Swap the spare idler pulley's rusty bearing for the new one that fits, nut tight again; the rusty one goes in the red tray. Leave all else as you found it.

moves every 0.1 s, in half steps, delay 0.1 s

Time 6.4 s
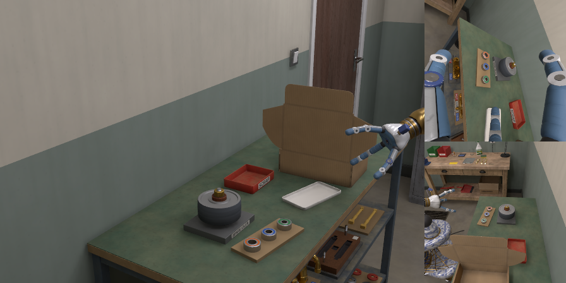C520 R604635587412541478463466586142t500418647i571541647m429541647e691619526

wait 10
B503497500
B510489500
B519478500
B528467500
B534460500
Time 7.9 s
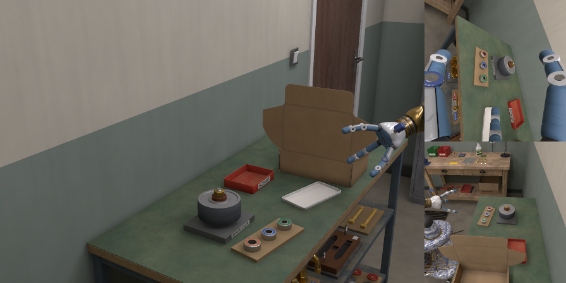C520 R600635594412541478463466586142t500418647i571541647m429541647e685619536

B538456500
B539454500
B538455500
B534460500
B528468500
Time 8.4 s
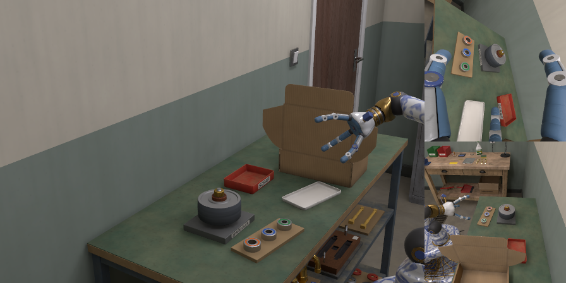C520 R585636622412541478463466586142t500418647i571541647m429541647e671619563

B520477500
B511488500
hold
hold
hold
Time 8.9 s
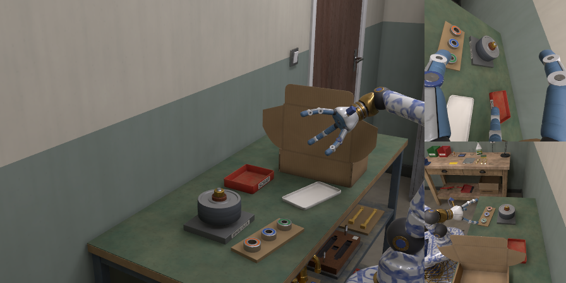C520 R580635631412541478463466586142t500418647i571541647m429541647e667619570

hold
hold
hold
R500498500
R500490500e500490500
R500480500e500480500
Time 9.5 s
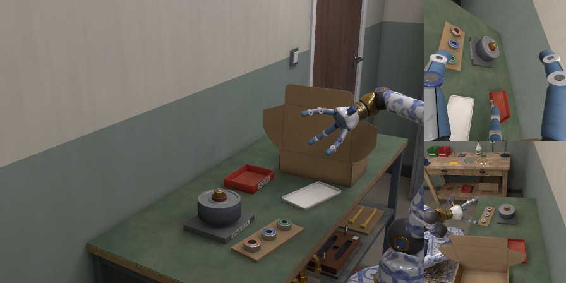C520 R580635631412541478463466586142t500418647i571541647m429541647e667619570

R500472500e500470500
R500464500e500464500
R500456500e500458500
R500450500e499456502
R500448500e499456502
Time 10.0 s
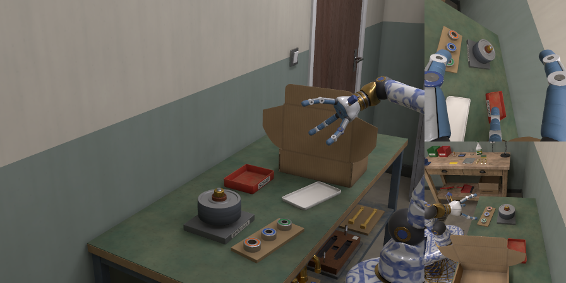C520 R580625631412541478463466586142t500418647i571541647m429541647e667611570

R500450500e499456502
R500456500e500456500
R499458502e500458500
R499460502e500458500
R500460500e500458500
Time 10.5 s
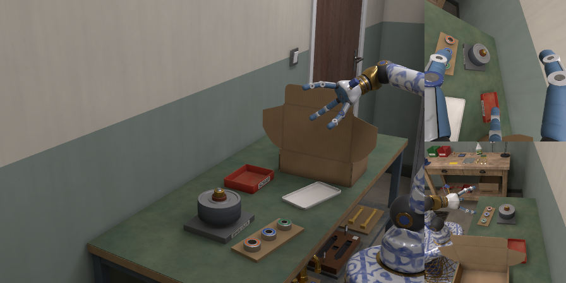C520 R580613631412541478463466586142t500418647i571541647m429541647e667600570

R500456500e500458500
R500458500e500458500
R500458500e500458500
R500460500e500458500
R500458500e500458500
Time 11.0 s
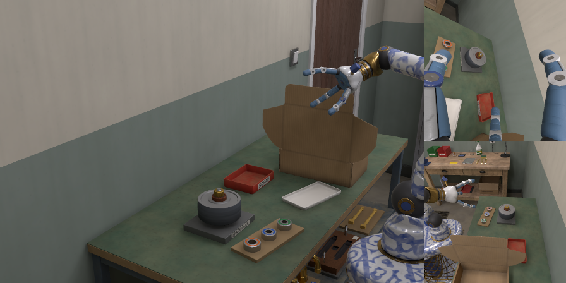C520 R580600631412541478463466586142t500418647i571541647m429541647e667586570

R500460500e500458500
R500458500e500458500
R500456500e500458500
R500458500e500458500
R500458500e500458500
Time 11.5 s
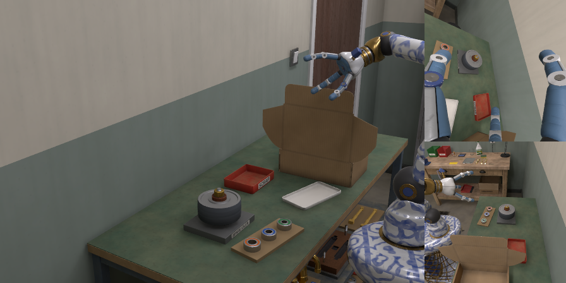C520 R580589631412541478463466586142t500418647i571541647m429541647e667575570

R500458500e500458500
R500458500e500458500
R500458500e500458500
R500458500e500458500
R500458500e500458500
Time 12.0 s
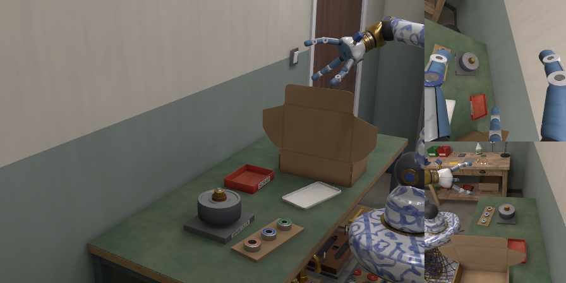C520 R580578631412541478463466586142t500418647i571541647m429541647e667563570

R500462500e500458500
R500470500e503458499
R500480500e503470499
R500488500e500486500
hold
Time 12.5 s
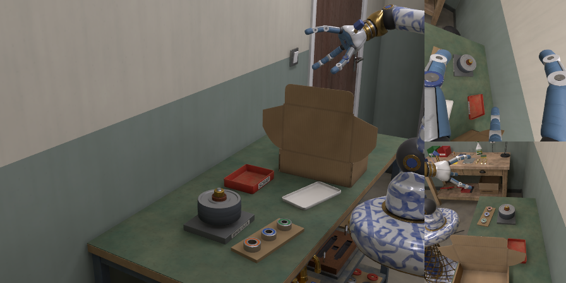C520 R580571631412541478463466586142t500418647i571541647m429541647e667555570

hold
hold
hold
R481516498495504487500t500505500i495497500m505497500
R460536496488510473500t500511500i491495500m509495500
R446548494485516459500t500511500i490494500m510494500
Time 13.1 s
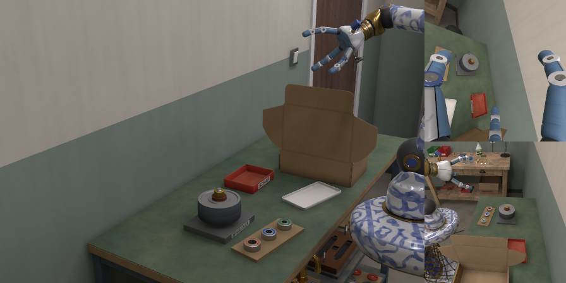C520 R576575630415549479462473589136t500424647i566538647m434538647e664554571

R442552492486520446500t500510500i491495500m509495500
R440552491490522439500t500507500i491495500m509495500
R441552490492524438500t500505500i491495500m509495500
R443554490496526439500t500505500i491495500m509495500
R444554489500528441500t500506500i491495500m509495500
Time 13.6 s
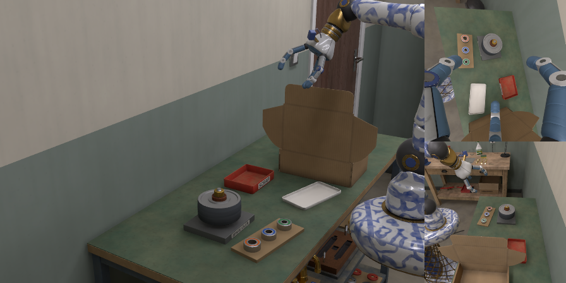C520 R563589628445582486472497596109t500435647i553531647m447531647e653551576

R439558489501530442500t500507500i491494500m509495500
R436564487504536447500t500508500i491494500m510494500
R427578483508544466500t500508500i490494498m510494498
R419590480512552488500t500508499i490494493m510494493
R421598476508554512500t500508500i490495491m509495491
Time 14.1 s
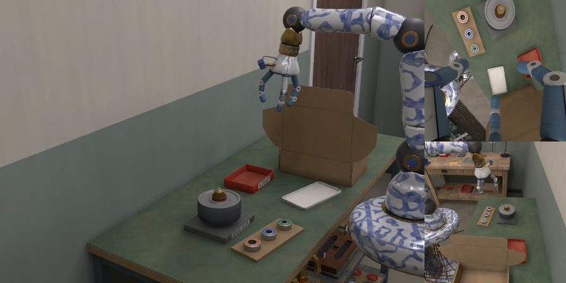C520 R544610624483599503511499599075t500448647i537521645m463521645e629552589

R421602476501554533500t500509499i495498494m504497494
R425602478488552543500t500511494i498499496m502499496
R426600481479550539500t500510493i500500499m501500500
R429598482474550519500t500511499i488493494m513493494
R434596482473548497500t500499500i500500499m500500499
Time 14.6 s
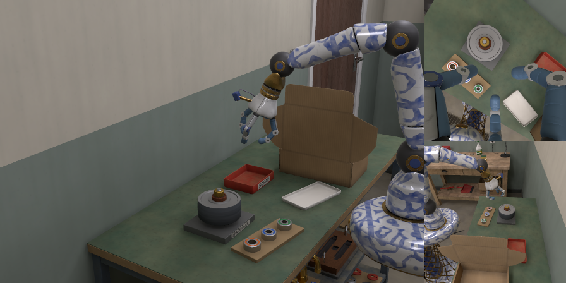C520 R523638618462593505554517582053t500463641i529517637m471517637e620554592

R433590484474544475500t500503496i499499499m501499499
R431584487479542463500t500513492i489494495m510494495
R437578490486538461500t500501496i503502501m497502501
R444572489493534466500t500496499
R456558490500528476500
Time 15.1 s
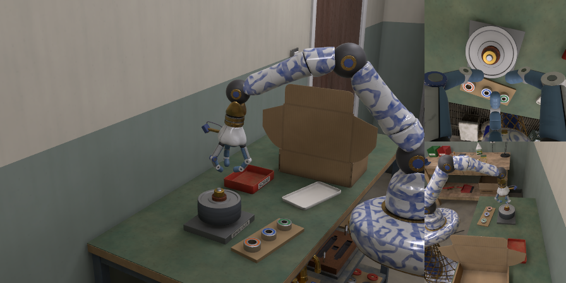C520 R506660614493600499584507554047t500467637i527516636m473516636e587573597

R470546493502520486500
R485526495501510494500
R496508500
Rm499500500
hold
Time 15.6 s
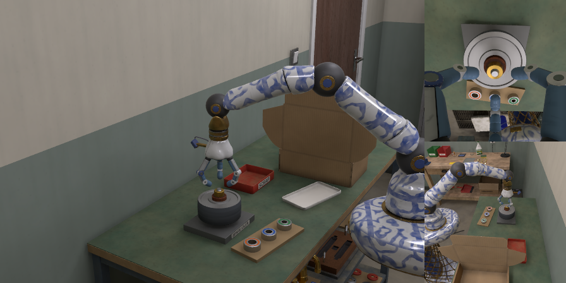C520 R503667613500600500589500546055t500464637i531518637m469518637e579581596

hold
hold
R497516501500518500500t500505496i496497496m504498496
R497534501500538500500
R498542499500546500500t500504496m504498496
R500538500500546500500i497498499m504498499
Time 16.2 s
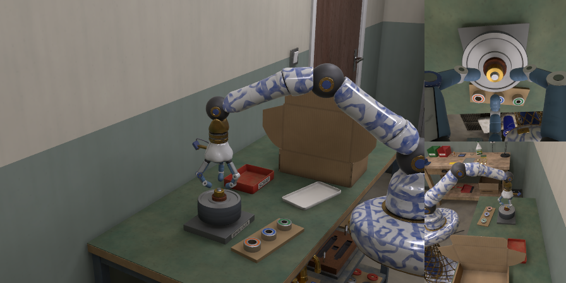C520 R502671613500600500596500529047t500468634i527516633m472516634e577583595

R500530500500544500500i495498499
R500520500500540500500t500501500i495497500m505497500
R500510500501526503500t500503501i495497500m505497500
R500504500t500503500i496497500m505497499
R500502500500500500500i495497500m505497500
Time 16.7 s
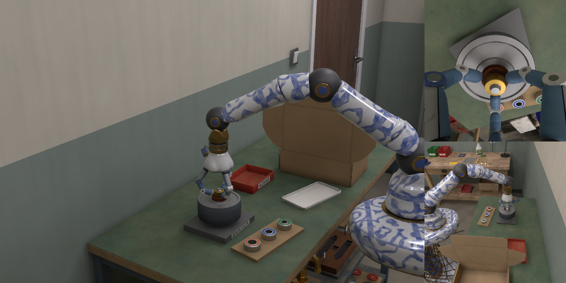C520 R502677613499600500600501497037t500471633i521512633m478513633e576584593

Rt500506500i495498500m505497500
Ri500500499m500499500
Rt500505500i500500499m499500499
Rt500504500
Rt500502498i495497497m506497497
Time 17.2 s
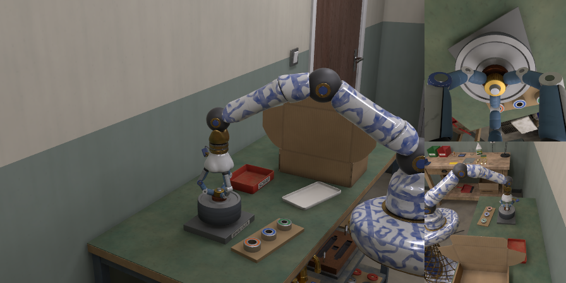C520 R502678613500600500600500498030t500478633i520511633m479512633e575585594

Rt500509494i485492490m516491490
Rt500515489i477487482m524487482
Rt500517489i475487480m525486480
R500498500500492500500t500517489m524486480
R500498500500480500500
R500498500500460500500
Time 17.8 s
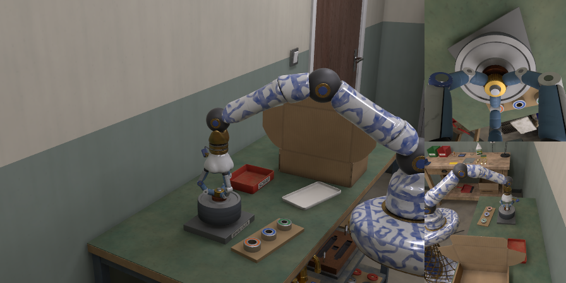C520 R502678613500600500600500502026t500479632i518510632m481510632e576585594

R500498500500440500500i477486480
R500498500500416500500
R499498497502396501500i480484481m528491479e508498527
R501498498502388501500
R501498498500388500500
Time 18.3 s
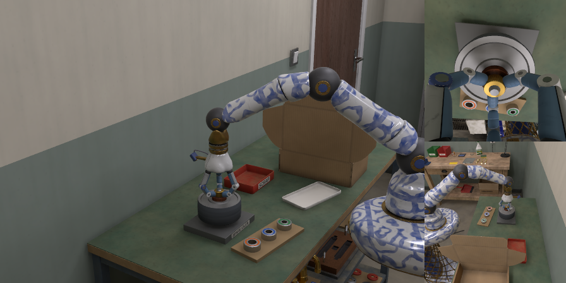C520 R502678613500600500574500567026t500479632i516512632m480508632e577585600

R500498500500386500500
R500498500500386500500i479483480m527491479
R500498500500388500500
R500498500500388500500
R502498501500388500500e507506529
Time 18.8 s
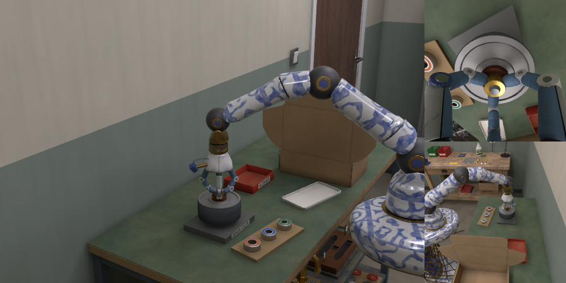C520 R502678613500600500479500598025t500479632i516512632m480508632e578586606

R502498501500386500500t500517488i480483480m528492479
R502498501500386500500
R502498501500388500500
R500498500500388500500
R500498500500388500500e503512528
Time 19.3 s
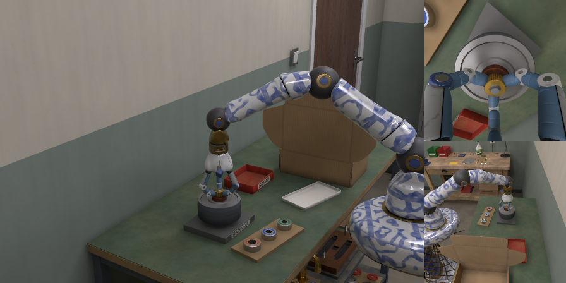C520 R502678613500600500405500530026t500479632i517512632m481508632e579588612

R499498502502386501500
R499498502502386501500i479482479m528492479
R499498502500388500500
R499498502501388498500
R502498501502388501500e501516522
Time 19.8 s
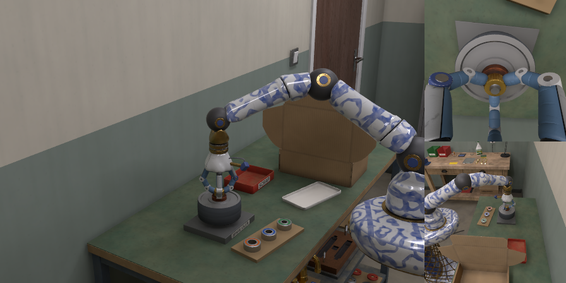C520 R502677613500600500427499432026t500479632i519511632m482509632e580591618

R502498501500388500500m526491480
R502498501500388500500
R502498501502388501500
R502498501502388501500e503518523
R501498503500388500500
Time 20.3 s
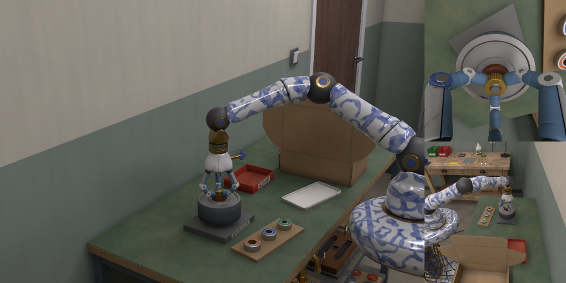C520 R502677613500600500522500402026t500479632i519511632m483510632e581596624

R501498503500386500500
R501498503502388501500
R501498503502388501500
R500498504500396500500
R500500504500434500500
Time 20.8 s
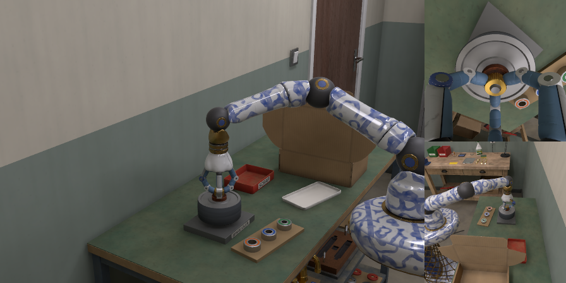C520 R502677613500600500595500469026t500479632i519511632m483510632e581600628

hold
R500500504500496500500
hold
hold
R499500502500500500500
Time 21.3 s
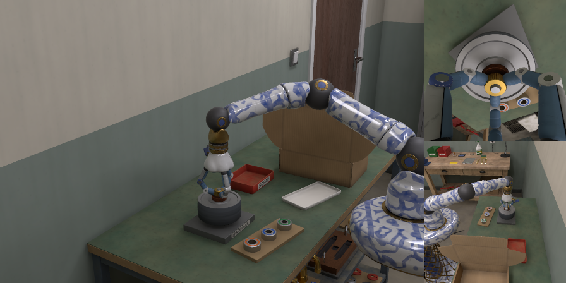C520 R502677613500600500599500489026t500479632i519511632m482510632e581600628

hold
hold
hold
R501500503500504500500t500515490i479485483m523492483
R500500504500506500500t500506496i490492494m511497494
R500500504502508501500t500499500i499500500m500500501
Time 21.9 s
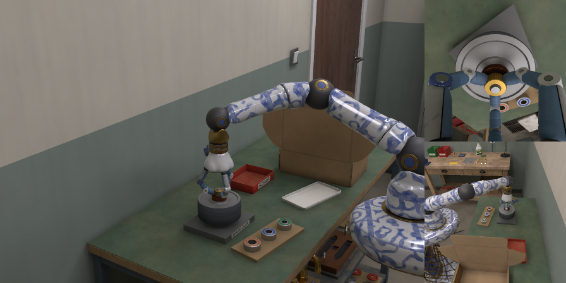C520 R502677613500600500599500489026t500479632i519511632m482510633e581600628

R500500504502508501500i501501500m499500500
R499500502500516500500t500498500i502501500m499500500
R499500502498530499500t500498500i502501500m499501499
R500500500500566500500t500496500i504502500m497502499
R500500500500602500500t500496500m497502499
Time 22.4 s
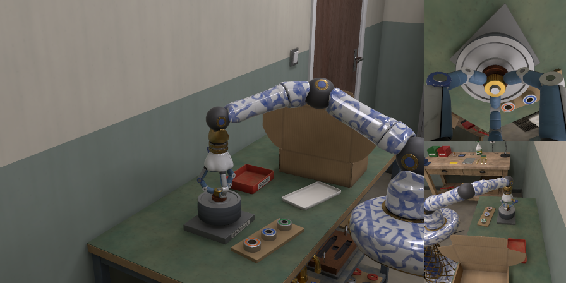C520 R502677613500600500592500462033t500475632i521512633m478513633e581599627

R501500498500618500500m497501499e499486487
R501500498499620502500t500499500m499501500
R501500498499620502500
R500498500498620499500
R500500500498620499500
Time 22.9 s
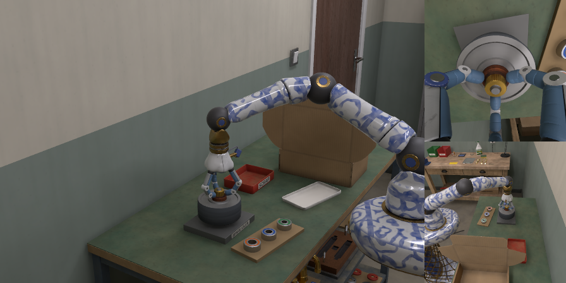C520 R502677613499600500518500402039t500473632i523513633m476514633e581595624

R500500500500620500500
R501498498500620500500
R501498498498620499500e497488481
R500500500498620499500
R500500500500620500500
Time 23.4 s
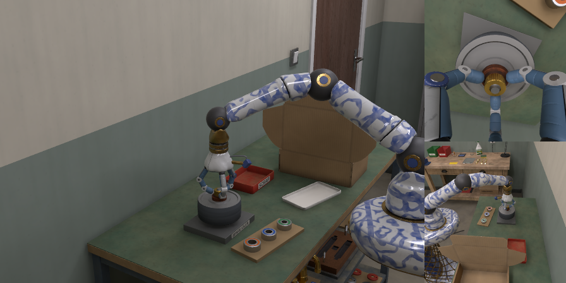C520 R502677613500600499414500449038t500473632i523513633m476514633e580590616

R500500500500622500500
R500498500500620500500
R500500500500618500500e496492479
R501500498500620500500
R500500500498620499500
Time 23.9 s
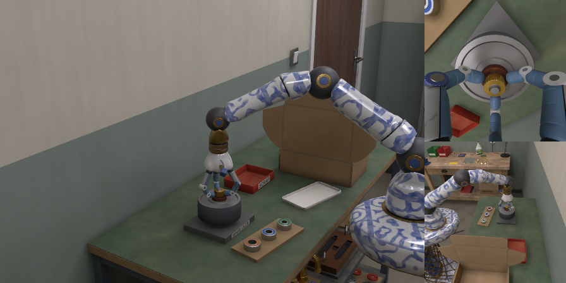C520 R502677613500600500417500556039t500473632i523513633m476514633e579587609

R500498500498620499500
R500500500500620500500
R501500498500620500500
R501498498500620500500
R502498501500620500500e496494479
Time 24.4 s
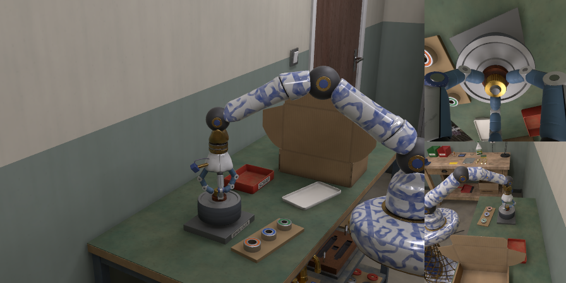C520 R502677613500600499503501600038t500473632i523513633m476514633e577585603

R502500501500620500500
R500500500500612500500
R498500499500572500500
hold
hold
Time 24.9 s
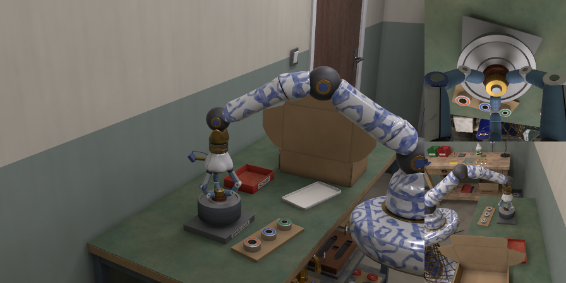C520 R502677613499600499579501562038t500473632i523513633m476514633e576584597

hold
Rt500503500i497499500m502498500
R502498501500498500500t500506500i495498500m504497500
R504498502500496500500i495497500m504497500
R502498501500492500500i496497500m504498500
R502500501500486500500t500498500i500499500m504498500
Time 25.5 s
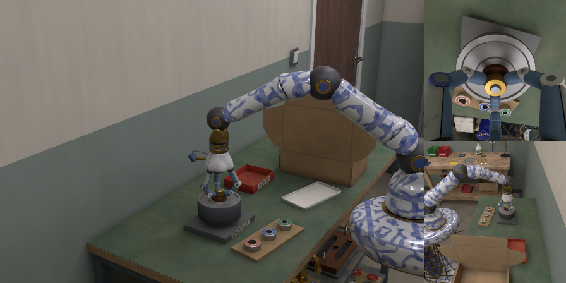C520 R502677613499600499577501564030t500477633i520512633m480511633e577584598

R502500501500472500500m504498500
R500500500500436500500t500501499i497498498m502499499
R498500499500400500500t500505498i493496496m504498497
R498500499500382500500t500506497i491495495m506497495e506504531
R500498500502380501500i492494495m507496495
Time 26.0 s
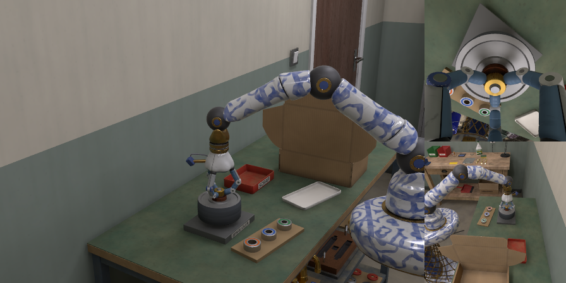C520 R502677613500600499530501595027t500477632i518511632m482510632e577585602

R502498501502378501500t500505497i492494495m508496495
R501498498500378500500
R501498498500380500500i491494494
R502498501500380500500
R502498501500380500500e506512531
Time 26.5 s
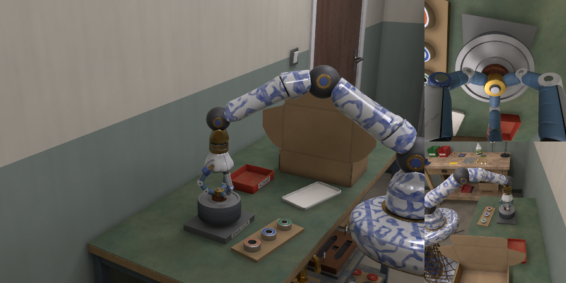C520 R502677613499600500427500568026t500478631i518512632m482510632e579586609

R503498499500380500500
R503498499500380500500
R503498499500380500500
R502498501500380500500
R502498501500380500500e505514528
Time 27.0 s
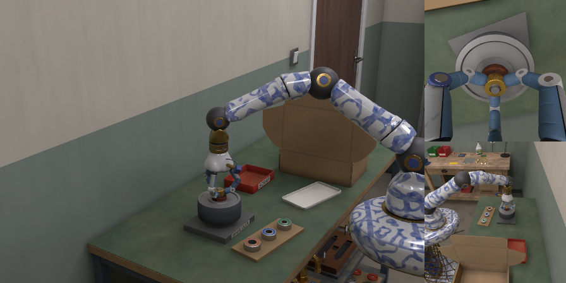C520 R502677613500600499406499465026t500478631i517512632m482510632e580589616

R502498501502380501500
R504498502502380501500i492493495m509497495
R504498502500378500500
R502498501500380500500e504520526
R501498503500378500500
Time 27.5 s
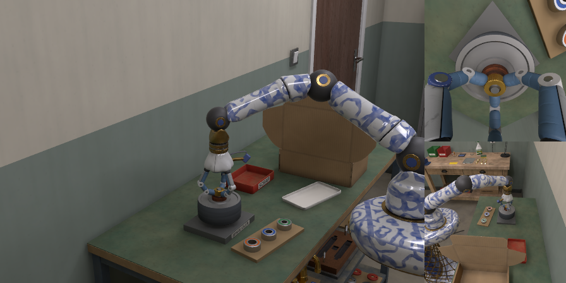C520 R502677613500600499491499400026t500478631i517512632m482510632e581593622

R501498503502380501500
R503498503502380501500
R501498503500380500500
R501498503500378500500e501524522
R501498503500388500500
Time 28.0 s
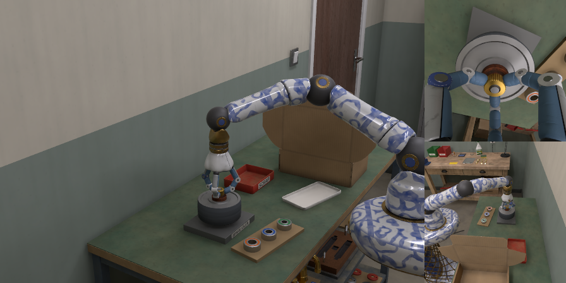C520 R502677613500600500586500449026t500478631i517511632m482510632e581598627

R501498503500430500500
R501498503500474500500
hold
hold
R500500500500500500500
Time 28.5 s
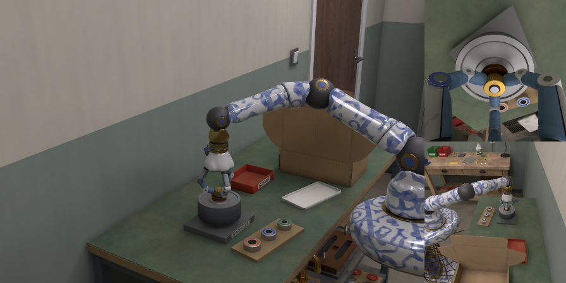C520 R502677613500600500599500489026t500478632i517511632m482510632e581600629

hold
hold
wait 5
Ri493493495m509498496
R500498500500504500500t500502499i497497498m505499498
R499498502500512500500t500499500i499500500m500499500
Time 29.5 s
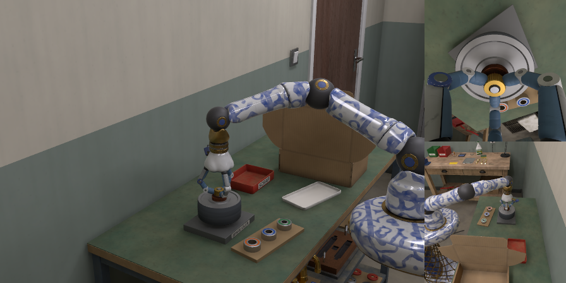C520 R502677613500600500599500488026t500478632i517511632m482510632e581600628

R501498503500528500500i500501500m499500500
R501500503499548502500t500498500i501501500m498500500
R500500500499578502500t500498500i502501500m499500500
R500500500498604499500t500497500i503502500m498501499
R500498500498616499500t500497500m498501499e496484483
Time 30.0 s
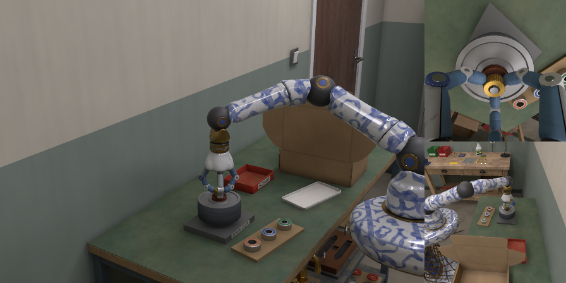C520 R502677613499600500577500436032t500475632i520512633m479511633e581597626

R500498500500618500500t500499500m498501499
R500498500500618500500
R501500498498620499500i502501500e497486481
R500500500498618499500i502500500
R500500500500618500500t500499501m500501501
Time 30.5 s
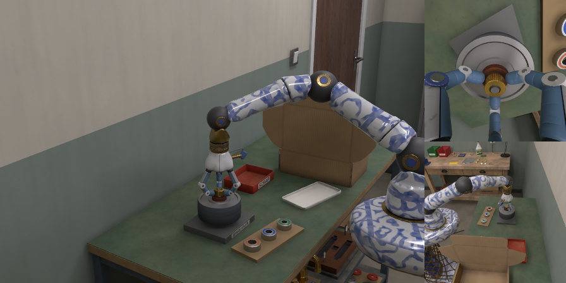C520 R502677613500600499478499402036t500474632i522514633m477512632e581592621

R501498498500618500500
R500500500498616499500
R499500502498618499500e495490482
R500498500500620500500
R502498501500618500500
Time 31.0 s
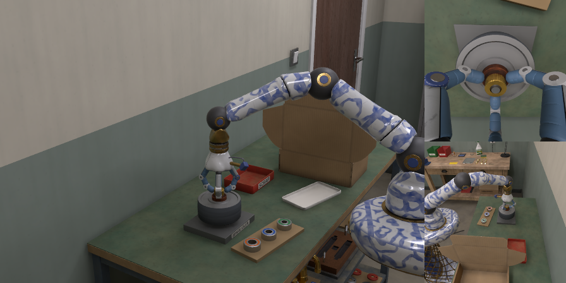C520 R502677613500600500403499475038t500473633i523513633m477513633e580588615

R501500498498616499500
R500500500498616499500
R500498500500618500500e496494479
R500498500500618500500
R500500500500620500500
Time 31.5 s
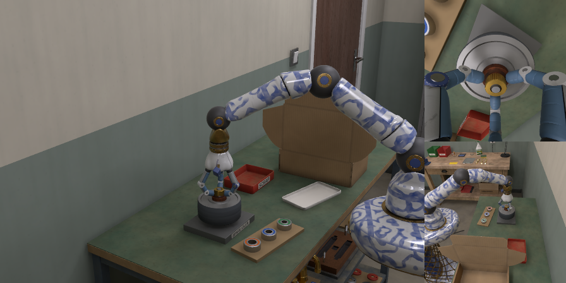C520 R502677613500600500433500575038t500473633i523513633m477513633e579586608

R500500500500618500500
R501500498498618499500
R500500500498618499500
R500500500500618500500
R502500501501618498500
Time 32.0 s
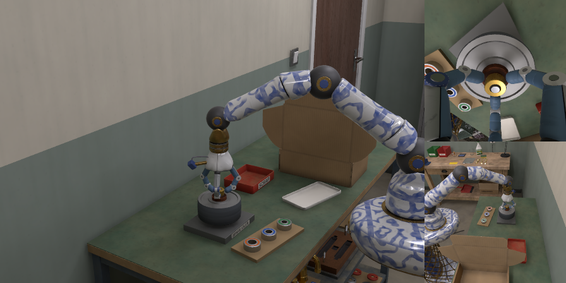C520 R502677613500600499537501593038t500473633i523513633m477513633e577584600

R502498501501610498500e495498481
R500500500500568500500
R500500500500524500500
hold
hold
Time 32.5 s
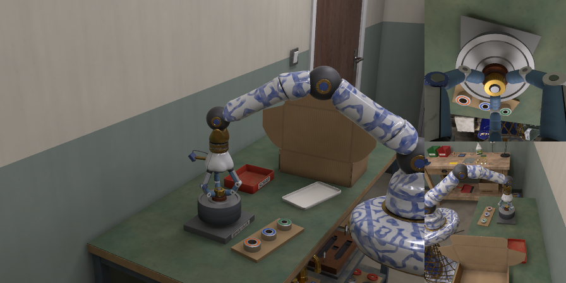C520 R502677613500600500579500562038t500473633i523513633m477513633e577584598

Rt500503500i497498500m503498500
R500498500500498500500t500506500i495497500m504497500
R500498500500496500500m504497500
R500498500500492500500t500504500i495497500m505497500
R500500500500484500500t500498500i500500499m505498500
R500500500500472500500t500501498i496497497m503498497
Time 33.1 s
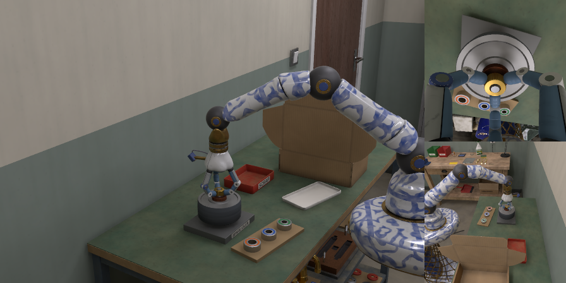C520 R502676613500600500576500566029t500478633i519511634m481511633e577584598

R500500500500436500500t500504497i493495495m506497495
R500500500500400500500m506497495
R500498500499384502500i493495496
R501498498499380502500i493495496m507497496
R501498498502378501500t500504498i492495495m508497496
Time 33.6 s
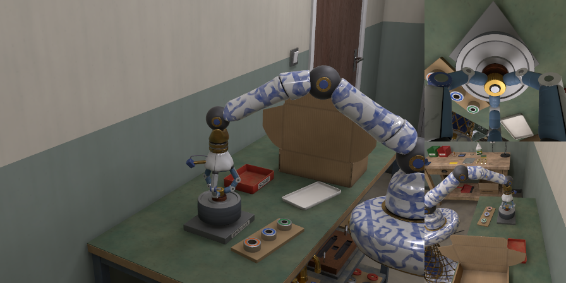C520 R502677613500600499508501600027t500478632i518511632m482509632e578584603

R501498498502380501500t500505497m509496495e504506530
R501498498500380500500i491494495
R500498500500380500500t500504498
R500498500500380500500
R501498498500380500500m509497495
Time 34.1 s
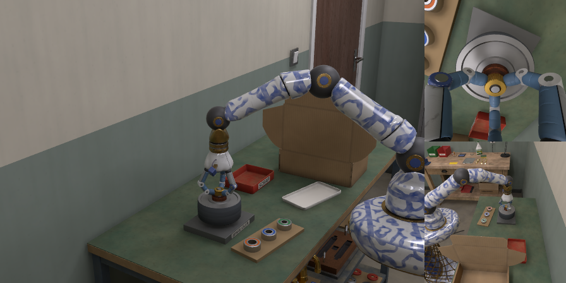C520 R502677613500600500414500551026t500479631i517512632m482509632e579586610

R501498498500378500500
R501498498500380500500e505514528
R501498498500380500500
R502498501502380501500
R502498501502378501500
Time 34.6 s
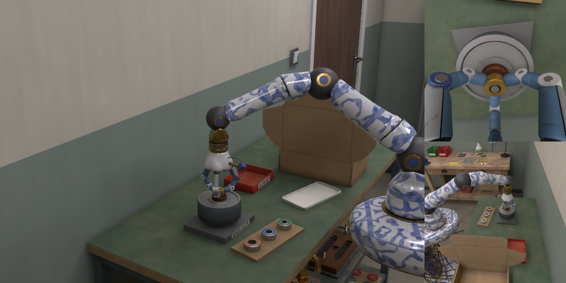C520 R502677613500600499417500445026t500478632i517511632m482509632e580590617

R502498501500380500500
R500498500500380500500e503520528
R500498500500380500500
R502498501500378500500
R500498500502378501500
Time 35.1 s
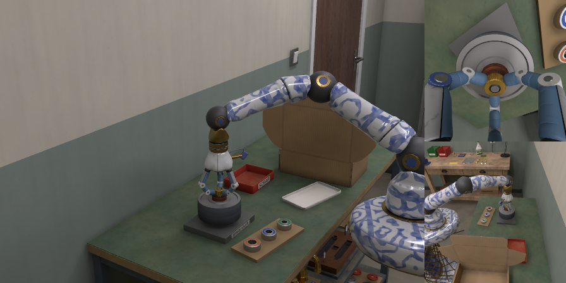C520 R502676613500600499513499401026t500478632i517511632m482509632e580594623

R500498500502380501500
R500498500500380500500e504520521
R500498500500380500500
R500498500500388500500
R500498500500428500500
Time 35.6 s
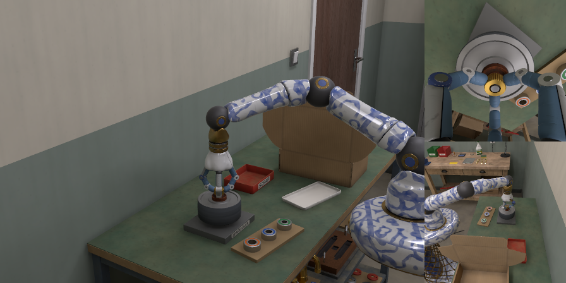C520 R502676613500600500595500468026t500478632i517511632m482509632e581599628

hold
Ri492493494m509498496
hold
Rt500503498i494495496m507498497
R500500500500504500500t500501500i497498499m502499499
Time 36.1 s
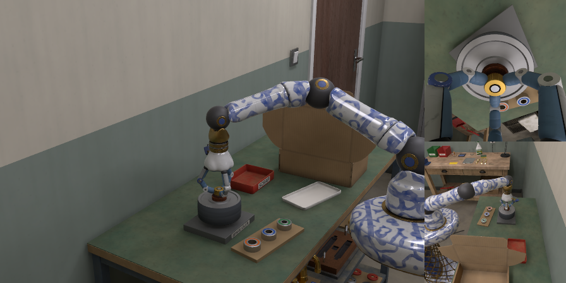C520 R502676613500600500599500489026t500478632i518511632m482510632e581599628

R500500500500510500500t500499500i500501500m499500500
R500498500500526500500t500499500i501501500m499500500
R500500500500548500500t500498500i501501500m498501500
R500500500500578500500t500497500i501501500e501492494
R500500500500604500500t500496499i503502499m497501499
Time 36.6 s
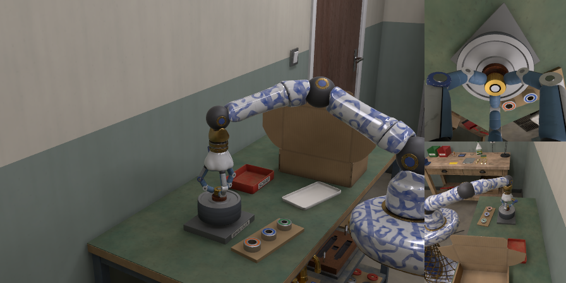C520 R502676613500600500592500462031t500476632i520512633m480511633e581598627

R500500500500616500500
R501498498497618501500t500499500m498502500
R500498500497618501500t500500501
R500500500500618500500e497486481
R500500500501618498500
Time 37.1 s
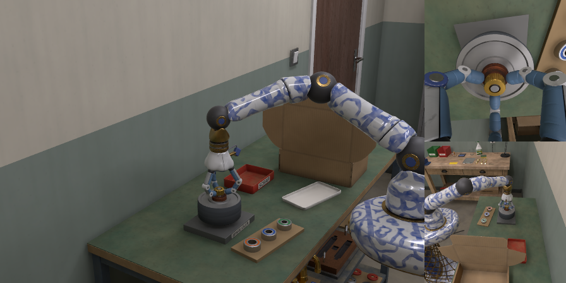C520 R502676613499600499511499401037t500473632i523514632m477513632e581593622

R500500500498618499500
R500498500500618500500i501500500
R500498500500618500500
R500498500500618500500
R500500500498618499500e497490481
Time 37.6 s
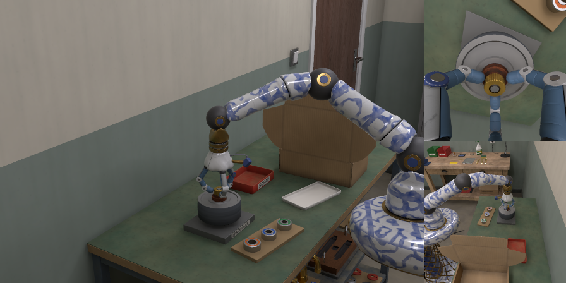C520 R502676613500600500417500445038t500473632i523514632m477513632e580588615

R500500500498618499500
R502500501500618500500
R501500498500618500500
R501498498500618500500
R500500500500618500500e498494480
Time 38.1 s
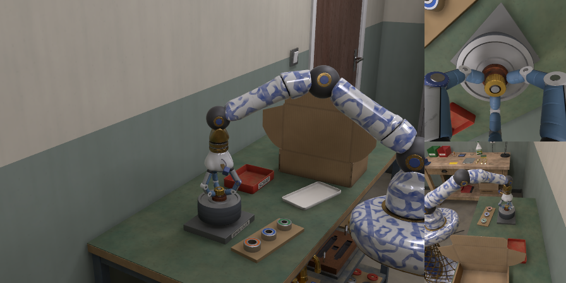C520 R502676613500600500413500549038t500473632i524514632m477513632e579586609

R500500500500618500500
R500498500500618500500
R500498500500618500500
R500500500500618500500
R502500501500618500500
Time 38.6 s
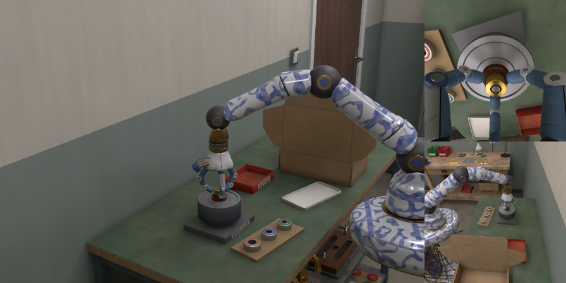C520 R502676613500600500504500600038t500473632i524514632m477513632e577584602

R502500501500618500500
R500500500500608500500
R500498500500570500500
hold
R500500500500504500500
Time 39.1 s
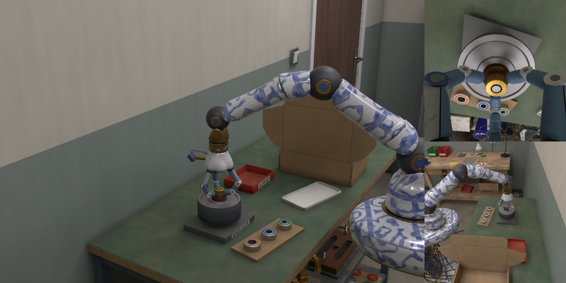C520 R502676613500600500578500562038t500473632i524514632m477513632e577584597

Re502500510
R500500500
hold
Rt500503500i498499500m502499500
R500500500500498500500t500505500i496497500m504498500
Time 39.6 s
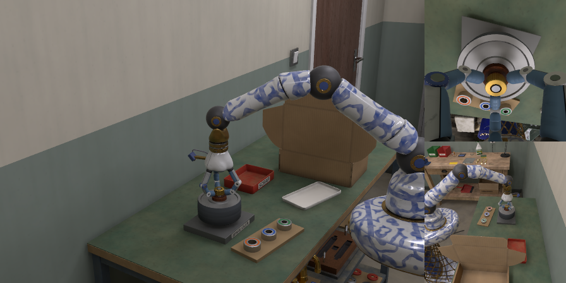C520 R502676613500600500579500562038t500473632i524514632m477513632e577584598

R501500503
R501498503500496500500t500504500i496498500m504498500
R502498501500492500500t500498500i496498500m504498500
R502500501500486500500t500500499i498499499m502499499
R502500501500472500500t500503498i495497497m505497497
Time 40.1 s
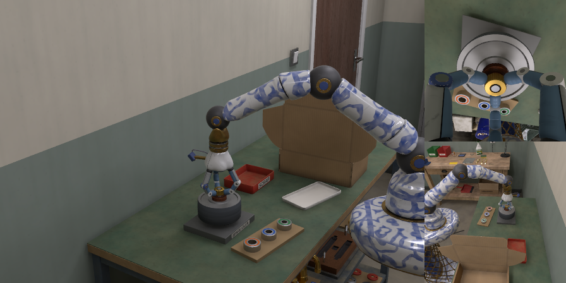C520 R502676613500600500575500566029t500476633i520511633m481511633e577584599

R500500500500436500500t500507496i492495494m508496494
R500498500500400500500t500506497
R500498500499382502500t500507497i492494495m508496495
R500498500499378502500m508496496
R500498500502380501500
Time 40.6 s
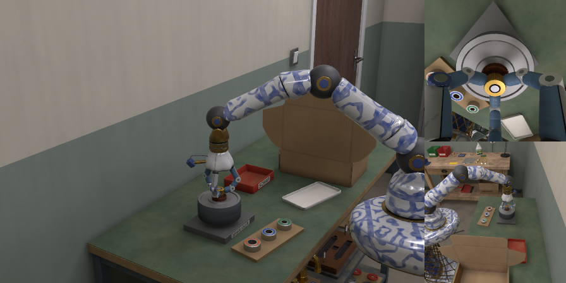C520 R502676613500600499508501600026t500478632i518511632m482510631e578584604

R500498500502380501500t500506497
R500498500500380500500e506508531
R500498500500380500500
R502498501500378500500i493492495
R503498499500380500500
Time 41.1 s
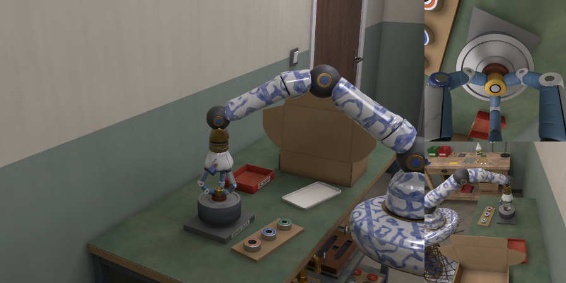C520 R502676613500600500420500560026t500479632i518512632m482510632e579586609

R503498499500380500500
R503498499502378501500e505514528
R503498499502380501500
R503498499500380500500
R503498499500380500500
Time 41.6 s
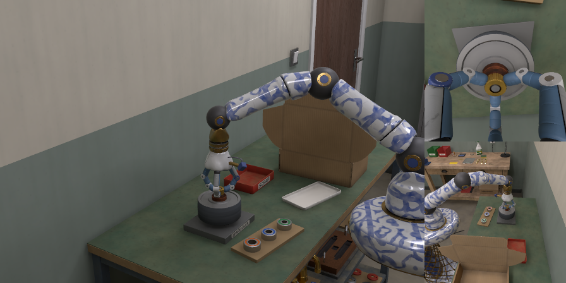C520 R502676613500600500417500444026t500479632i518511632m482510632e580590617

R503498499500380500500
R504498502500380500500
R504498502502380501500e503518528
R504498502502380501500
R502498501500380500500
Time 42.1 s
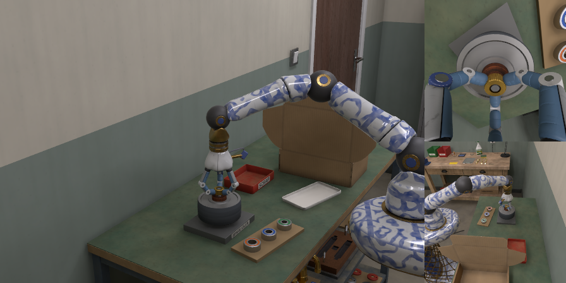C520 R502676613499600500513500401026t500479632i518511632m482510632e581594624

R502498501500380500500
R502498501502378501500
R502498501502378501500
R502498501500388500500e501520518
R501500503500430500500
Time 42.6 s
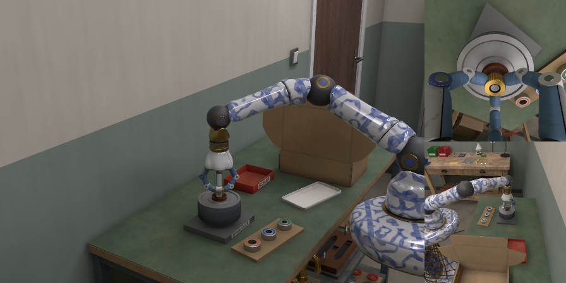C520 R502676613499600500595500468026t500478632i518510632m482510632e581599628

R501500503500474500500
hold
R502498501500500500500t500506497i494493496
hold
Rt500505498i495495497m507497496
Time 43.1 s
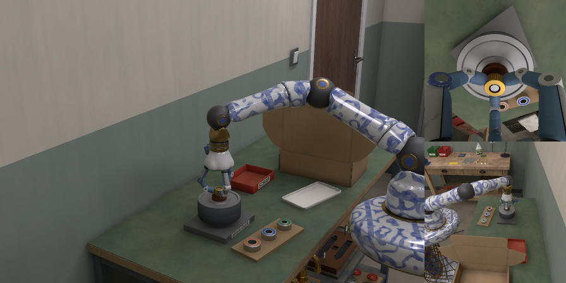C520 R502676613499600500599500489026t500478632i518510632m482510632e581599629

R499500502500504500500t500502499i498498499m502499499
R499500502500512500500t500500499i500501500m499500500
R502500501500528500500t500499500i501501500m499501500
R502500501500550500500t500498500i502501500m499501500
R500500500498578499500t500498500m498501500
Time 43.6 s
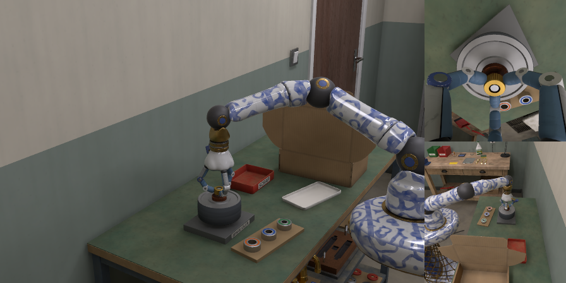C520 R502676613499600500597501475030t500476632i519511632m480511633e581598628

R500500500498598499500t500497499i503502499m497501499e499490488
R500500500500608500500
R500500500500610500500i502501500m498501500
R501498498500610500500
R500498500498612499500t500500501
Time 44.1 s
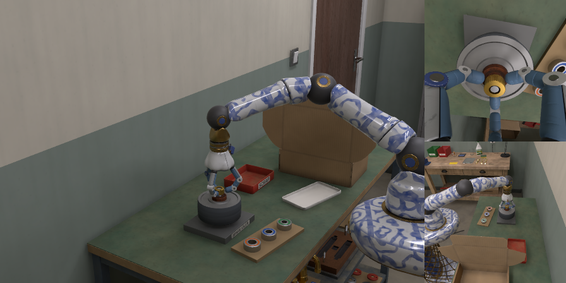C520 R502676613499600500538500408036t500473632i522513632m477513632e581594623

R500498500498612499500e497488486
R500500500500610500500
R500500500500610500500m500501500
R501498498498610499500
R500498500498610499500i501501501
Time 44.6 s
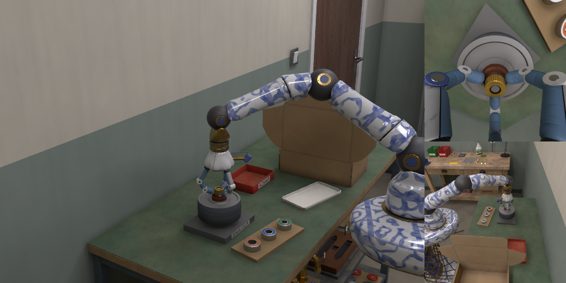C520 R502676613499600500440500420037t500473633i522513632m477513632e581590618

R500500500500610500500
R500500500500610500500e497490481
R500500500500610500500
R500500500498612499500
R500498500498612499500
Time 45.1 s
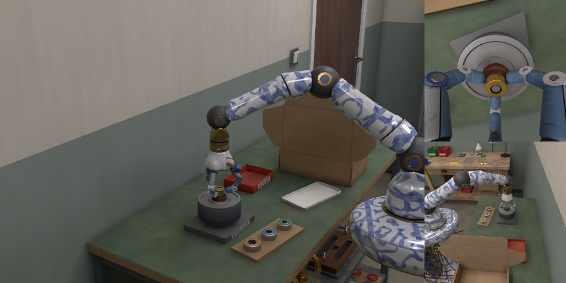C520 R502676613500600500400500509038t500473633i523514633m477514632e580587612

R500498500500610500500
R502500501500610500500
R501500498500610500500e497494481
R500498500500604500500
R499500502500566500500
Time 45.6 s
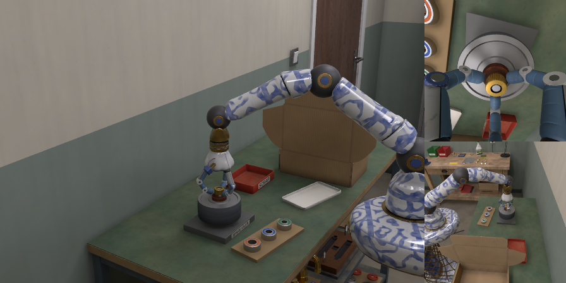C520 R502676613500600500448500585038t500473633i523514633m477514632e579585607

R500500500
hold
R502500501500500500500
hold
Rt500503500i497498500m502498500
R500498500500498500500t500505500i495497500m504497500
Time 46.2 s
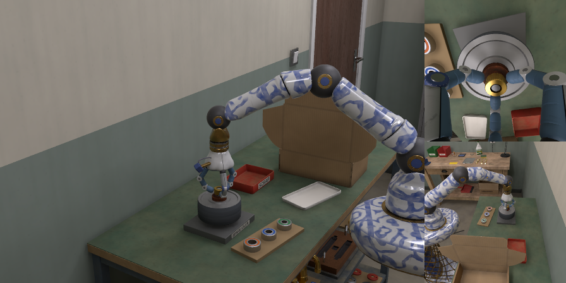C520 R502676613500600500475500597037t500474633i523513633m477513632e579584605

Rt500505500
R500498500500496500500t500504500i495497500m504498500
R500498500500494500500t500498500i500500499m504498500
R499500502500486500500t500499499i497498498m502499499
R500500500500472500500t500503497i493495495m506497496
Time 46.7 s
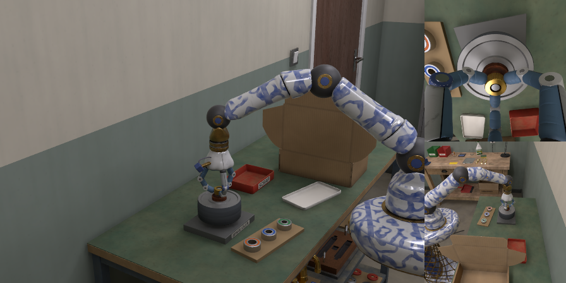C520 R502676613500600500469500595030t500476633i520512633m481510633e579585606

R500500500500440500500t500505497i491494495m507496495
R500498500500408500500i492495495
R501498498500394500500t500504498m507497496
R503498499500392500500t500505498i492494495m508497496
R503496499500390500500t500506497i491493494m509496495
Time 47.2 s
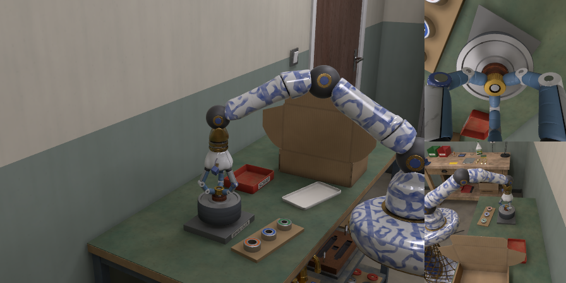C520 R502676613500600500410500544026t500478631i518511632m482510632e579586610

R502496501500392500500i490493493m510495494e506510527
R502498501500392500500
R502496501502392501500
R502496501502392501500
R502496501500390500500
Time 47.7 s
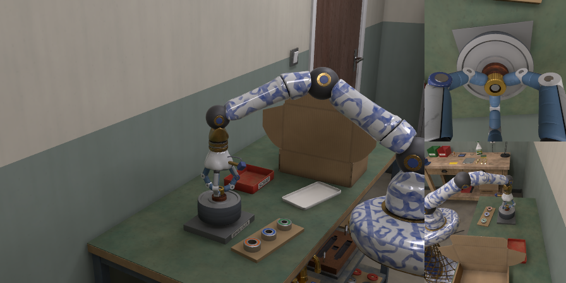C520 R502676613500600500415500448026t500479631i518511632m482510632e580589616

R502496501500390500500e503516528
R502496501500392500500
R504496502500392500500
R504496502500390500500
R501496503500392500500
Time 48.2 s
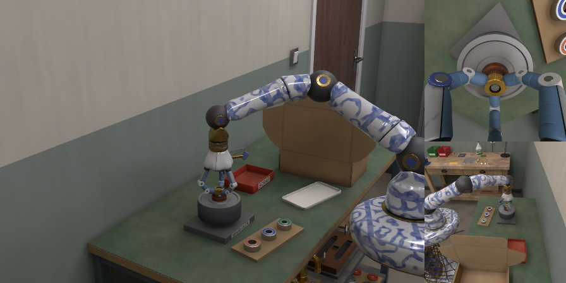C520 R502676613500600500500500400026t500479631i517512632m482509632e581593622

R501496503500392500500
R501496503499392502500e506516522
R501496503499392502500
R501496503500392500500
R501496503502398501500i491492494m511496494
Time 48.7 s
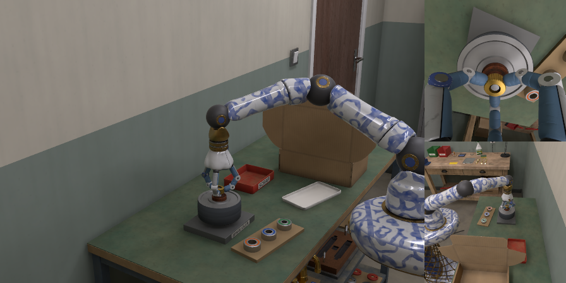C520 R502675613500600500584500446026t500478631i517511632m482509632e581597626

R501496503500436500500
R502490501500476500500
R502482501
R501476503e504496502
R499482502
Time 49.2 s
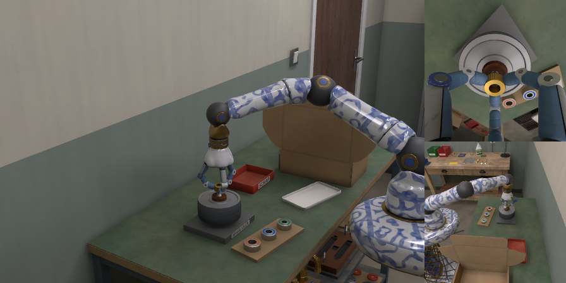C520 R502672613500600500596500473026t500478632i518510632m483510632e582597627

R500494500t500505497i492495495m508497495
Rt500504498i494496496m506498497
hold
R504498502500504500500i493496496
R520490513500520500500
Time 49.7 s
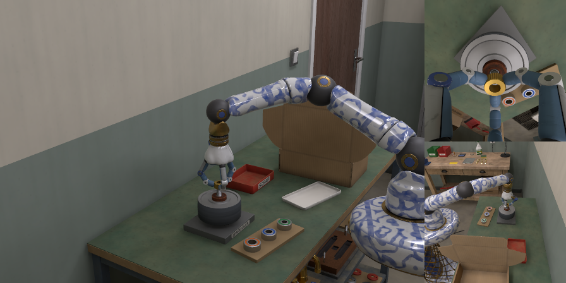C520 R503671613500600500596500471026t500478632i519510632m483510632e582597628

R544482530500542500500
R571490548500568500500i492495495
R587508560500586500500t500505498i491495495m507497496
R590526563498592499500t500506497i490494494m509496495
R588540563498590499500e566466524
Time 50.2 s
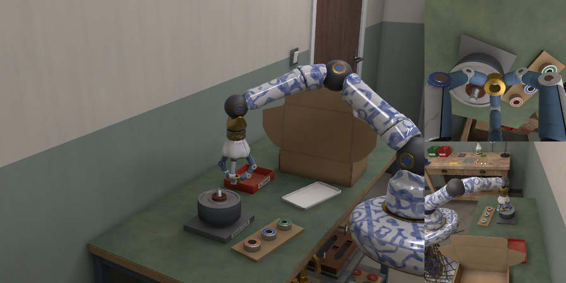C520 R521672626499600500560500420026t500478632i518510632m483510632e598585634

R579552559501582498500e550480520
R568562554501572498500
R560578543500562500500
R553588534500552500500
R539586521498536499500
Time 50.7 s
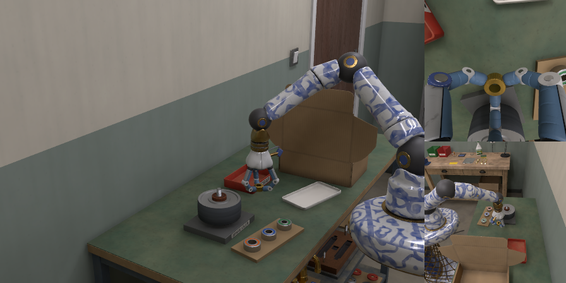C520 R539691639500600500500500400026t500478632i518510632m483510632e607583639

R523574512500520500500
R510554507500510500500
R504538502
R502522501
R502514501
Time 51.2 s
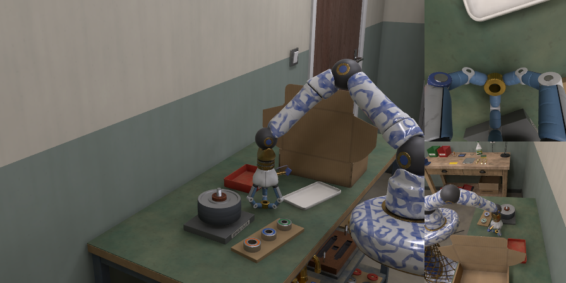C520 R542705641500600499490499401026t500478632i518510632m483510632e603589641

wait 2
Rt500505498i492495496m507497497
R498498499t500502499i497498499m502499499
R498494499t500499500i501500500m499500500
R501490498t500498500i501501500m499501500
R501480498t500498500i501501500m499501500
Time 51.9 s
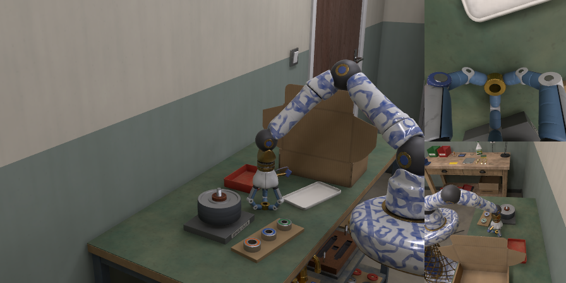C520 R542705641500600500490500400029t500477632i520511633m481510632e604588641

R500466500t500498499i502501499m498501499
R496444498t500495500i505503500m494503500
R487424494t500491503i510505503m490506503
R472408484t500489509i513508510m486508511e511470479
R455400474501500498500t500485514i514508513m486508514e500474474
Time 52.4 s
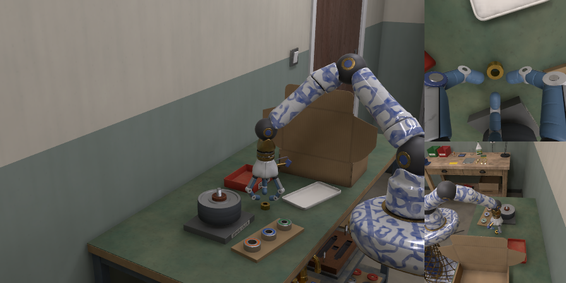C520 R540691640499600500490500401045t500469633i527515634m474515634e608581637

R444408464
R437420455
R433432449m499501501
R430444445
R420456439
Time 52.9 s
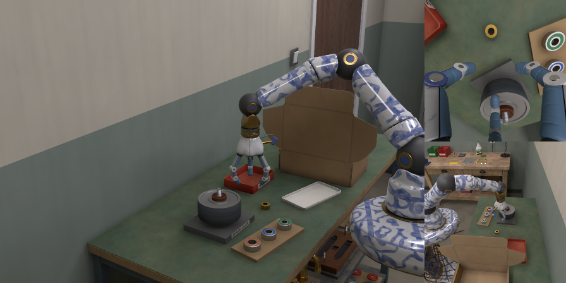C520 R524669629500600500490500400072t500456647i539522646m462522646e599579629

R412468437499500502500
R418492442
R431512452
R455528469
R476534485
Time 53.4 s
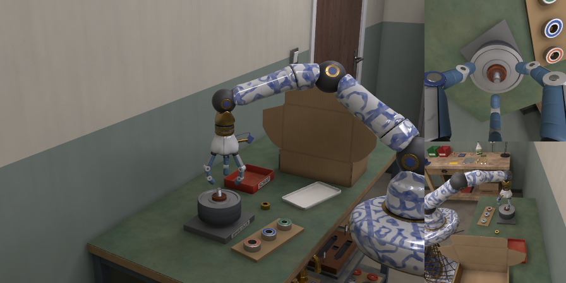C520 R504665614500600500490500400072t500456646i539522646m462522646e583588620

R492522494
hold
hold
hold
hold
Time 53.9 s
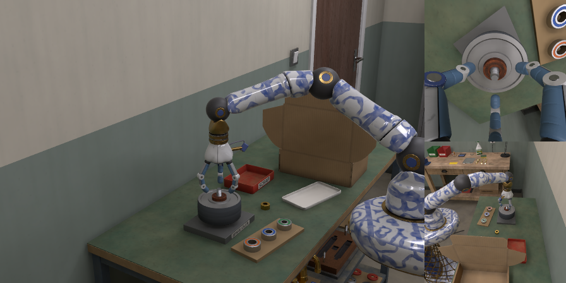C520 R502670613500600500490500400072t500456646i539522646m462522646e582590620

hold
R499518502t500505494i495497494m504497494
R499536502
R497542501t500505494i495497494m504498494
R498540499t500505494i496498494m504498494e492520509
R500532500i496498494m504498494
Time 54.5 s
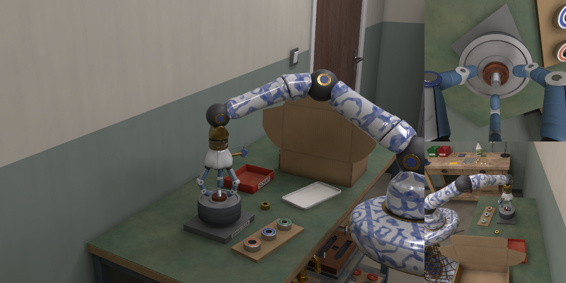C520 R502676613500600500490500400061t500461640i533519640m467519641e580592621

R502520501i496498494m504498494
R500512500t500501498i496498496m504498496
Rt500501499i496498498m504498498
R499506497t500503498i501500500m504498499
Rt500504498i501500500m504498499
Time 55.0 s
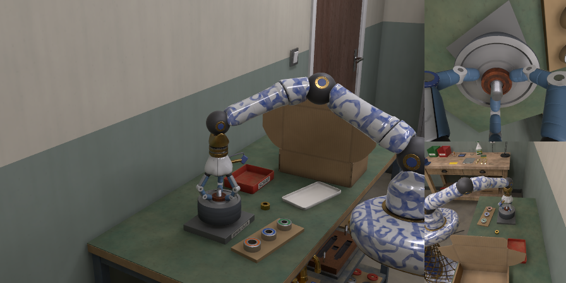C520 R502680613500600500490500401049t500466634i527516633m473515633e579594622

Rt500505499m505497500
Rm500500499
Rt500503500m499500500
Rt500503499i492496497m507496496
Rt500512494i480489488m521488487
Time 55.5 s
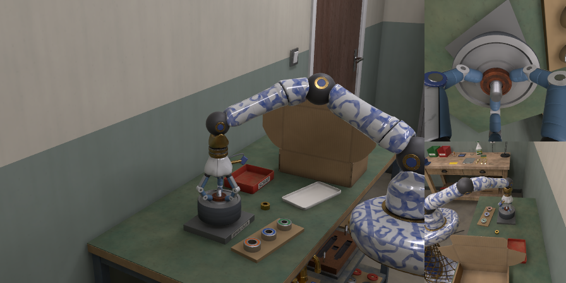C520 R502681613500600500490500401044t500471633i527516632m475514632e579595622

Rt500521487i471483477m530483475
Rt500523486i470483475m531483473
Rm531484474
Ri470483476
R502494501
R502490501
R502484501
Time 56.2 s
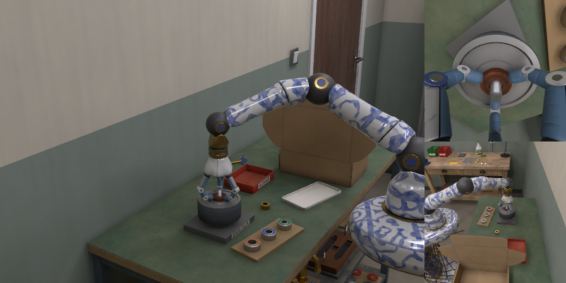C520 R502681613500600500490500401040t500472633i526515632m477513632e580594622

R502478501
R502472501
R503470499
R503468499
R503468499
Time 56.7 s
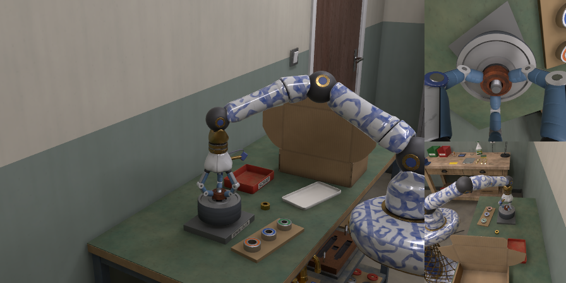C520 R502675613500600500490500401040t500472633i527514632m478513632e581592621

R502468501
R502468505t500520487i472485479m526484478
R511470531502500505500t500517490i475487483m523486482
R520476563506500516500t500519488i472486480m526485479
R533492595513498534500t500522485i470484476m528483475
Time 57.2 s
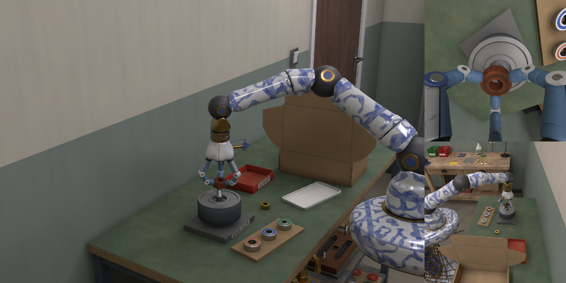C520 R503668618496600501490501401040t500472633i527514632m478513632e583589621

R542506614523498552500t500523485i469484475m529483474e614428539
R547518621530500557500
R546524620532500551500
R543528617527500529500
R541528616517500505500
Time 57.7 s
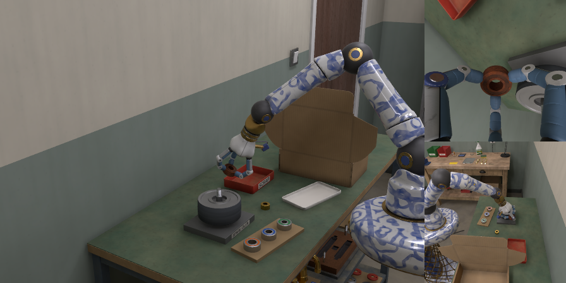C520 R513672652455586525487521403040t500472633i527514632m478513632e608572627

R536530623502502481500
R532528621488502462500
R531528614475502452500
R528528602471500452500
R524530591471500461500
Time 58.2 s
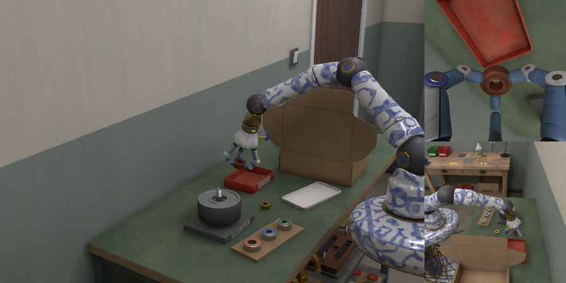C520 R523680682484598513492512401040t500472633i527514632m478513632e605594646

R521532581476500470500
R519532565485498480500
R515528546493498490500
R508516526
R502506510
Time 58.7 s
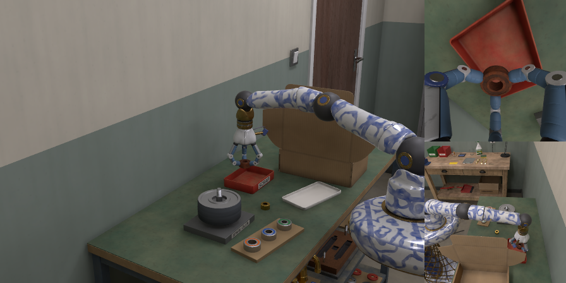C520 R528688697500600499494499400040t500472633i527514632m478513632e592618648

R499500502
hold
R500500500
R503520497501504498500
R504542495500506500500
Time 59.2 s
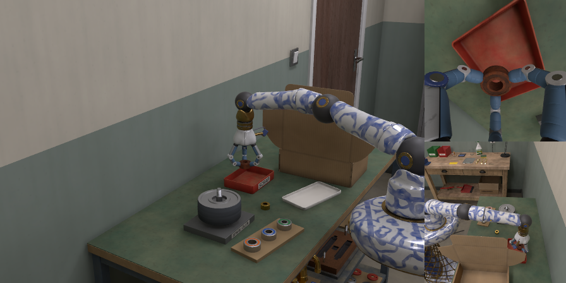C520 R528690698500600500493500400040t500472633i527514632m478513632e592618648

R504554495
R503554497500502500500
R503542499
R501528498500502500500
R501514498
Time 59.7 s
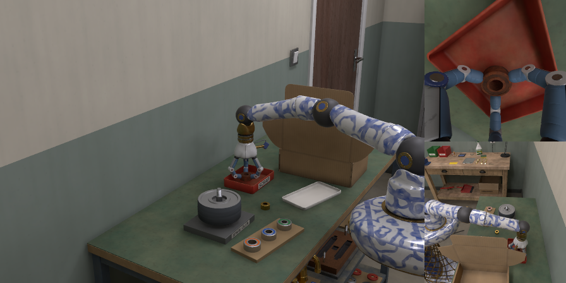C520 R529702697500600500490500400040t500472633i527514632m478513632e593623650

hold
hold
Rt500514492i480490489m518488488
R500500500t500501500i497499500m502498500
R500498500t500499500i500500501m500500501
R500494500t500498500i501500500m499501500
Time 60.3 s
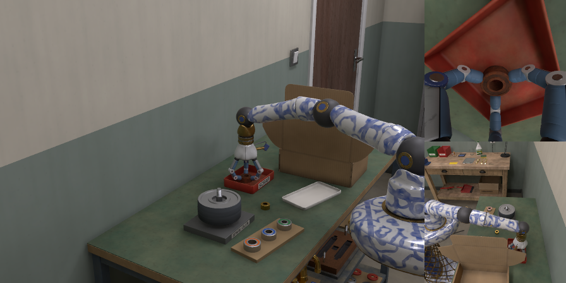C520 R529702697500600500490500401041t500472633i527515632m477513632e593623650

R500486500t500498499i501501500m499501499
R500472500t500498499i502501501m498501499
R500458500t500495504i506504509m492505506
R501450494502500501500t500491510i511507514m488507513e515470505
R503450469507500505500t500490513m488507513e542428509
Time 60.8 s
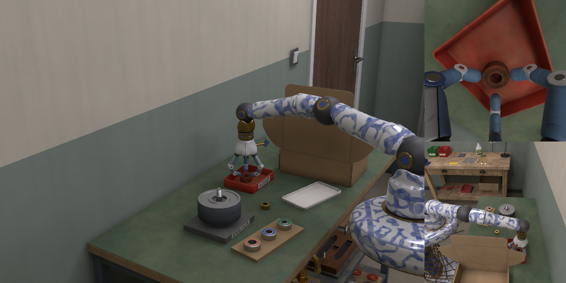C520 R529696697500600500490500401054t500466635i533518639m471517636e594618650

R507456440510502511500i503502505
R510464422517502521500i499500501
R510472417524502530500
R513476414528502536500t500498500
R514480412528502541500
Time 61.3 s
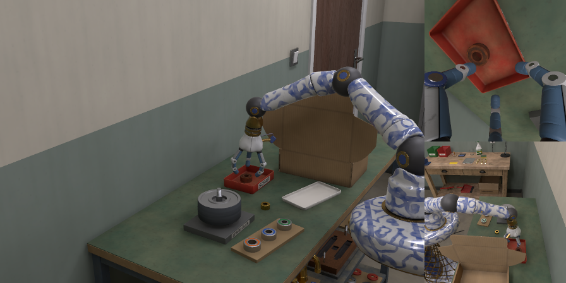C520 R530686680482597517487514402072t500457646i538522647m461522647e612586644

R511486424519502532500t500499500
R507490444508500521500
R503494462504500515500
R504496467505500513500e487470451
R504494465503500512500e484472447
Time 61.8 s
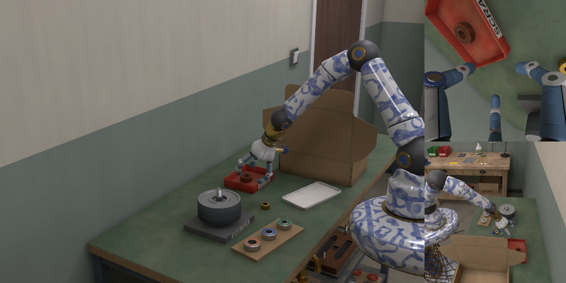C520 R532682665460587530481524405072t500456646i538522647m462522647e611569626

R506494466503500512500e492478457
R507490444501500512500e511480474
R509484410493500510500
R497480392490500509500
R477482392486500507500
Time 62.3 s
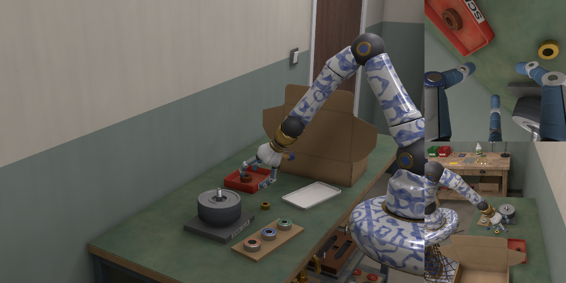C520 R534679648451582529479521405072t500456646i538522647m462522647e614563617

R470488404484500502500
R482494420484500493500e488490467
R494494428483500488500e501498494
R504498425480500480500e507508525
R512504407476502461500e493526551
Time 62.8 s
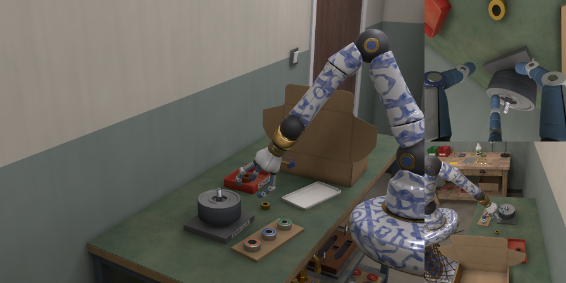C520 R529676625455587518479509403072t500456646i538522647m462522647e613562613

R519508386473502447500e467542555
R525518378474502445500
R529530388481502453500
R527546414490502467500
R522554440496502483500
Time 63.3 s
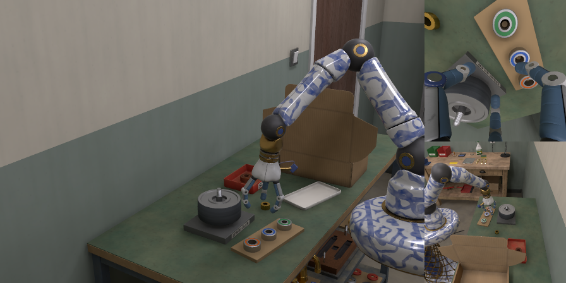C520 R537681595495600501478500402072t500456646i538522647m462522647e600572619

R514550467499502493500
R508540486
R503522497
hold
R500498500
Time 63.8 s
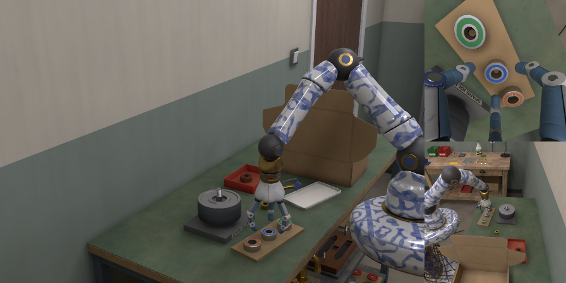C520 R540691589500600500477500403072t500456646i538522647m462522647e594575618

hold
hold
R500512500t500501499i499500499m501499499
R499526497t500505494i496498494m504497494
R499532497m504497494
R499530497t500505494i496498494m504498494
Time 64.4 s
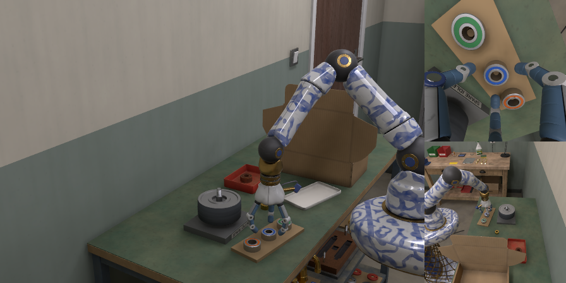C520 R539695589500600500477500403065t500460643i535520643m465520643e591577618

R501524498t500505494i496498494m504498494
R500516500i496497494m504498494
R500508500i496497494m504498494
Rt500501499i496498496m504498496
R500500500t500501499i496498498m504498498
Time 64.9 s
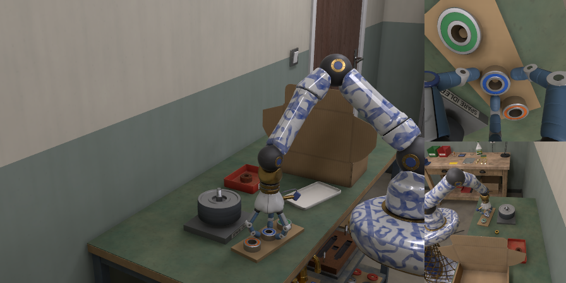C520 R539700588500600500477500403051t500466636i528516634m471517634e589579618

Rt500502497i496498499m504498499
Rt500503497m503498499
Rt500504498i500500499m505497500
Rt500502500m501500500
Rt500509498i487492493m513493493
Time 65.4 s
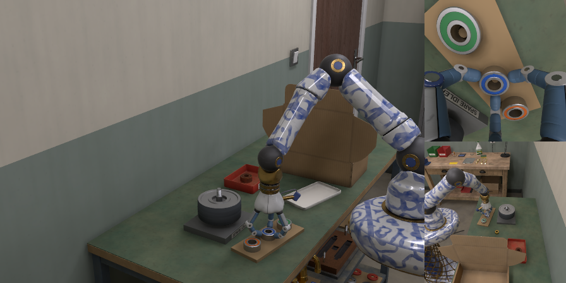C520 R539700588500600500477500403044t500468633i526515633m475514633e589579618

Rt500518491i474485482m523486482
Rt500525485i468481472m530482472
Rt500523486i472483477m527484477
R500496500t500520489i476485482m524487482
R500490500t500518491i479485485m523489484
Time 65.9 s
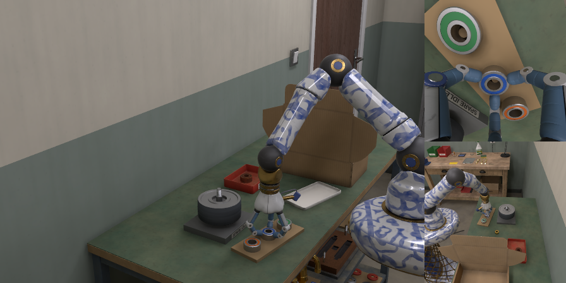C520 R539700588500600500477500403040t500470633i523515631m476512632e589579617

R500482500
R499472502
R490452507
R478432515t500520488i476484481m525487481e528484510
R458422525t500523486i473482477m527486478
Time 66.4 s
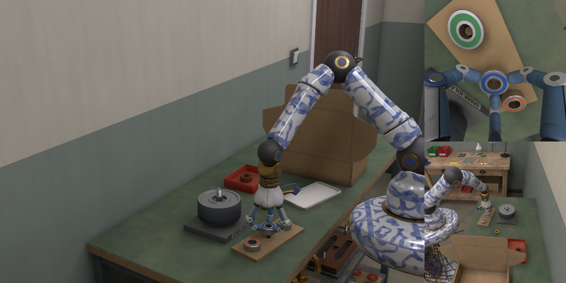C520 R538691589500600500477500403040t500470634i523515632m477513632e594576618

R439420539t500525484i471481474m530485475
R426424549
R420432552
R421442555
R422452553
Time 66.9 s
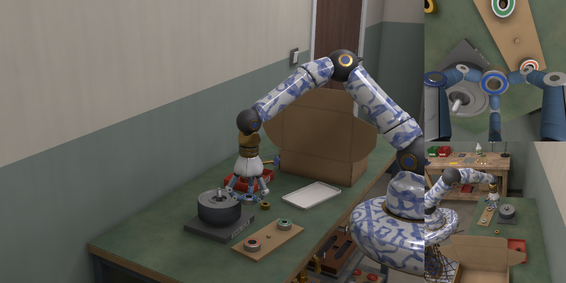C520 R520671601500600500477500403040t500470634i523515632m477513632e592579621

R426464550
R433480543
R451500533
R468514523
R484512511
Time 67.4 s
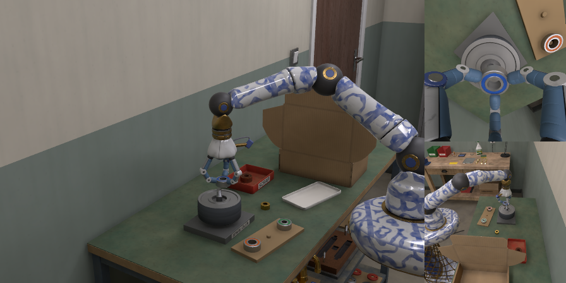C520 R503666612501600500477500403040t500470634i523515632m477513632e582589620

R495504502i472480474
hold
hold
R499502497501500498500
R498508495502500495500
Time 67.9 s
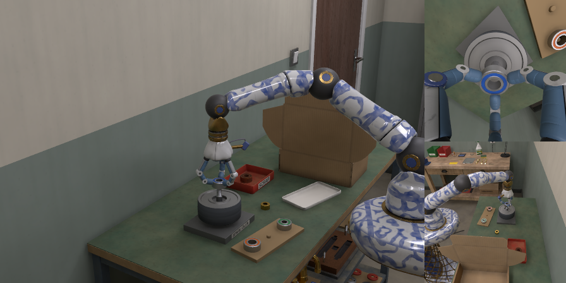C520 R502667613500600500477500403040t500470634i524515632m477513632e581590620

R498516495
R499522497501500498500
R502526501e494514508
R500526500
R500522500
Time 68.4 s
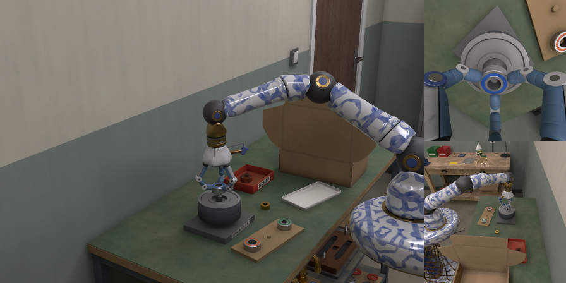C520 R502673612503600501477502403040t500470634i524514632m477513632e579594620

R502516501
R500514500
R500516500t500525483i472479475m530486476
R500520500
R500524500
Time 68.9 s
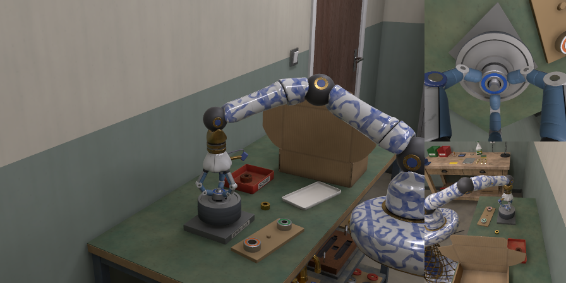C520 R502677612503600501477502403040t500470633i524515632m477513632e578595620

R500528500
R500530500t500524486i470482474m529483475
R500532500
R500530500
R500528500
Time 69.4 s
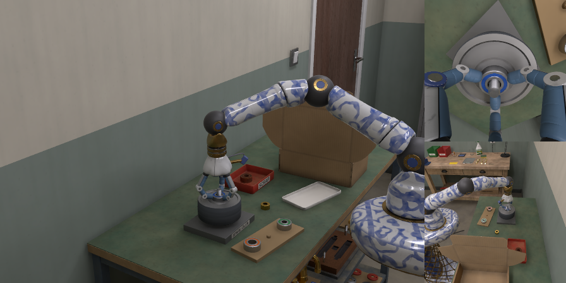C520 R502680612502600502477502403040t500470633i523515631m477513631e578596621

R500526500
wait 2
R499520502t500514494i483489490m517491490
R499512502t500501500i499500501m501500501
R499506502t500499501i500500501m500500501
R500498500t500499502i501500500m499500500
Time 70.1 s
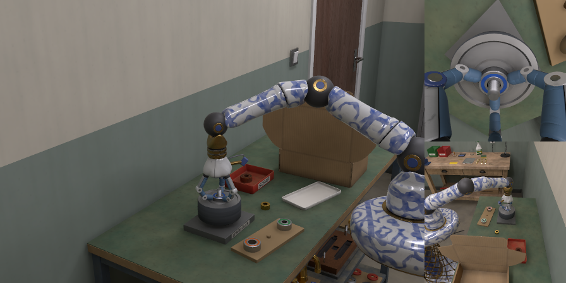C520 R502681612502600501478502403041t500469633i524516632m477513631e578596621

R502492501t500498504i501500500m498500500
R502486501t500497505i502500500m498501500
R500472500t500498503m498501500
R502458501t500499500i503501502m497502502
R510444507t500501497i503501503m496503503
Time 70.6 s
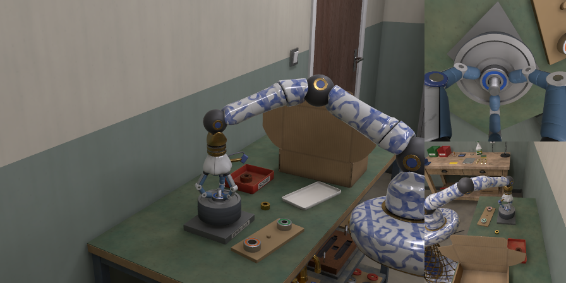C520 R502676612503600501477502403047t500465638i526516632m474514632e579594620

R523440517
R547460533m498502502e548462530
R572488551500498500500i501500501e566458544
R586516562497498501500t500499500
R588538563497498501500
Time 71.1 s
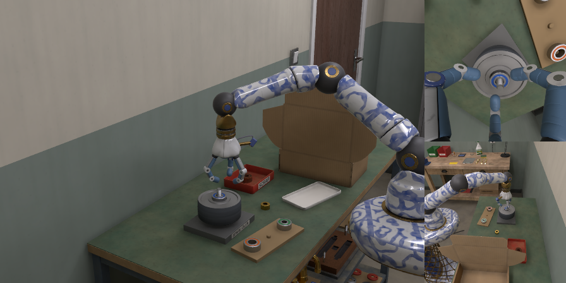C520 R514667621502600501478502402052t500466635i529517636m470517635e593583628

R577552560
R569560556500498500500
R563566550
R564570543
R556570536499500502500
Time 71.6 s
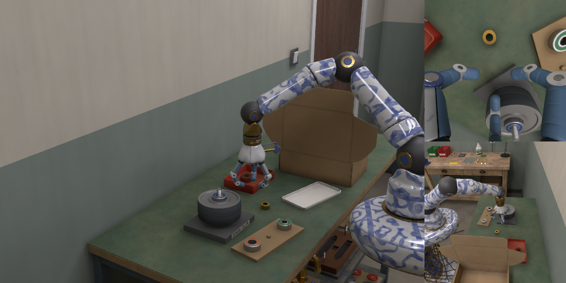C520 R533683636501600500479501402053t500465635i530517636m470517635e605582637

R545566526e518520528
R528556516
R514544508
R505526502
R502508501500498500500
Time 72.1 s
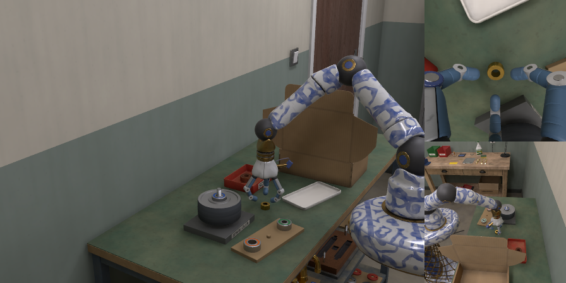C520 R542698641500600500479500402053t500465635i530517636m470517635e607586642

hold
hold
R499510497t500503498i498499497m502499497
R502522496t500506497i496498497m504498497
R501528498m504498498
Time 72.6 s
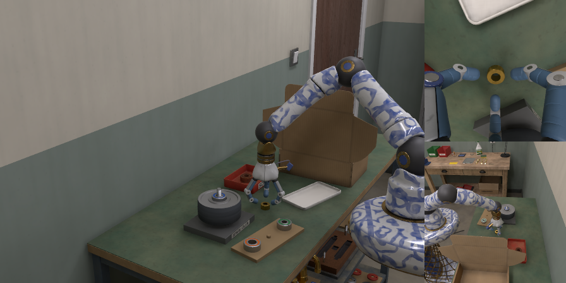C520 R542700641500600500480500402050t500467634i528516634m472516634e606587642

R501526498i496498499m504498499
R500518500i495497500m504497500
R500512500i495497500m504497500
Rt500501500i495497500m504498500
Rt500505500i495497500m505498500
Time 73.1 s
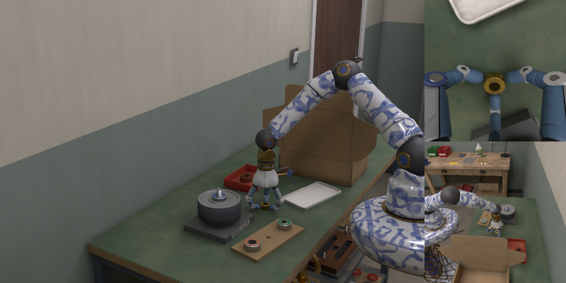C520 R542705641500600500480500402037t500471632i522513633m477513633e604590643

Rt500505500i495497500m504498500
Rt500505500i495497500m504497500
Rt500499500i500500499m504497500
Rt500500499i498499498m501499499
Rt500503498i494496496m505498497
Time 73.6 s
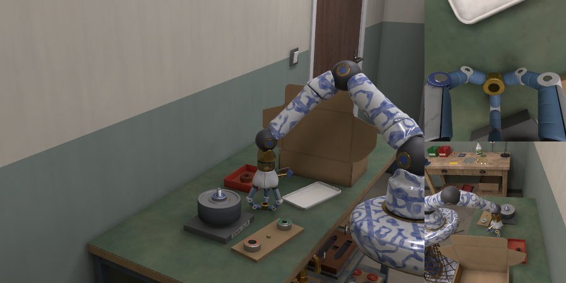C520 R542705641500600500480500402029t500475633i519511633m482510633e604590643

Rt500506497i491494495m507497495
hold
R500494500
R498484499i493496496
R493452495500498500500
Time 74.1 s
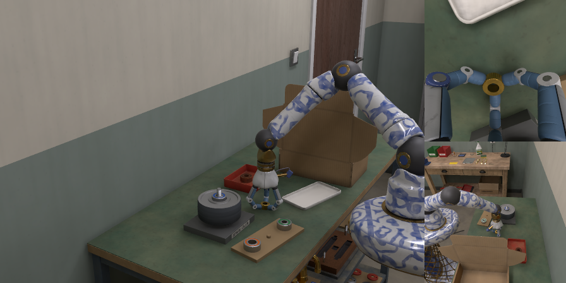C520 R542704641500600500480500402026t500476632i517510632m483510632e605589642

R482420490500492500500
R460398476500482500500t500505498i492495496m507496496
R439396465500472500500t500506497i491494495m508496495e490482478
R431408452500466500500t500507496i490494494m509495494e477494479
R430424445500462500500m510495494
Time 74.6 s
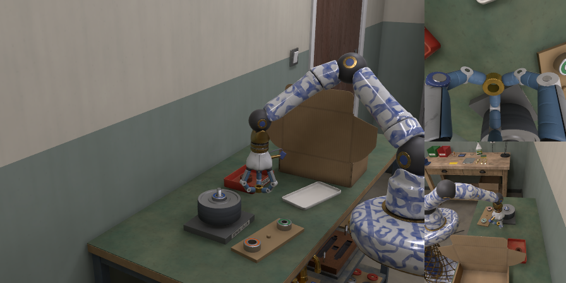C520 R532682635500600500496500400026t500476632i517510632m482509632e604582636

R420436439500456500500
R407444433500452500500i490493494
R406460435500452500500
R415478441500456500500
R437502455500468500500
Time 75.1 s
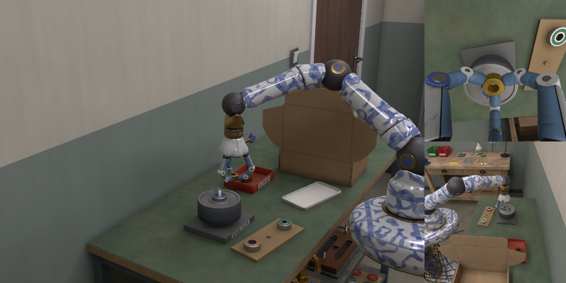C520 R509667618500600500537500407026t500476632i517510632m482509632e587590627

R460518472501480503500
R480514487501490503500
hold
R500500500
hold
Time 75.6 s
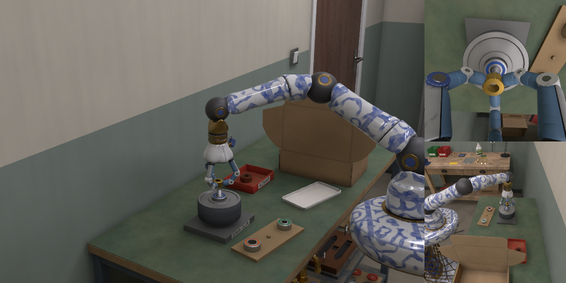C520 R502669613500600500549500413026t500476632i517510632m482509632e581594624

R502500501500492500500
R504502500500456500500
R506506501500418500500e504516521
R506514501500400500500
R501518503500396500500
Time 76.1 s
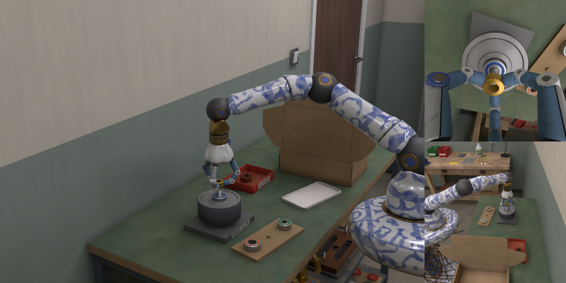C520 R503671613500600500580500439026t500476632i517510632m482509632e582597628

R499520502500394500500
R499520502500402500500
R501518503500438500500
R502512501500480500500
R500506500500510500500i491492494e498508504
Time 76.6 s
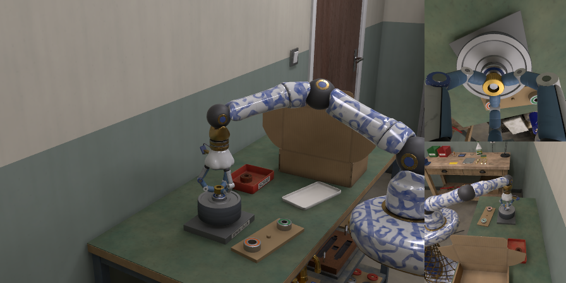C520 R503676613500600500599500511026t500476632i516510632m482509632e582601630

R500502500500530500500
R500502500500554500500
R498502499500574500500
R498502499500596500500
R498502499500612500500
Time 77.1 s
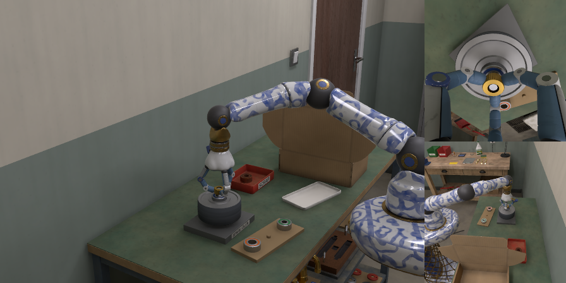C520 R503676613500600500594500467026t500476631i517509632m483510631e581599628

R498502499500616500500e499486487
R498502499499618502500
R498502499499618502500
R498502499498616499500
R497502501498614499500
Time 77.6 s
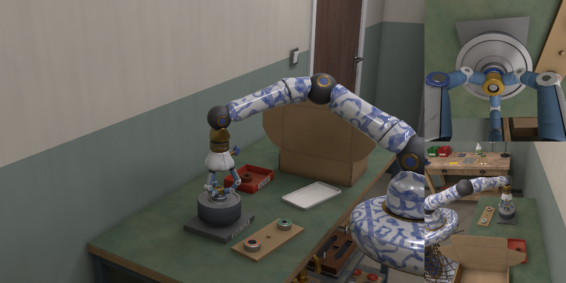C520 R502676612499600500516500401026t500476631i517509632m483510631e581594623

R497502501500614500500e495490482
R497502501500614500500
R497502501500614500500
R499502502500616500500
R499502502499614502500
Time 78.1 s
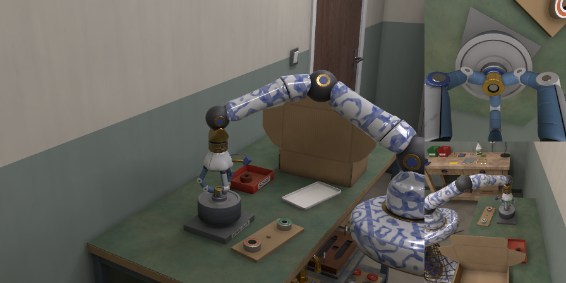C520 R502676612500600500422500437026t500476631i517509632m483510631e580591618

R499502502499614502500
R499502502498614499500e496494483
R499502502498614499500
R501502503500614500500
R502502501500614500500
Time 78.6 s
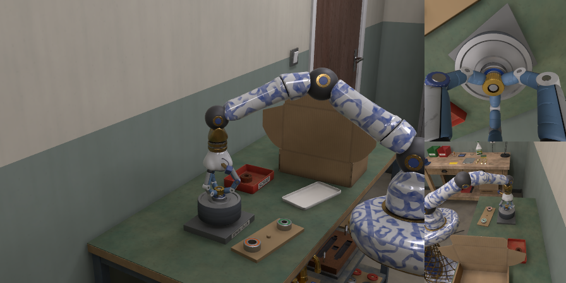C520 R501676613500600500407500537026t500476631i517509632m483510631e579588612

R502502501500614500500
R503502499500614500500
R503502499500614500500e497492481
R503502499500614500500
R501502498500614500500
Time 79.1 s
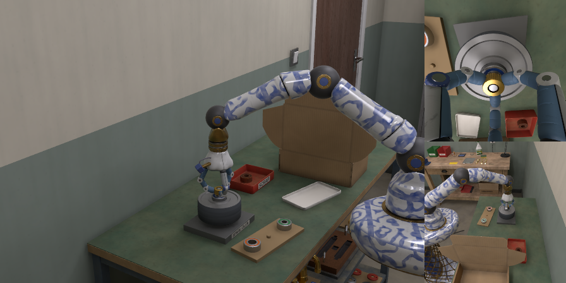C520 R502676614500600500487500599026t500476631i517509632m483510631e578585606

R502502496500612500500i490494493m509494494
R502502496500614500500
R502502496500616500500
R502502496500614500500e496498479
R500502496500614500500
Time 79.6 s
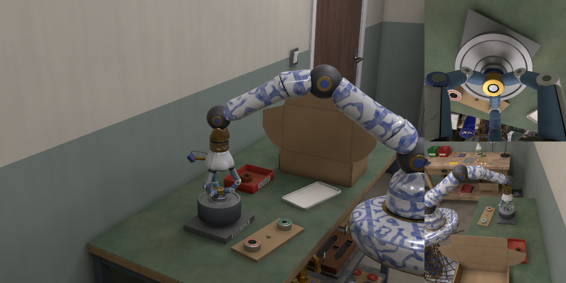C520 R503676613500600500580500560026t500476631i517509632m483510631e577584599

R500502496500606500500
R499502497500566500500
R499500497500524500500
R498500499
hold
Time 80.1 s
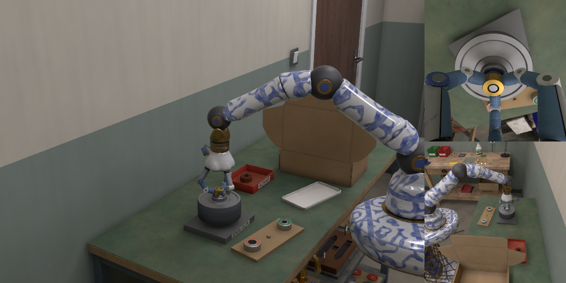C520 R503676613500600500600500502026t500476631i517509632m483510631e577583596

R498502499500498500500t500505498i492495496m507495496
R498502499500494500500t500502500i497498499m502498499
R498502499500488500500t500499500i501500500m499500500
R498502499500472500500t500499500i501500500m499501500
R498502499500452500500t500498500i502500500m499501500
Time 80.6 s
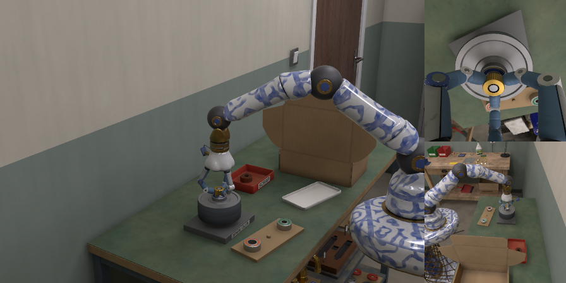C520 R503676613500600500599500513029t500475632i518510633m481510632e577583596

R500500500500422500500t500497500i502500500m498502500
R500500500500394500500t500497500i503501500m498502500
R498498499500384500500t500499500i502500499
R498498499500382500500e506504531
R500498500500382500500
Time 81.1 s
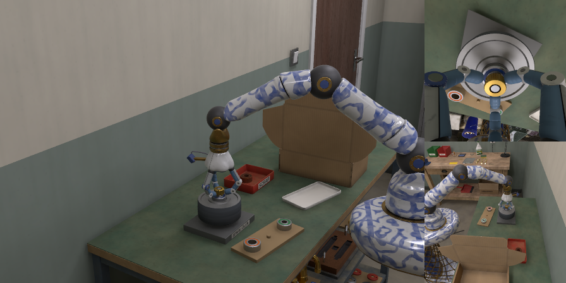C520 R502676613500600500550500587035t500472632i522511632m479512632e578584602

R502500501500382500500
R500500500500382500500i502502500m498501500
R500500500500382500500
R500500500500382500500e504510530
R500500500502382501500
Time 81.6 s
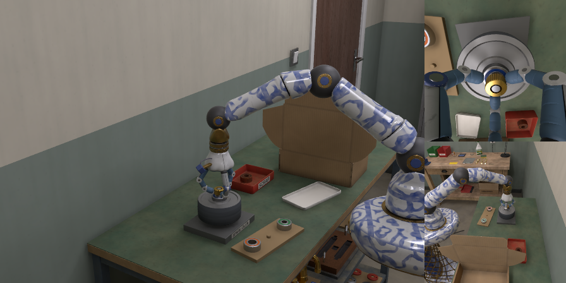C520 R502676613500600500446500584037t500473632i523513632m477513632e579586609

R500500500500382500500t500500501
R500500500500382500500m499500501
R500500500500382500500
R499498502500382500500e503516528
R500498500500382500500
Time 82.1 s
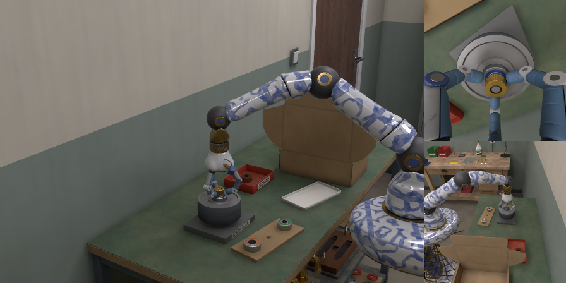C520 R502676613500600500401500489038t500473633i524513632m476513633e580589616

R500500500500382500500
R500500500502382501500
R500500500503382499500m500501500e500520524
R498500499503382499500
R499500502500384500500
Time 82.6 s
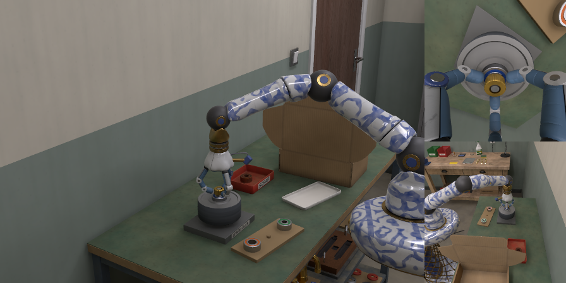C520 R502676613500600500464500407038t500473633i524513632m476514633e581593622

R500500500500382500500
R500500500500382500500
R499500497500382500500e500520520
R500500500500388500500
R502498501502430501500
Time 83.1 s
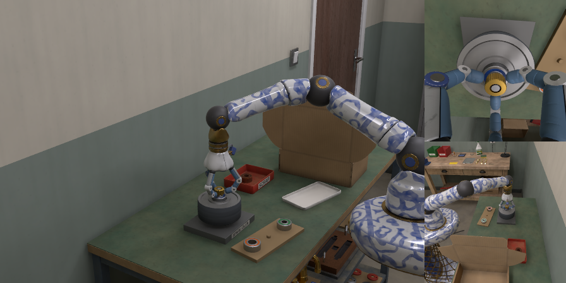C520 R502676613500600499565500424039t500473633i524513632m476514633e581598627

R500498500
hold
hold
Rt500503500i498499501m503498500
R501500498500502500500t500505500i496498501m504497500
R501500498500504500500t500505500m504497500
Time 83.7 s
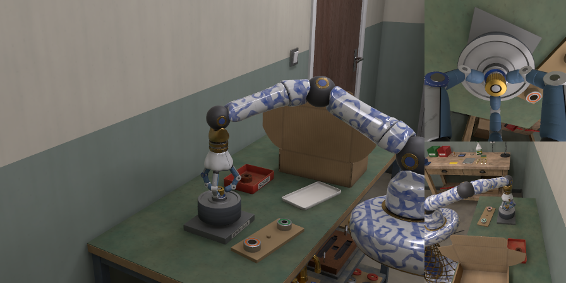C520 R502676613499600500573501431036t500474633i523513633m478513633e581598627

R500500500500506500500t500504500i495498500m505497500
R500500500500514500500t500499500i495497500m505498500
R500500500500530500500i499499499m501500499
R500500500500564500500t500501498i496498497m504498497
R500500500498600499500t500505497i492496494m507495495e500490489
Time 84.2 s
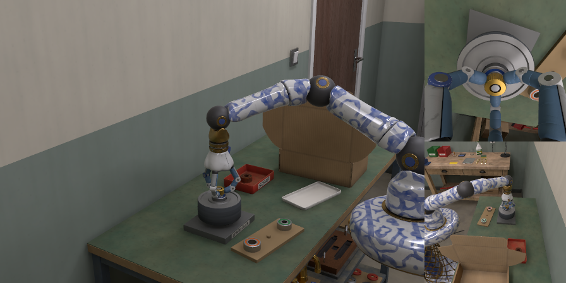C520 R502676613499600500559501419029t500476633i520510633m482511633e581596626

R500500500497618501500t500506497i490495494m509494494
R500498500500620500500
R500498500500620500500
R500498500498622499500i491497495
R502498501497622501500e499486482
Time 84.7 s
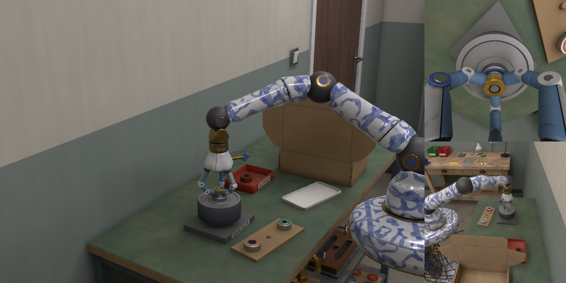C520 R502677613499600500456500410026t500478632i519509632m483511632e580592620

R500498500500620500500
R501498498500620500500
R501498498500620500500
R503498499497620501500e497486481
R501498498499620502500
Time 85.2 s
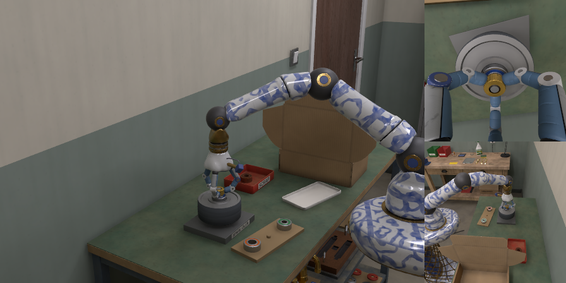C520 R502677613500600500400500500026t500478632i518510632m482511632e580588614

R501498498500620500500
R501498498500620500500
R501498498497620501500e498490480
R501498498499620502500
R501498498500620500500
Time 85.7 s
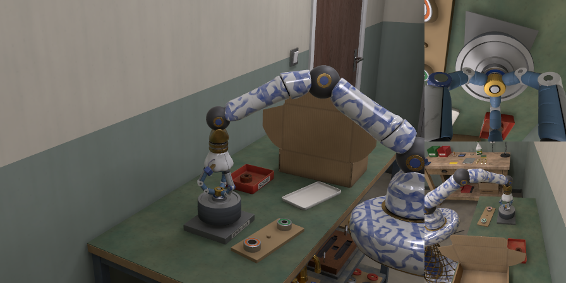C520 R502677613499600500456500590026t500478631i518510632m482511632e579585608

R501498498500622500500
R501498498500622500500
R501498498500620500500e496496479
R500498496500620500500
R499498497500620500500
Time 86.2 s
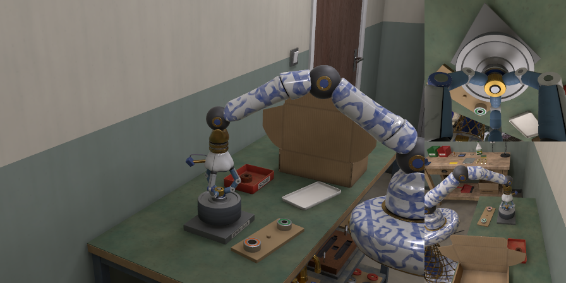C520 R502677613500600500562500579026t500478631i518510632m482511632e577584601

R499498497500620500500
R499498497499612502500
R499498497500572500500i492495495m509495495
R499498497500526500500
hold
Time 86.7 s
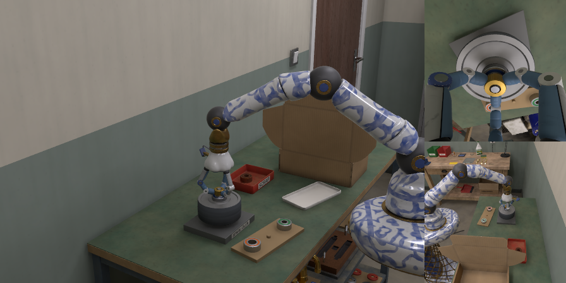C520 R502677613500600500600500503026t500478631i519510632m483511632e576584595

hold
R498498499500496500500t500503498i493497496m506496496
R498498499500490500500t500501500i497499499m502499499
R501498498500472500500t500499500i501500500m499500500
R501498498500450500500t500498500i501500500m499501500
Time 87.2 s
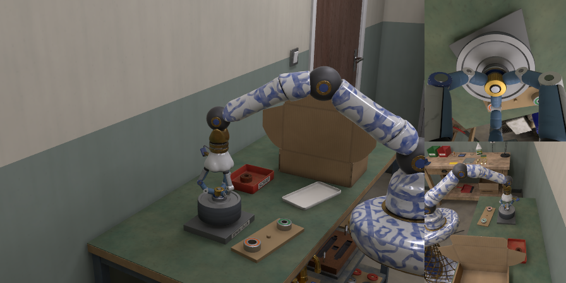C520 R502677613499600500600501508027t500478632i520511633m483512632e576584596

R500500500502420501500t500498500i501500500m499501500
R500500500502394501500t500498500i502500500m498502500e505502528
R500500500500382500500t500497500i503501499m497502500
R499500502500382500500
R499500502502382501500
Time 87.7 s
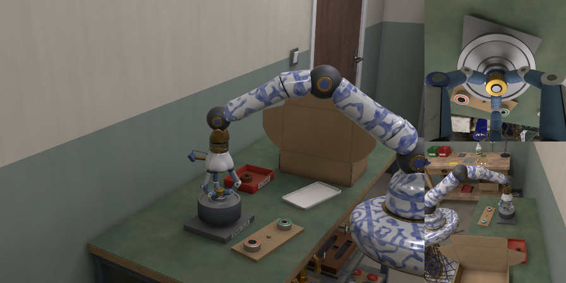C520 R502677613499600500559501581035t500475632i523512633m480514632e578584602

R500500500502384501500i500501500m498500500
R500500500501382498500e504508530
R502500501501382498500
R502500501500382500500t500500501m499500500
R500498500500380500500
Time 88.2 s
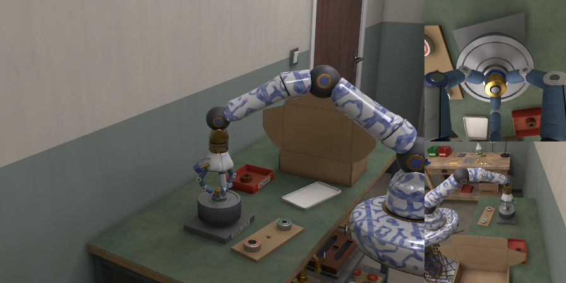C520 R502677613500600500455500589037t500473632i524513632m478514632e579586609

R500498500500382500500
R500500500500382500500e505514528
R500500500500384500500
R499500502502384501500
R500500500503382499500
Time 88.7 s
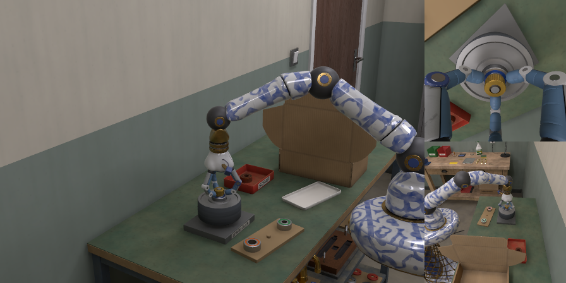C520 R502676613499600500400499501038t500473633i524513632m477514632e580589616

R500500500501382498500e502518525
R500500500500382500500
R502500501500382500500
R503500499502382501500
R500500500502382501500e503518523
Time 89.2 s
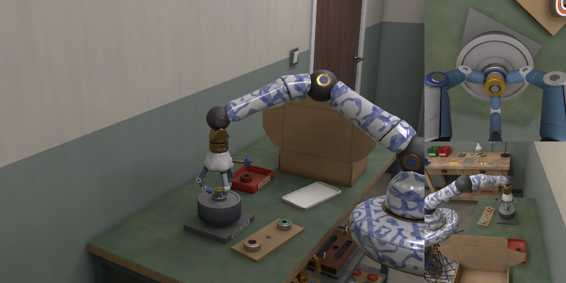C520 R502677613499600500454500411038t500473633i523513632m477514632e581593622

R500500500501382498500
R499500502501382498500
R500500500500382500500
R500500500502390501500e503518519
R500500500502432501500
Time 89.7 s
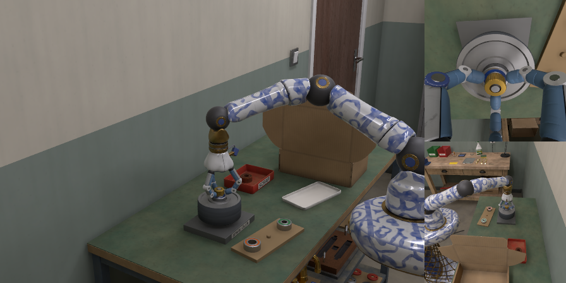C520 R502677613500600500558500418038t500473633i523513632m477514632e581598627

R500500500500476500500
hold
hold
Rt500503500i498499500m502498500
R502498501500502500500t500505500i496498500m504497500
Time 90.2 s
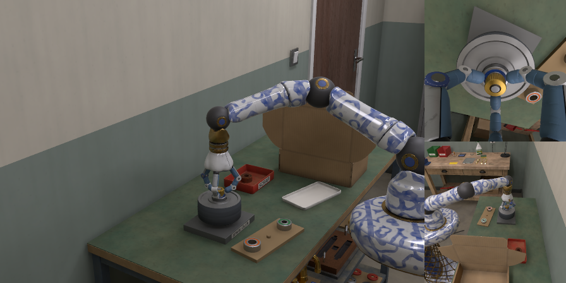C520 R502677613500600500573500432038t500473633i523513632m477514632e581599627

R502498501500504500500
R502498501500508500500t500504500i496498500m504497500
R500500500500514500500t500498500i496498500m502499500
R500500500500528500500m499500500
R500500500498566499500t500501499i498499499m502498499
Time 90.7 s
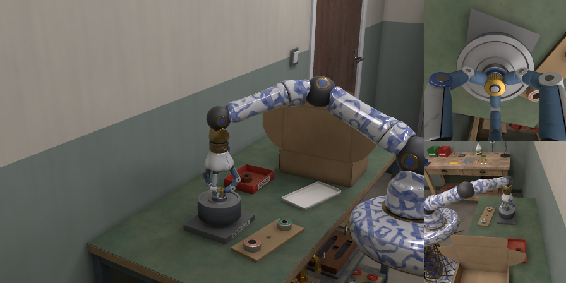C520 R502676613500600500564500423029t500476633i519510633m480512633e581598627

R500500500498600499500t500505498i495498497m506496497
R500500500500616500500t500507496i492496494m510494494e500484485
R500498500500620500500t500506497i491496495m510494494
R500498500500622500500
R500498500500620500500
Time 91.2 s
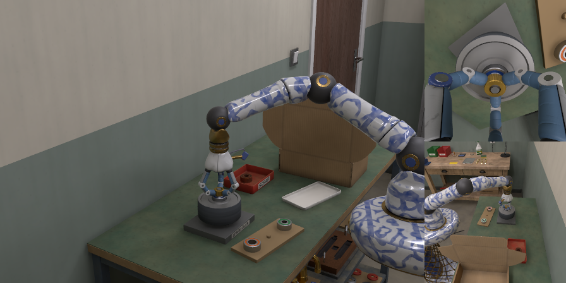C520 R502677613500600500467500406027t500478632i518510632m482511632e581593622

R500498500500620500500
R502498501498622499500e499486482
R502498501497622501500
R502498501500620500500
R502498501500622500500
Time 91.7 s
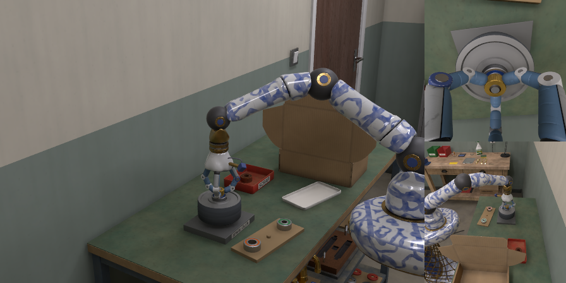C520 R502677613500600500401500489026t500479632i518510632m482512632e580589616

R502498501500620500500
R502498501498620499500e498490480
R502498501498622499500
R502498501500620500500
R503498499500620500500
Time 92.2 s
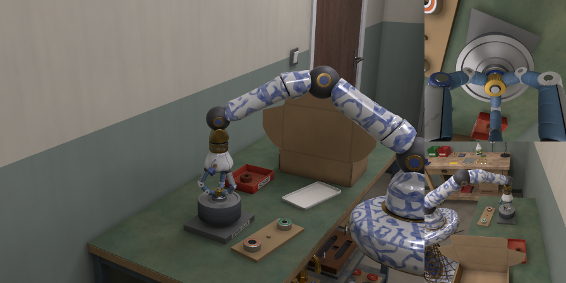C520 R502677613500600500447500585026t500479632i519509632m482511632e579586609

R503498499500620500500e499492478
R503498499500622500500
R503498499500620500500
R503498499498620499500
R503498499498620499500
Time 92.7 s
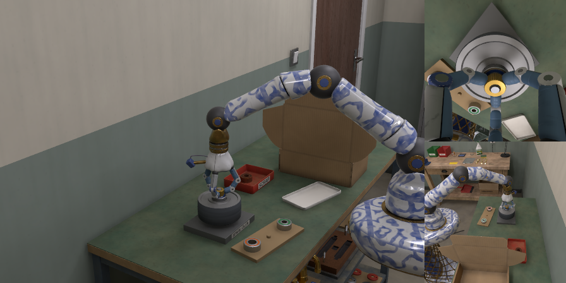C520 R502677613500600499553501585026t500478632i519509632m482511632e578584602

R503498499500620500500
R503498499500620500500
R503498499500612500500e495498481
R503498499500572500500
hold
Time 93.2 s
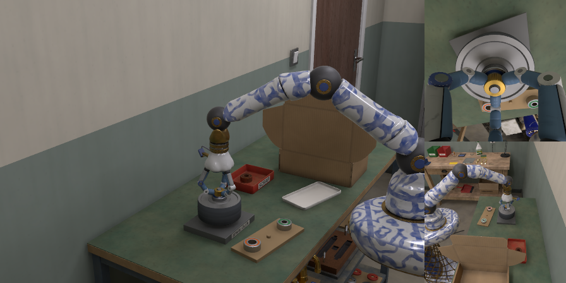C520 R502677613499600500600501505026t500478632i518509632m482511632e577584596

hold
hold
R503498499501496498500t500503499i495499498m504497498
R503498499500490500500t500500501i499500500m501500500
R501498498500472500500t500499500i501500500m499501500
R501500498500450500500t500498500i501501500m499501500
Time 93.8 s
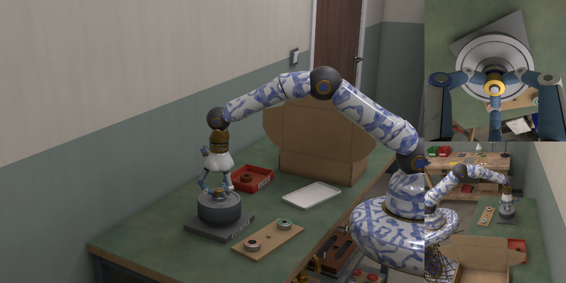C520 R502677613499600500600501505027t500477633i519509633m482511633e577584596

R500500500500420500500t500498499i502501499m498501499
R502500501500394500500t500497499i502501499m497502499
R500500500500384500500t500497499i503501499m497502500
R500500500502384501500t500499500
R499498502502382501500i502501500e506504531
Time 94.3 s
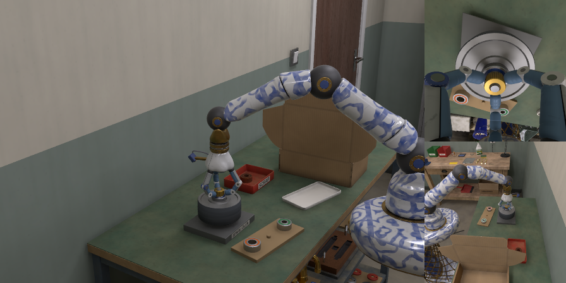C520 R502677613500600500559500581036t500473632i522511632m478513632e578584602

R500498500500382500500m499500500
R499500502500382500500i500501500m499500500
R500500500500382500500
R501500498500382500500
R502500501500382500500
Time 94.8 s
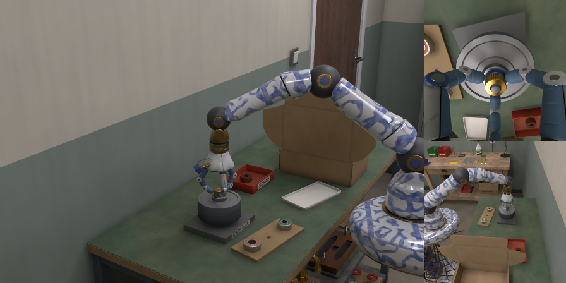C520 R502677613500600500465500594037t500473633i523513632m477513632e579585608

R500500500500382500500i500501501e506512531
R500500500500384500500
R500500500500382500500
R500498500502380501500
R500500500502382501500
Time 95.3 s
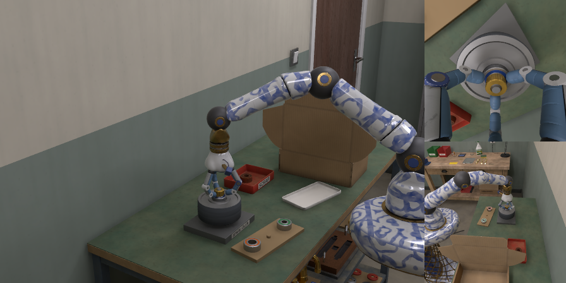C520 R502677613499600500400499501037t500473633i523514633m477513632e580589616

R500500500500382500500e503518528
R500500500500384500500
R499500502502384501500
R500500500502382501500
R501500498501380498500e501522522
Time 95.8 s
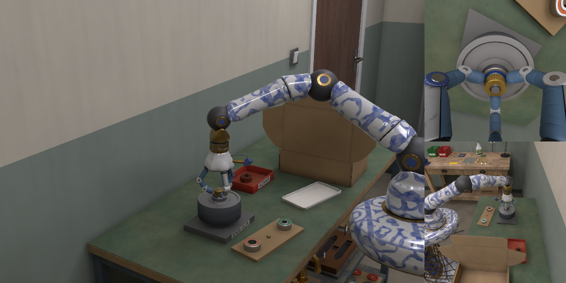C520 R502677613499600500453499412037t500473633i523514633m477513632e581593622

R500500500501382498500
R500500500502382501500
R500500500502382501500
R502498501500390500500e503518519
R500500500500430500500
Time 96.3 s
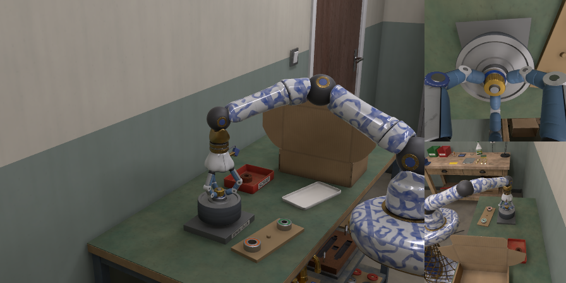C520 R502677613500600500557500418037t500473633i523514633m477513632e581598627

hold
hold
R502498501500500500500
hold
R500500500
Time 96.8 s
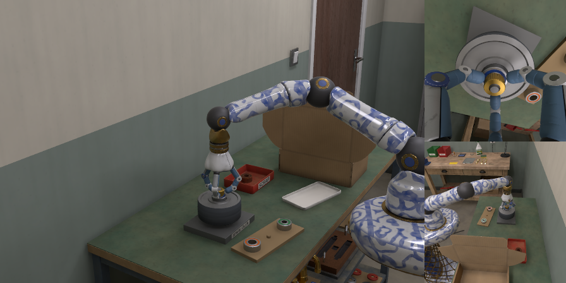C520 R502677613499600500573500432037t500473633i523514633m477513632e581598628

Rt500503500i497498500m502499500
R500500500500502500500t500505500i495497500m504498500
hold
R500500500500504500500t500504500i495497500m504497500
R498500499500506500500t500498500i495497500m504497500
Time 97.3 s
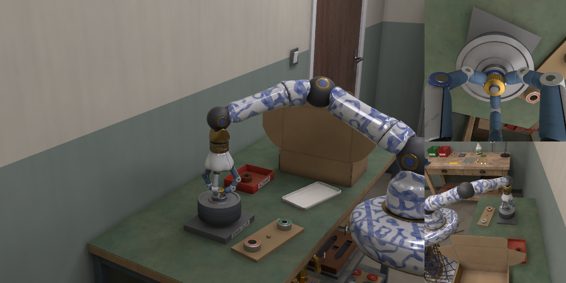C520 R502677613499600500572500431029t500477633i519511633m480512633e581598628

R500500500500514500500t500499499i499499499m501499499
R500500500500530500500t500502498i496497496m503498497
R497500501500566500500t500506497i492496494m507496495
R497500501500600500500t500506497i490496494m509494495e499490488
R500498500500616500500m508494495
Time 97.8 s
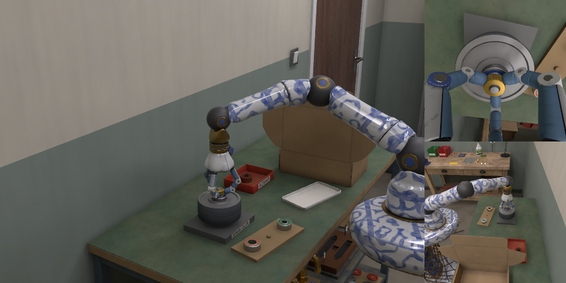C520 R502677613500600500543500410027t500478632i518510632m482512632e581597626

R500498500498622499500
R500498500497620501500
R500498500500620500500
R499498502500622500500
R499498502500622500500e497486481
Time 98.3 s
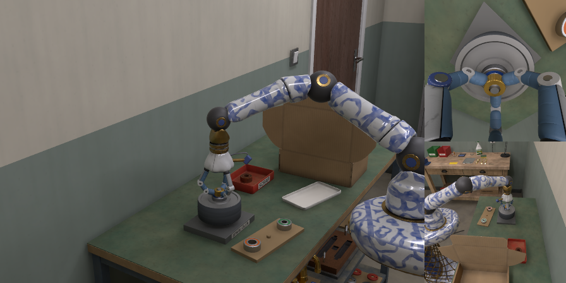C520 R502677613500600500438500422026t500478631i518510632m482511632e580591619

R502498501498620499500
R502498501498620499500
R502498501500622500500
R502498501500622500500
R502498501499620502500
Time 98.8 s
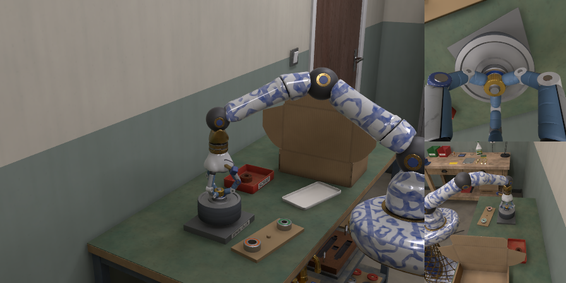C520 R502677613500600500402500522026t500478631i518510632m482511632e579588613

R502498501499620502500e500490480
R502498501498620499500
R502498501498620499500
R503498499500620500500
R503498499500620500500
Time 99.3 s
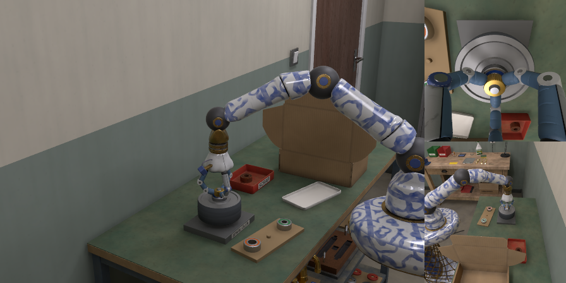C520 R502677613500600500477500597026t500478631i518509632m482511632e578586607

R503498499500620500500
R503498499500622500500e496494479
R501498498500622500500
R501498498500620500500
R501498498500618500500
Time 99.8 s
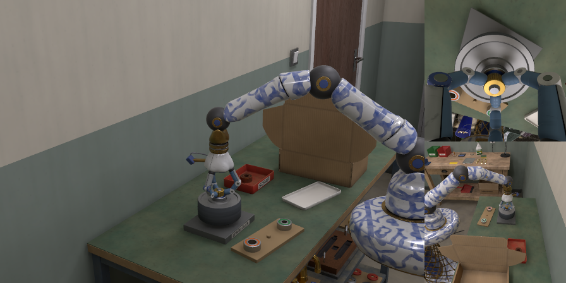C520 R502677613500600500578500563026t500478632i518509632m482511632e577584600

R501498498500612500500
R500498500500572500500
hold
R500498500500504500500
hold
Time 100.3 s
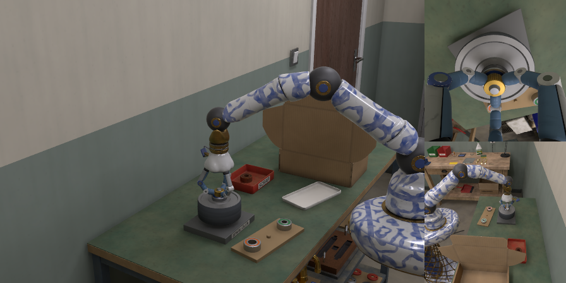C520 R502677613500600500600500503026t500478632i518509632m482511632e576584596

hold
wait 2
Ri490497495m507495496
R500496500
hold
hold
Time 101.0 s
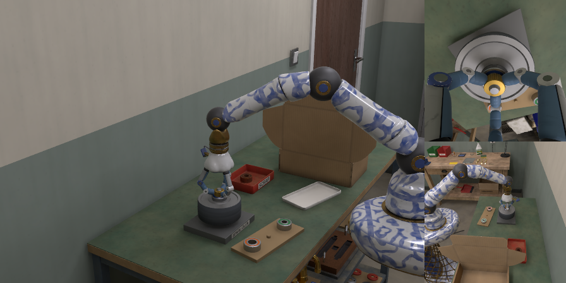C520 R502677613500600500600500503026t500478632i517510632m482511632e576584596

R500498500500496500500t500504498i493498496m506496497
R500498500500490500500t500501499i497499499m502499499
R501498498500474500500t500499500i501500500m500501500
R501498498500452500500t500498500i501500500m499501500
R500498500500422500500t500498500i502500500m499501500
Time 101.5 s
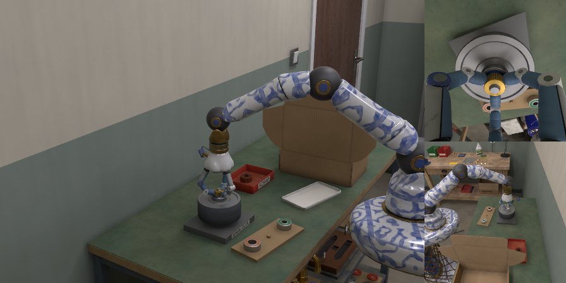C520 R502677613500600500599500517029t500477632i519511633m481511633e576584596

R500498500502398501500t500498500i502500500m498501500e507500529
R500500500502388501500t500497500i503501499m497502500
R500500500500384500500t500498500
R500500500500384500500
R500500500500384500500i502501500
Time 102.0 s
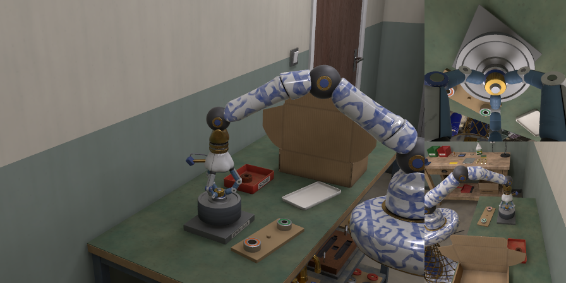C520 R502677613499600500532500595036t500473632i522512632m478514633e578585604

R500500500500384500500t500500501
R500500500500384500500i501501500m499500500
R502500501500384500500e506508531
R502498501500386500500
R500498500500386500500
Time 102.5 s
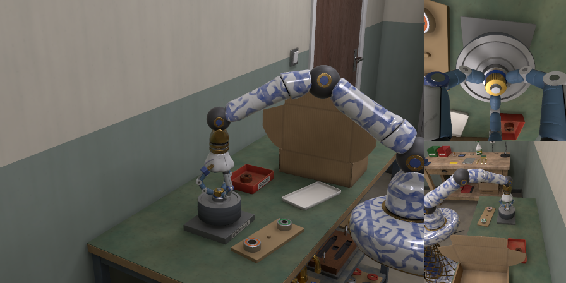C520 R502677613499600500432500573038t500473633i523513633m477514633e579586611

R498500499502384501500
R500500500502384501500
R502500501500384500500e503516528
R500500500501384498500
R498500499501386498500
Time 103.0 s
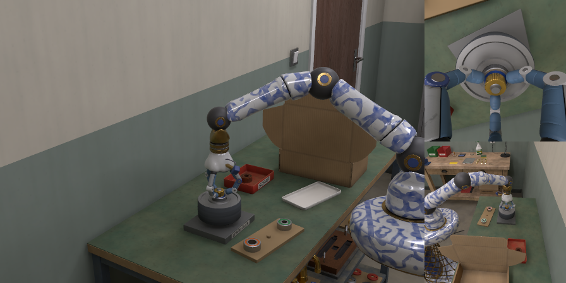C520 R502677613500600500403499474038t500473633i523513633m477514633e580590617

R500500500500386500500
R500500500500392500500e504516526
R500500500502432501500
R500500500
R501500498500496500500
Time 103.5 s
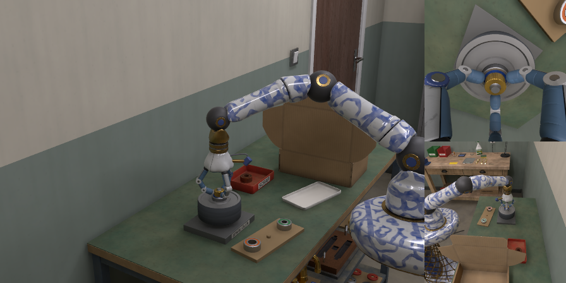C520 R502677613499600500445500417038t500473633i523513633m477514633e580592621

hold
hold
R500500500500502500500t500503500i498499500m503498500
R500500500500504500500t500505500i496498500m504497500
R499500502500504500500m504497500
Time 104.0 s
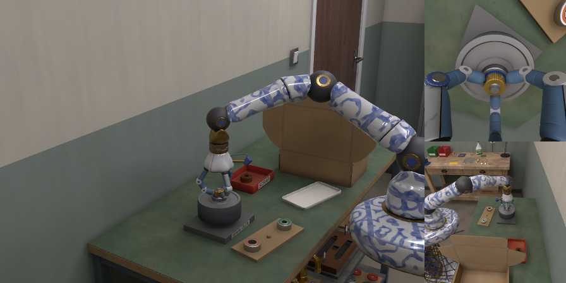C520 R502677613499600500444500417033t500476633i522513633m479512633e580593621

R499502502500508500500t500504500i496498500m505497500
R500502500500520500500t500498500i496497500m505498500
R500500500500538500500t500503497i494496496m507497496
R500500500500572500500t500514490i480489484m519489484
R502500501498602499500t500520486i474487477m525485476
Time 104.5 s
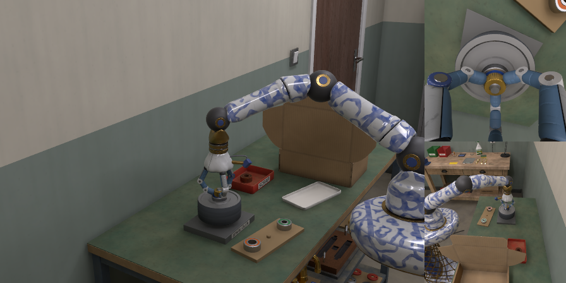C520 R502678613500600500421500439027t500478632i519510632m483511632e580591619

R502498501498616499500t500520487i474487478m525484477
R501498498500620500500t500522485i471485474m527483473e498488480
R501498498500622500500t500524482i469484469m529481469
R501498498500622500500t500525481i468483467m530481467
R500498500500622500500
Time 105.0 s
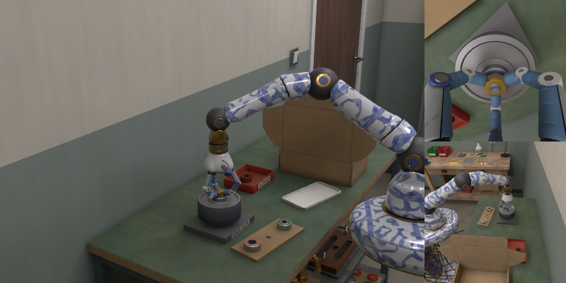C520 R502678613500600500410500543026t500479631i519510632m483511632e579588613

R500498500499620502500
R498498499499618502500
R498498499500620500500e497492477
R498498499500620500500
R500498500500616500500
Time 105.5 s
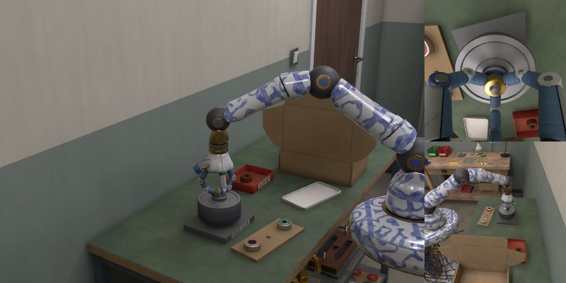C520 R502678613500600499499501600026t500479632i518511632m482510632e578586606

R500498500502592501500
R498498499502566501500
R498498499500544500500
R498498499500528500500m530480466
R498498499500518500500
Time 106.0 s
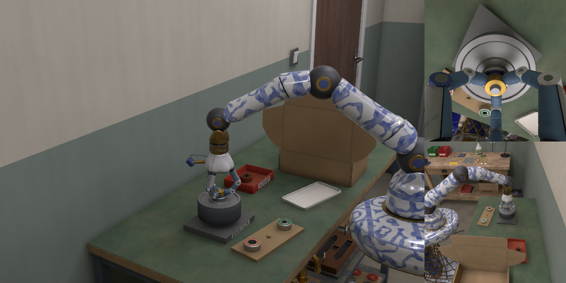C520 R502678613500600500554501584026t500479632i520509632m484512632e577585602

R498498499500512500500
R497498501500508500500m528478466
R497498501500506500500
R497498501500506500500
R498498499501508498500i466487466m527477466
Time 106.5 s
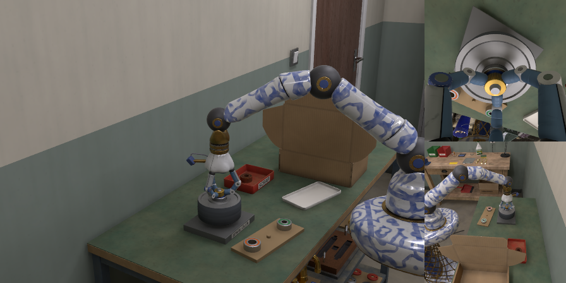C520 R502678613499600499561501579026t500479632i520508632m485513632e577584601

R496498498501508498500
R496498500500508500500
R497498501500506500500m526475466
R497498501500508500500
R497498501500508500500
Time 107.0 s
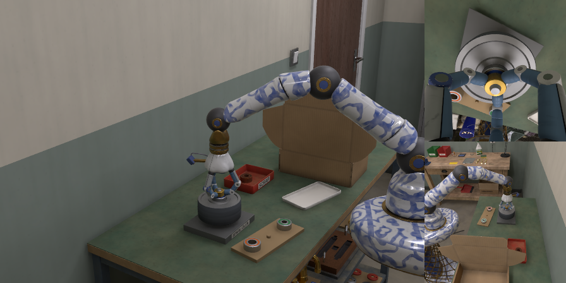C520 R502678613500600500566500575026t500479632i520507632m485513632e577585601

R497498501500508500500i465489466m526474466
R497498501500508500500
R498498499500508500500
R498498499500508500500
R498498499500508500500
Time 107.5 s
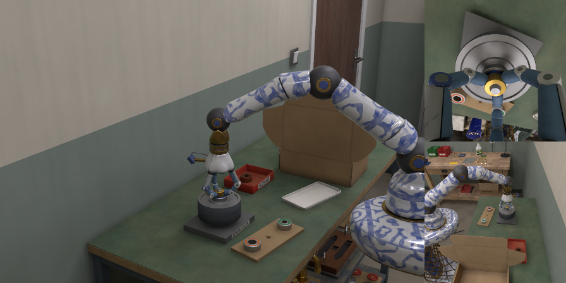C520 R502678613500600500572500570026t500479632i520507632m485513632e577584600

R497498501500508500500i465490466m525473465
R497498501500508500500
R497498501500508500500e500502504
R498498499500508500500e500502504
R498498499500508500500
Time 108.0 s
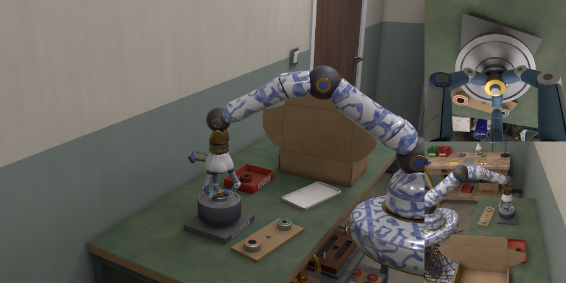C520 R502678613500600499576501565026t500479632i520507632m485513632e577584601

R498498499500508500500i464491467m525472465
R497498501500508500500
R497498501500508500500
R500500500500498500500
hold
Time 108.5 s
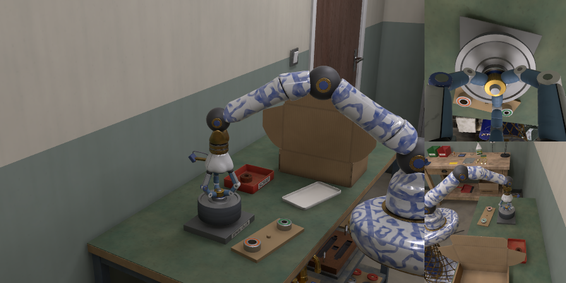C520 R502678613500600500579500561026t500479632i520507632m484513632e577585600

hold
Rt501525480i465493467m525472464
hold
Rt500515490i476492482m521481479
Rt500501499i497499499m503497499
Rt500499500i500500501m500500501
Rt500498500i501501500m499501500
Rt500498500i501501500m498500500
Rt500498499i501501499m498501499
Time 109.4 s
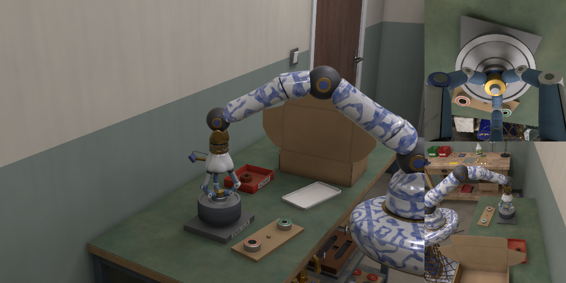C520 R502678613500600499578500562030t500476632i522508633m482514633e577584600

Rt500496500i503504500m494501500
Ri503506500m494501500
Ri501505500m496500500
Ri500502500
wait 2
R500492500t500496500i504502500m496502500
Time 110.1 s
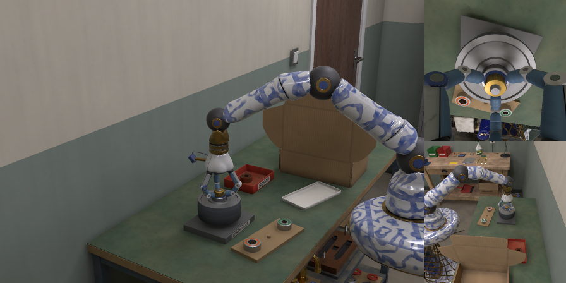C520 R502678613500600499578500562039t500472632i524513632m477514632e577585600

R502480501t500492505i509505507m491505507
R507452499502498505500t500487511i513508513m486507513
R514428497503494514500t500484513i514509512m485508512
R527408492508488527500t500488509m490505507
R539402491512484538500
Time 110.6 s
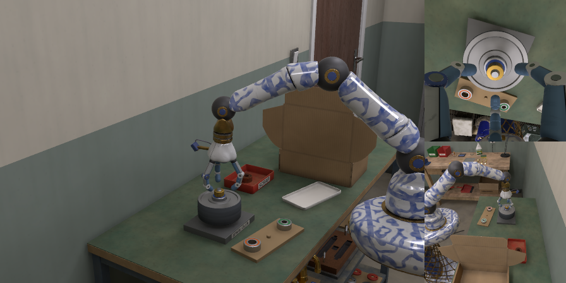C520 R505663612489599502575507566076t500455646i540523646m460523646e587573598

R544406489515482541500i502501501
R544418489517482542500
R541432492515484540500
R536446492514488532500
R527460492511490525500
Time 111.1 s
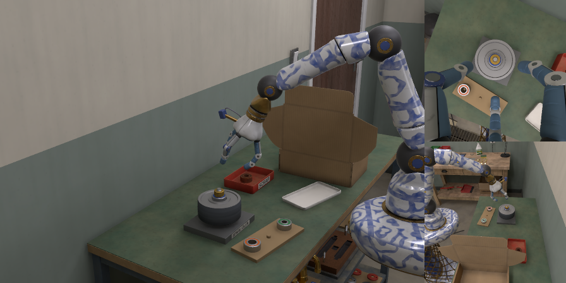C520 R515642610452587511558522578080t500453647i542524647m459524646e618554590

R519474495509492519500
R510486498
hold
R500500500500500500500
hold
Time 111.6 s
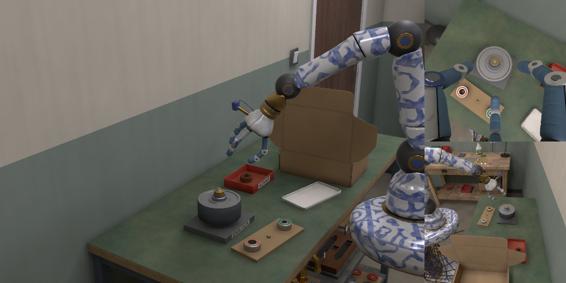C520 R517639609444582513553524581080t500453647i542524647m459524646e625552587

hold
hold
hold
R499502502
hold
R498502499
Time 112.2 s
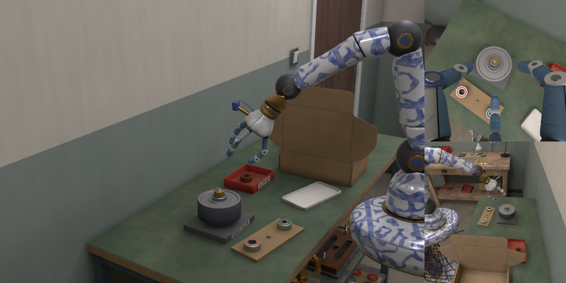C520 R517639610444582513553524581080t500453647i542524647m459524646e624552587

hold
hold
hold
hold
hold
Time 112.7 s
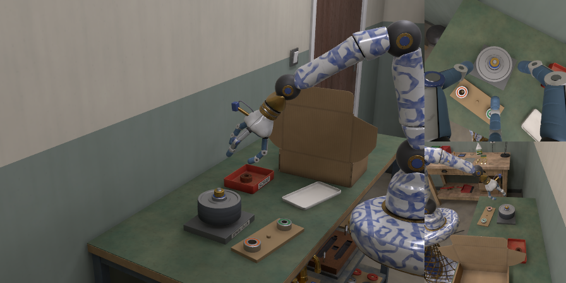C520 R517639609444582513553524581080t500453647i542524647m459524646e624552587

hold
hold
hold
hold
hold
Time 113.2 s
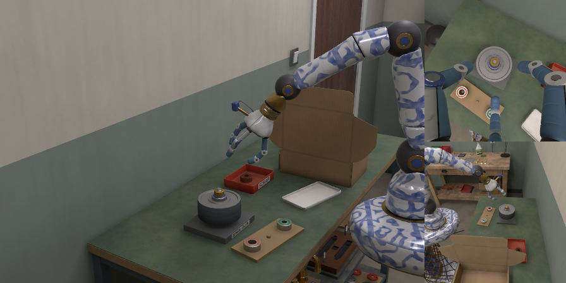C520 R517639609444582513553524581080t500453647i542524647m459524646e624552587

done
